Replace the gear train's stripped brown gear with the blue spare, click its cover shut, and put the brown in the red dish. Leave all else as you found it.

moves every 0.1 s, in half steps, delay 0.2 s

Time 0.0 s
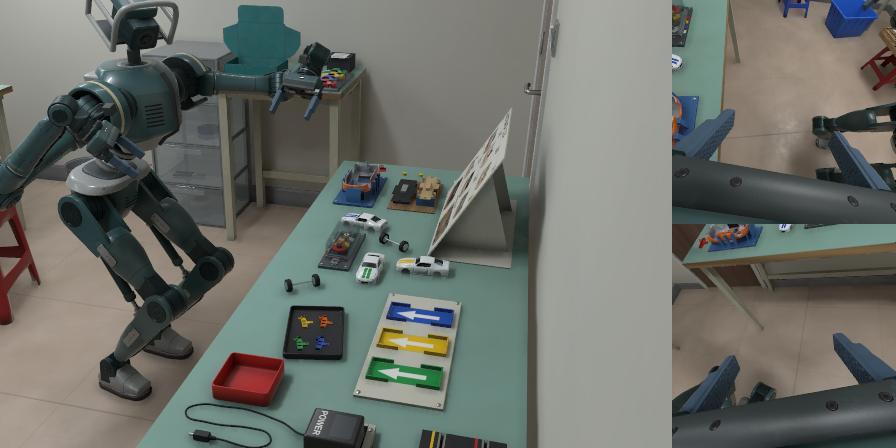C524 R382650671573567513510508401110e291668673 L470642751461568437415500552110e459642843

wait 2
R502500498
R505502495498500500500
R510502492496498497500e511506496
R514504488494498497500e516510493
R519504483492498497500e520510489
R524506482491498496500e522510490
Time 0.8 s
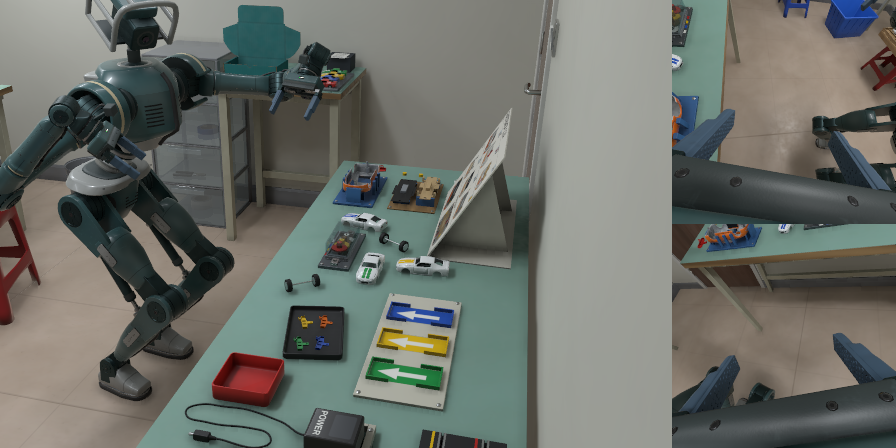C524 R383651670573567512510507401110e292669672 L470642751461568437415500552110e459642843

R528506479489496496500e525510488
R533506477487496496500e529510485
R535506474484496497500e534510482
R540506473482496497500e538510483
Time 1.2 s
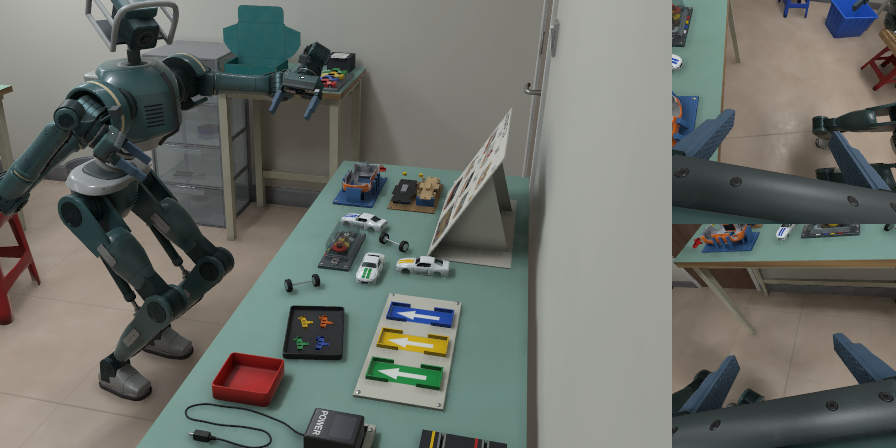C524 R388652666575566509513499401110e297671670 L470642751461568437415500552110e459642843

R545506474482494497500e540506481
R548506472480494496500e542506481
R552506471476494498500e544506480
R554504471472492499500e549502478
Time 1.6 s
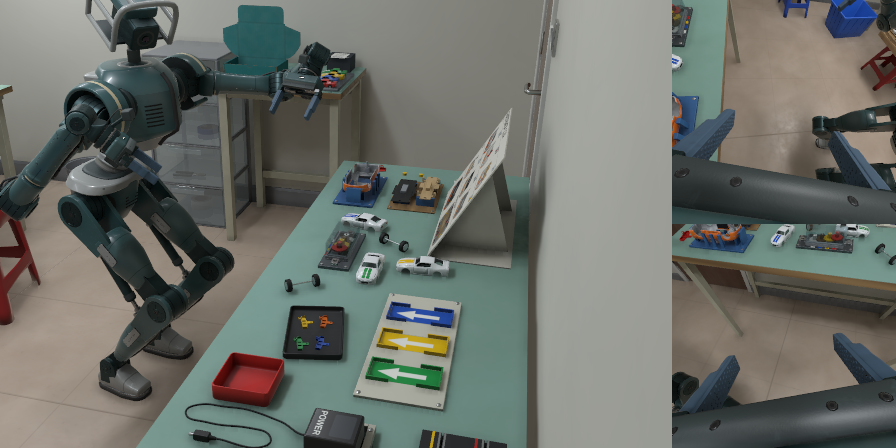C524 R397653660576565504516487402110e304673666 L470642751461568437415500552110e459642843

R558498474470490499500e551500479
R562490481470486495500e555500479
R567480492474478489500e558502482
R568466506479470484500e562504485
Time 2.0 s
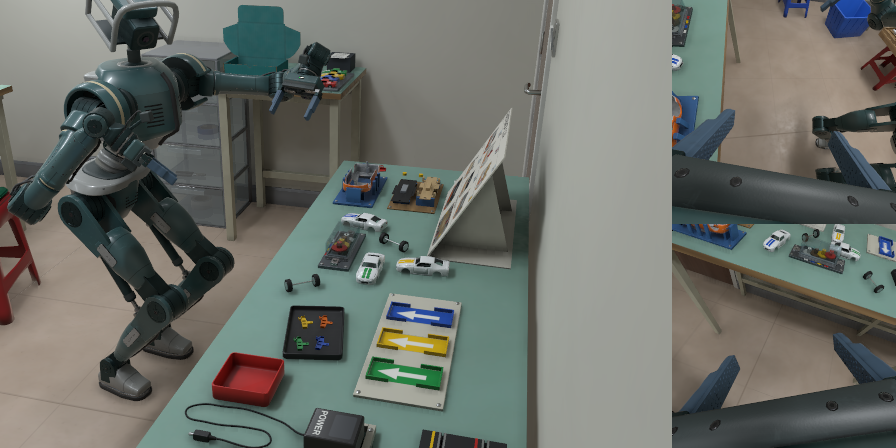C524 R408654654577564496522468408110e314673661 L470642751461568437415500552110e459642843

R570454519481464480500e567502488
R572444529480462476500e569498488
R571438533478462474500e569492488
R570432539476460473500e571486489
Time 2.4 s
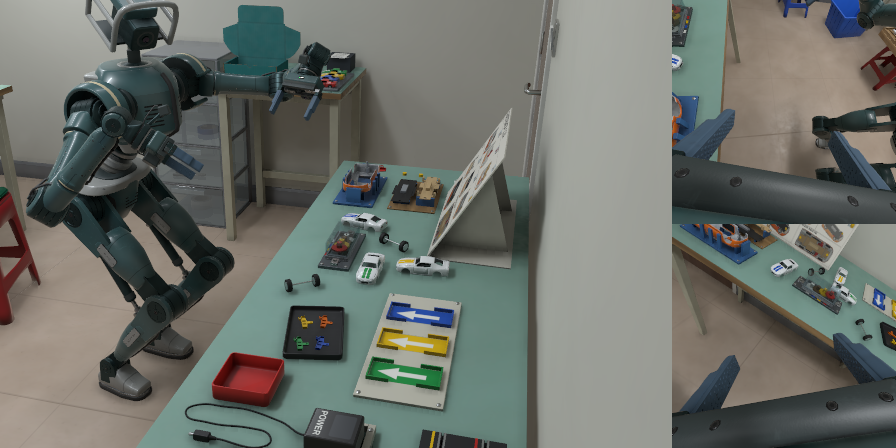C524 R421649654582557500533452419110e327673658 L470642751461568437415500552110e459642843

R567430543476462475500e575480491
R568440551482464478500e576480496
R574466564494464491500e582478499
R579502581508464510500e588478506
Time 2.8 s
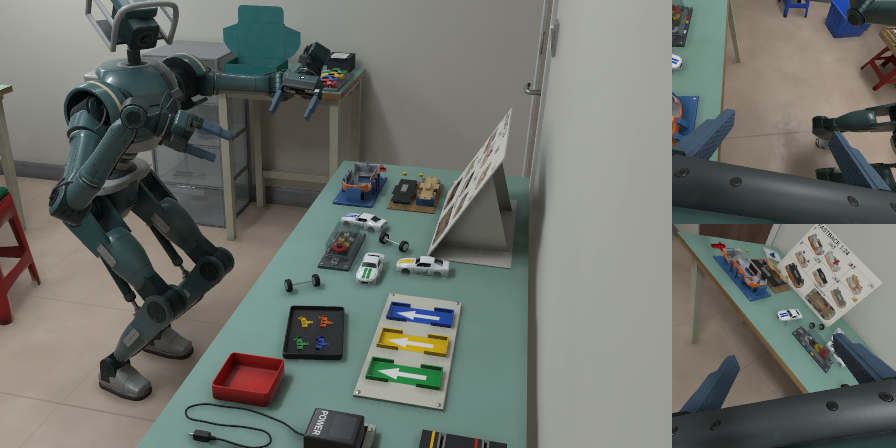C524 R438634663589542518544431442110e343670655 L470642751461568437415500552110e459642843

R576532597520468526500e589478514
R568548606522470537500e588478520
R556552608519472542500e583474523
R544548606511476543500e579468525
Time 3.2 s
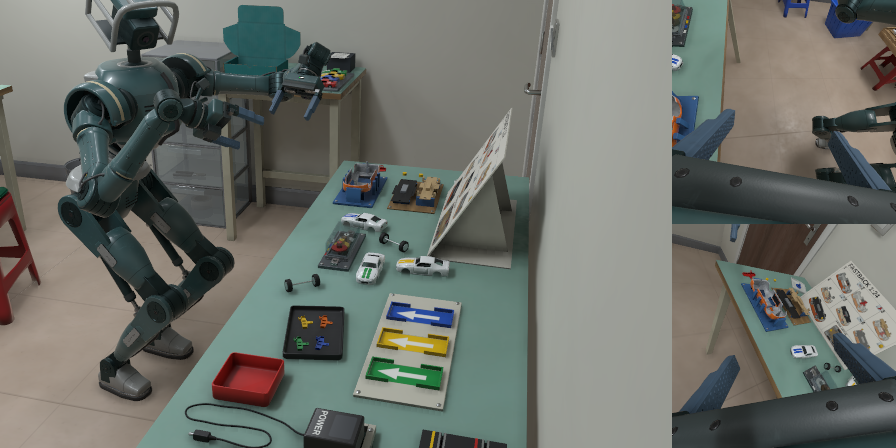C524 R453632680580544541560435453110e361665656 L470642751461568437415500552110e459642843

R534542602505478542500e573464525
R526540592499482538500e568460527
R519534583495484536500e562460530
R513530574492486533500e554458528
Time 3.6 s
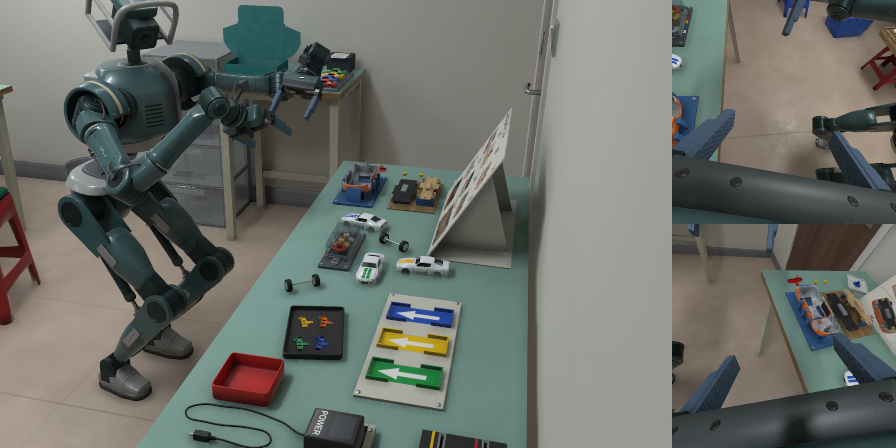C524 R463641699557559557582458461110e378659662 L470642751461568437415500552110e459642843

R507528560490490531500e548458527
R505524550489492526500e538464525
R503520541487494524500e534464525
R502516533488496520500e529466521
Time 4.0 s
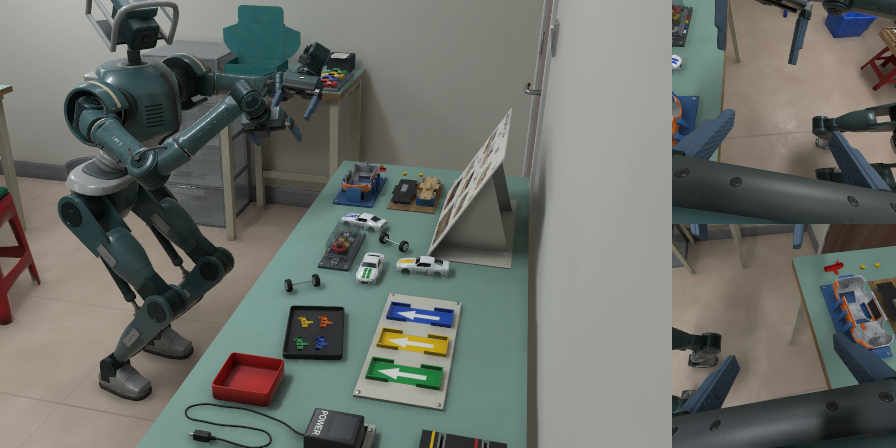C524 R467649718531574559595483473110e389650668 L470642751461568437415500552110e459642843

R500514524489498516500e523472518
R501510518492500513500e518478515
R499508514492500511500e514480513
R498506510495500507500e509486508
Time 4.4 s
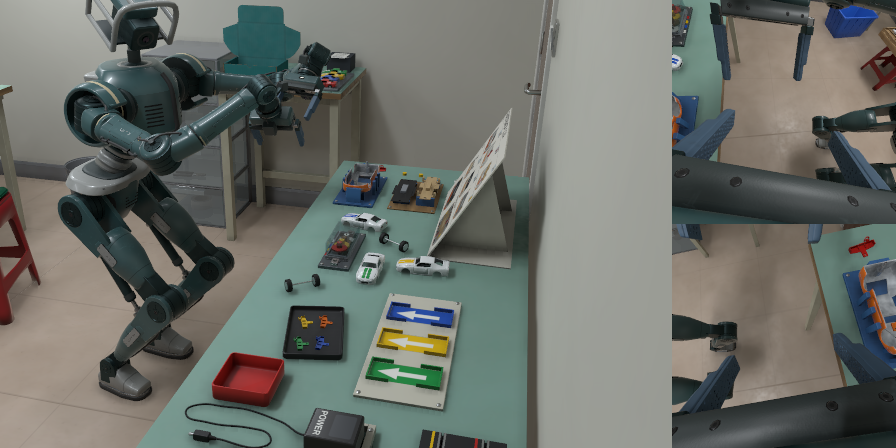C524 R467653725517583553597495477110e396643672 L470642751461568437415500552110e459642843

R499504506497500504500
hold
hold
hold
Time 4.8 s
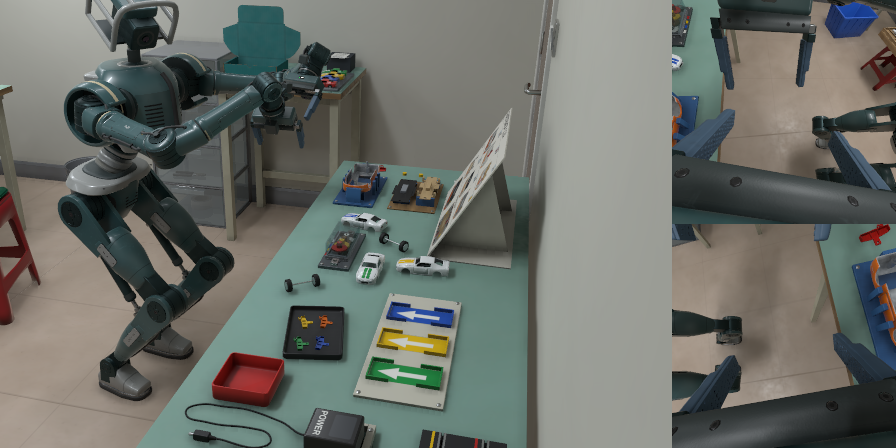C524 R467654728512586550597500477110e398640674 L470642751461568437415500552110e459642843

hold
B502497500
B506493500
R500500498 B509489500
B512486499
B515483499
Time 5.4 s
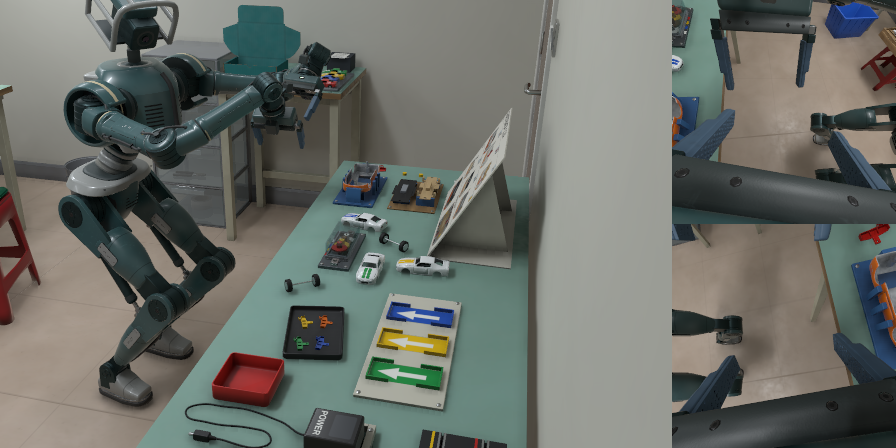C524 R467654727512586550597500477110e398640673 L470642750461567437415500552110e460642841

B518480500
B520476500
B523473499
B525471499
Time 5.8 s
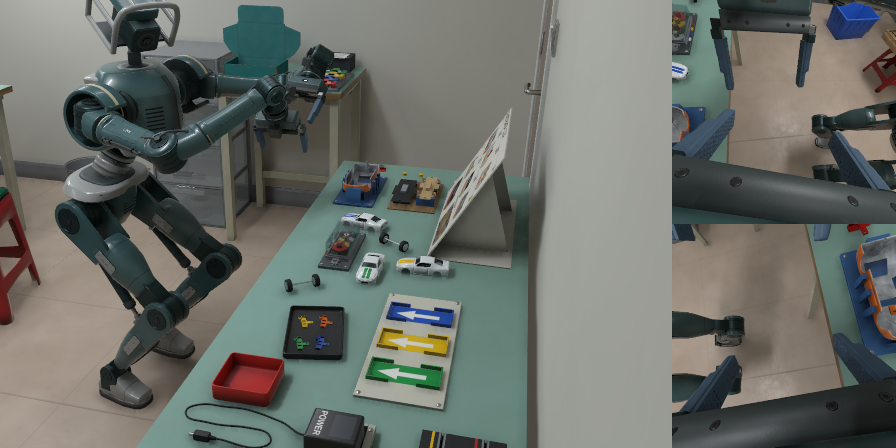C524 R470654719512586550597500477110e401640664 L473642742461568437415500552110e463642832

B527468499
B528466499
B530464499
B532463499
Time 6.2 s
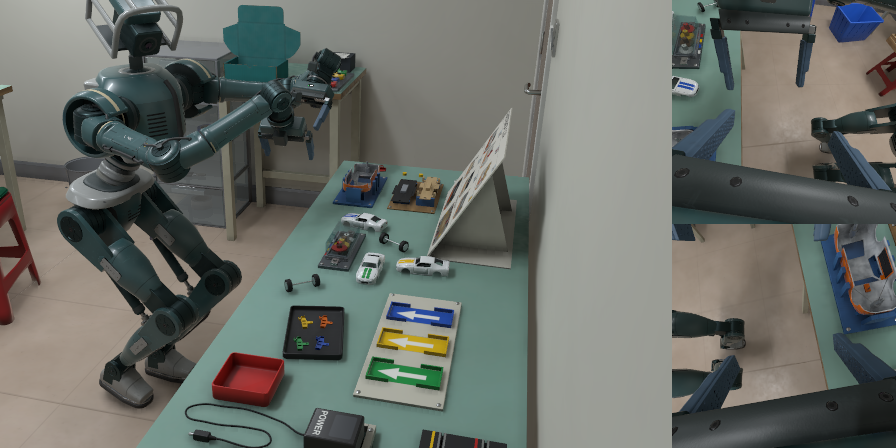C524 R475655702512586550597500476110e405640649 L478642725461568437415500552110e468642817

B533461499
B534460499
B534460499
B534460499
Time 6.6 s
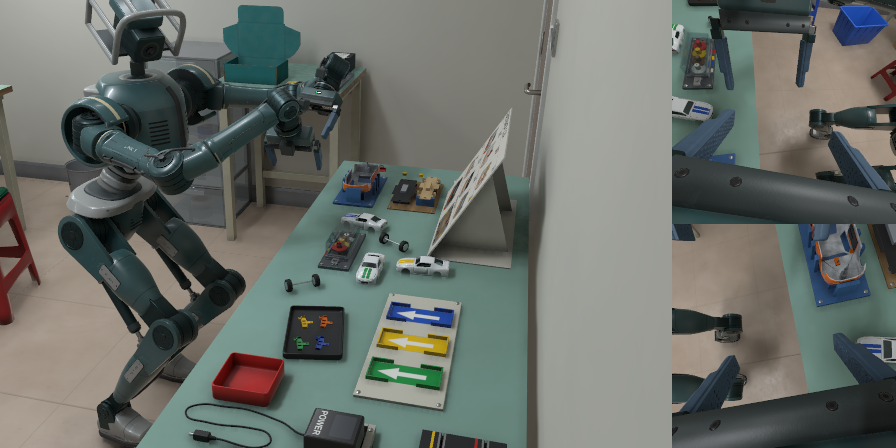C524 R480655682512586550597500476110e411640629 L484642705461568437415500553110e474642797

B534461499
B534460499
B533461499
B532462499
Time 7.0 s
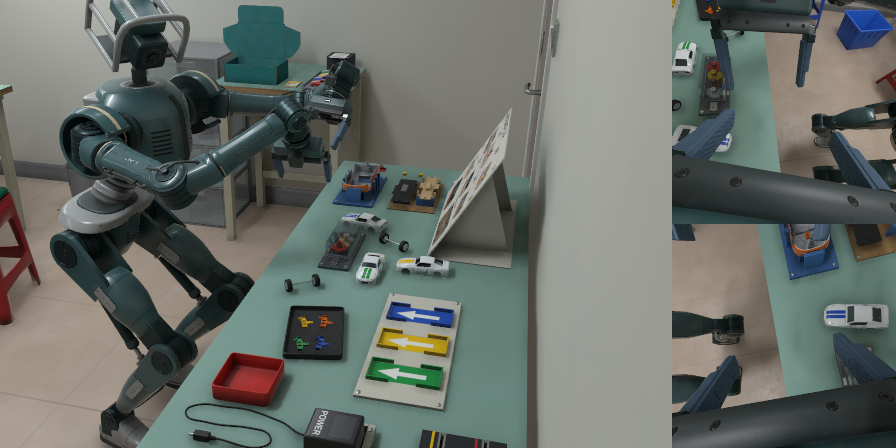C524 R487654660512586550597500476110e417640608 L490642683461568438415500553110e480642775

B530465499
B529466499
B527468500
B526470500
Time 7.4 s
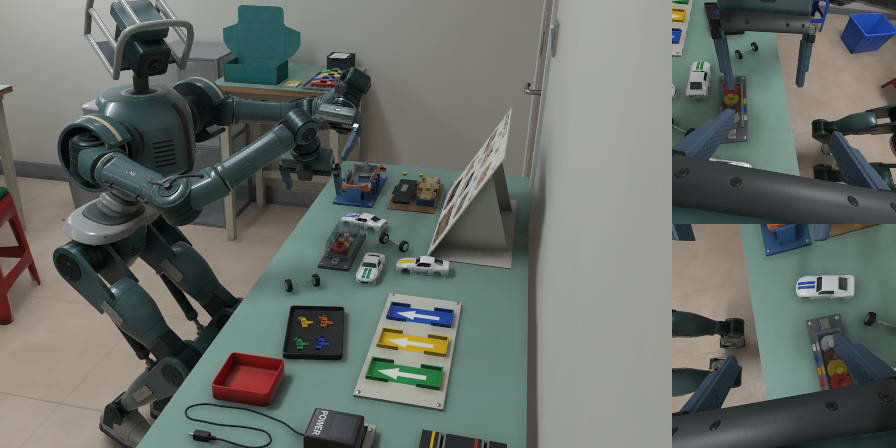C524 R492655639513586550597500476110e423640587 L496642663461568438415500553110e486642755

B523473499
B520476499
B517479499
B515483500
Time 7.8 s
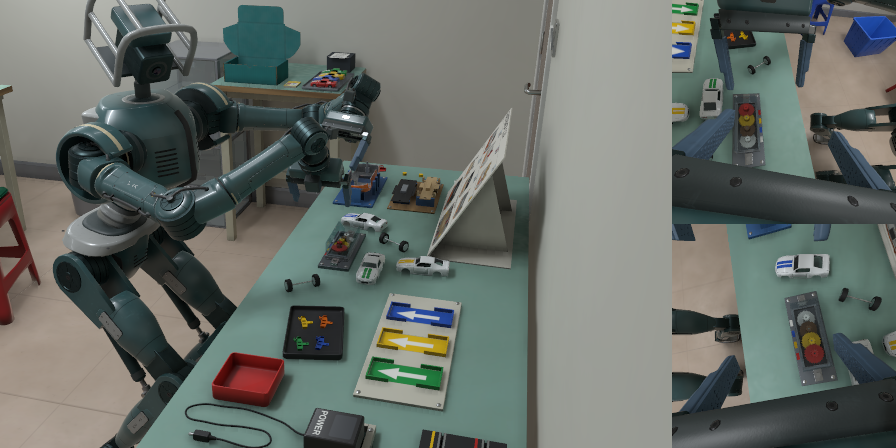C524 R497655623513586550597500475110e427640571 L501642647460568438415500553110e491642739

B512486500
B509490500
B506493500
hold
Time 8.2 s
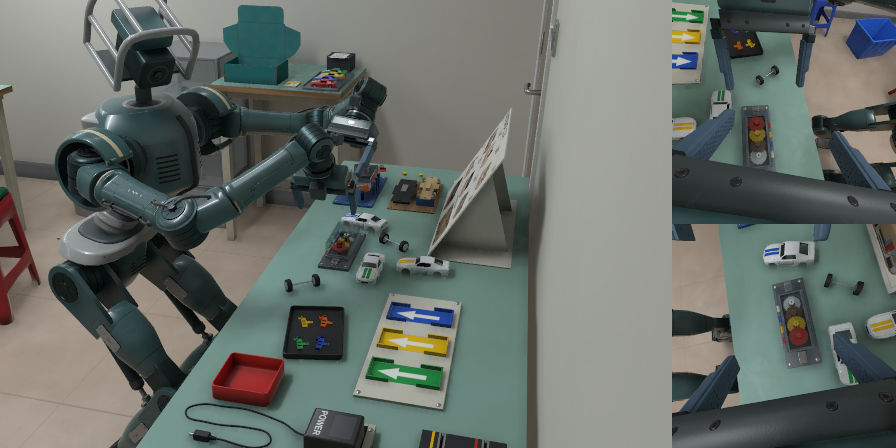C524 R500655613513586550597500475110e430640561 L503642637460568438415499553110e494642729

hold
hold
hold
hold
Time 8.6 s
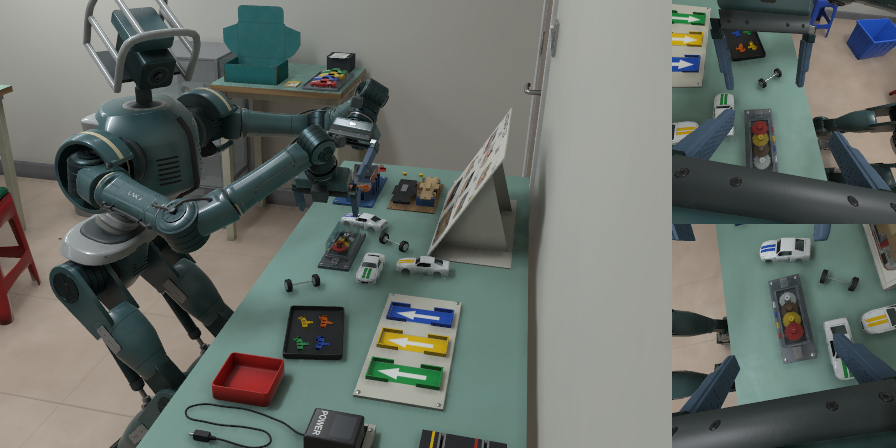C524 R501655611513586550597500475110e431640559 L504642635460568438415500553110e495642727

R500500500500500500464 L506506511502492500460
L512512525506482501460
L517520538508472499460
R502500502 L522524545510464500460
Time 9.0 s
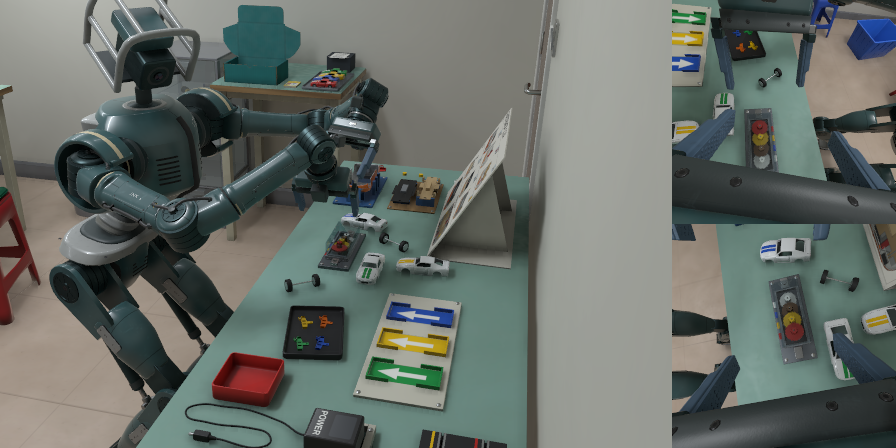C524 R501655611513586550597500475109e430640559 L504642635462568437414499552105e494642728

R509504520 L524526549510462500460
R517510540 L525526551510462500460
R525516562 L525528551510462500460
R531522573 L525526551510462500462
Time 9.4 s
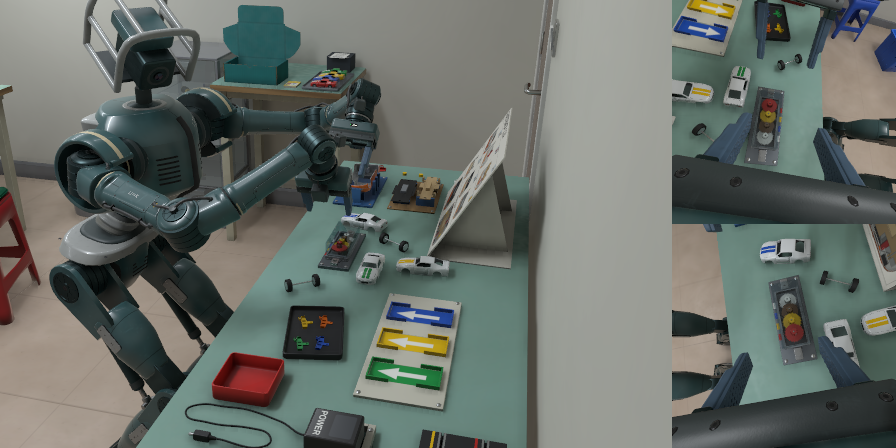C524 R501655613513586550597500475074e431640560 L509647644477572435405497530069e491643740

R531530573 L523526553512462500500
R528538560 L523526553512462500500
R516540537 L523526551510462500500
R507538516 L525526553510462500500
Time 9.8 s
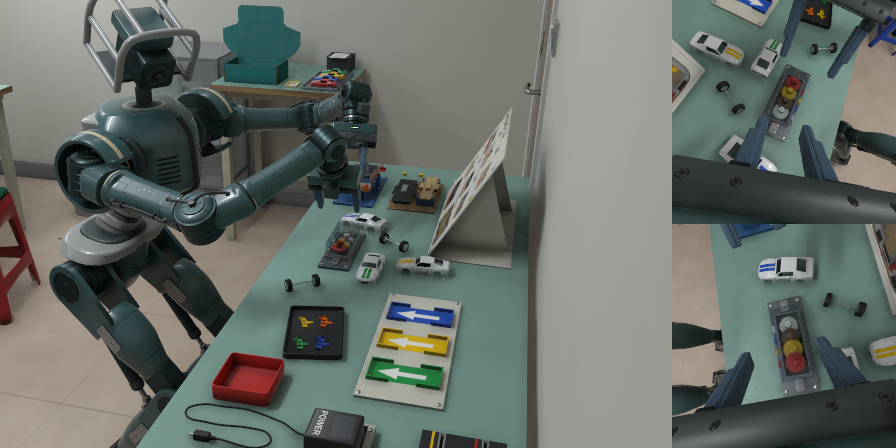C524 R506658625512586550597500475074e438641569 L513651654493576436400496505037e486642751

R501524504 L525526553512462500500
L523526553512462500500
L522526555510462500500
L521524553510464500500
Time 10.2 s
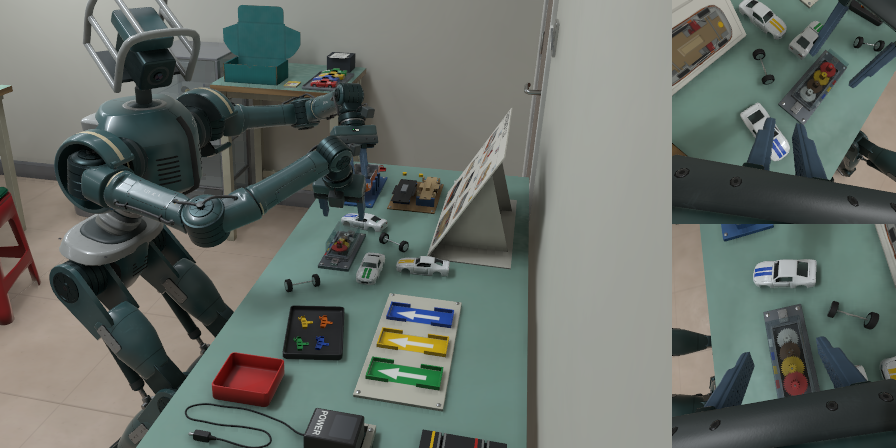C524 R509667632513586550597500475074e439644572 L519658666512582444404497474022e481641760

R500500500 L517520542508470499500
L513514531506478501500
L507508518504488501500
hold
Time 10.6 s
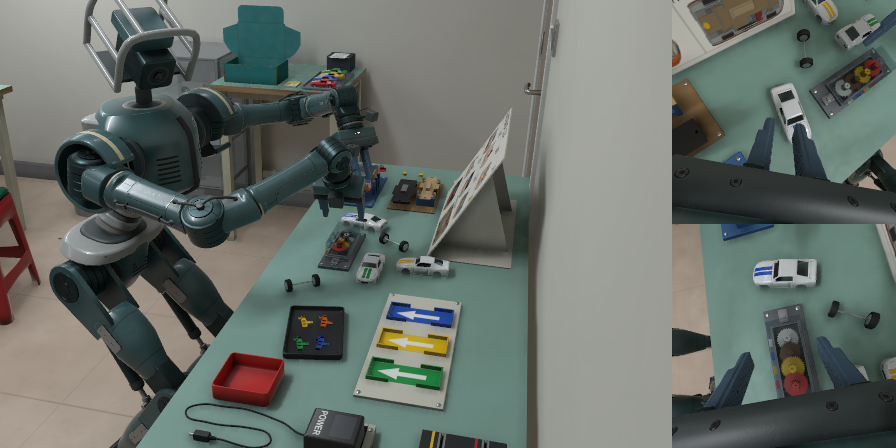C524 R509667632513586550597500475074e439644572 L523662676524585454412499452022e476640765

hold
hold
R501518496
R501538492500502500500
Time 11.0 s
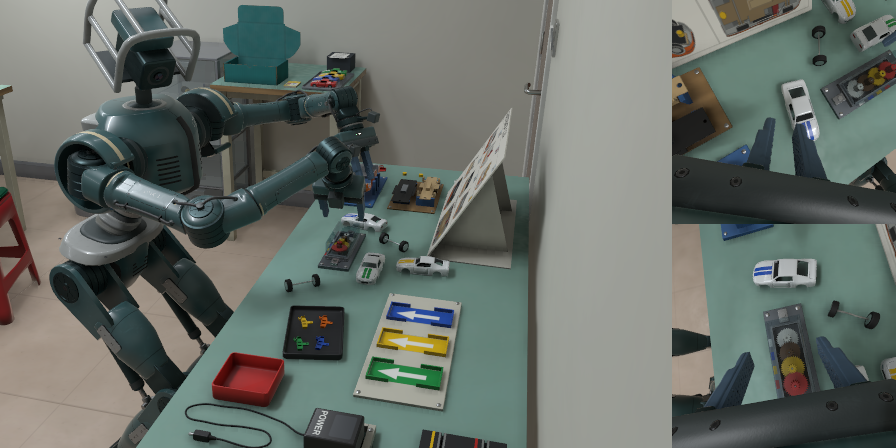C524 R509667632513586550597500475074e439644572 L524664679528586458416500445022e476640766

R501548492
R501548496
R500544498
R500540500
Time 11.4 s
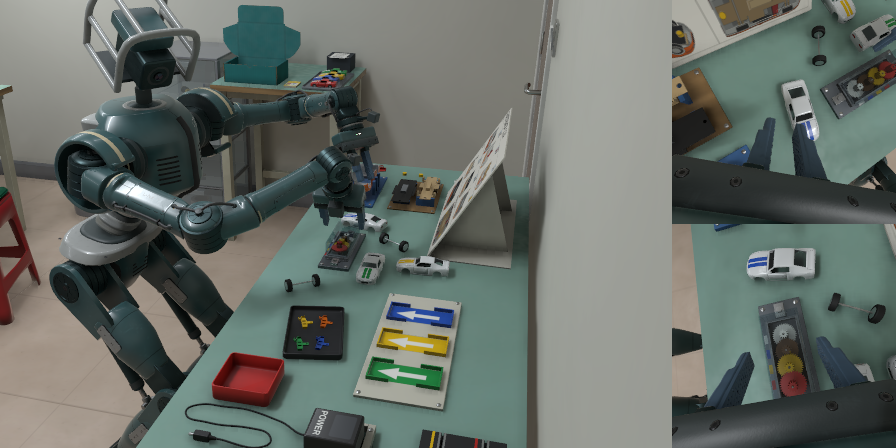C524 R510673631513586550597500474074e438647571 L524664679528586458416500446022e476640766

R500522500
R500508500
hold
R500500500500500500460
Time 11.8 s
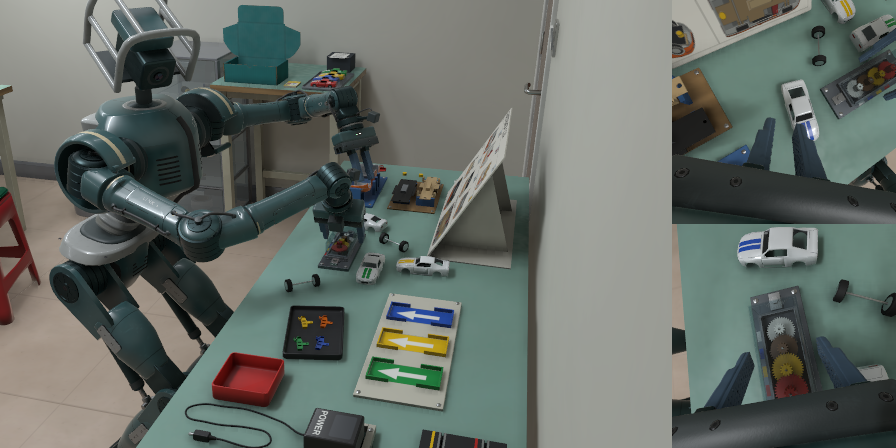C524 R510681631513586550597500475074e437651571 L524664679528586458416500446022e476640766

R500500500500500500460
R500500500500500500460
R500500500500500500460
R502500500500500500460
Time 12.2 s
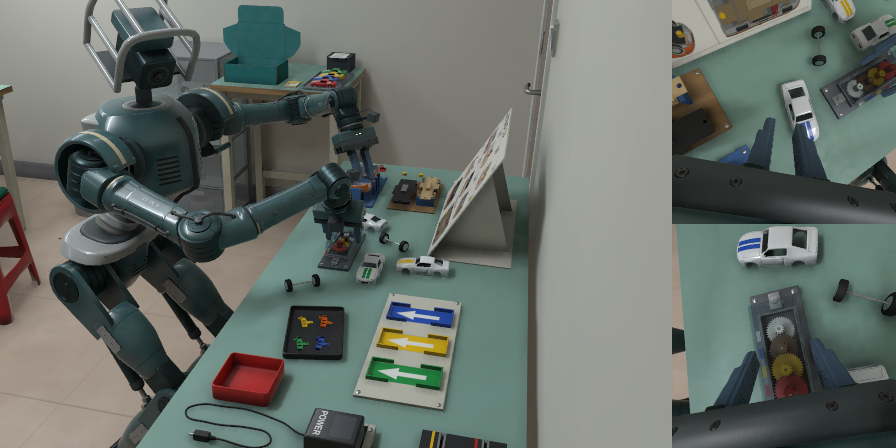C524 R510681630513586550597500475061e437651571 L524664679528586458416500446022e476640766

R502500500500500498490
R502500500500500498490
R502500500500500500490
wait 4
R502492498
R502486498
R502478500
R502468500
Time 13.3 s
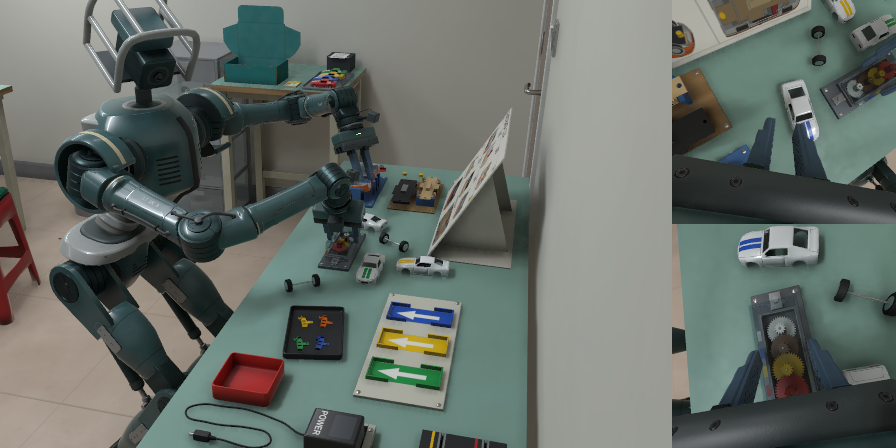C524 R509681631513586550597500475053e437651571 L524664679528586458416500446022e476640766

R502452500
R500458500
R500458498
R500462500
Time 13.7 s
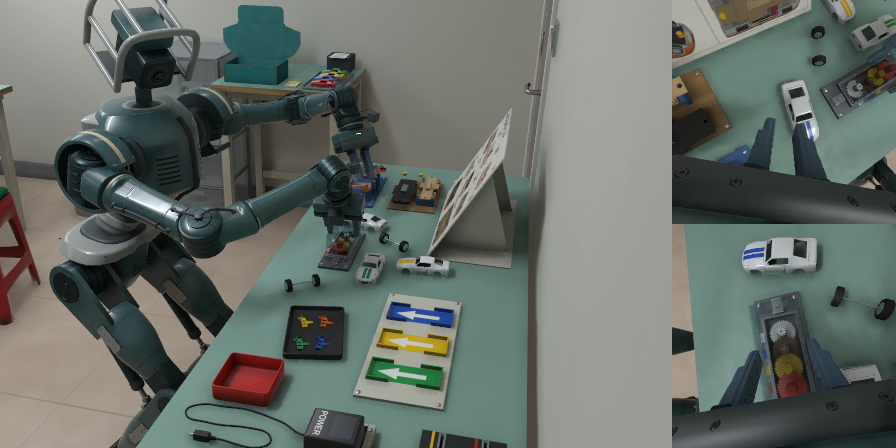C524 R510676631513586550597500475054e437649571 L524663679528586458416500446022e476640766

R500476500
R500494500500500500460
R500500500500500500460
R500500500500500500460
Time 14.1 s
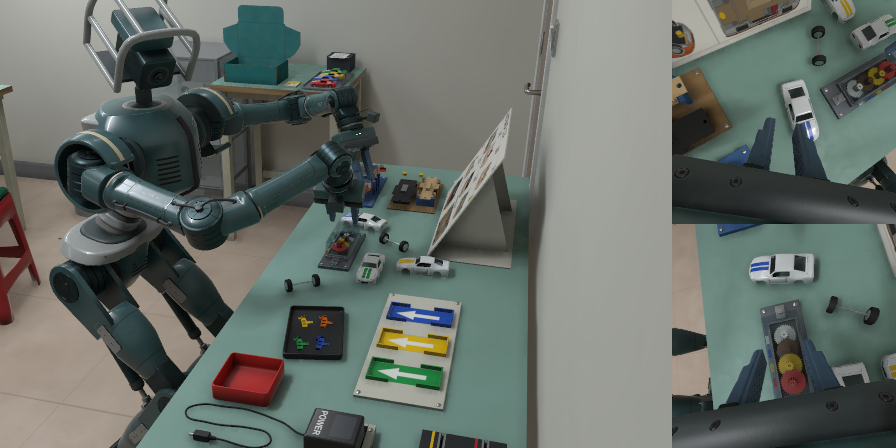C524 R510668630513586550597500475043e438645571 L524664679528586458416500446022e476640766

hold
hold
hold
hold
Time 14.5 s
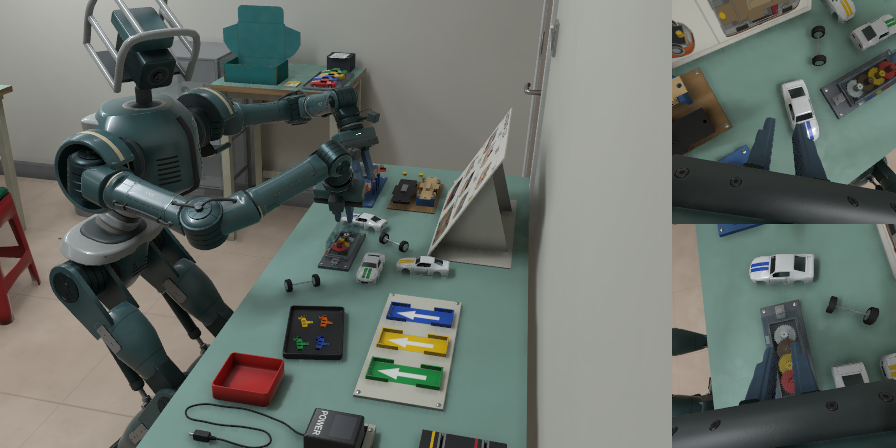C524 R510668630513586550597500475013e438645571 L524664679528586458416500446022e476640766

R500500500500500500540
R500500500500500500540
R500500500500500500540
R500500500500500500540
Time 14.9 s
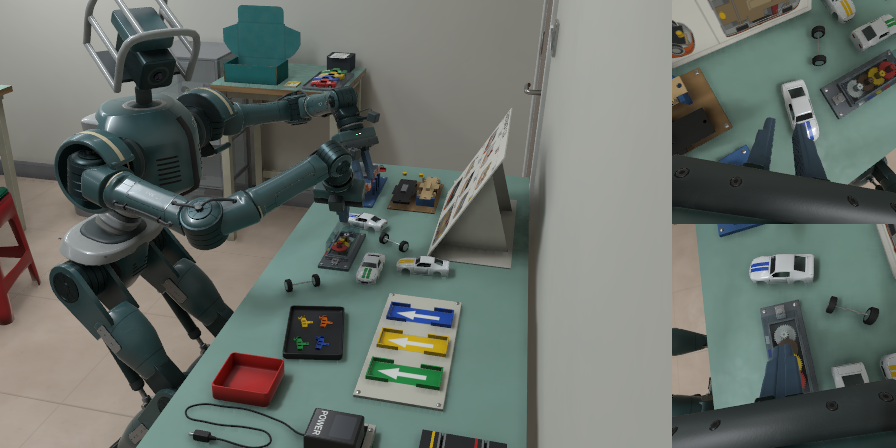C524 R510668630513586550597500475001e438645571 L524664679528586458416500446022e476640766

R500500500500500500540
R500500500500500500540
R500500500500500500537
hold
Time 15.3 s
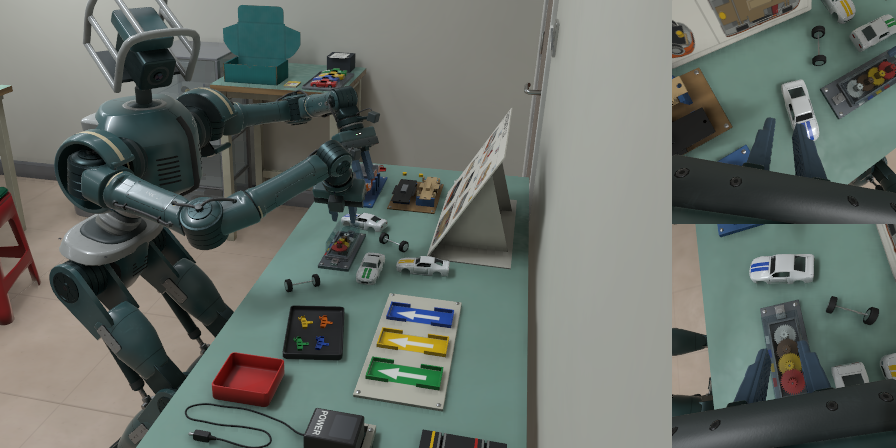C524 R510668630513586550597500475037e438645571 L524664679528586458416500446022e476640766

hold
hold
hold
hold
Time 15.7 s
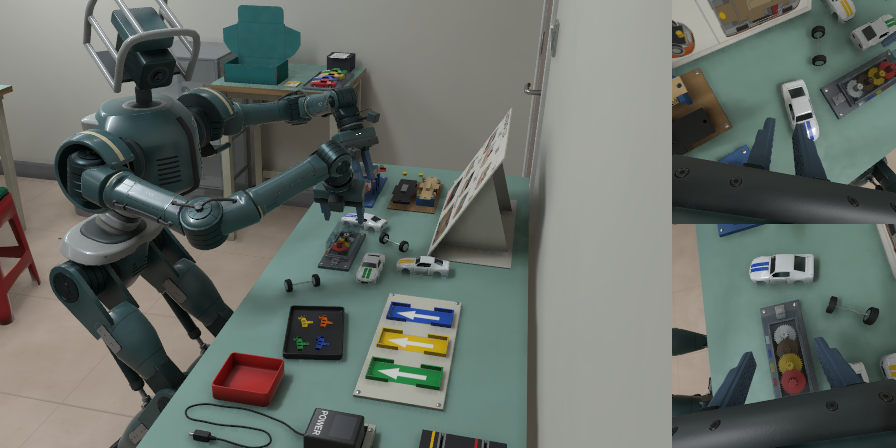C524 R510668630513586550597500475073e438645571 L524664679528586458416500446022e476640766

R500510500
R500526500
R500542500
R500550500
R500548500
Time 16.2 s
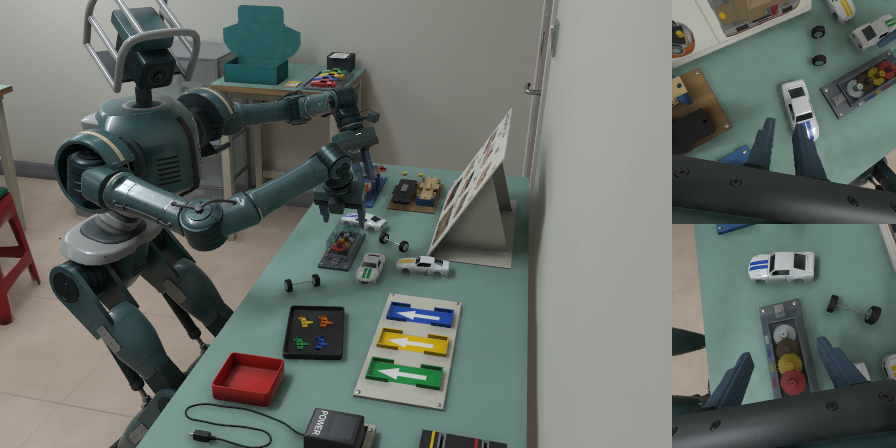C524 R510670630513586550597500475074e438646571 L524664679528586458416500446022e476640766

R498542500498500500500
R500532500
R500516500
hold
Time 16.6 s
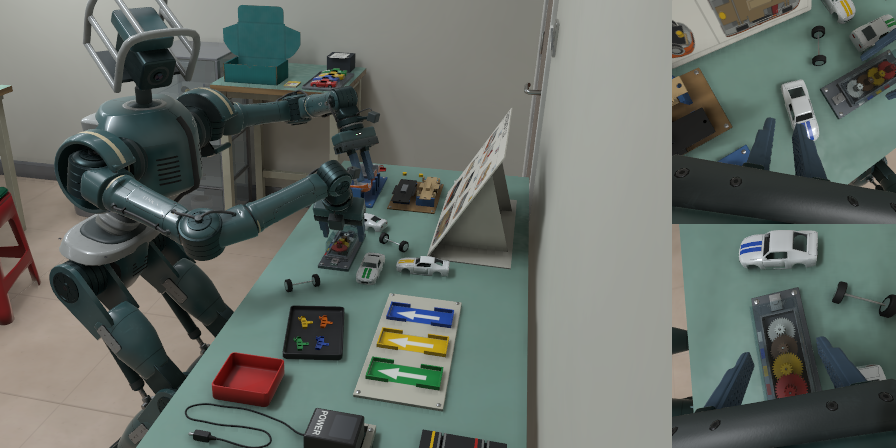C524 R510680630513586550597500475074e437651571 L524664679528586458416500446022e476640766

R500498500500500500460
R500498500500500500460
R500500500500500500460
R500500500500500500460
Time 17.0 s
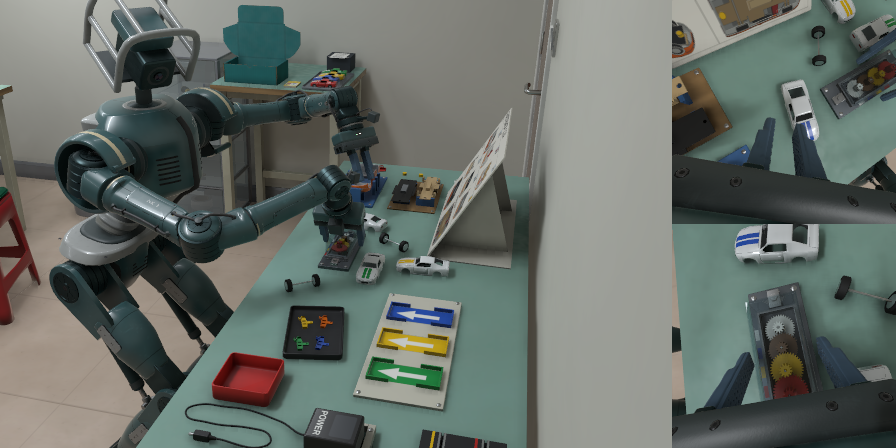C524 R510683630513586549597500475074e437652571 L524664679528586458416500446022e476640766

R500500500500500500460
R500500500500500500490
R500500500500500500490
R500500500500500500490
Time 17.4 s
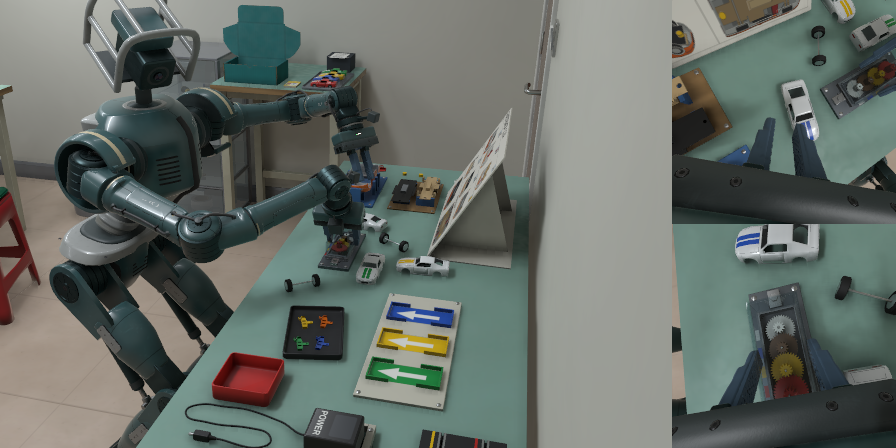C524 R510683630513586549597500475054e437652571 L524664679528586458416500446022e476640766

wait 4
R500494500
R500490500
R500486500
R500486500
R500486500
R500488500
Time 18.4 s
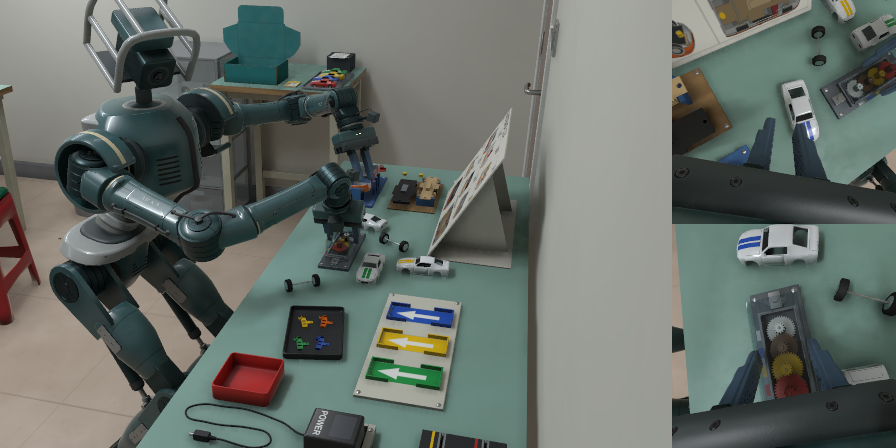C524 R510681630513586549597500475053e437651571 L524664679528586458416500446022e476640766

R500492500
hold
hold
hold
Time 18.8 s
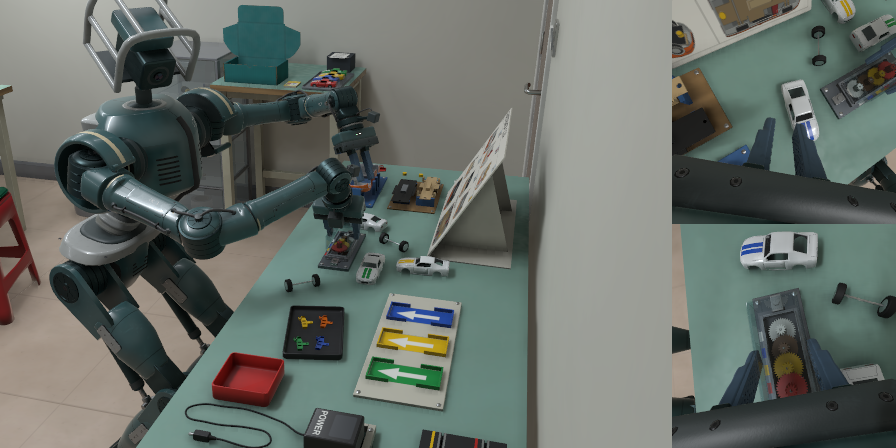C524 R509678630513586549597500475053e437650571 L524664679528586458416500446022e476640766

R500476500
R500452498 L499500496
R498430491500502500500 L492498476500504500500
R494430479500506500500 L487496451500508500500
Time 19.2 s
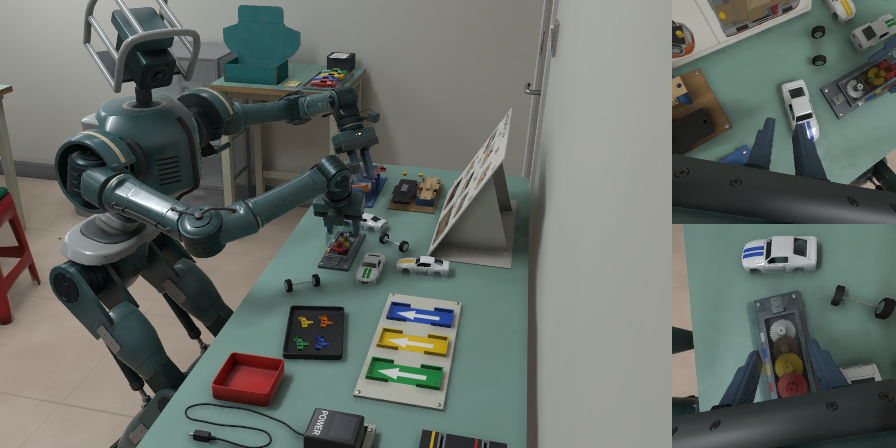C524 R510675630513586549597500475053e437649571 L524664679528586458416500446022e476640766

R484448442500518500500 L479492423500510500500
R476474408500528500500 L475492404500514500500
R470490389502532500500 L470492395500516500500
R470494387502532500500 L471496393500516500500
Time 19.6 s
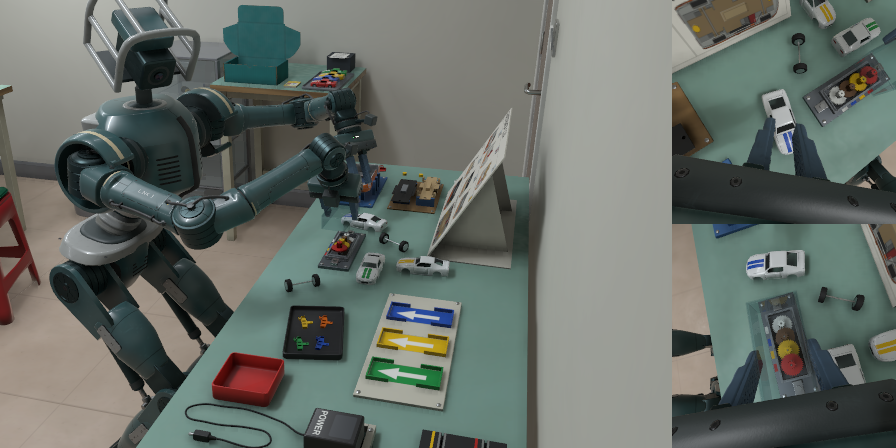C524 R507663622518586547594499466053e436642567 L521663667525586456413500451022e481641759

R470494389500532502500 L471500393500514500500
R471490391500532502500 L471504393500516500500
R469490391500530500500 L470510395498516500500
R470492389500532500500 L470514395498514500500
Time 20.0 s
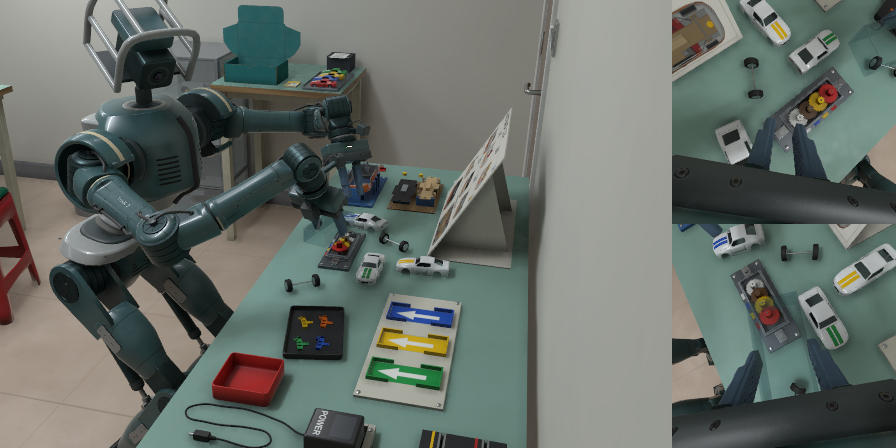C524 R501661598528586543584500445053e422644552 L515662644520587454408500461022e491643741

R470492389500532500500 L473522406500514500500
R470492389498532502500 L476530418500512500500
R469492391498532502500 L487540449
R472492397500530500500 L494542477498504500500
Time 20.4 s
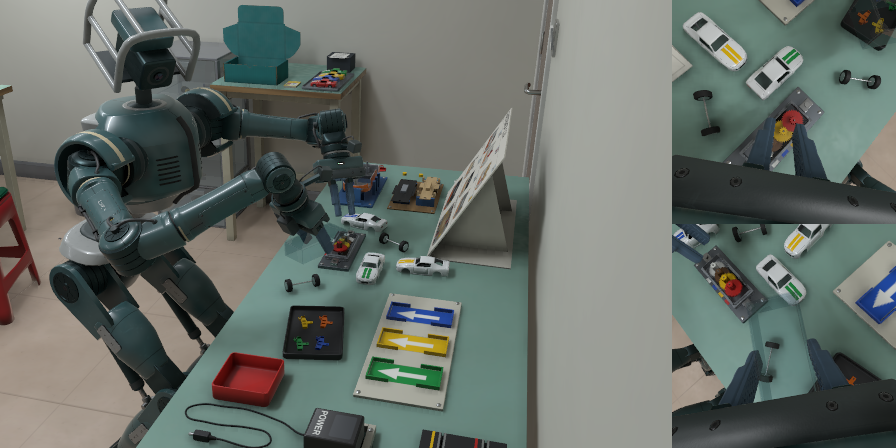C524 R494660575537586535569500427053e409643542 L509666624514587452404500471022e495644723

R477494414500524500500 L499528496
R483494438500518500500 L500512500
R492496468
R498498489
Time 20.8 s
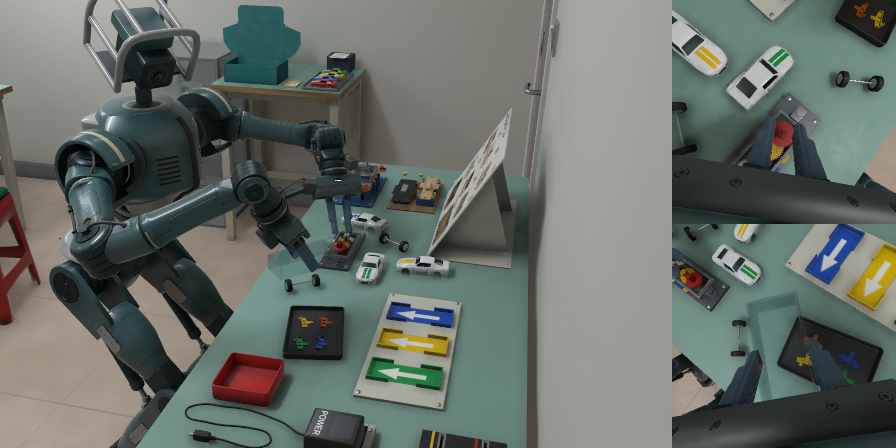C524 R489658555543586527553500415053e397642537 L507673619513586451404500474022e495648717

hold
hold
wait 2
L496518499
R500500500 L492534501
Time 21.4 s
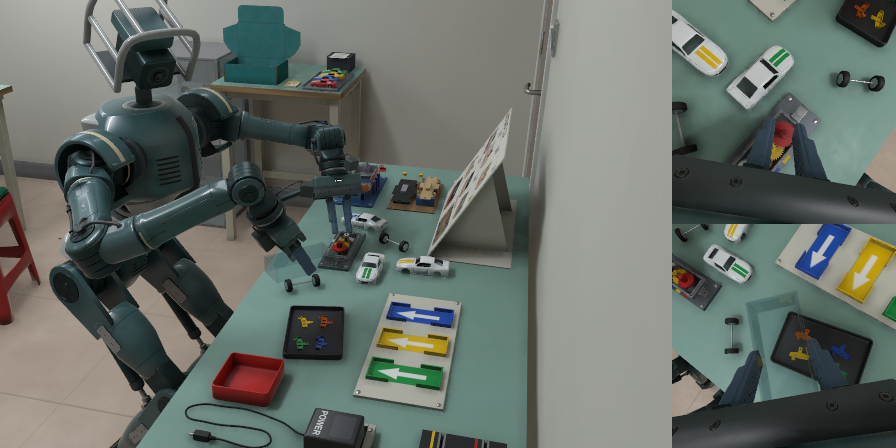C524 R488658552544586526551500414053e396642536 L507673619513586451404500474022e495648718

L492542501
L496534499
L500522500
hold
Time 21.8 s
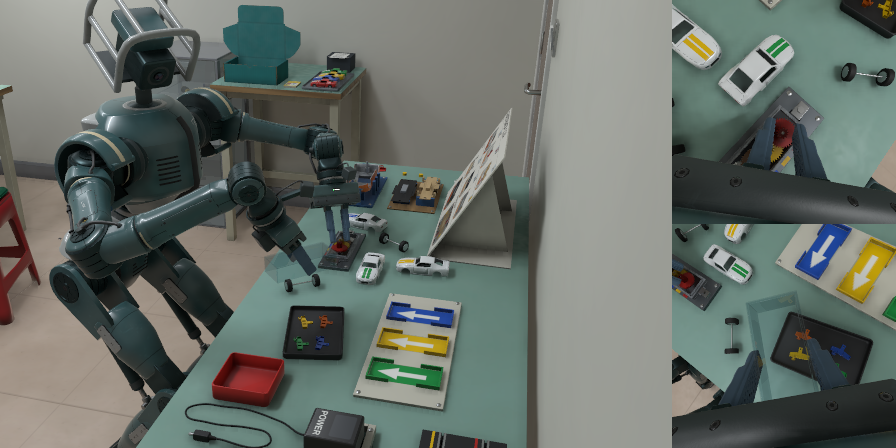C524 R488658552544586526551500414053e396642536 L506679619513586451404500474022e494651719

hold
L500498500500500500478
hold
hold
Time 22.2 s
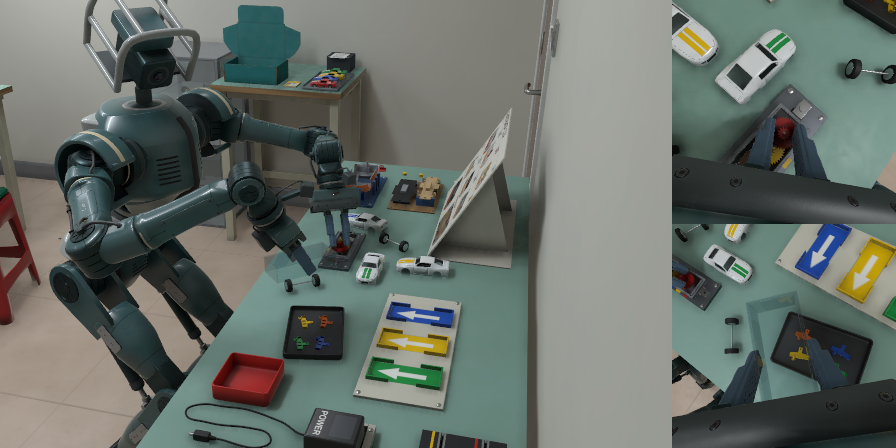C524 R488658552544586526551500414053e396642536 L506681619513586451404500474020e494652719

L500500500
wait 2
L500482500
L500464500
L500450500e507468495
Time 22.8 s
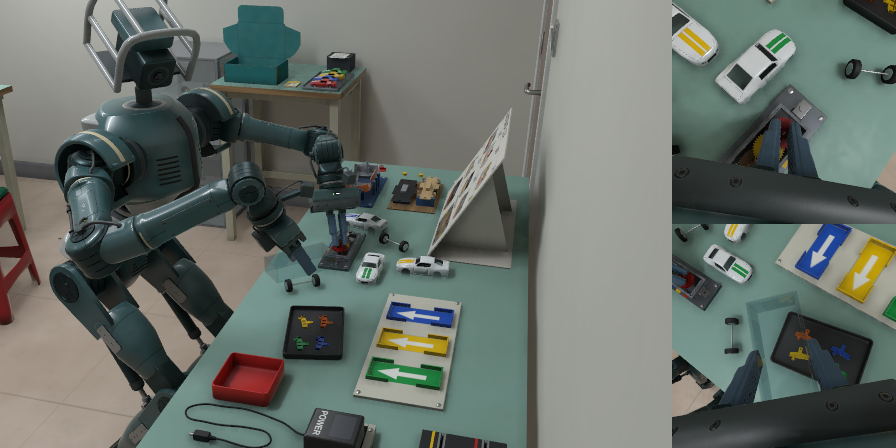C524 R488658552544586526551500414053e396642536 L506681619513586451404500474010e494652719

L494450501
L473460505500498500500
L447476511500496500500
L428504515
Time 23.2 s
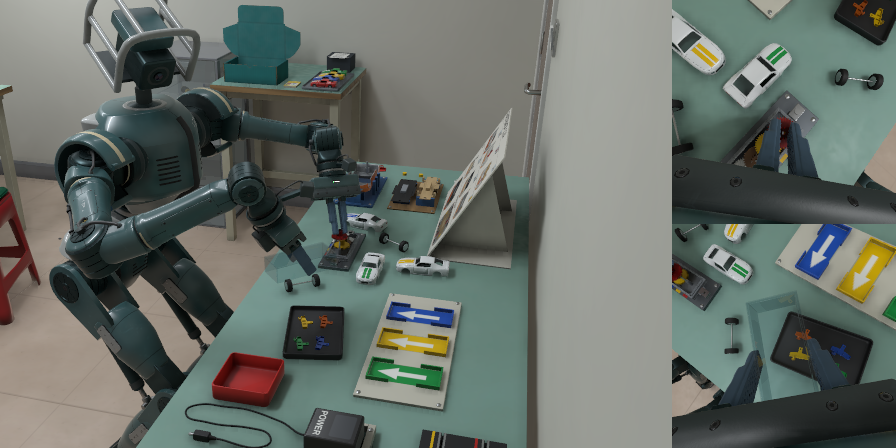C524 R488658552544586526551500414053e396642536 L506672619513586451404500474010e495647718

L424528517500496500500
L441548514
L464556508502498500500
L485560503
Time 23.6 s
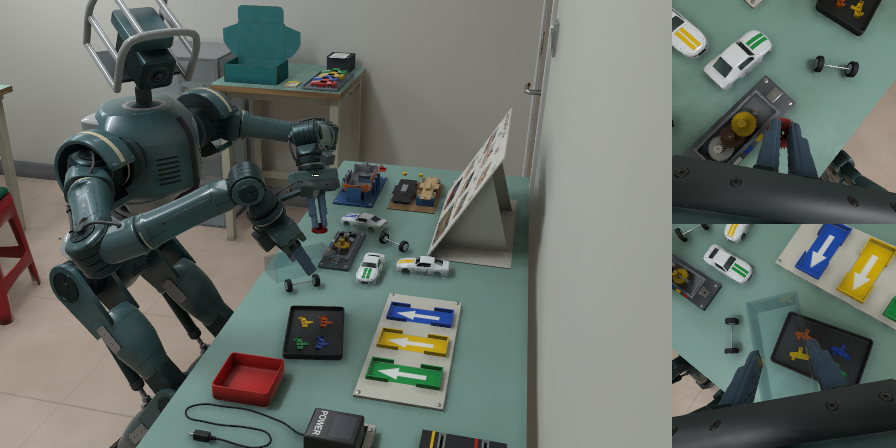C524 R488658552544586526551500414053e396642536 L493672621515586451404500471010e495647720

L496554501
L500544502
L500528500
L500514500
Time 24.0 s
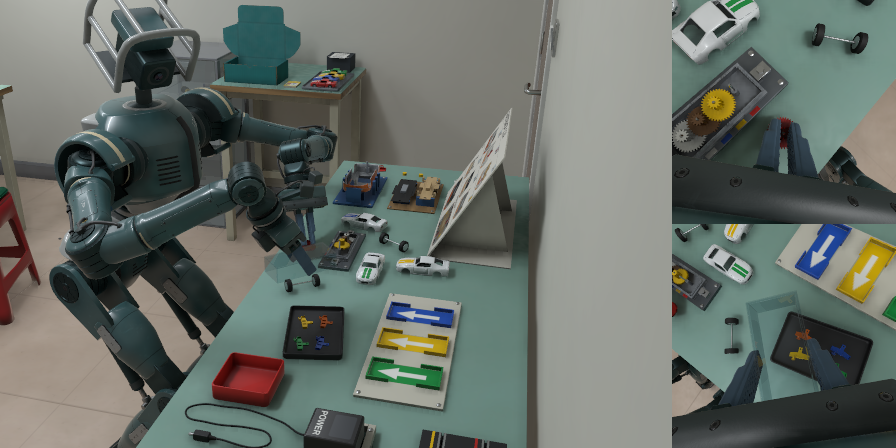C524 R488658552544586526551500414053e396642536 L488683623515586452405500470010e493653721

hold
hold
L500500500500500500512
hold
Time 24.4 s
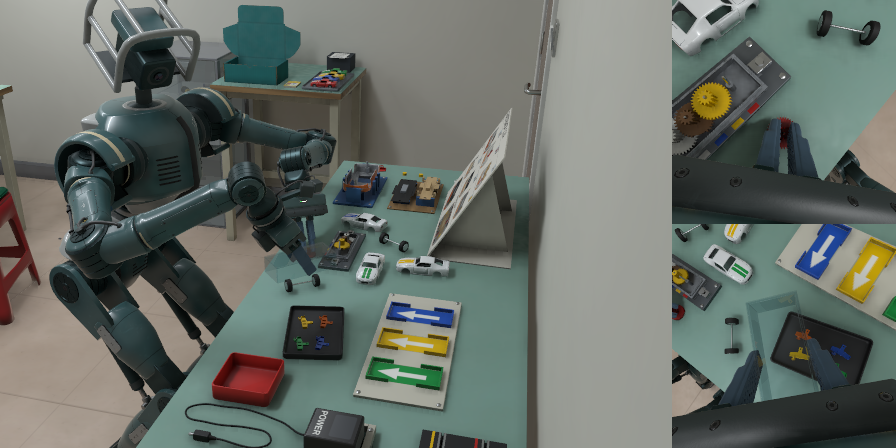C524 R488658552544586526551500414053e396642536 L488687623515586452405500470010e493655722

hold
hold
hold
hold
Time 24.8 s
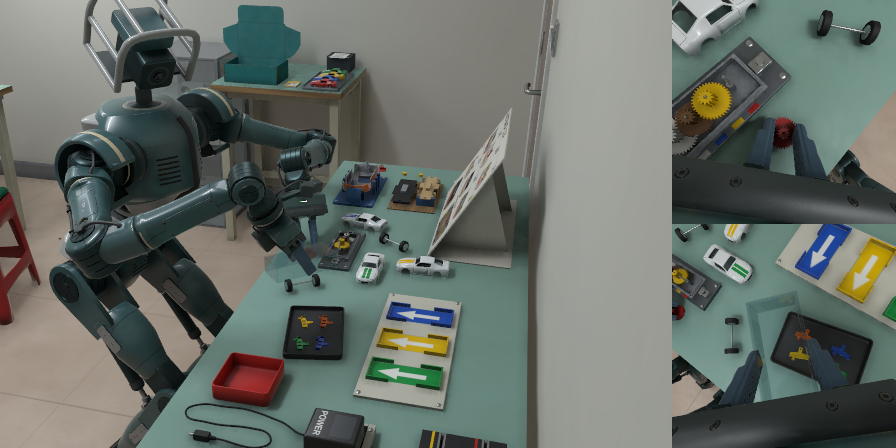C524 R488658552544586526551500414053e396642536 L488687623515586452405500470022e493655722

L500480498
L502458498
L512438500
L524430502
L550442505500504500500
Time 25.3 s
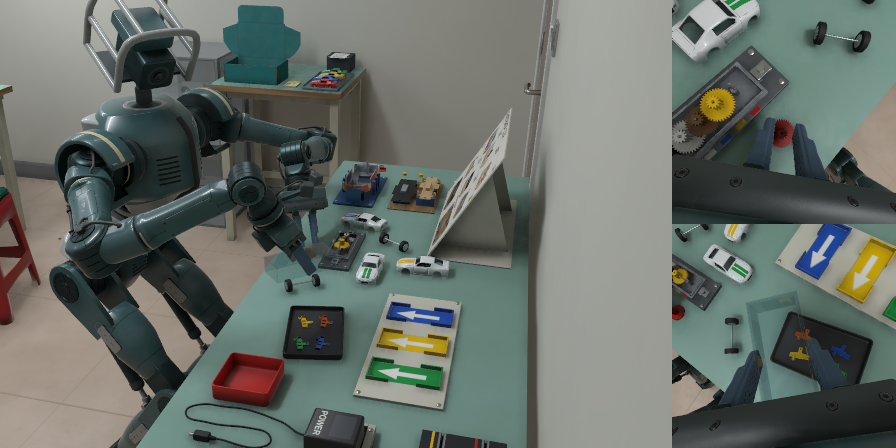C524 R488658552544586526551500414053e396642536 L488682623515586452405500470022e493653721

L572462507
L580482508502504502500
L570498507502504500500
L544518504
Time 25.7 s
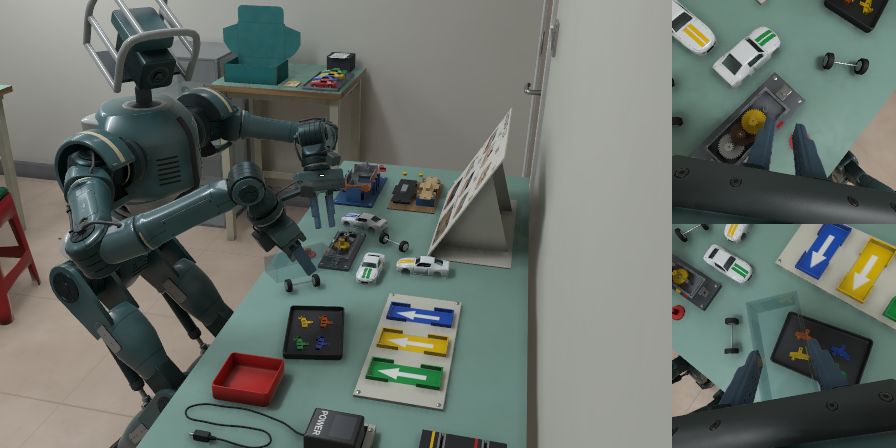C524 R488658552544586526551500414053e396642536 L500671624514586452404500472022e495647722

L518530501
L506522501
L502510500
hold
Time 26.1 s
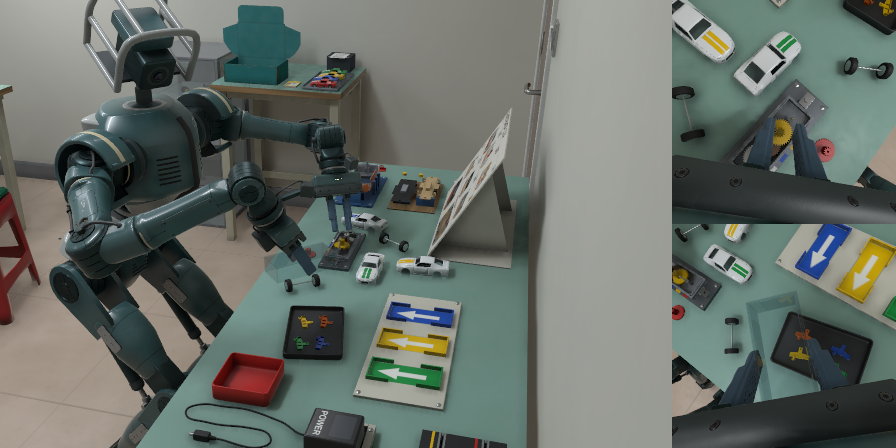C524 R488658552544586526551500414053e396642536 L508675624513587452404500474022e494648723

hold
hold
L498514500
L498528500
L500534500
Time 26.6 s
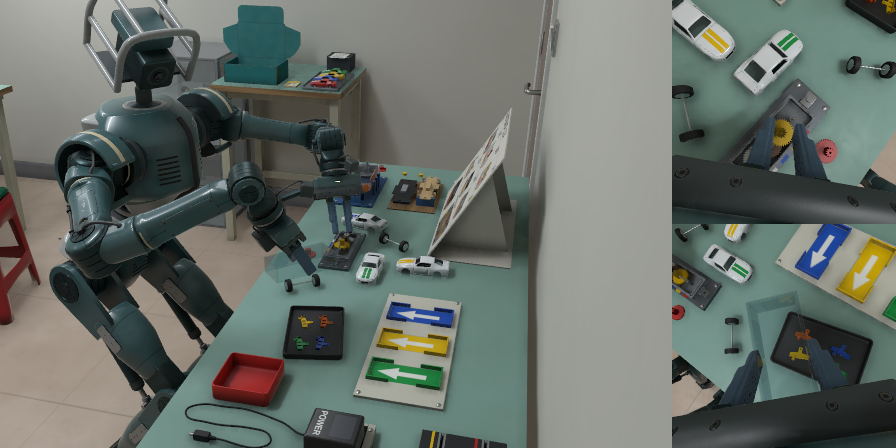C524 R488658552544586526551500414053e396642536 L508675624514587452404500473022e494648723

L500528500
L500518500
hold
hold
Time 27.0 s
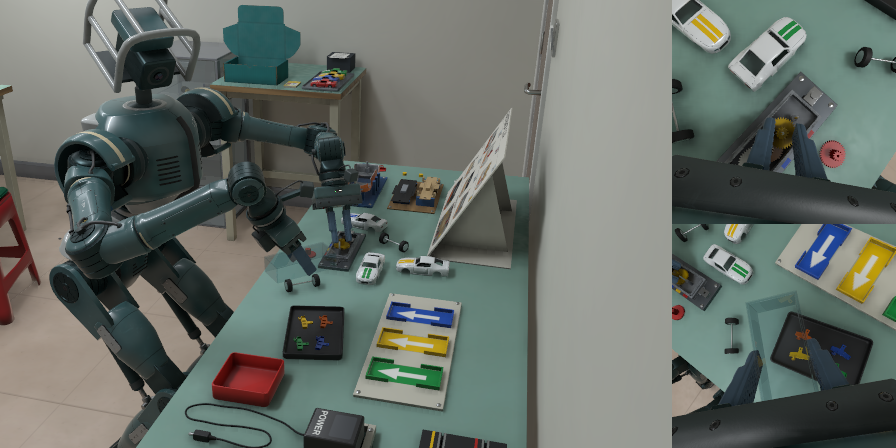C524 R488658552544586526551500414053e396642536 L507682624513587452404500473022e494651724

L500500500500500500478
hold
hold
hold
hold
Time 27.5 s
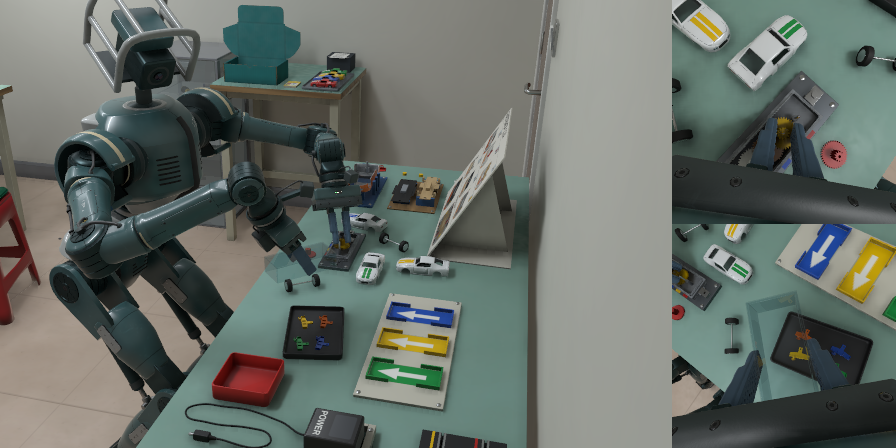C524 R488658552544586526551500414053e396642536 L508682624513587452404500473013e493652724

hold
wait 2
L500482500
L500462500
L498448500
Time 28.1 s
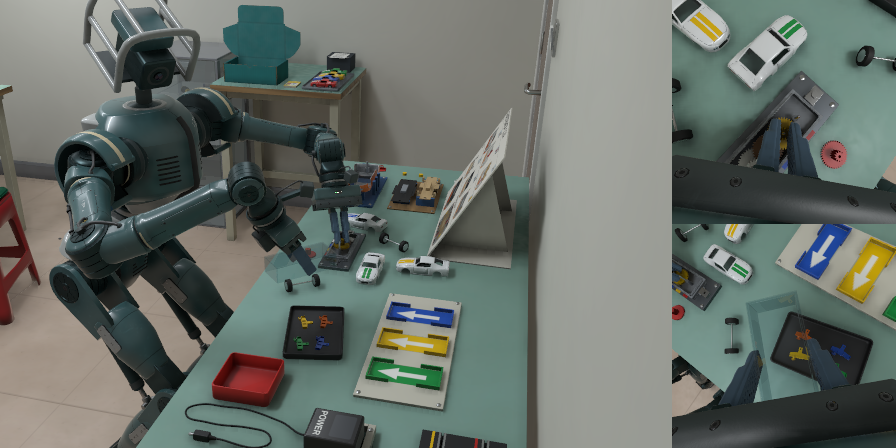C524 R488658552544586526551500414053e396642536 L508682624513587452404500473010e493652724

L495448503
L478456518500502500500
L455472534
L438498548500502500500
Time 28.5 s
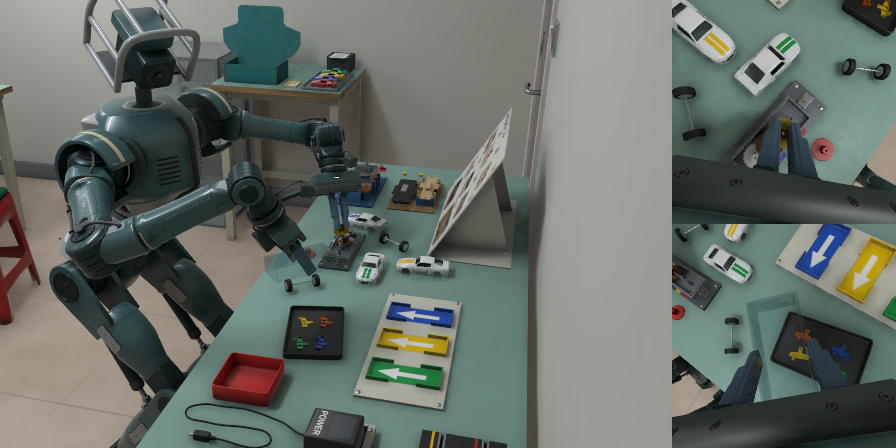C524 R488658552544586526551500414053e396642536 L507672625513587452404500473010e494647723

L433524553500504502500
L447544543
L467556526
L484562511
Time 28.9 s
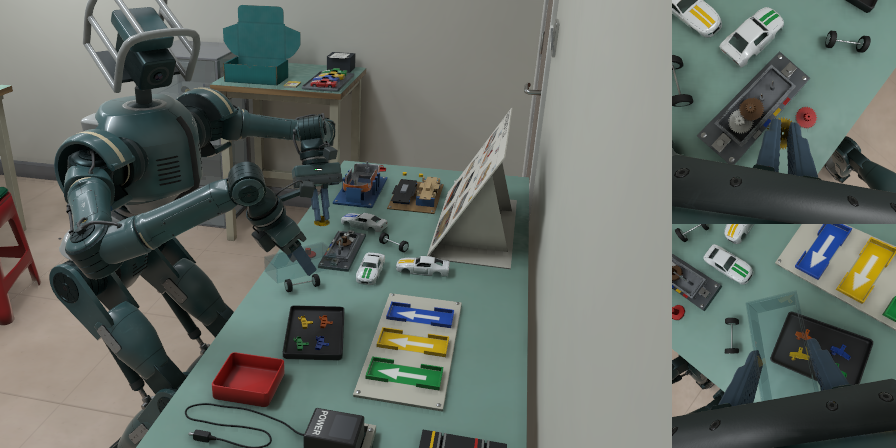C524 R488658552544586526551500414053e396642536 L496671633513586451403500475010e493648732

L495558503
L500544500e495512507
L502530500
L502514500
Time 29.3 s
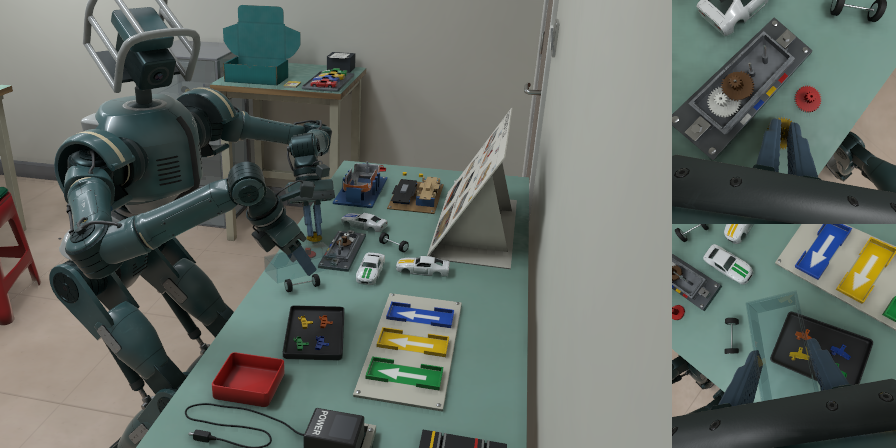C524 R488658552544586526551500414053e396642536 L491685637512587451403499476010e490653737

hold
hold
L500500500502500500512
hold
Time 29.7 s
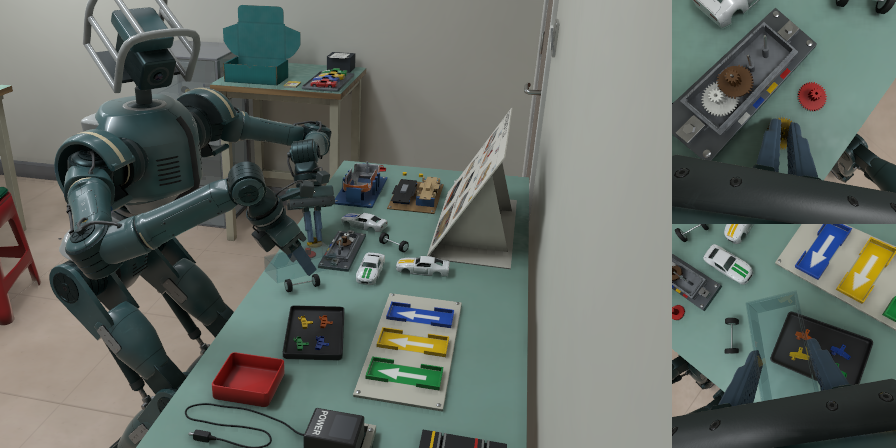C524 R488658552544586526551500414053e396642536 L491687637512587451403500476010e490654738

L500500500
hold
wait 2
L500474500
L504448499
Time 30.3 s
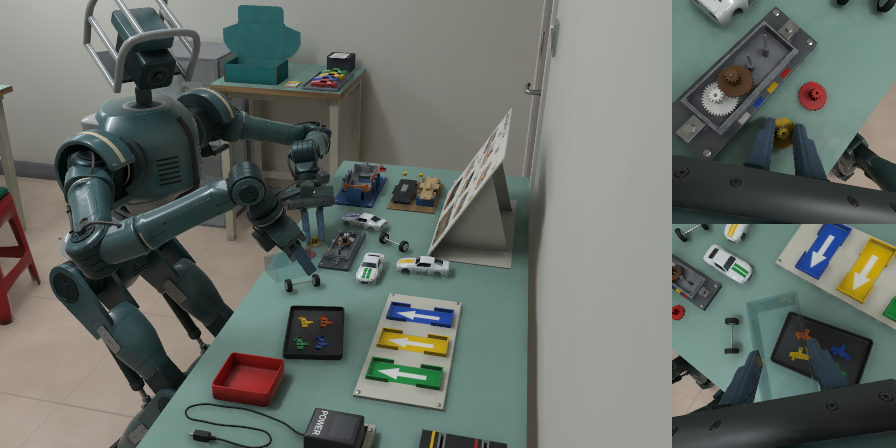C524 R488658552544586526551500414053e396642536 L491687637512587452403500476022e490654738

L524430490
L548430480
L572450471500498500500
L581476468500496500500
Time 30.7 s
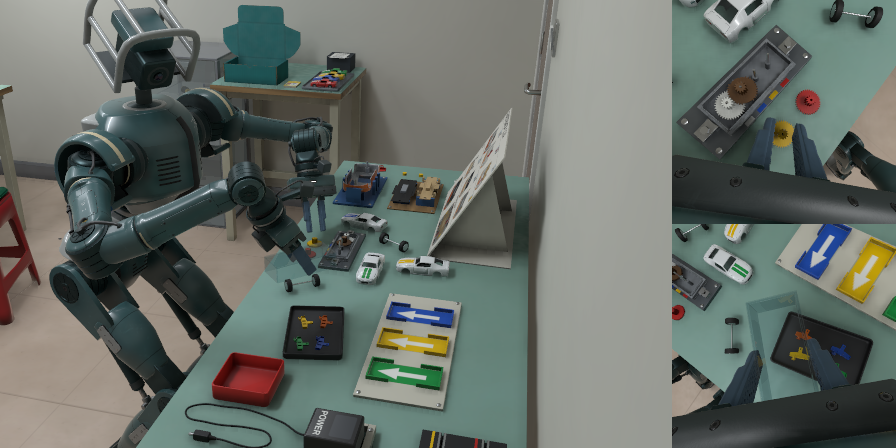C524 R488658552544586526551500414053e396642536 L492680637512587452403500476022e491650736

L561510477
L531532487
L511530496
hold
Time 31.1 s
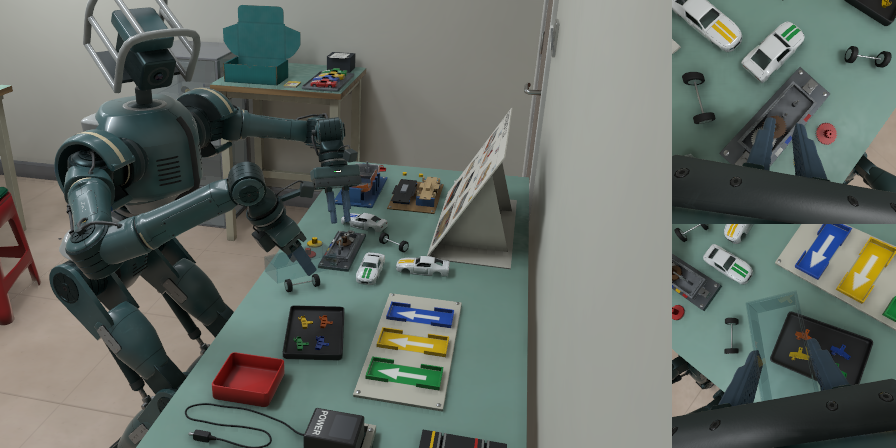C524 R488658552544586526551500414053e396642536 L508673631512587452403499474022e494647729

L500502500
hold
hold
hold
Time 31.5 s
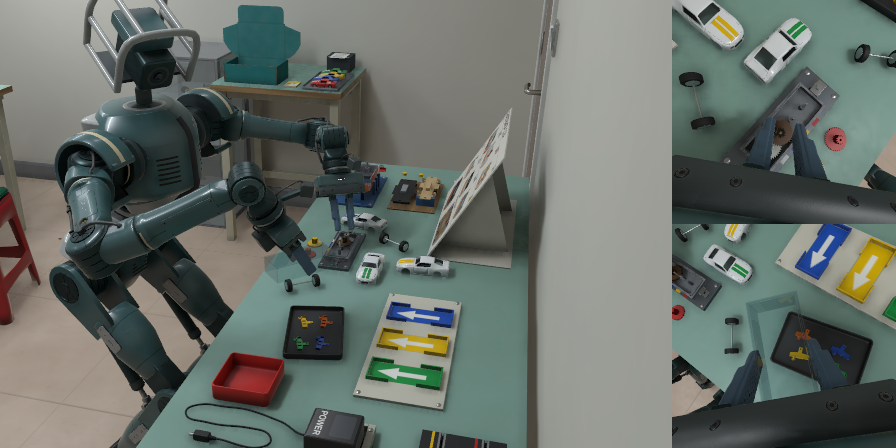C524 R488658552544586526551500414053e396642536 L509676630512587452403500474022e493649729

L500514500
L500528502
L500534502
L500528500
L500518500
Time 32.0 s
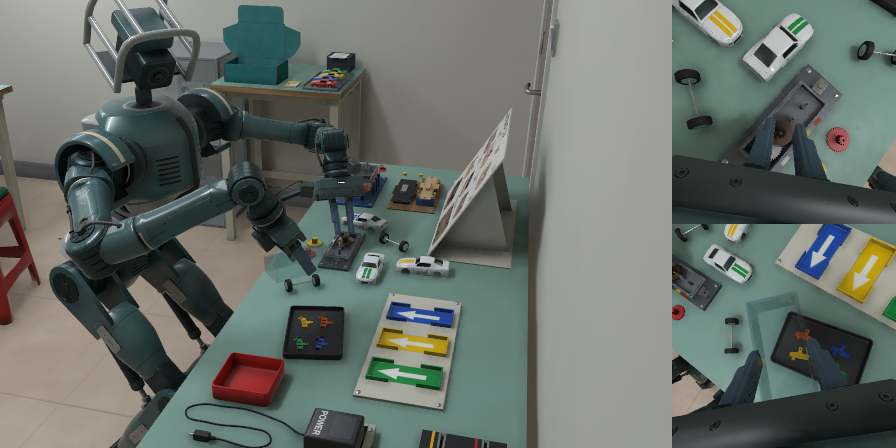C524 R488658552544586526551500414053e396642536 L509679630512587452403500474022e493650729

hold
hold
L500500500500500500478
hold
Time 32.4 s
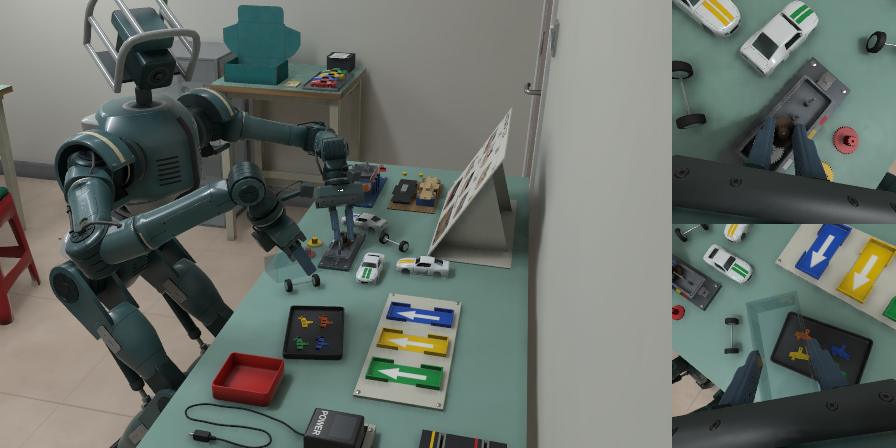C524 R488658552544586526551500414053e396642536 L509683630512587452403500474022e492652730

hold
hold
hold
hold
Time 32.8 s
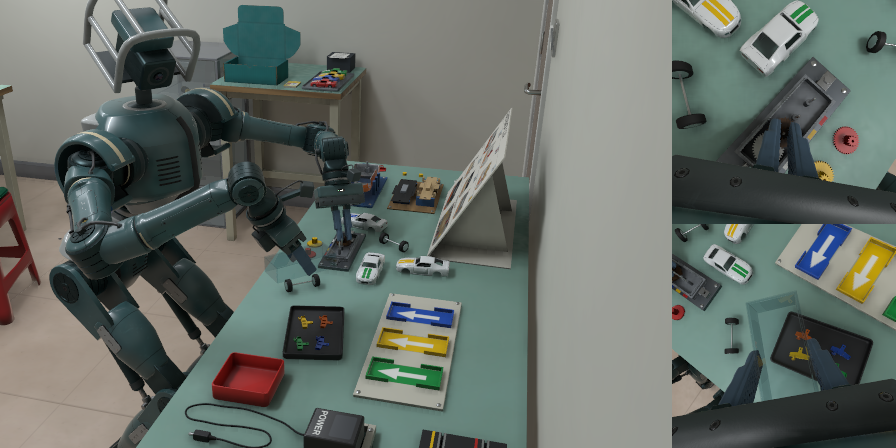C524 R488658552544586526551500414053e396642536 L509683630512587452403500474010e492652730

L500484500
L500468500
L500458500
L500458500
L500446498
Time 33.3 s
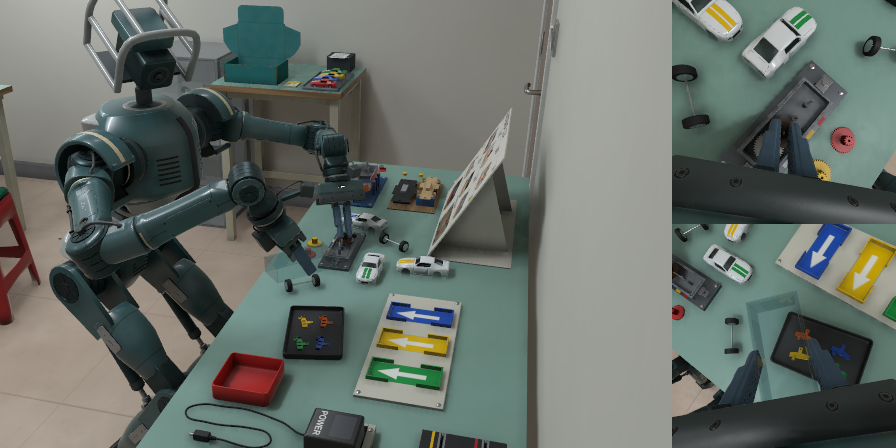C524 R488658552544586526551500414053e396642536 L509680630513587452403500474010e493651729

L498440500
L500446500
L500458500
L500476500
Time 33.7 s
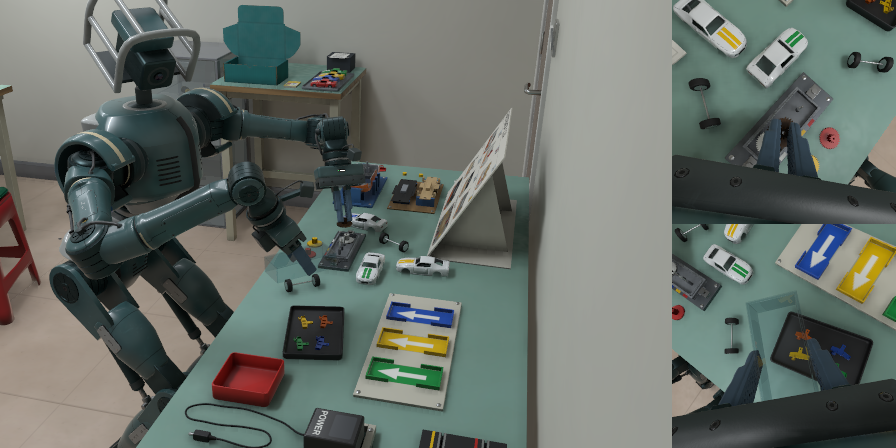C524 R488658552544586526551500414053e396642536 L509669630512587452403500474010e494646728

hold
hold
hold
B500497498
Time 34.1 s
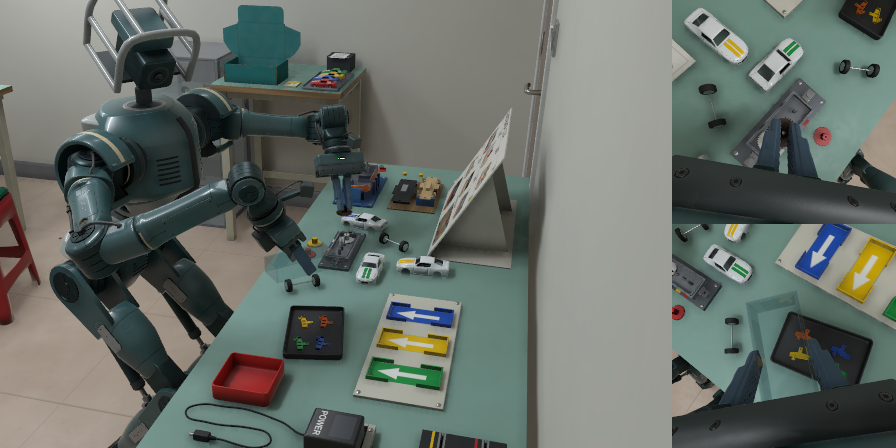C524 R488658552544586526551500414053e396642536 L509664630512587452403500474010e495643727

B501493494
B502488489
B503483485
B503477481
B504473477
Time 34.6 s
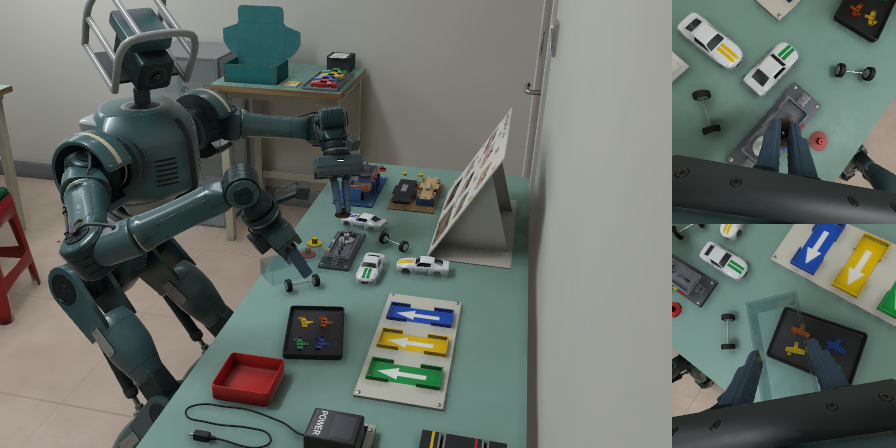C524 R486658548544586525550500413053e393642534 L508664626512587452403500476010e495643722

B504470474
B504467471
B504465469
B505463468
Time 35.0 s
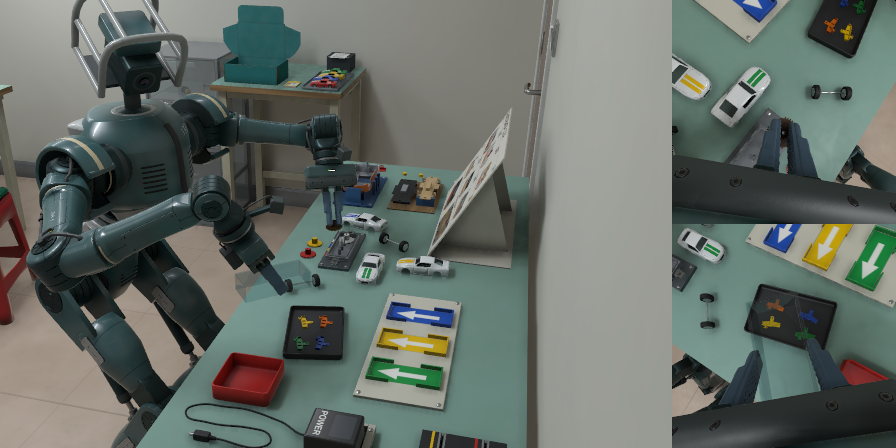C524 R475658531546586522544500410053e381642523 L502664607509587452402500482010e495643705

B505462467
B505462467
B504462467
B504463468
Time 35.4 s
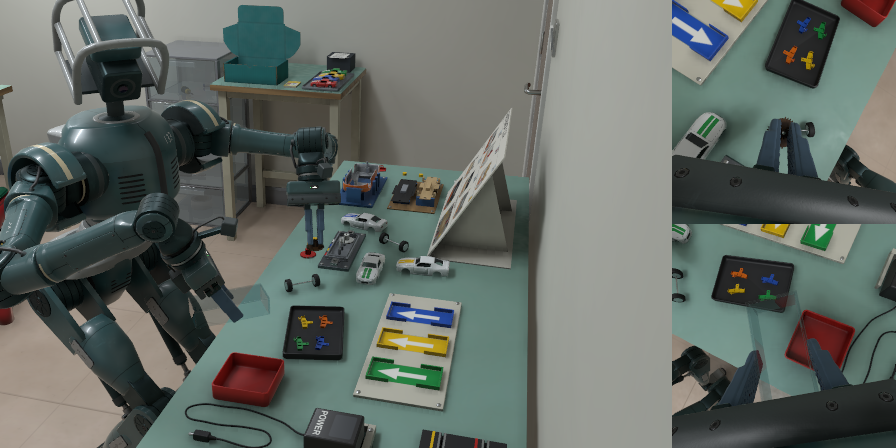C524 R457658509548586518535500406053e363642509 L491664582504587451400500491010e493643679

B504466470
B505469472
B504472475
B503475479
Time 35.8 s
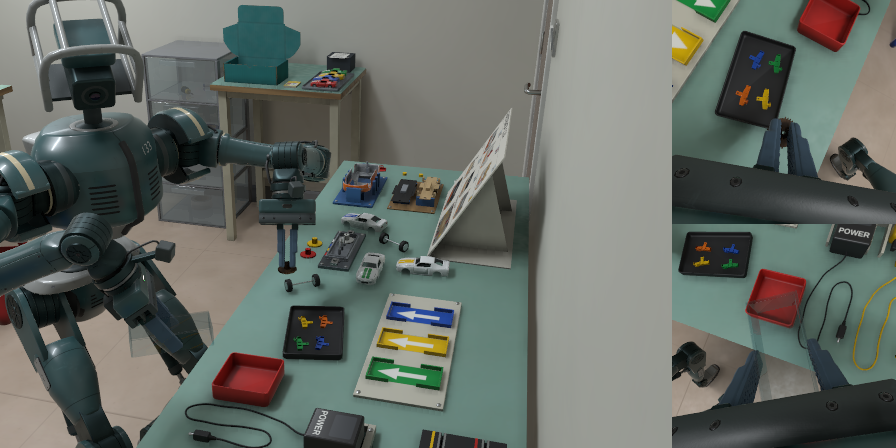C524 R437658488549586514526500404053e343642497 L477664557499587451400500501010e489643654

B503480483
B502485487
B502490491
hold
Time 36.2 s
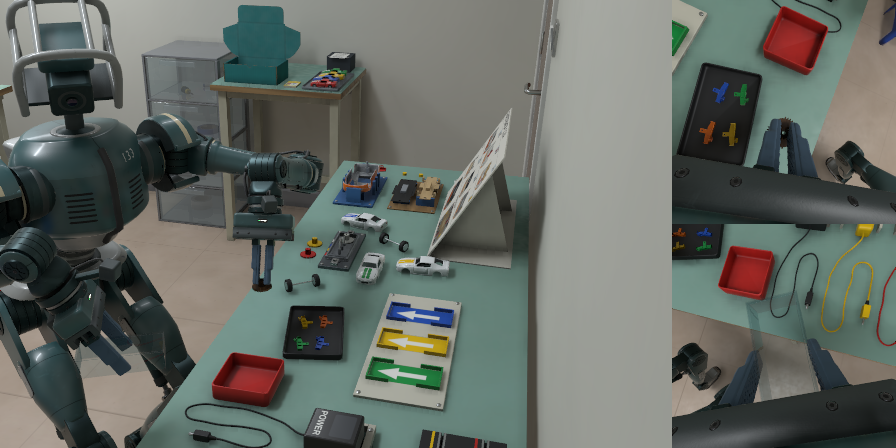C524 R422658474550586510520500402053e329642489 L467664541496587451400500507010e485643637

hold
hold
hold
hold
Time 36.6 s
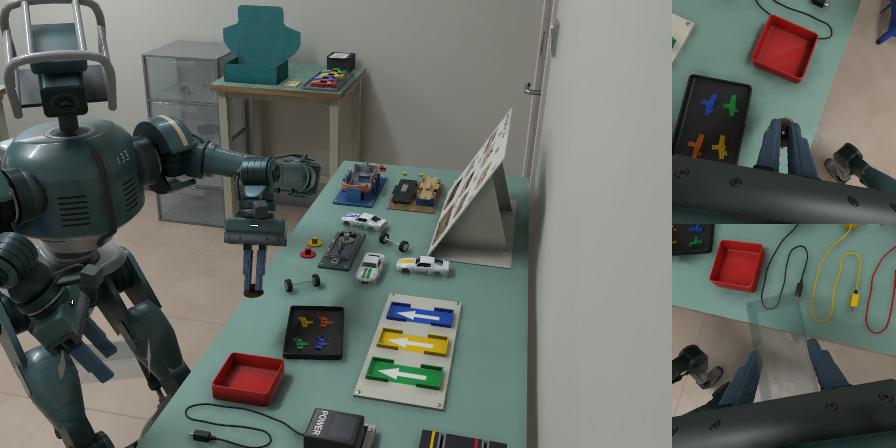C524 R418658471550586510519500402053e326642488 L465664537495587451400500509010e484643633

L502502478
L505502452500498500500
L508504424
L509504408500496500500
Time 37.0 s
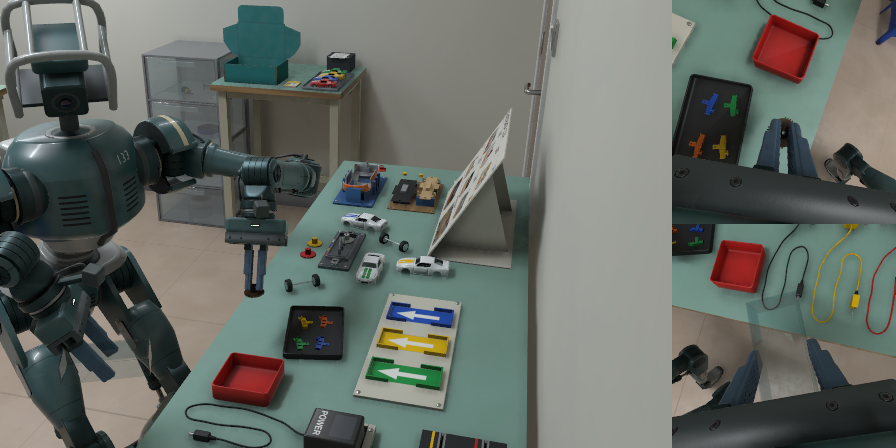C524 R419658471550586510519500402053e326642488 L465664537495587451400500509010e484643632

L510504400498496500500
L508506398498496500500
L509514406498496500500
L508526422
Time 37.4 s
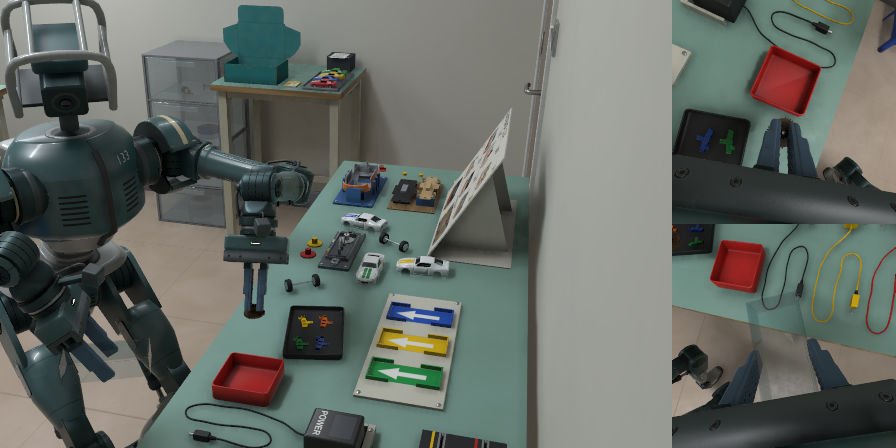C524 R418658471550586509519500402053e326642488 L466665518496587452400499507010e479641616

L507536450498498498500
L504536478
L501526494
hold
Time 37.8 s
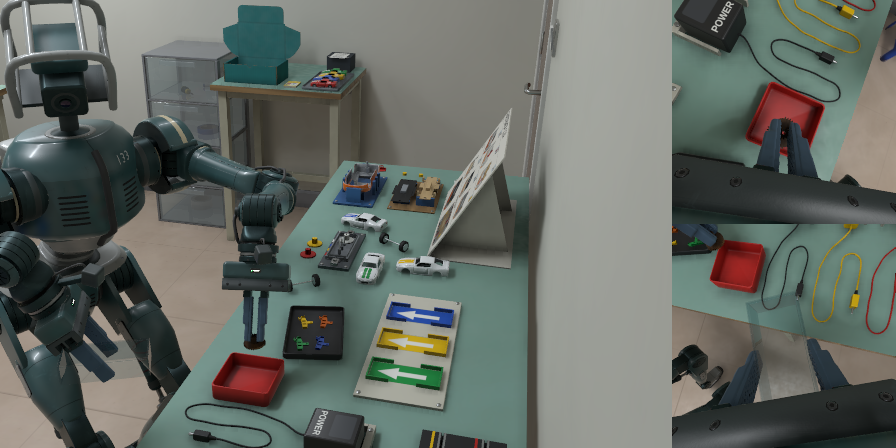C524 R418658471550586509519500402053e326642488 L468670502497587451400500505010e471641602

hold
hold
hold
L495520493
L490538488
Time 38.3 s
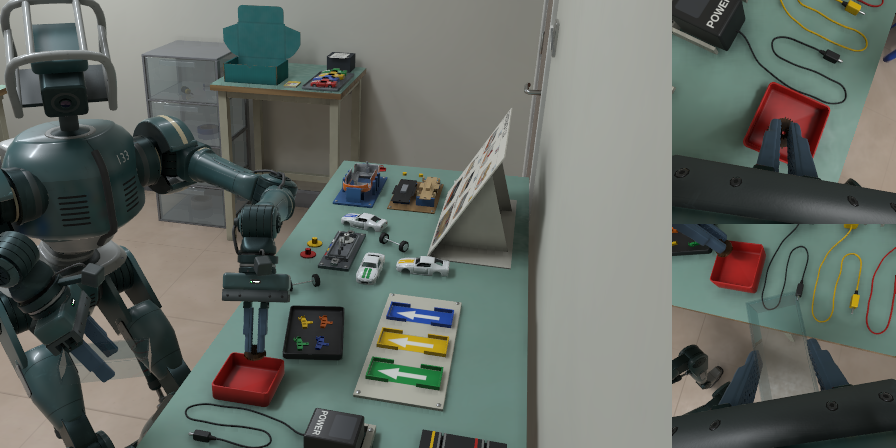C524 R418658471550586510519500402053e326642488 L468673501498587451400500505010e471642602

L490552488
L495550495
L498540500
L500528500
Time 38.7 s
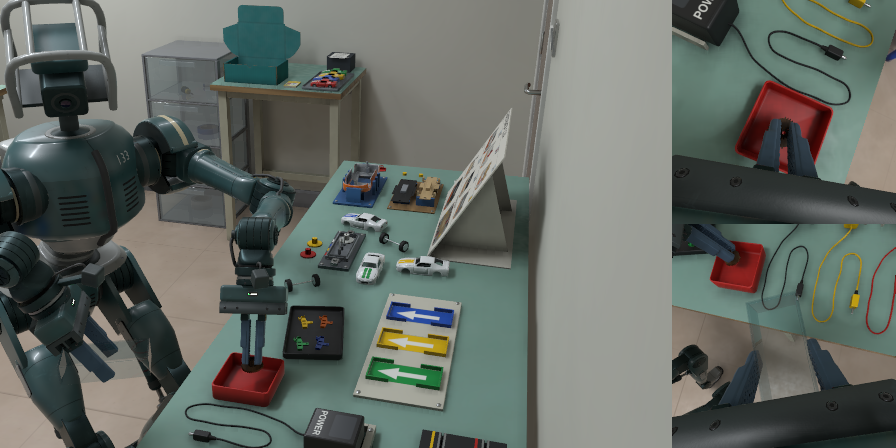C524 R418658471550586510519500402053e326642488 L467680500498587451400500505010e469645601

L502514500
hold
L500500500
hold
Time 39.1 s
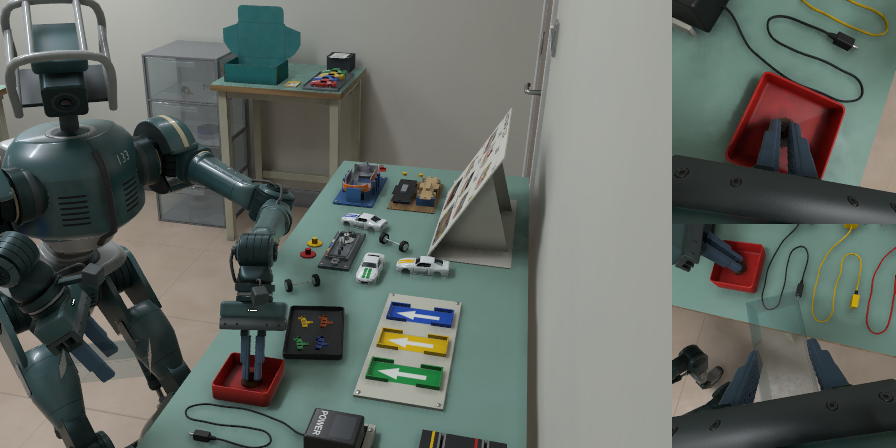C524 R418658471550586510519500402053e326642488 L466686500498587451400500505010e469648601

L500500500500500500512
L500500500
hold
hold
hold
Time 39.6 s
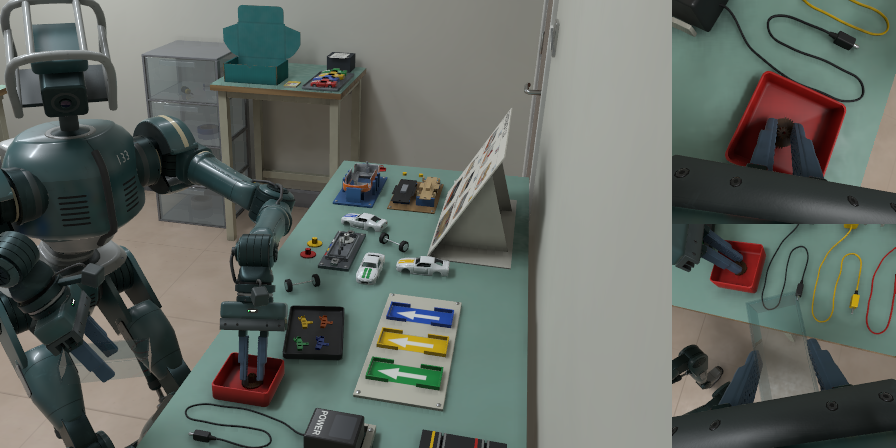C524 R418658471550586510519500402053e326642488 L466686500498587451400500505021e469649602

hold
L500484500
L500468500
L500450500
L500444500
L500434500
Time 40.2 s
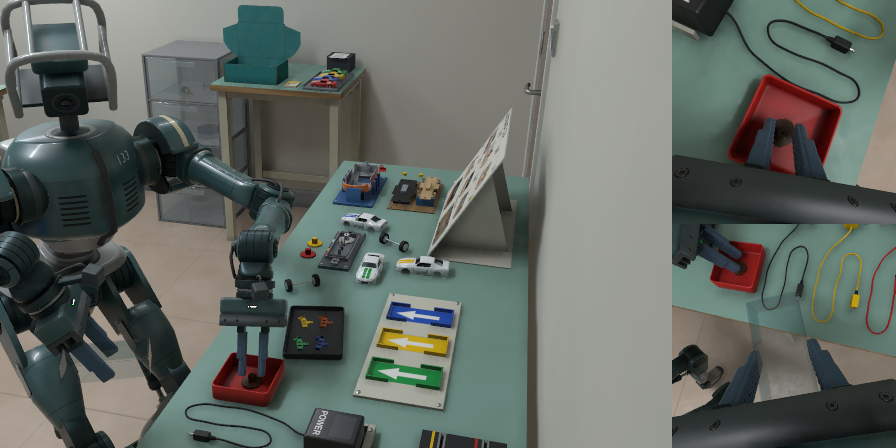C524 R418658471550586510519500402053e326642488 L466683499498587451400500505022e469647601

L500428500
L500438500
L500456500
L500478500
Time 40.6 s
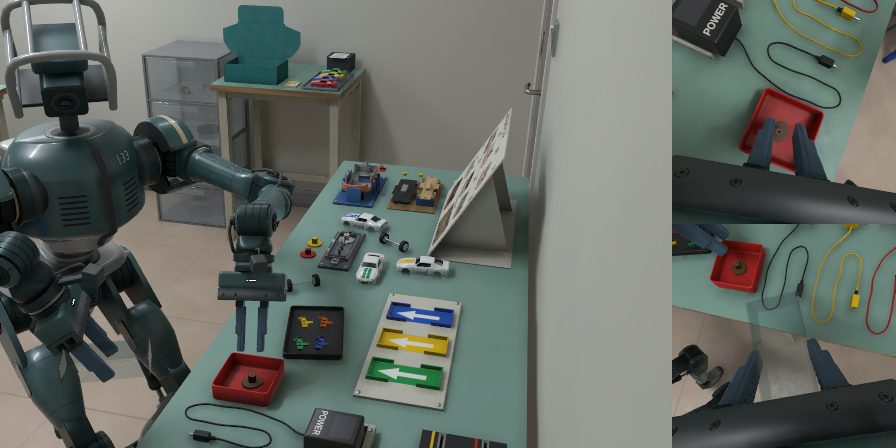C524 R418658471550586510519500402053e326642488 L466670499498587451400500504022e469640600

hold
hold
hold
B500502501
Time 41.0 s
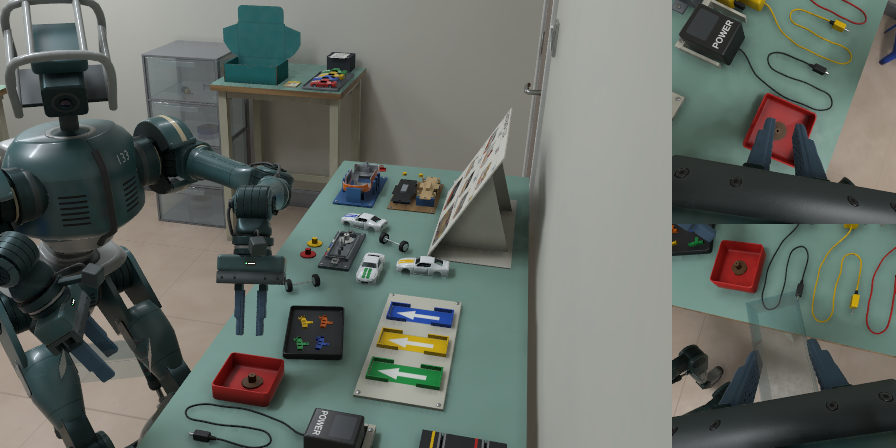C524 R418658471550586510519500402053e326642488 L466664499498587451400500504022e469637599

B499505502
B498509503
B497513503
B496517504
B496520506
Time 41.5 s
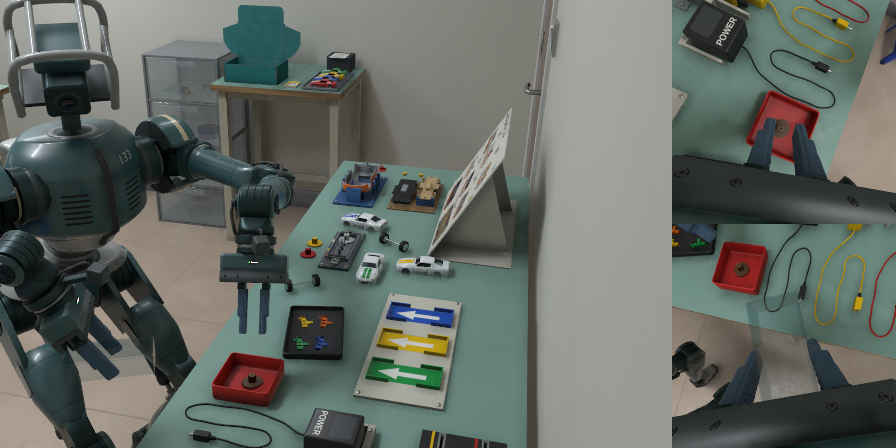C524 R420658473550586510519500402053e328642489 L468664502498587451400500504022e470637601

B495523507
B494526508
B493528508
B493531509
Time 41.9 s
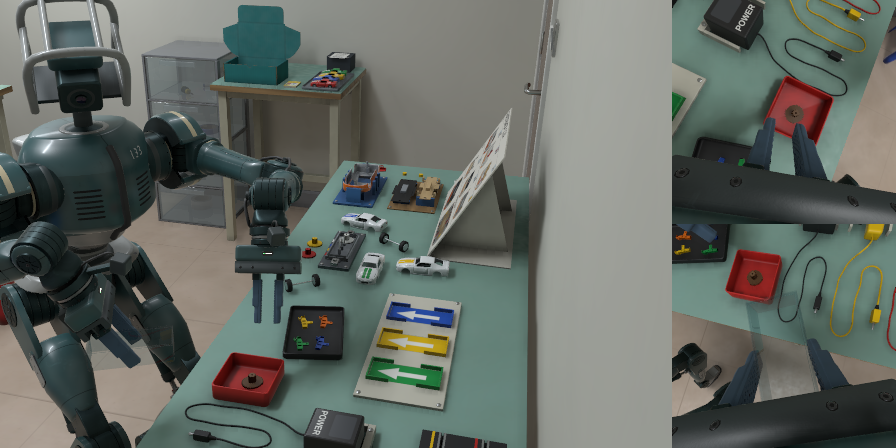C524 R427658481550586511521500402053e334642496 L474664510499587451400500502022e475637610

B493533510
B492536511
B492537511
B492538511
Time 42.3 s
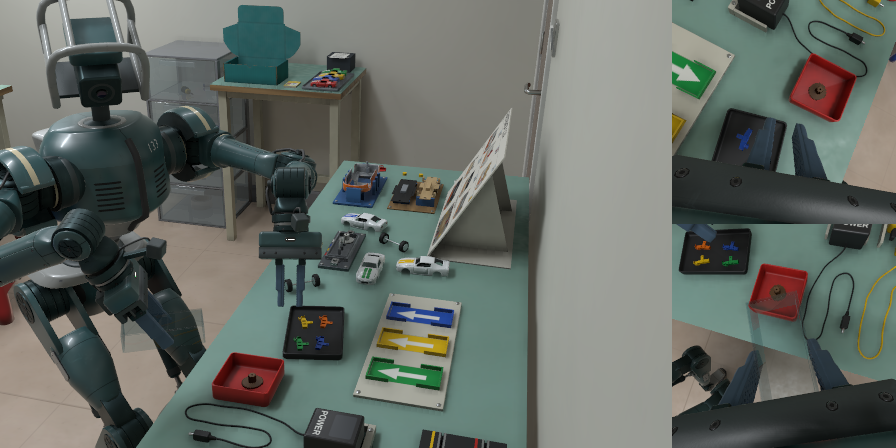C524 R437658494550586512523500403053e344642506 L484664525500587451400500500022e482637625

B491539511
B491540511
B491540512
B491540512
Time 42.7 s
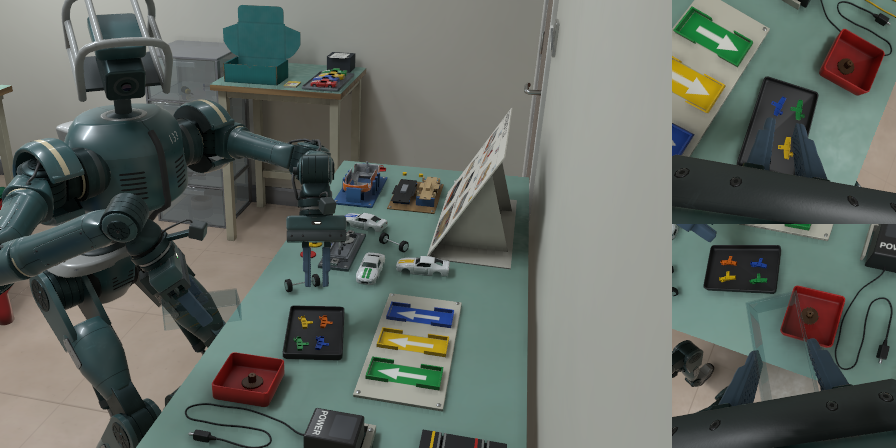C524 R448658509549586513526500403053e356642520 L494664541502587451400500497022e490637643

B491539512
B491538511
B492537511
B492536510
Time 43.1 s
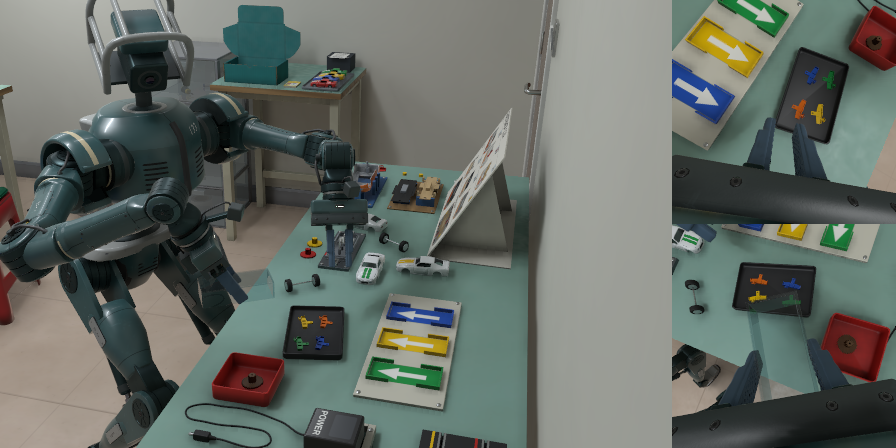C524 R462658529549586515530500405053e368642535 L506664563504587451400500493022e498637662

B492534510
B493532510
B494530509
B494527508
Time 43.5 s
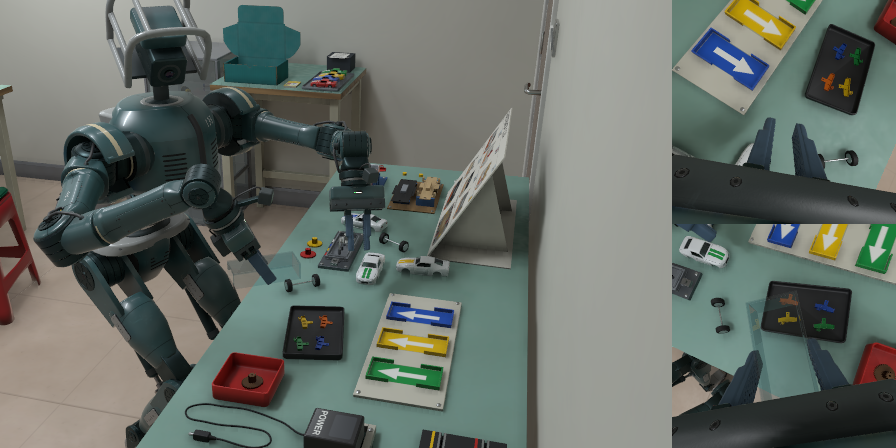C524 R473658546548586517533500405053e379642549 L516664581505587451401500490022e504637680

B494524507
B495521506
B496517505
B497513504
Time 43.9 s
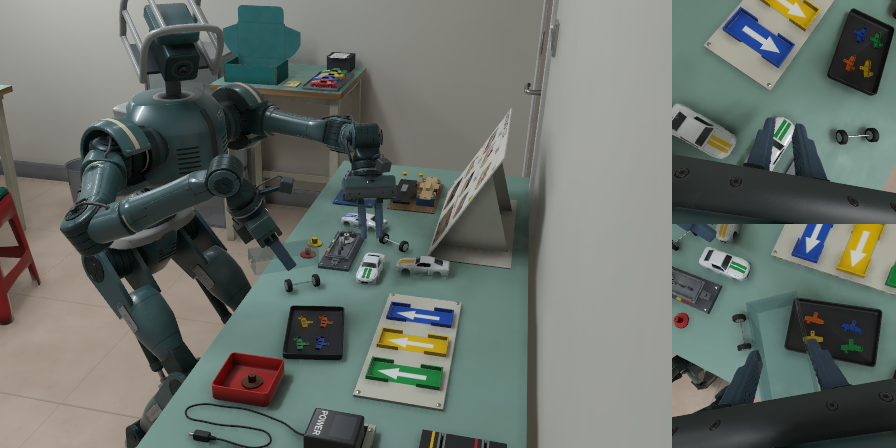C524 R480658559548586518535500406053e387642559 L523664595506587451401500488022e509637693

B498510503
B499507502
hold
hold
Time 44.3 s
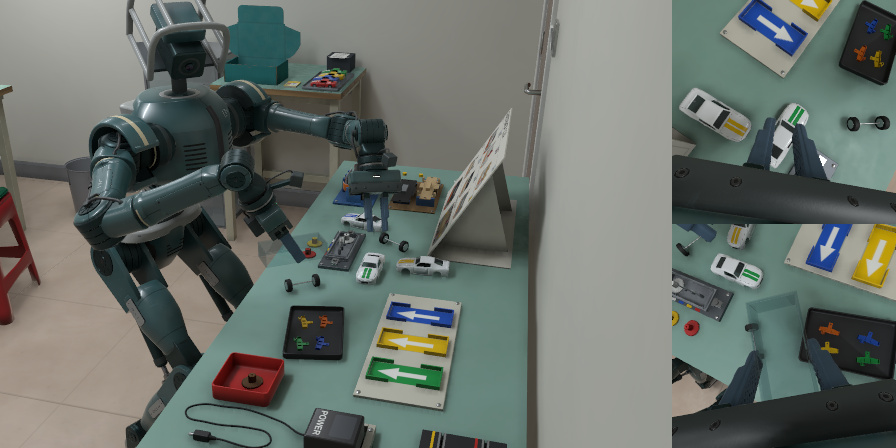C524 R484658565548586518536500407053e390642565 L526664602507587451401500486022e511637701

hold
L514498523500494500500
L529496550500486500500
L545494575498480500500
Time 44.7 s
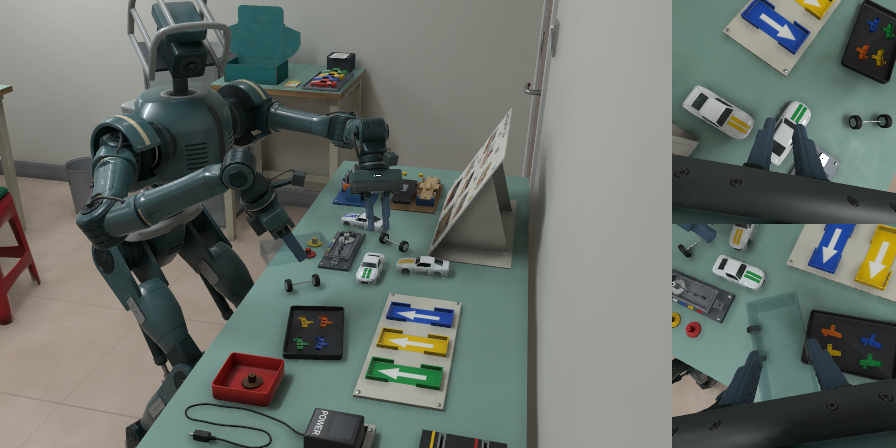C524 R485658566548586519536500407053e391642566 L527664603507587451401500486022e511637701

L553492587498476498500
L560492596498474498500
L559494600498474500500
L559494600498474500500
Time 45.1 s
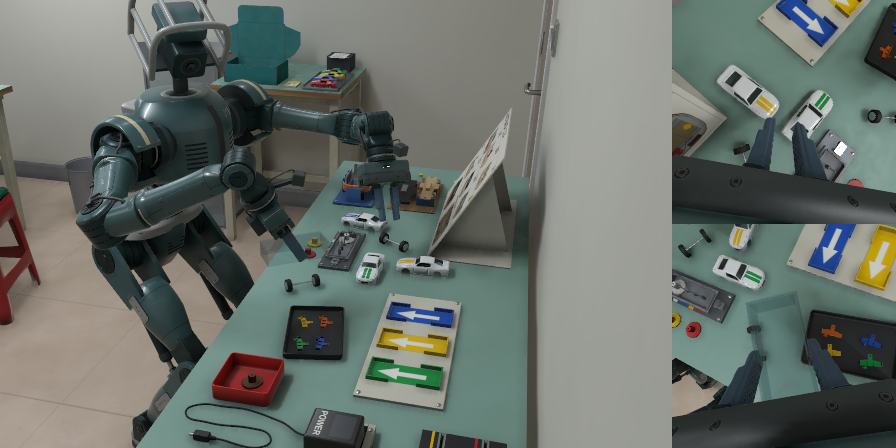C524 R485658566548586519536500407053e391642566 L535663617514586452404501473022e517638715

L561492601500474498500
L559492600500474498500
L559494600498472498500
L557496600498472500500
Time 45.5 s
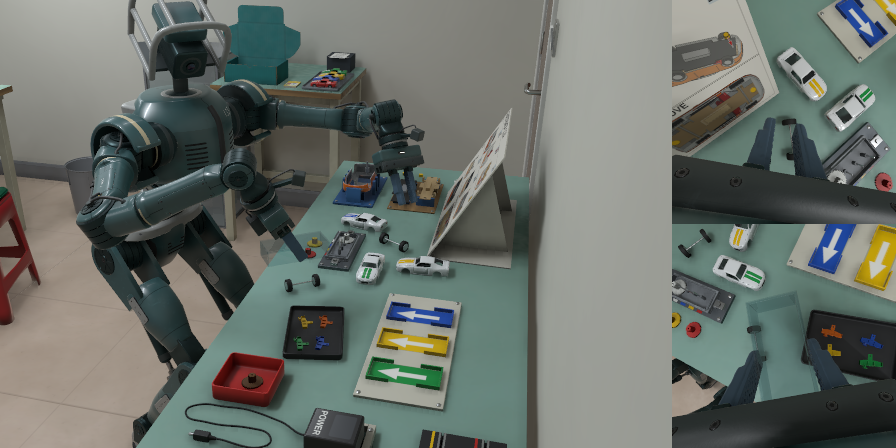C524 R485658566548586519536500407053e391642566 L548661638524586454411501455022e520639733

L557496602498474500500
L552500603500476498500
L552502605500474498500
L550504607498474498500
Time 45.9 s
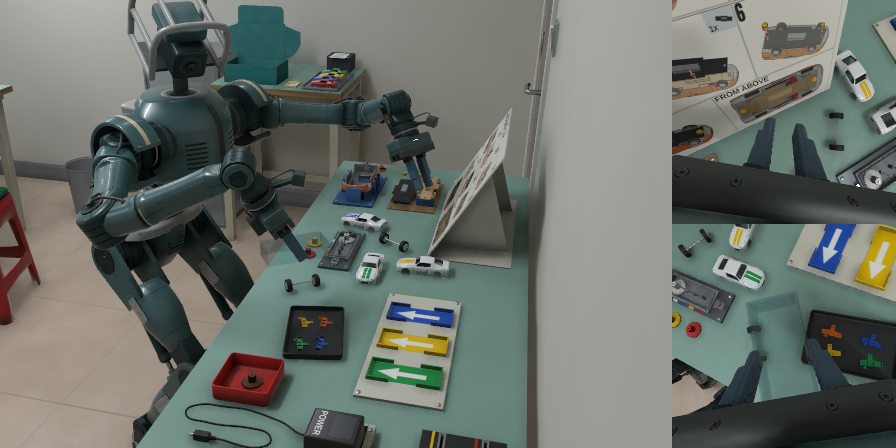C524 R485658566548586519536500407053e391642566 L560660659534585459421501438022e519639749

L548506604498476500500
L546508606498476500500
L544510606500476498500
L539514607500476498500
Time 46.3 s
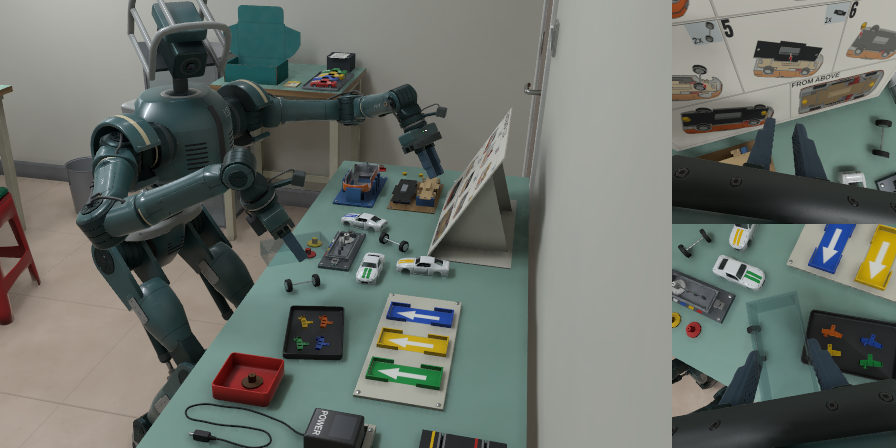C524 R485658566548586519536500407053e391642566 L571661682542584465434502425022e515639765

L539516609498476498500
L539516609498476498500
L539516609498476500500
L541516607498476500500
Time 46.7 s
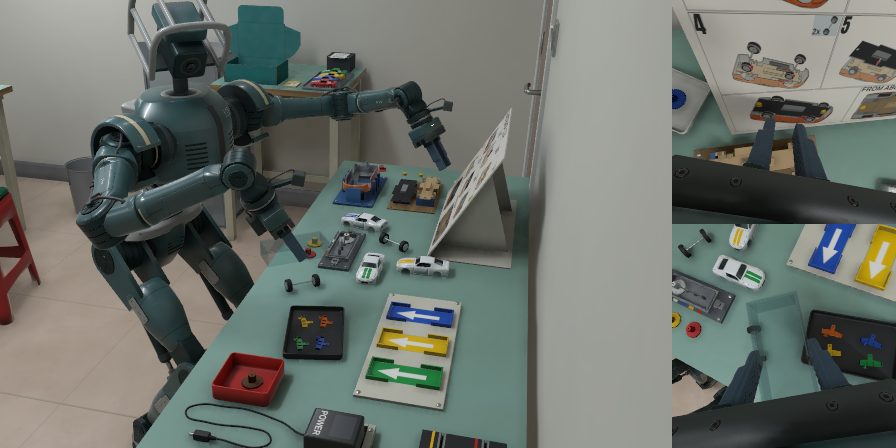C524 R485658566548586519536500407053e391642566 L579664704548583472448502415022e509639777

L548518604498476498500
L564520593500474498500
L579522578500472498500
L585528558498472498500
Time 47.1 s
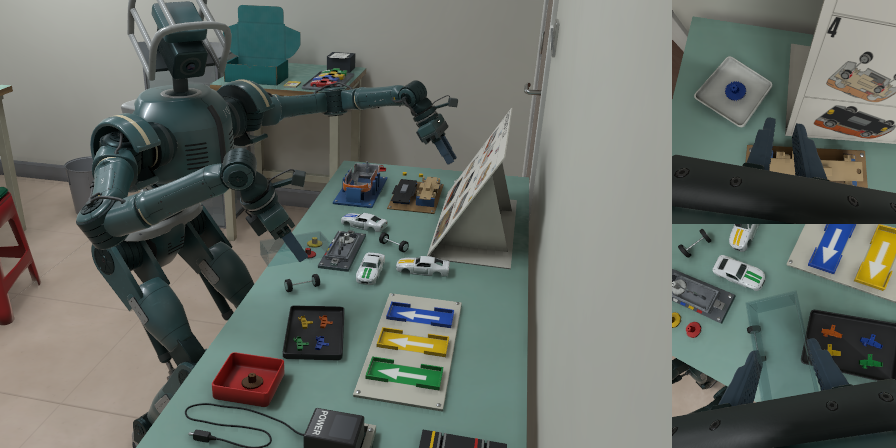C524 R485658566548586519536500407053e391642566 L588667727553582480464501407022e503639786

L578534543498476498500
L551542523498484498500e522508469
L525544509e508504487
L508528499e505502495
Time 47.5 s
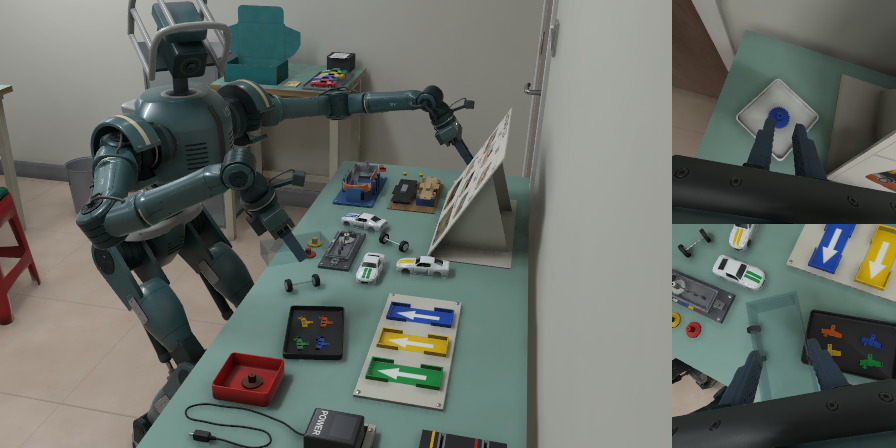C524 R485658566548586519536500407053e391642566 L605673741557582490482500402022e507641780

L503512496500500500500e501506496
Le500502498
hold
hold
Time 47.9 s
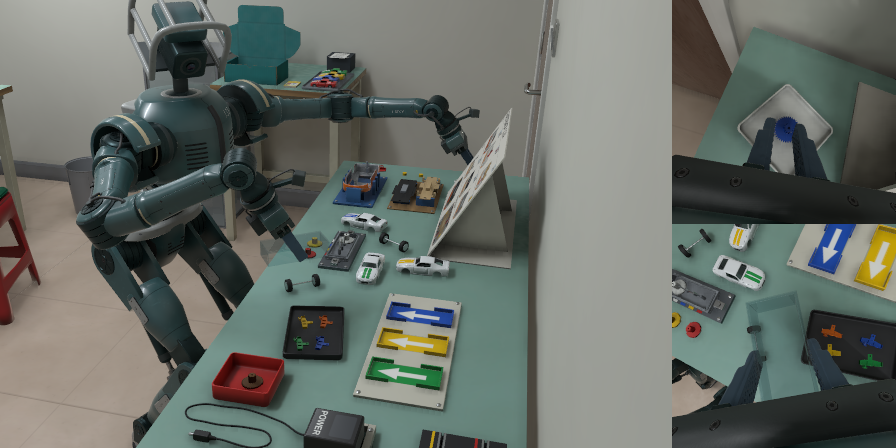C524 R485658566548586519536500407053e391642566 L608679742558581491485500401022e508642778

hold
L505506493
L510514488
L510522488
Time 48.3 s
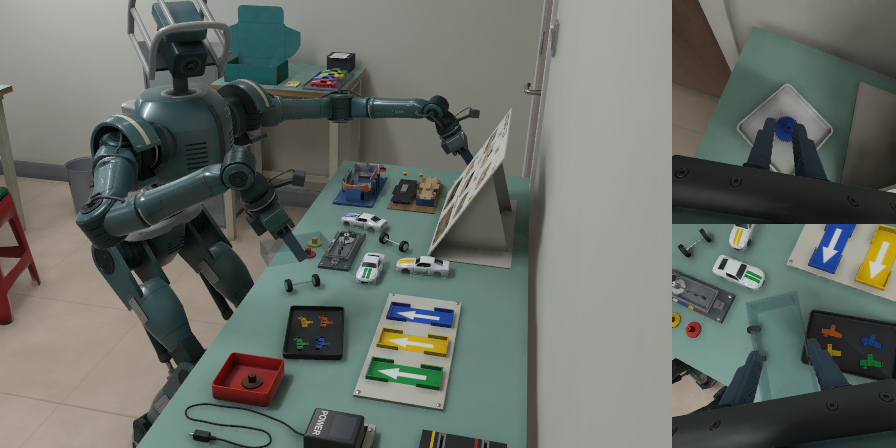C524 R485658566548586519536500407053e391642566 L608679742558581491485500401022e508642778

L508524491
L505524497
L500524498
L500516500
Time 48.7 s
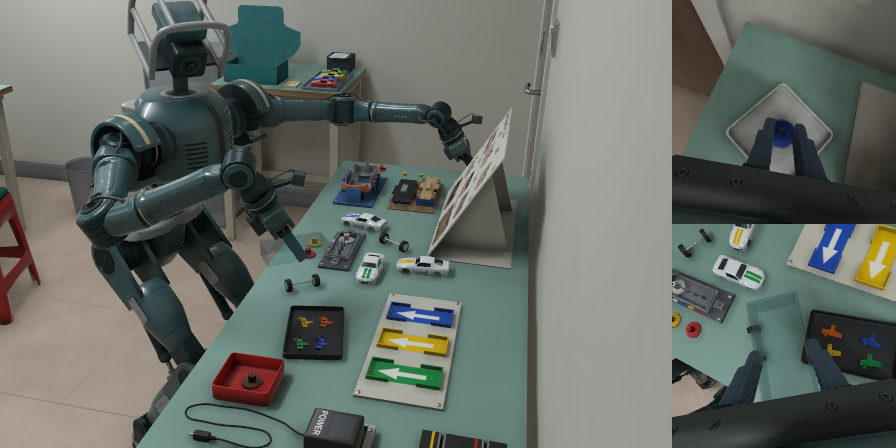C524 R485658566548586519536500407053e391642566 L610684739558581491485500401022e510643775

L500506500
hold
L500500500500500500478
L500500500
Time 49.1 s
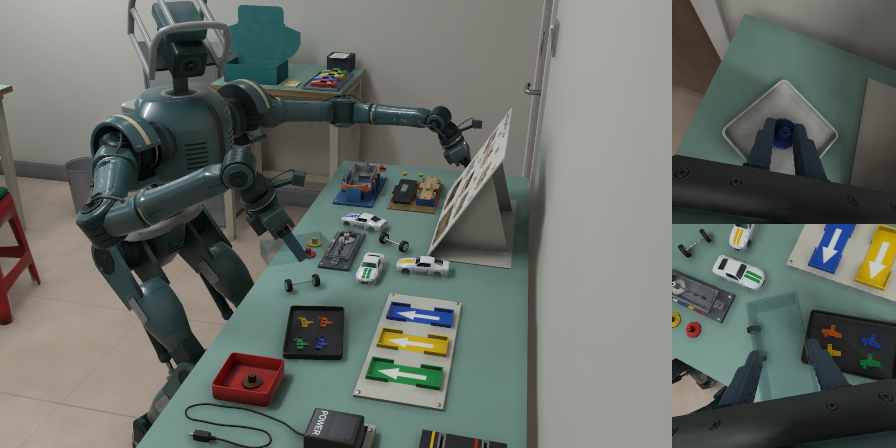C524 R485658566548586519536500407053e391642566 L610686739558581491485500401022e510644775

hold
hold
hold
hold
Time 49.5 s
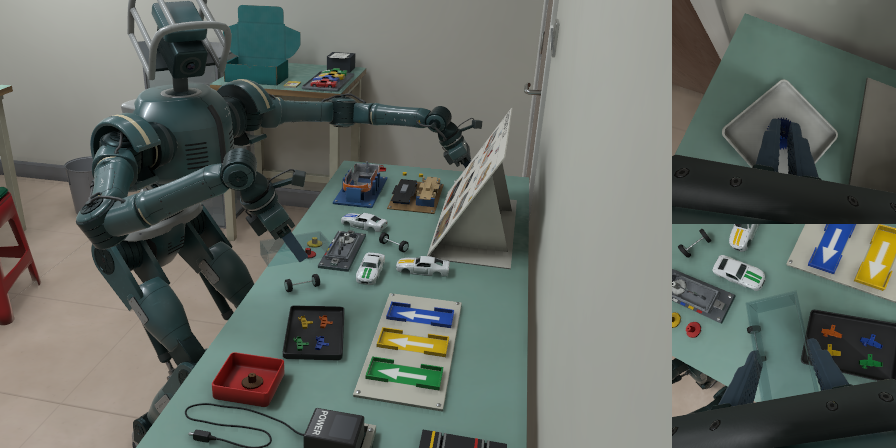C524 R485658566548586519536500407053e391642566 L610686739558581491485500401010e510644775

L498474500
L494448497
L479424490500504500500
L459420482500508500500
L432436471500512500500
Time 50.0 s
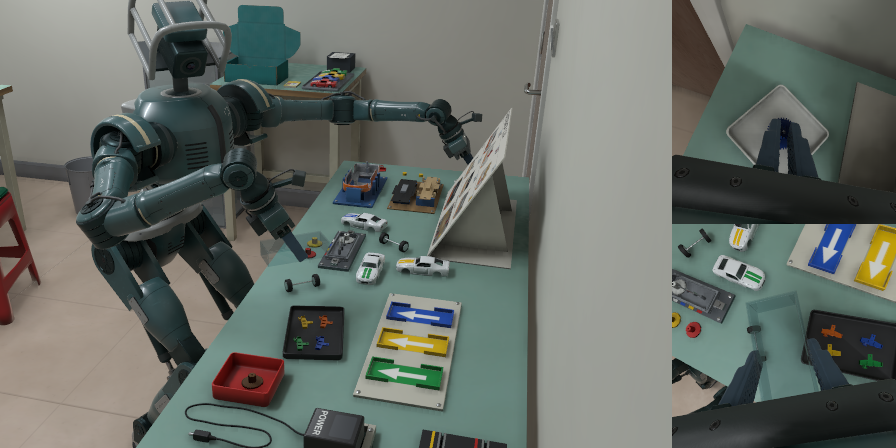C524 R485658566548586519536500407053e391642566 L609679739558581491485500401010e510643775

L412460459500516500500
L404480448500518502500
L406486438500522502500
L414488425500524502500
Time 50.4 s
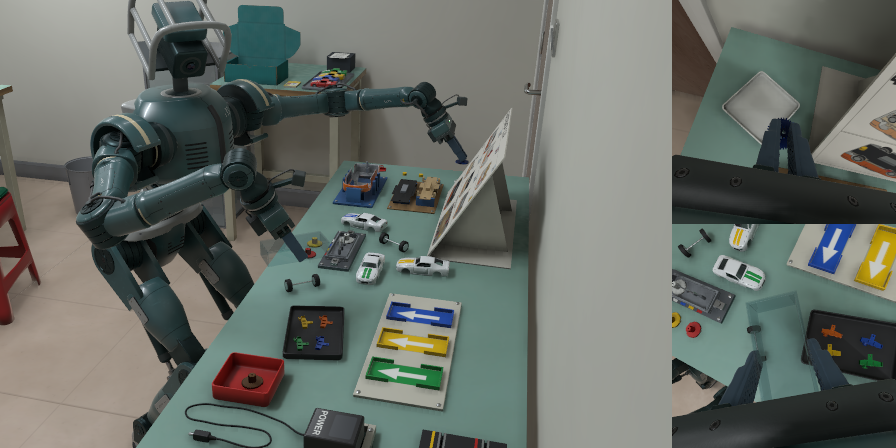C524 R485658566548586519536500407053e391642566 L594667732557581486476500403010e505639783

L424488417500526502500
L433486409500528502500
L440484404500528500500
L445484400500528500500
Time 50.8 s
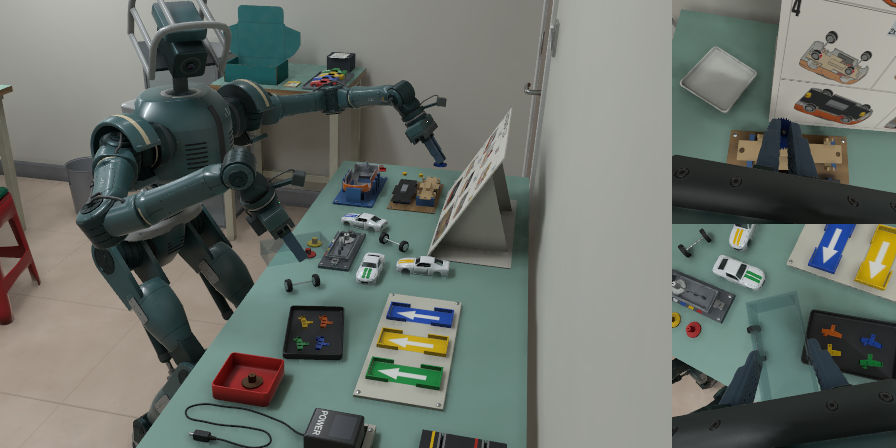C524 R485658566548586519536500407053e391642566 L577664716553581476459500409010e502638787

L443486400500530500500e527498462
L441488402500530500500e528498456
L438492403500528500500
L434498407500528502500
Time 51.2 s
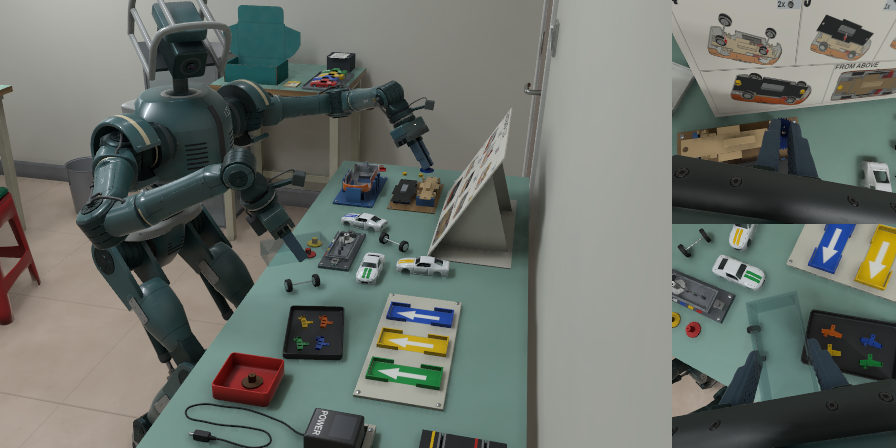C524 R485658566548586519536500407053e391642566 L565661696547581466441500419010e507639780

L431500410500528500500
L427502411500528500500
L424506413500528500500
L424510417500526502500
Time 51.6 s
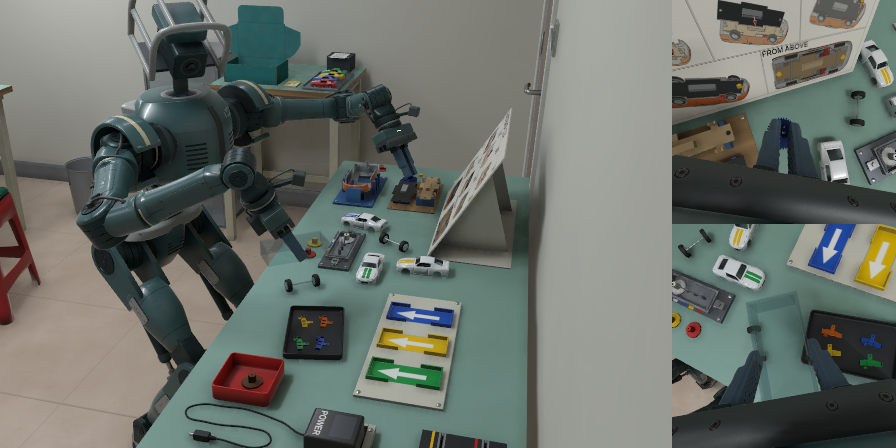C524 R485658566548586519536500407053e391642566 L551660676539581457426501433010e513640770

L423510419500526500500
L421510419500526500500
L421510419500526500500e514502435
L421510419500526502500
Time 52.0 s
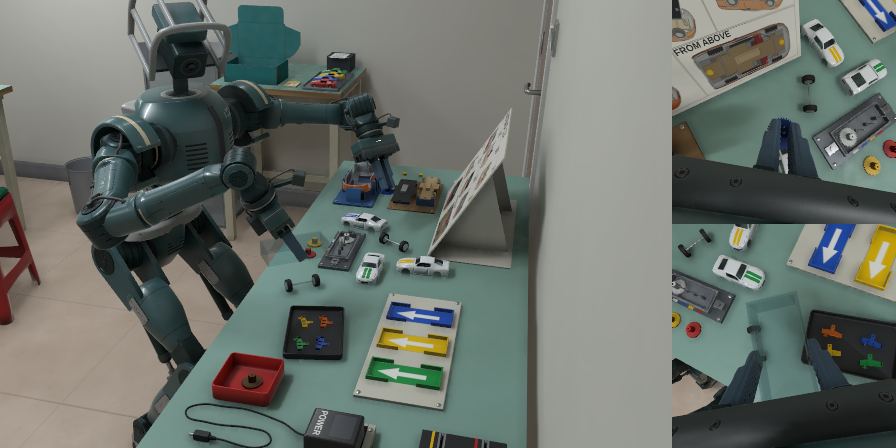C524 R485658566548586519536500407053e391642566 L535662658530582451414501449010e517642758

L423510421498526500500
L427514424498526500500
L433516431500522500500
L450526448500516500500
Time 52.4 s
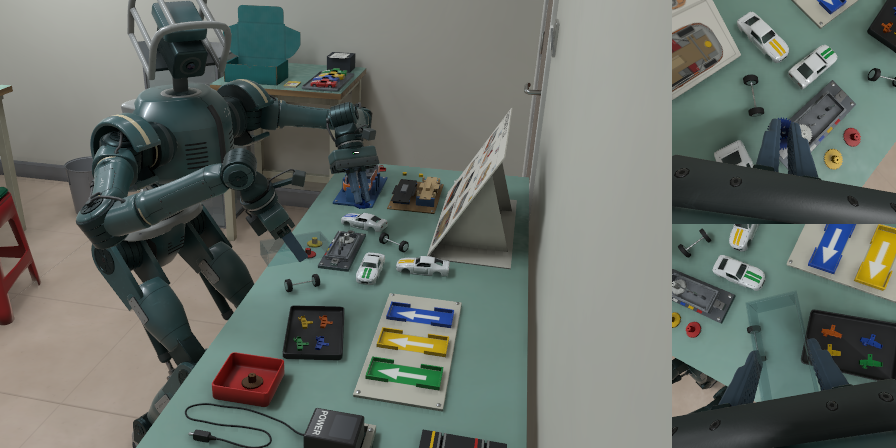C524 R485658566548586519536500407053e391642566 L518664641520581446406501466010e519643744

L469538468500510500500
L486546487
L496542497
L500526500
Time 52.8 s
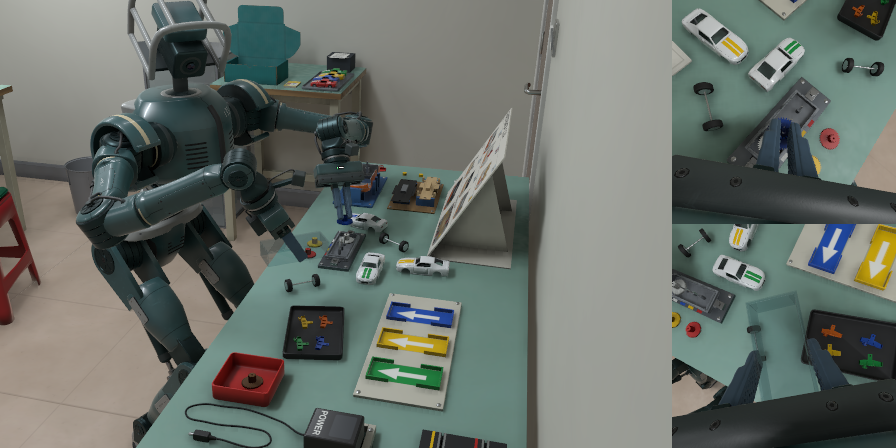C524 R485658566548586519536500407053e391642566 L509671631514582444403501476010e519646733

hold
L502502500
hold
hold
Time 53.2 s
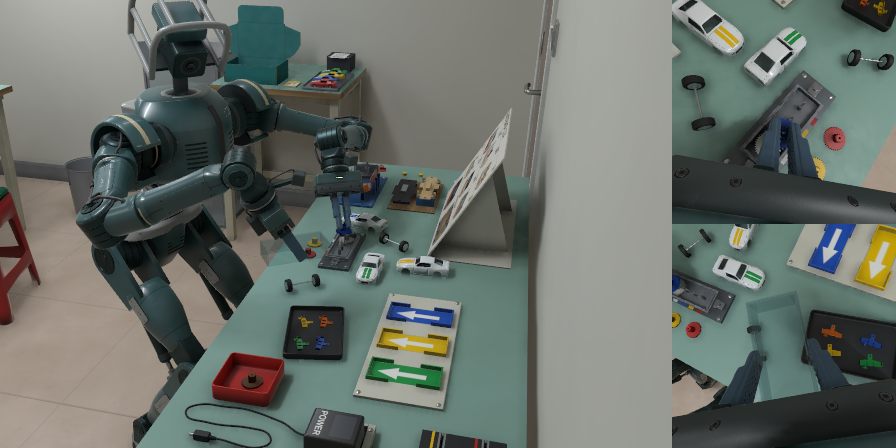C524 R485658566548586519536500407053e391642566 L509676631514581444403500476010e518649733

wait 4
L500498502
hold
hold
hold
L501506496
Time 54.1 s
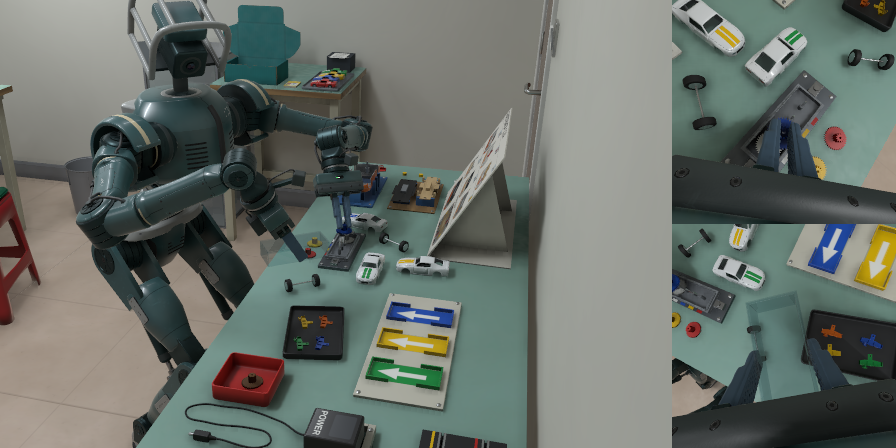C524 R485658566548586519536500407053e391642566 L509675632514581444403500476010e518649734

L501510492
L501510492
hold
hold
hold
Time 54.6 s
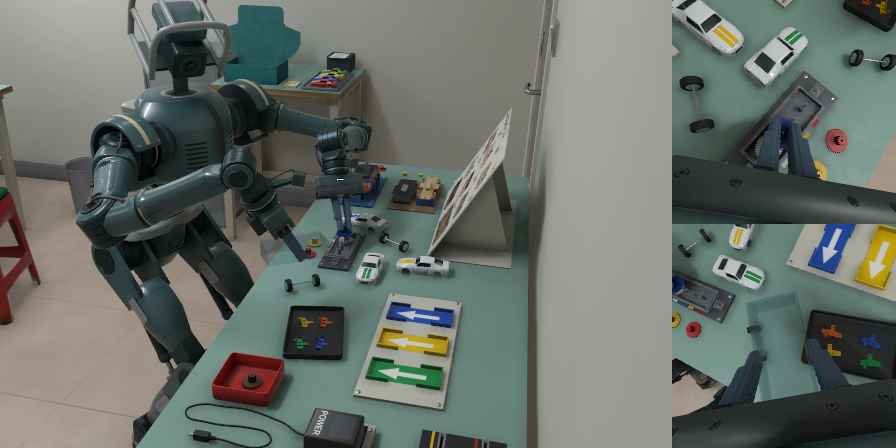C524 R485658566548586519536500407053e391642566 L509677630514581444403500476010e518650733

hold
L498502500
L498506500
L500510500
L500512500
L502510500
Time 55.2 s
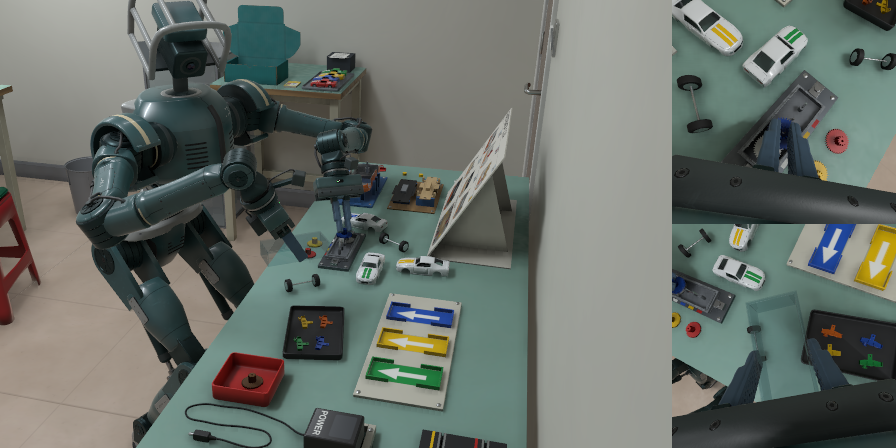C524 R485658566548586519536500407053e391642566 L509678630514581444403500476010e518650733

L500506500
hold
hold
L500506500
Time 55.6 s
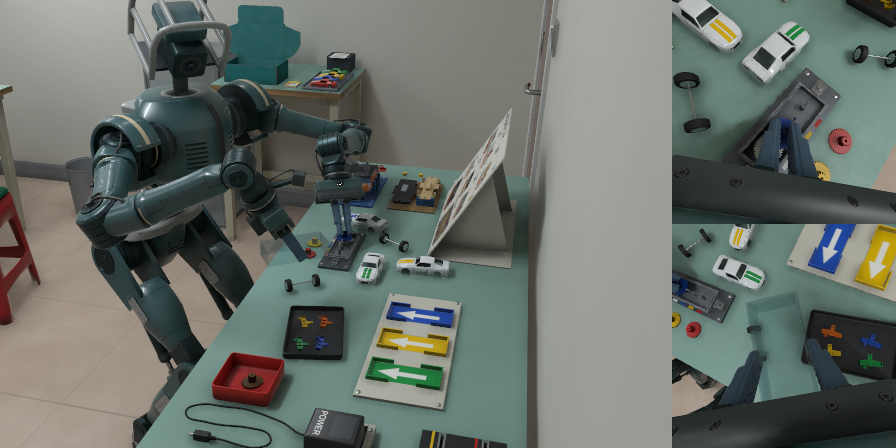C524 R485658566548586519536500407053e391642566 L509680630514581444403500476010e518651733

L500514500
L500518500
L500516500
L500510500
hold
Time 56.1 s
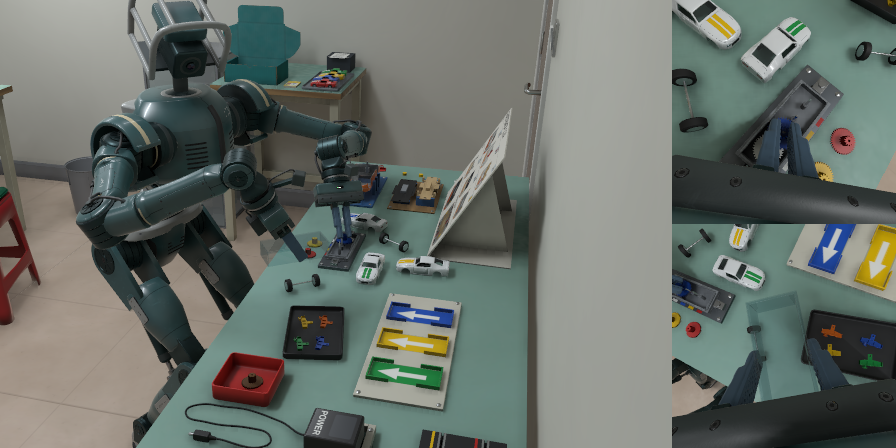C524 R485658566548586519536500407053e391642566 L509681630514581444403500476010e518652733

hold
L500500500500500500512
hold
hold
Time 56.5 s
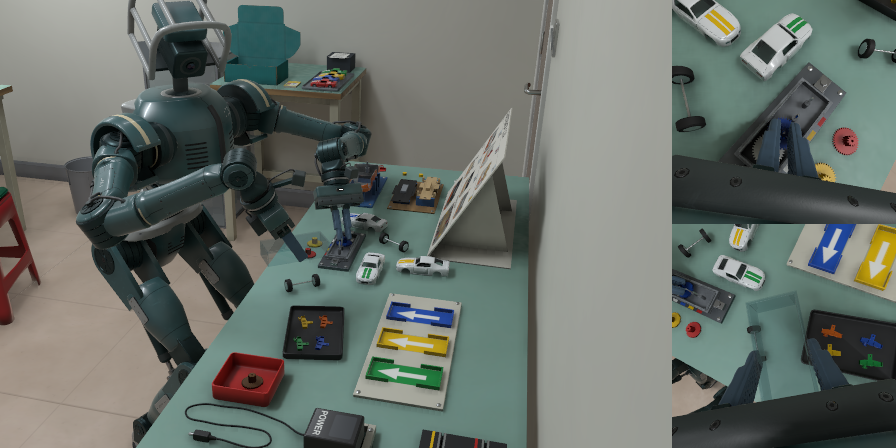C524 R485658566548586519536500407053e391642566 L509683630514581444403500476010e518653734

hold
hold
hold
L500476500
L495454503
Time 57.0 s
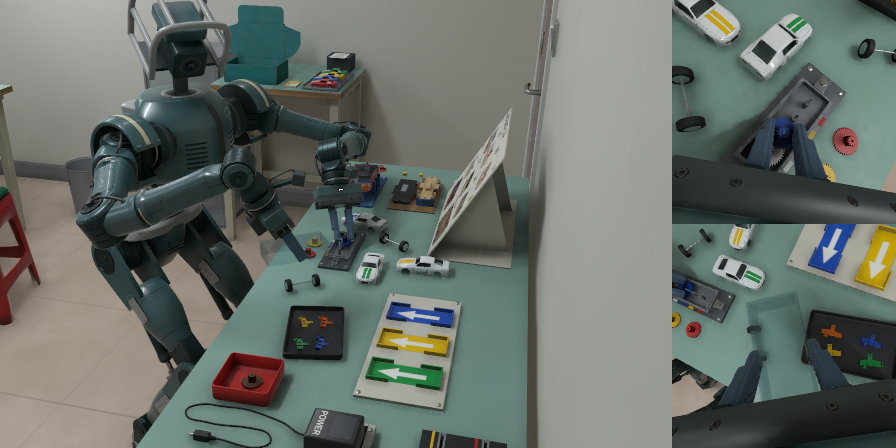C524 R485658566548586519536500407053e391642566 L509683630514581444403500476022e518653734

L467450512504500501500
L439464521508498503500
L422490526511496504500e502482478
L424512529512494502500
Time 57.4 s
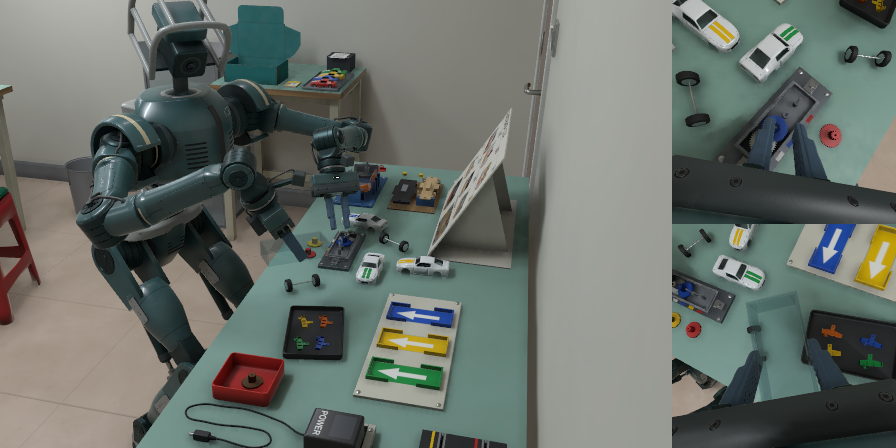C524 R485658566548586519536500407053e391642566 L506676631514582445403500476022e518650733

L447530521508496501500
L474538509
L493530503
hold
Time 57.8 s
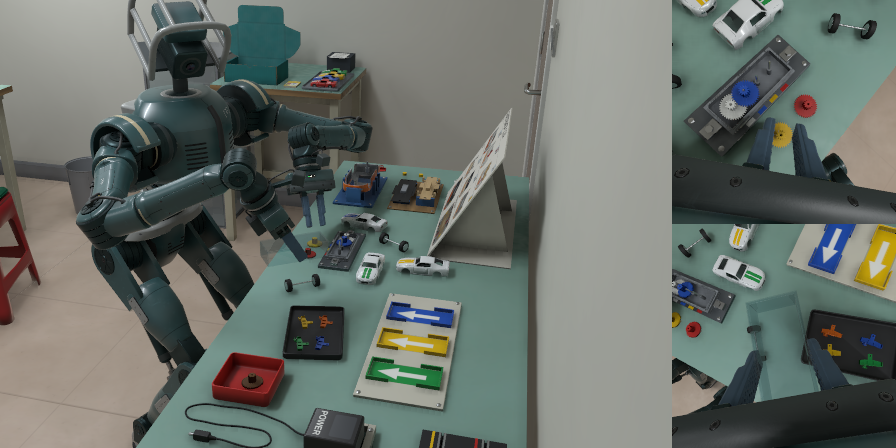C524 R485658566548586519536500407053e391642566 L492678637514586451404500473022e518648729

hold
hold
L502514500502500500500
L502528500
L502534500
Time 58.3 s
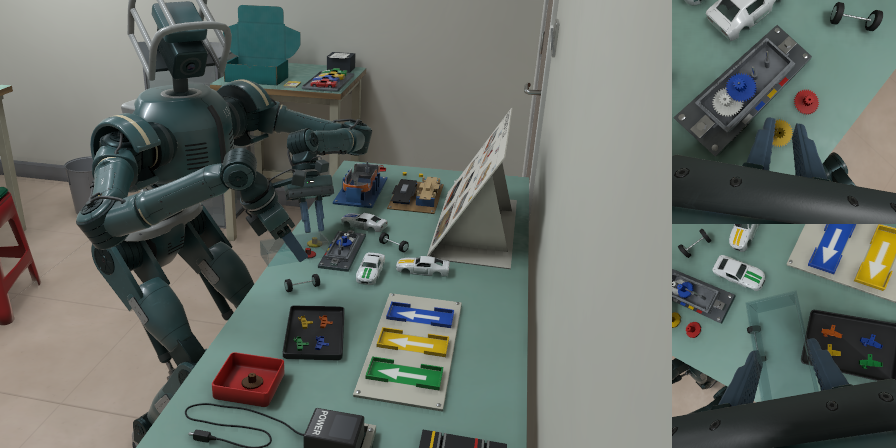C524 R485658566548586519536500407053e391642566 L491681637514586451404500473022e518650729

L500528500
L500516500
hold
hold
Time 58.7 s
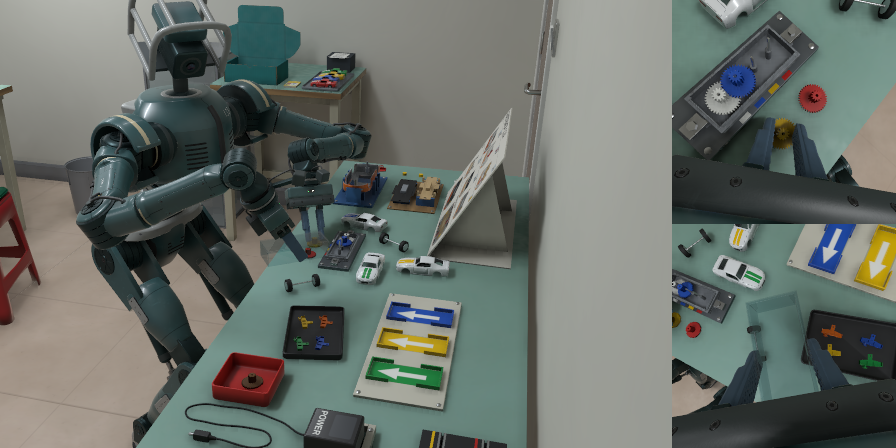C524 R485658566548586519536500407053e391642566 L491687637514586451404500473022e517653730

L500500500500500500478
hold
hold
hold
hold
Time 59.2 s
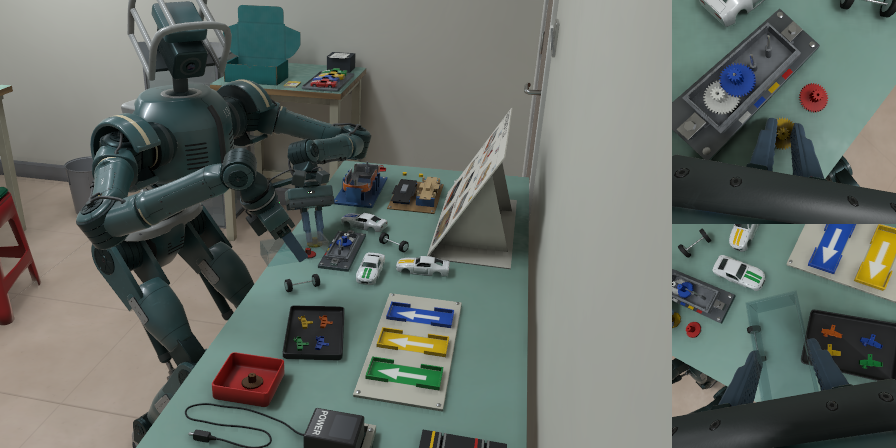C524 R485658566548586519536500407053e391642566 L491687637514586451404500473013e517654730

hold
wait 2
L500474500
L502448498
L517426487500502500500
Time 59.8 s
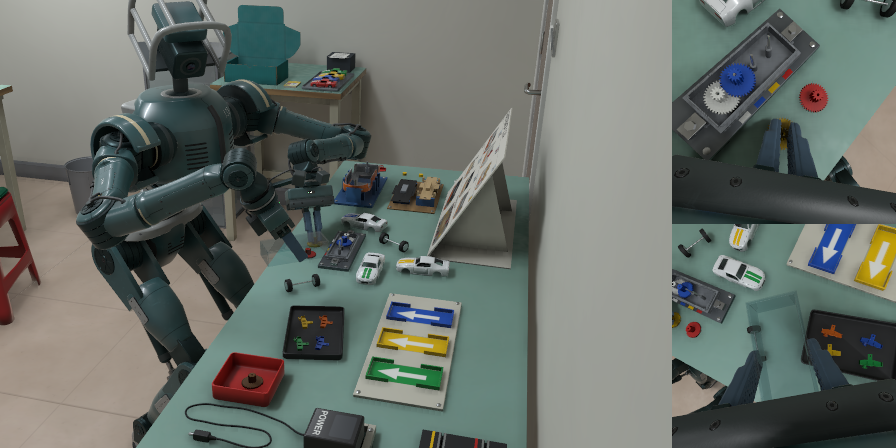C524 R485658566548586519536500407053e391642566 L491687637514586452404500473010e517654730

L536420472500506500500
L555432455500508500500
L565458447498508500500
L557492454498506500500
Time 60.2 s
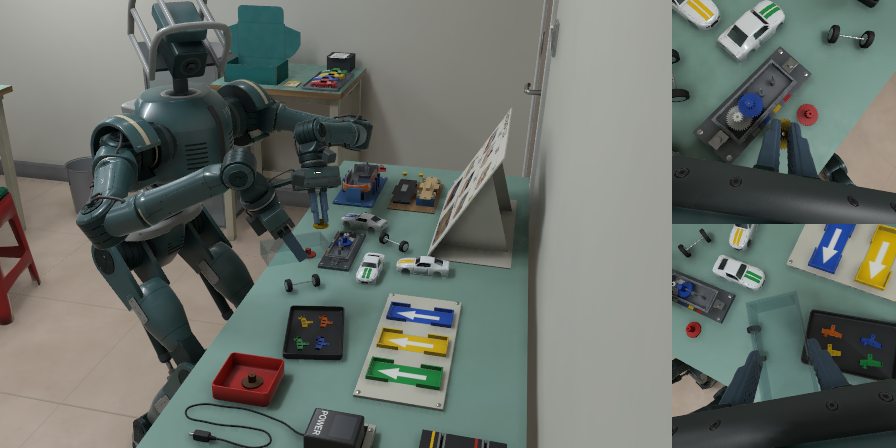C524 R485658566548586519536500407053e391642566 L497672633513586451403500475010e518647727

L540518469498504500500
L521536484
L507540493
L500528500
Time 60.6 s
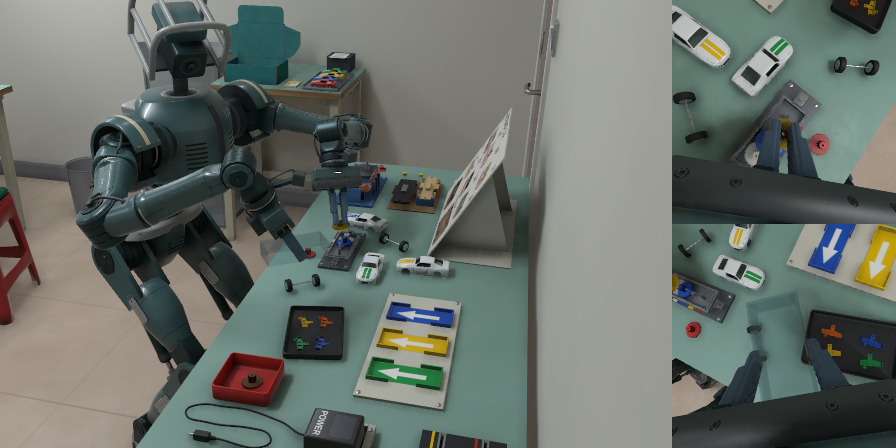C524 R485658566548586519536500407053e391642566 L507671625510586450402500479010e518644723

L500512502
hold
hold
hold
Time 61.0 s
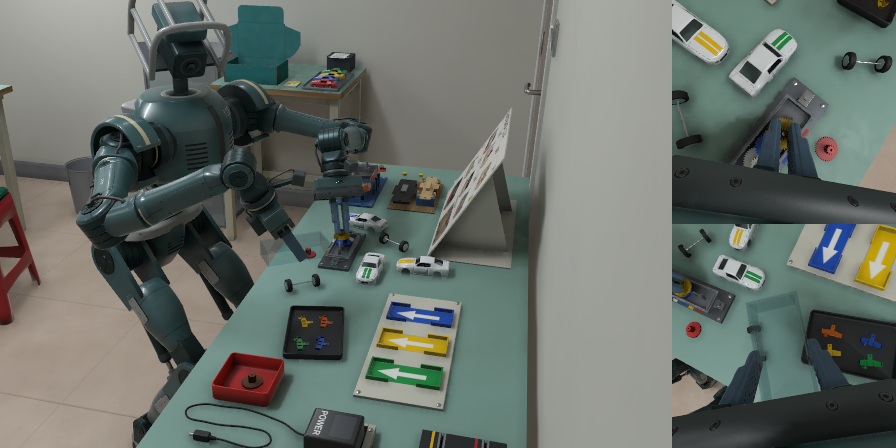C524 R485658566548586519536500407053e391642566 L507676624511586450402500479010e518647723

hold
L502502500
L502506500
L500510500
L500510500
L500510500
L500506500
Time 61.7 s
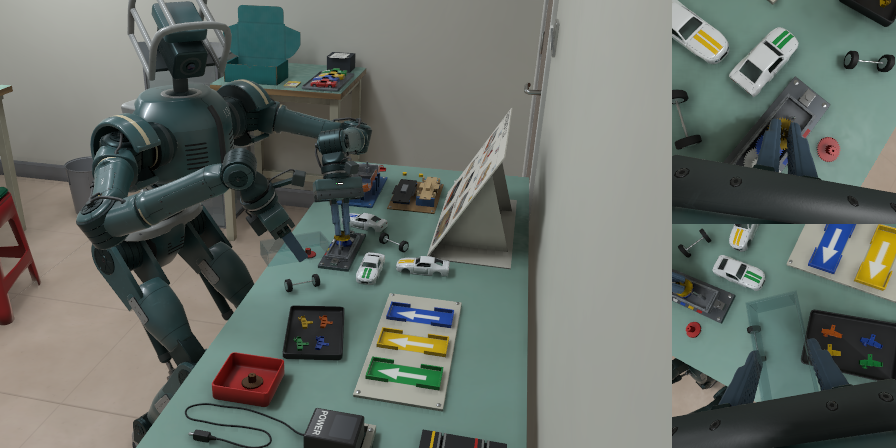C524 R485658566548586519536500407053e391642566 L508677624511586450402500479010e518648723

hold
hold
L500506500
L500514500
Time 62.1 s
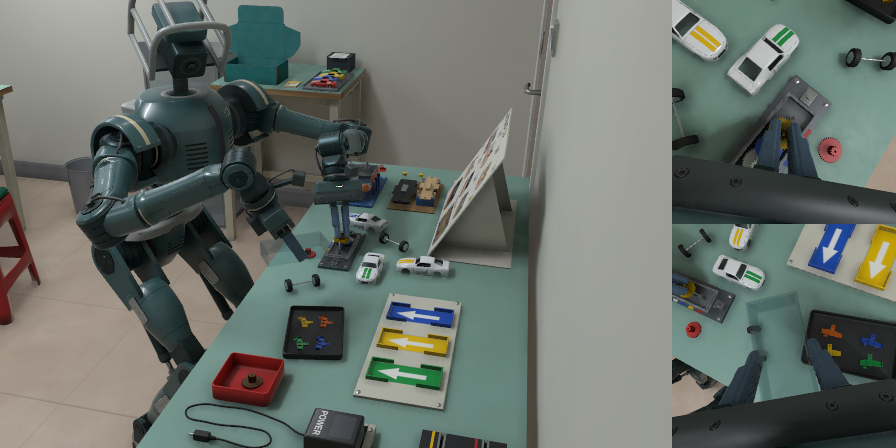C524 R485658566548586519536500407053e391642566 L507679624511586450402500479010e517649724

L500518500
L500516500
L500512500
hold
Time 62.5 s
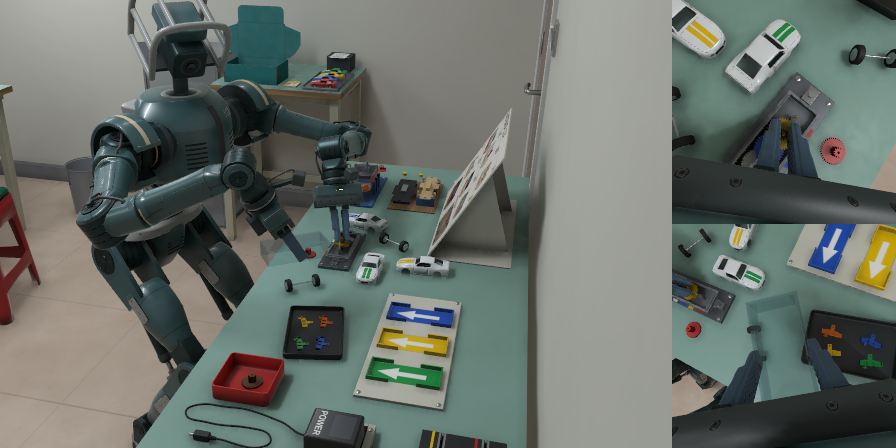C524 R485658566548586519536500407053e391642566 L507681624511586450402500479010e517650724

hold
L500500500500500500512
hold
hold
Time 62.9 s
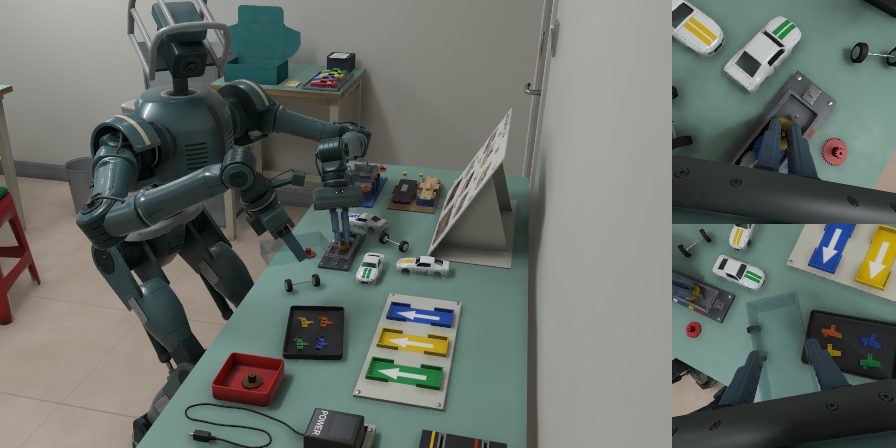C524 R485658566548586519536500407053e391642566 L507682624511586450402500479010e517651724

L500500500
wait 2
L500474500
L494450499
L464448495500502500500
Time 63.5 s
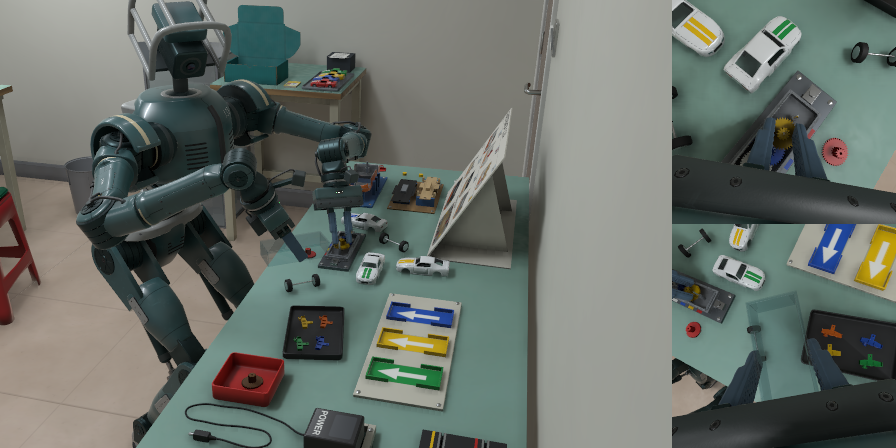C524 R485658566548586519536500407053e391642566 L507682624511586450402500479022e517651724

L430468493
L412494492
L414516492498500500500
L442534494
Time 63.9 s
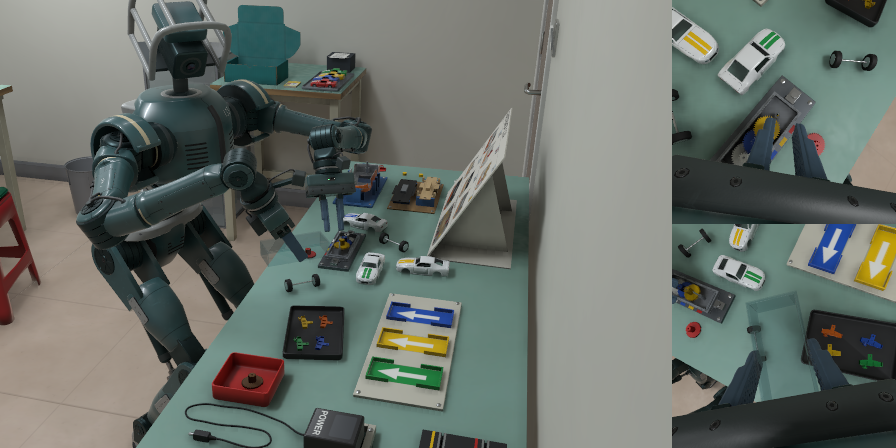C524 R485658566548586519536500407053e391642566 L500673624510586450402500480022e517646720

L472542497500502500500
L492530499
L498512500
L500502500
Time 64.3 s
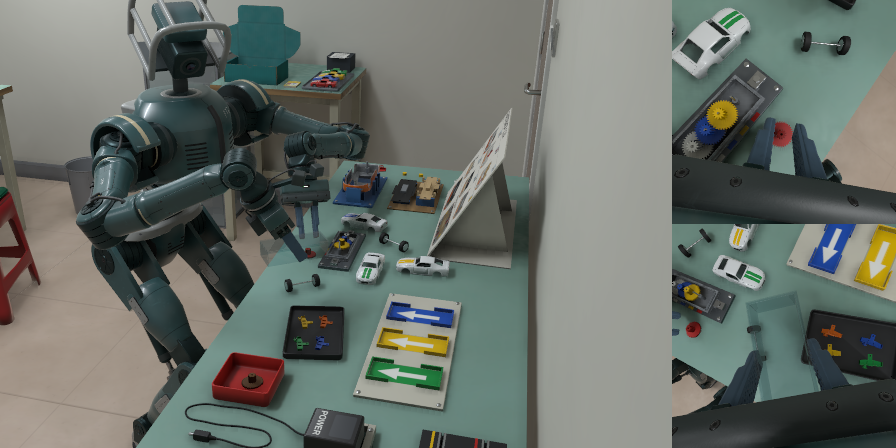C524 R485658566548586519536500407053e391642566 L488679622510586449402500480022e515650716

hold
hold
L500514502
L502530502
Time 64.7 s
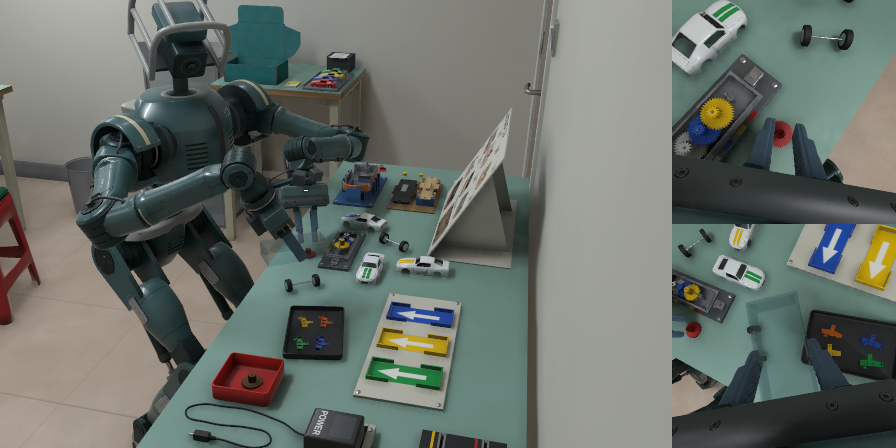C524 R485658566548586519536500407053e391642566 L487681622510586449402500481022e515651716

L502534502e500512510
L500528502e501508508
L500518502
hold
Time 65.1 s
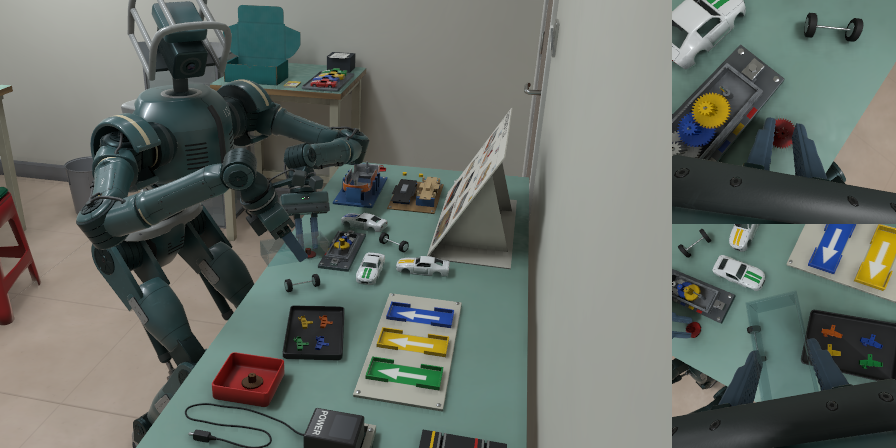C524 R485658566548586519536500407053e391642566 L488686623510586450402500481022e515653717

hold
L500500500500500500478
hold
hold
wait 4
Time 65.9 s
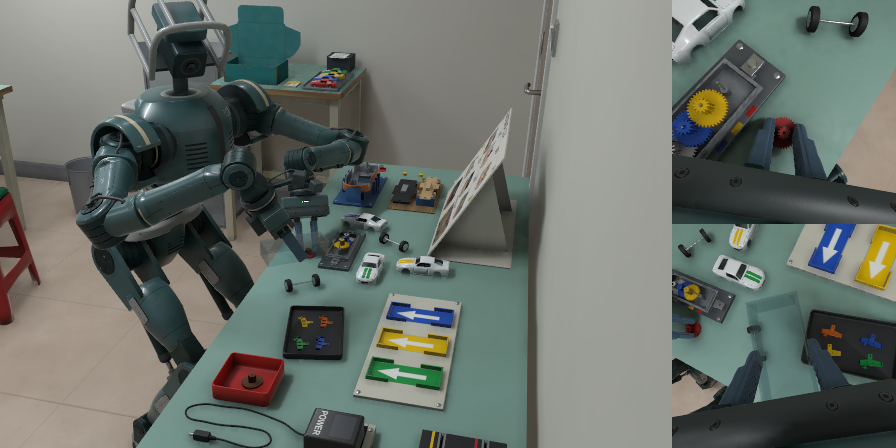C524 R485658566548586519536500407053e391642566 L488687623510586449402500481021e515653718

hold
hold
hold
L500476500
L502450498
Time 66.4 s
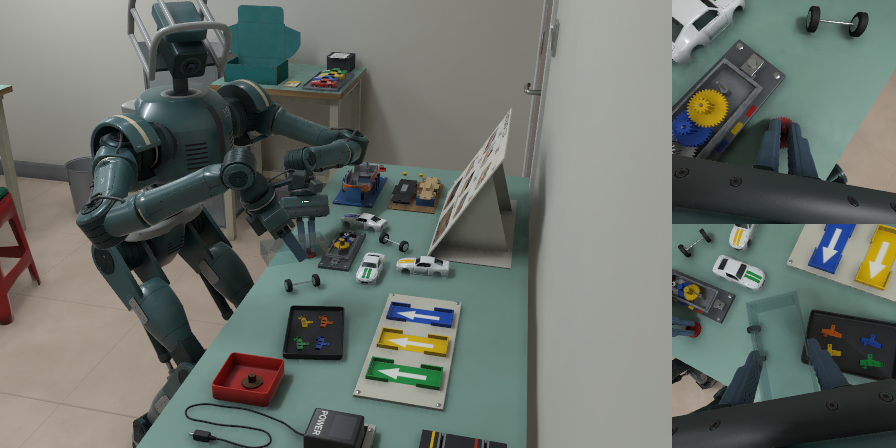C524 R485658566548586519536500407053e391642566 L488687623510586449402500481010e515653718

L517426495
L536418492500498500500
L561428487
L576454483500496500500
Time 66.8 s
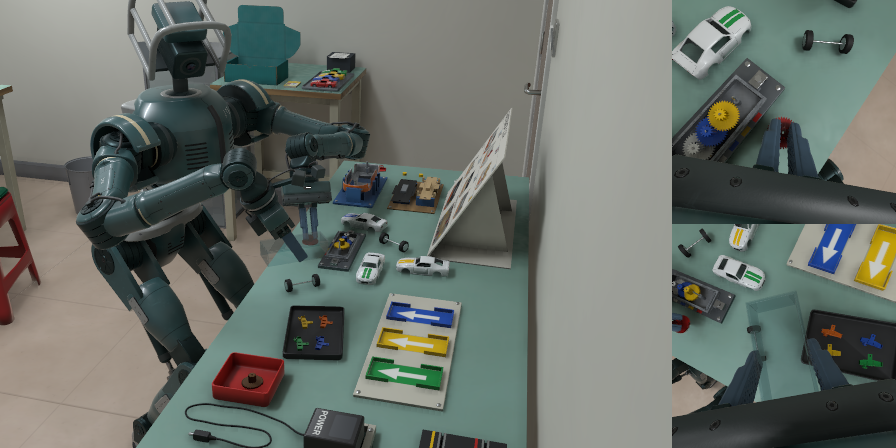C524 R485658566548586519536500407053e391642566 L490676622510586449402500481010e516649716

L572488485
L551514489
L525534494
L509538498
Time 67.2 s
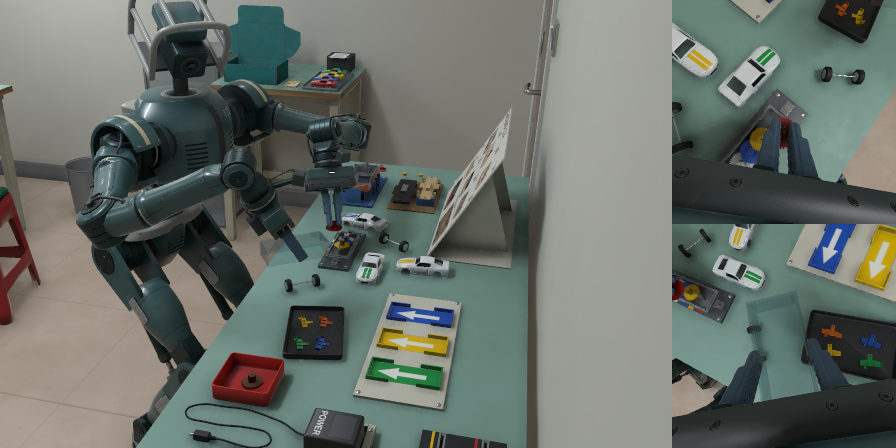C524 R485658566548586519536500407053e391642566 L504669619511586450402500479010e517643717

L500526500
L500510500
L500502500
hold
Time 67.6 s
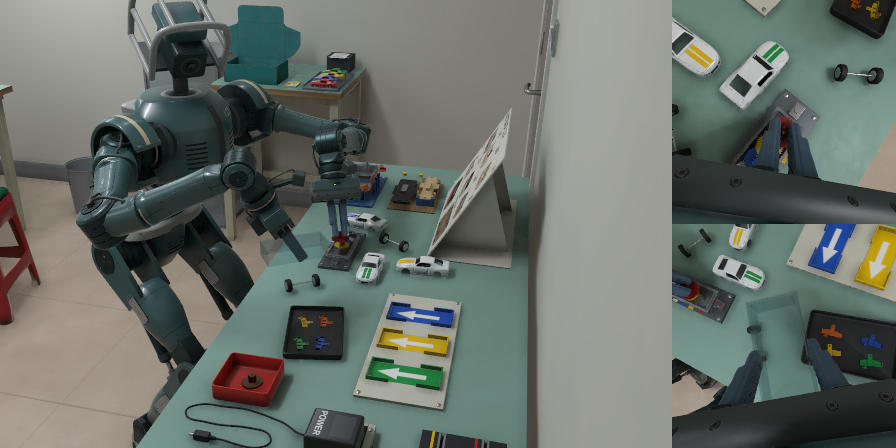C524 R485658566548586519536500407053e391642566 L506675619511586450402500479010e517646718

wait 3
L498500500
L498504500
L500508500
L500510500
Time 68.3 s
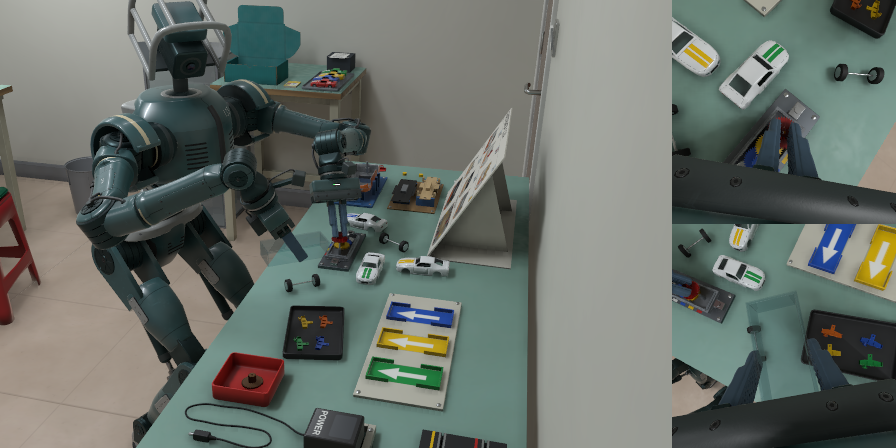C524 R485658566548586519536500407053e391642566 L506675619511586450402500478010e517647718

L500510500
hold
hold
hold
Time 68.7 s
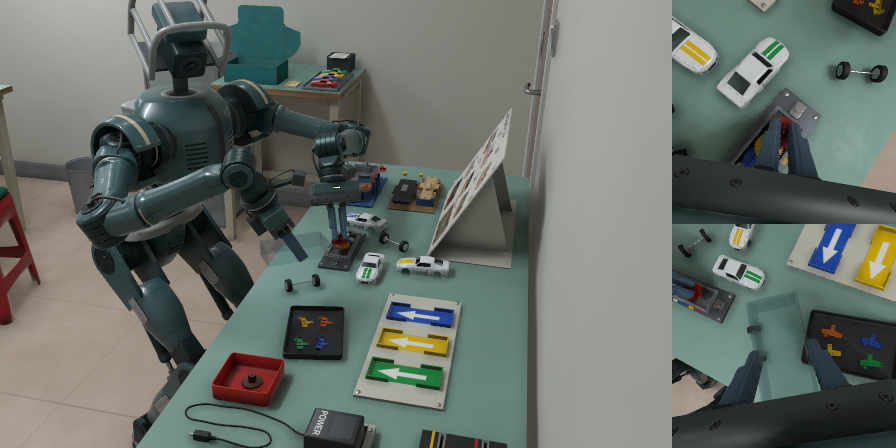C524 R485658566548586519536500407053e391642566 L506677619511586450402500479010e516647718

L500508500
L500514500
L500518500
L500516500
L500510500
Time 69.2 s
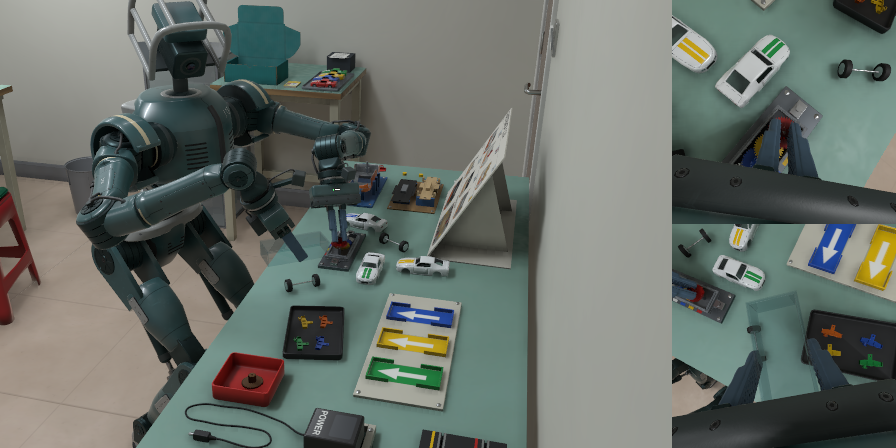C524 R485658566548586519536500407053e391642566 L506679619511586450402500479010e516648718

L500504500
hold
hold
L500500500500500500512
hold
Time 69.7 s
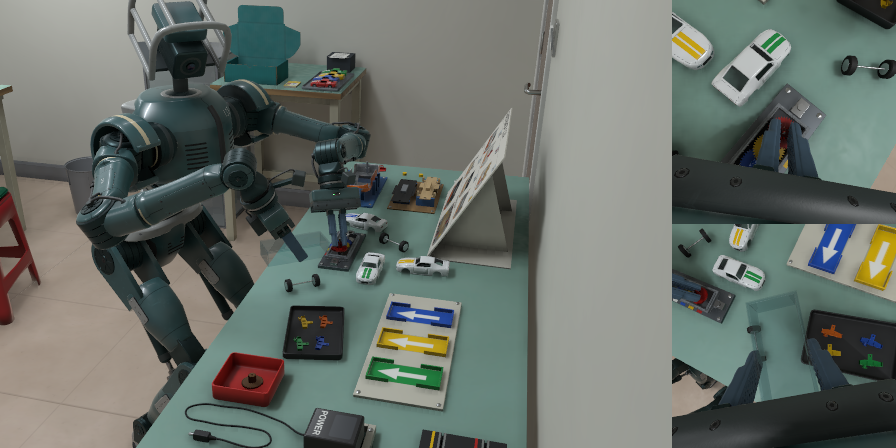C524 R485658566548586519536500407053e391642566 L506681619511586450402500479010e516650719

hold
hold
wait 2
R508500522500490500500 L502474500
R518498546500480500500 L503450507500500500538
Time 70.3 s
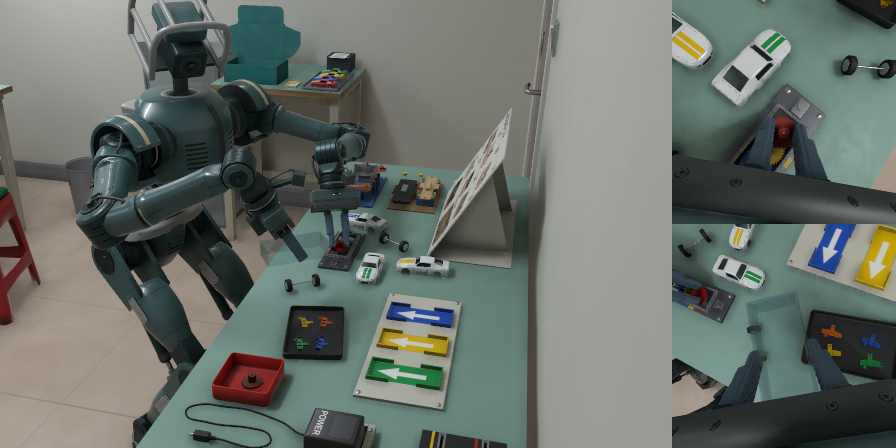C524 R485658566548586519536500407053e391642566 L506681619511586450402500479022e516650719

R527496572500470500500 L510442534
R533496585500464500500 L518452568500498500500
R536498592500462500500 L526464592
R536500594500460500500 L528480603
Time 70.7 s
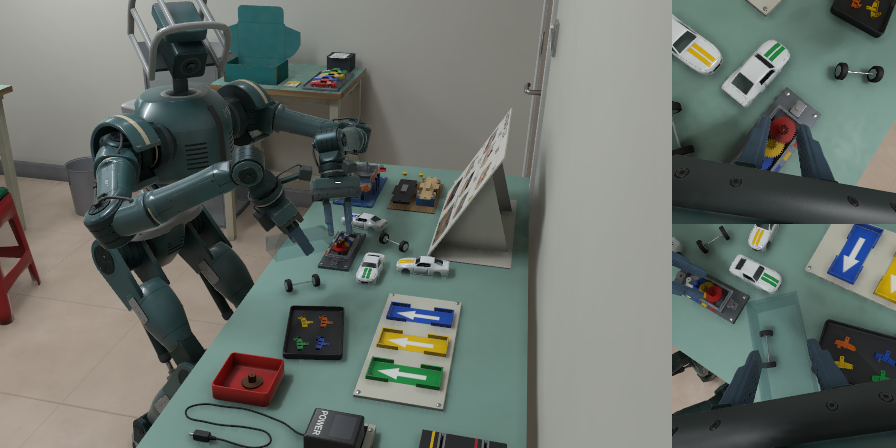C524 R488657575545586524548500412053e396642566 L507673622511586450402500479036e517646720

R534504594500460500500 L530488605
R536506594500460500500 L530488605500498500500
R534510592500460500500 L530488605
R534514592500460500500 L529488607502498500500
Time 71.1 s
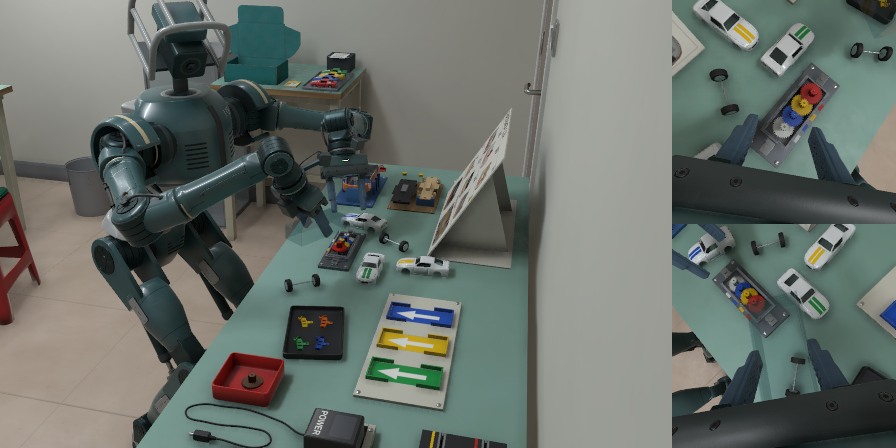C524 R496658595536586536571500430053e408642570 L513667642512585449403500478060e519644740

R534516592500460498500 L530488603
R534520592500460498500 L527488596
R531526585500464500500 L522492579500498500500
R527534572500468500500 L516494556
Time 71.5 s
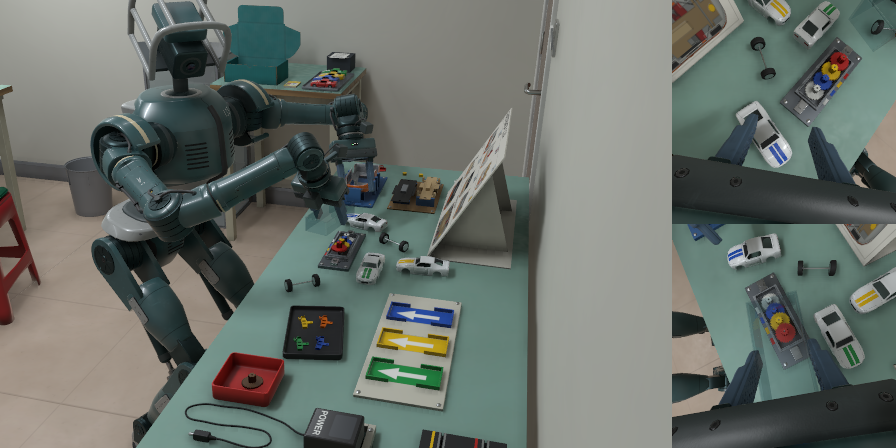C524 R503660614524586545588500453053e422643578 L519665664513586450403500476060e515643763

R518542548500480500500 L509498530
R510546522500490500500
R503530505 L500500500
R500512500
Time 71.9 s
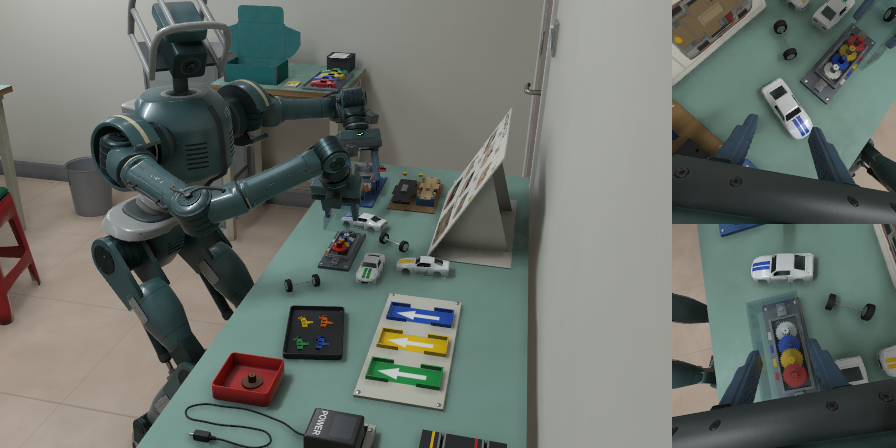C524 R509667630513586549597500474053e432645586 L522663677513585450403500475060e510641776

hold
R500500500
hold
hold
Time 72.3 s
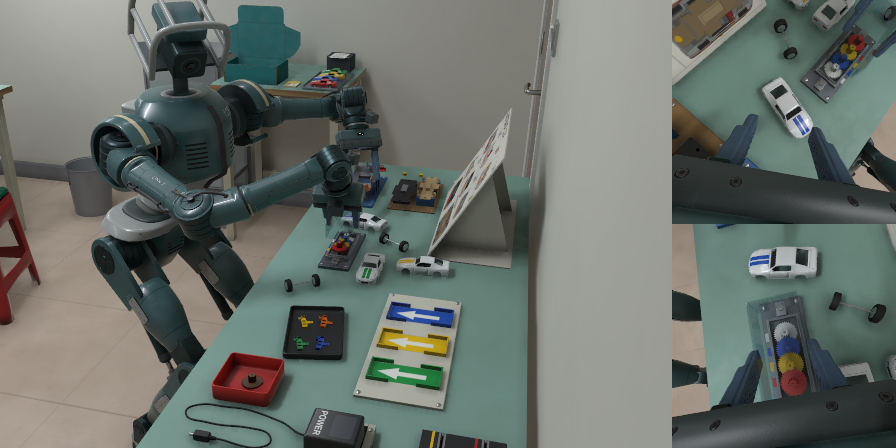C524 R509672630512586549597500476053e432647587 L522663677513586450403500475060e510641776

hold
R502518500
R502536500502502500500
R502546500
R500542500
R500532500
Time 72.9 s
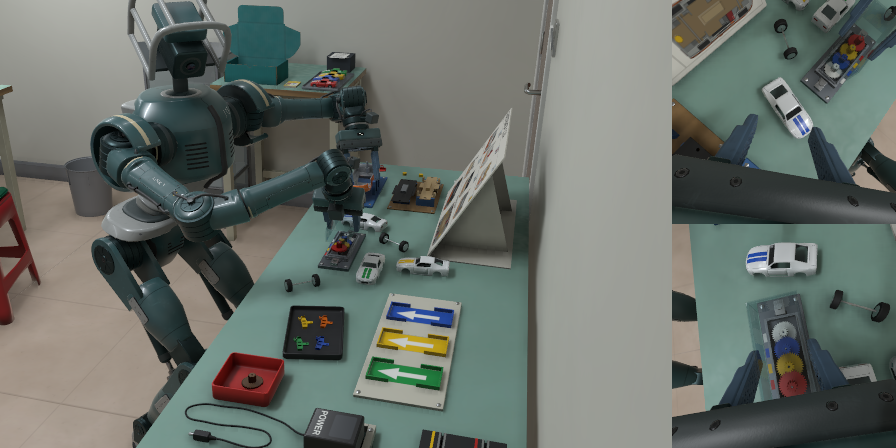C524 R509675630513586549597500475053e432649587 L522663677513586450403500475060e510641776

R500522500
R500512500
R500504500
hold
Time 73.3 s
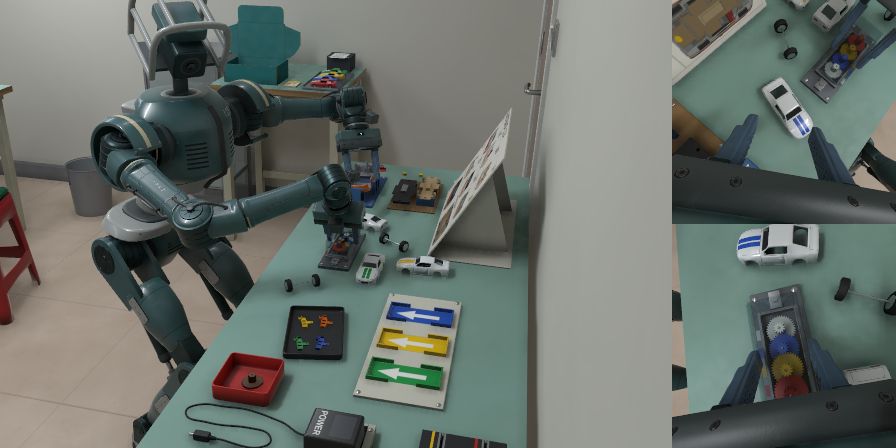C524 R509682630513586549597500475053e431652587 L522663677513586450403500475060e510641776

R500502500500500500500
hold
R500510500
R500518500
R500520500
hold
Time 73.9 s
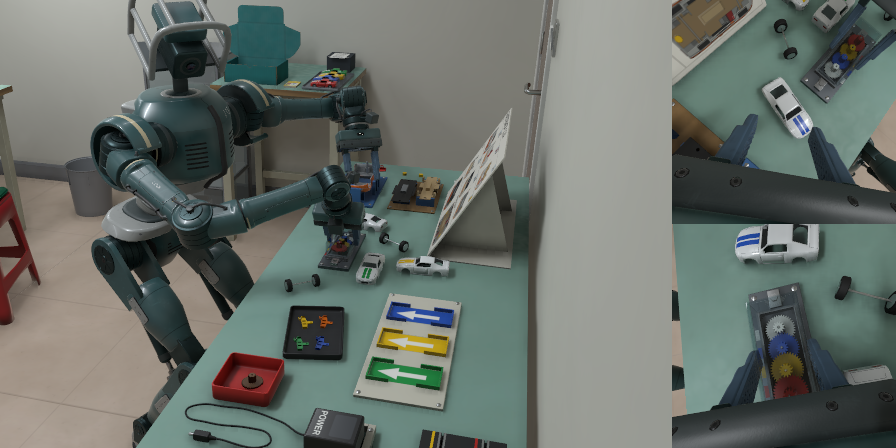C524 R509683630513586549597500475053e431652587 L522663677513586450403500475060e510641776

R500520500
hold
R500518500
R500508500
R500498500
R500496500
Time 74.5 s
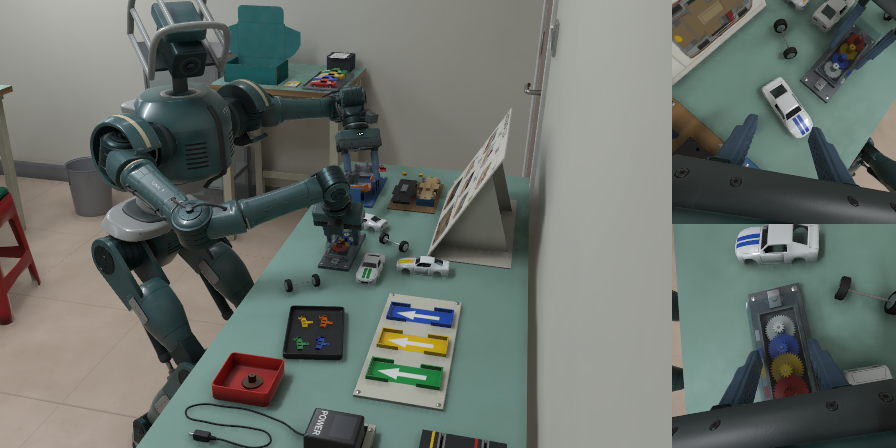C524 R509683630514586549597499475053e431653587 L522663677513585450403500475060e510641776

hold
hold
hold
hold
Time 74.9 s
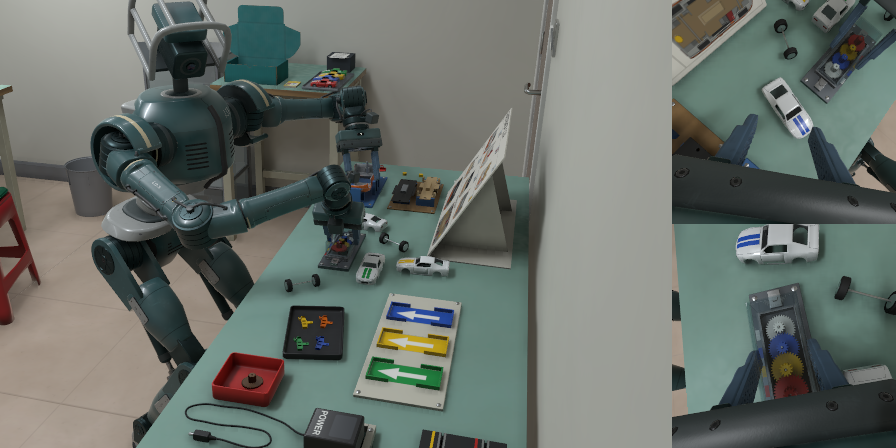C524 R509682630513586549597500475053e431652587 L522663677513586450403500475060e510641776

hold
R500490500
R500486500
R500492500
R500506500
R500512500
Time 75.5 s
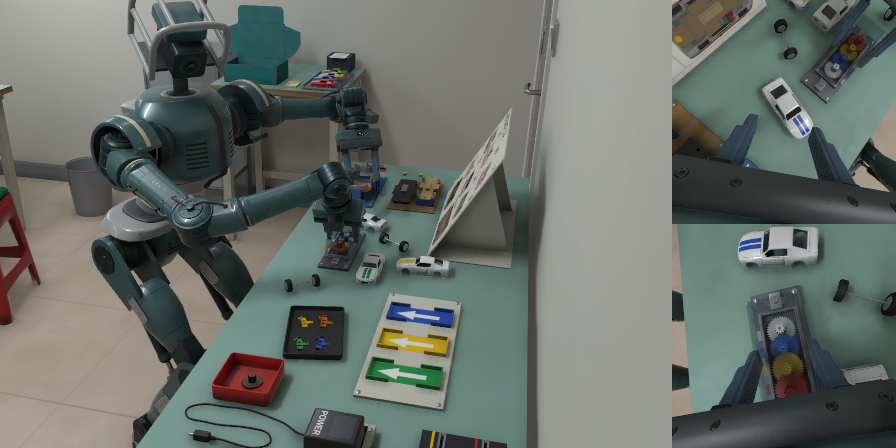C524 R509680630513586549597500475053e431651587 L522663677513586450403500475060e510641776

R500512500
R500508500
hold
hold
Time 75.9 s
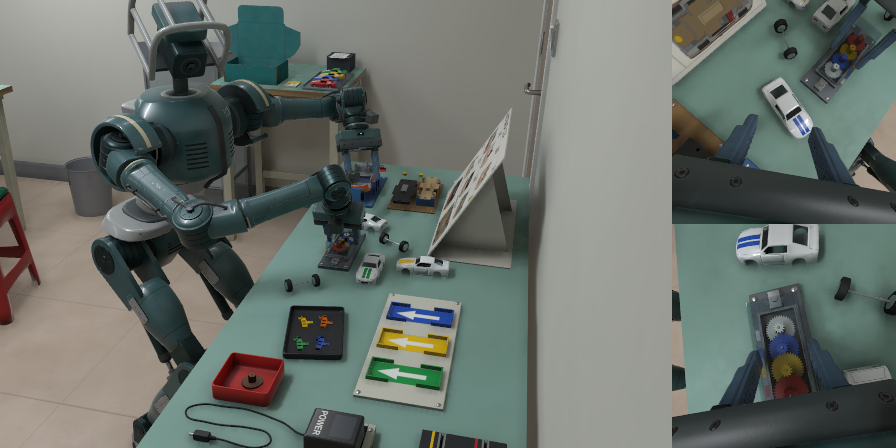C524 R509682630513586549597500475053e431652587 L522663677513586450403500475060e510641776

R500508500
R500514500
R500520500
R500526500
hold
R500526500
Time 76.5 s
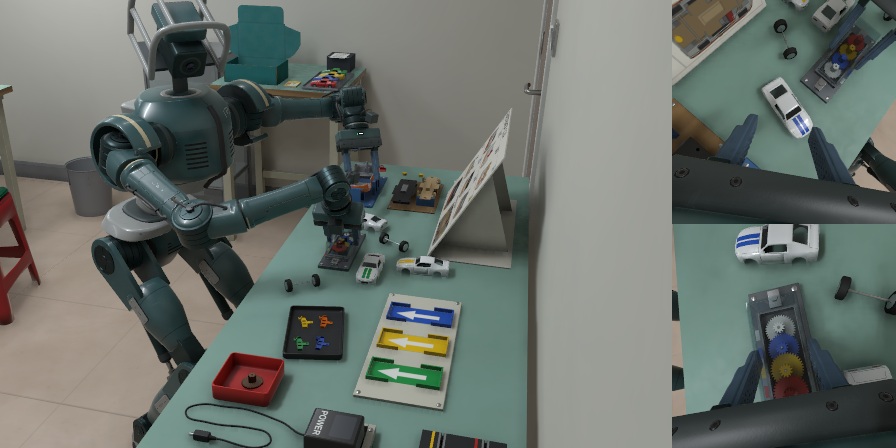C524 R509683630513586549597499475053e431652587 L522663677513585450403500475060e510641776

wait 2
R500514500
R500504500
R500500500
R500496500
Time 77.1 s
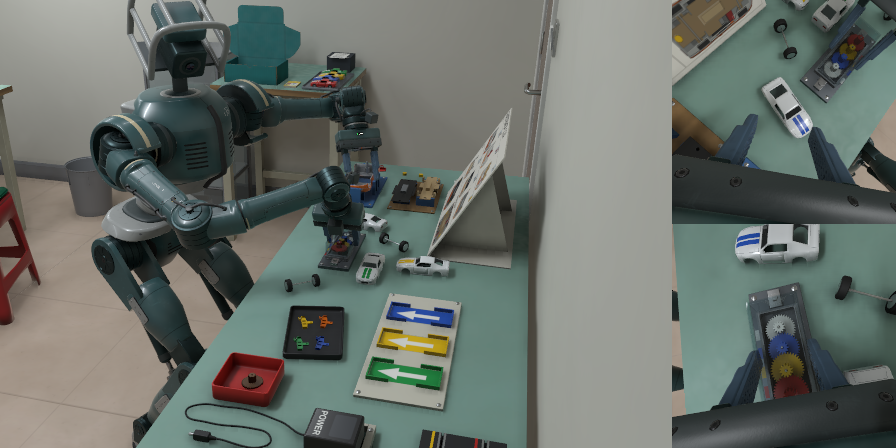C524 R509683630513586549597499475053e431653587 L522663677513585450403500475060e510641776

hold
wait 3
R500498500500500500521
hold
hold
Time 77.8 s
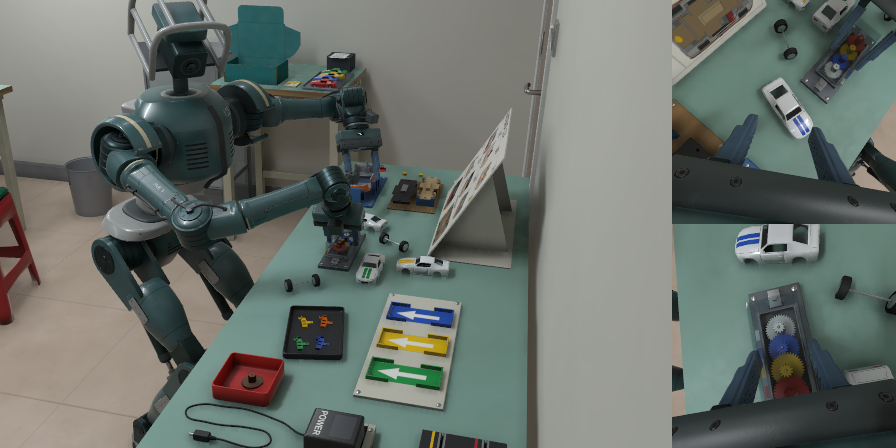C524 R509683630513586549597499475053e431653587 L522663677513586450403500475060e510641776

hold
hold
hold
R500498500
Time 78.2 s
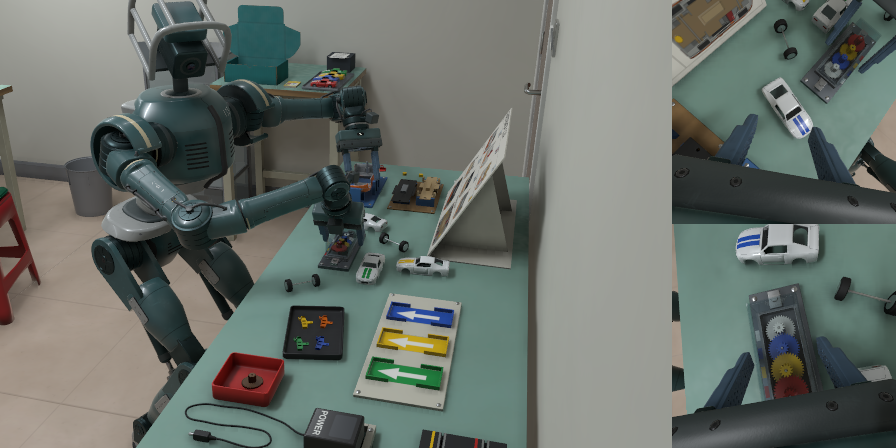C524 R509682630514586549597499475074e431652587 L522663677513586450403500475060e510641776

R500476500
R500450498
R496430489500504500500
R488426475500510502500
R476442445500520500500
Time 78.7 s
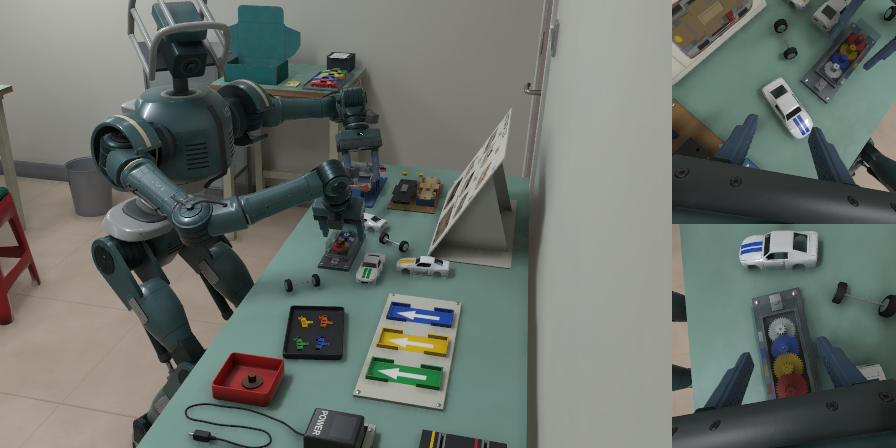C524 R509678630513586549597499475074e431650587 L522663677513586450403500475060e510641776

R464466418500528500500
R456482405500532500500
R458486409500532500500
R465490424500526500500
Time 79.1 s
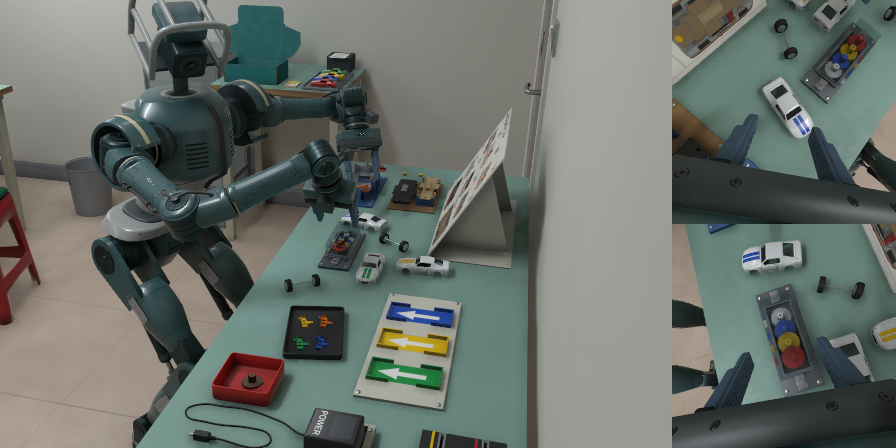C524 R505665620520586547592499462074e425645580 L522663677513586450403500475060e510641776

R476492445500520502500
R487496471
hold
R500500500500500500500
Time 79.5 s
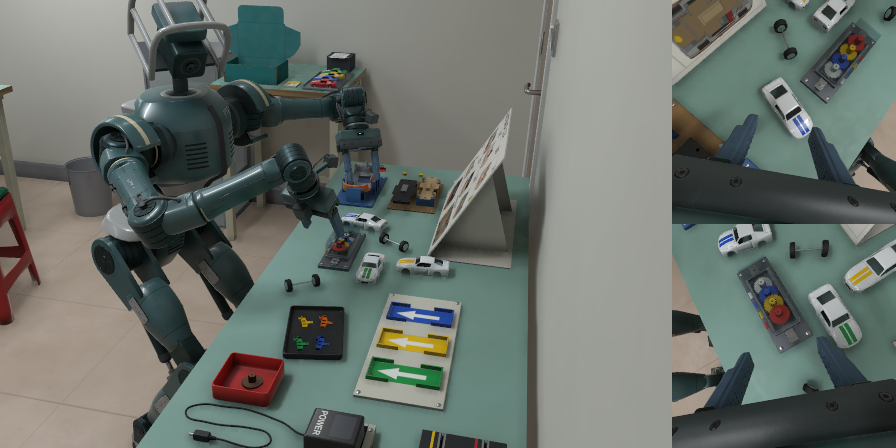C524 R497663604528586543583500445074e413645573 L522663677513586450403500475060e510641776

hold
hold
hold
hold
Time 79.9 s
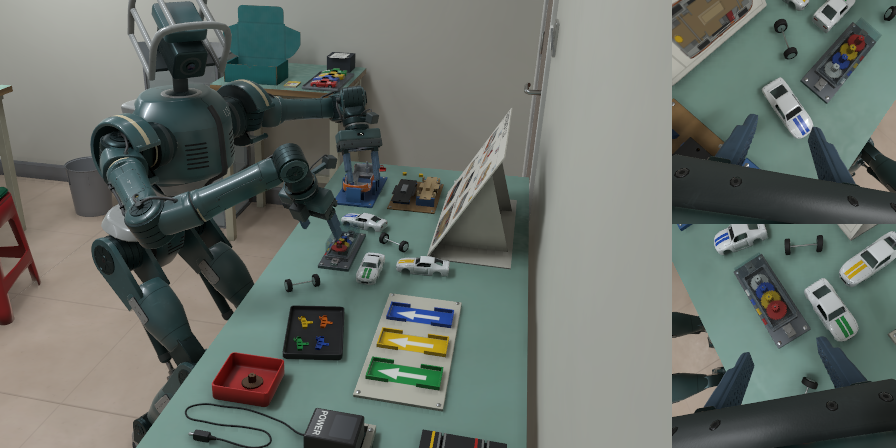C524 R497663602529586542582500443074e412645572 L522663677513586450403500475060e510641776

hold
hold
hold
hold
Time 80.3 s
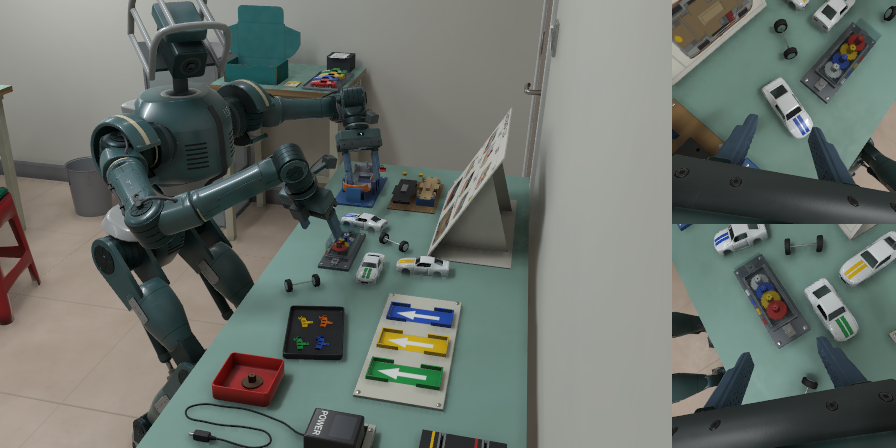C524 R497663602529586542583500443074e412645572 L522663677513586450403500475060e510641776

done
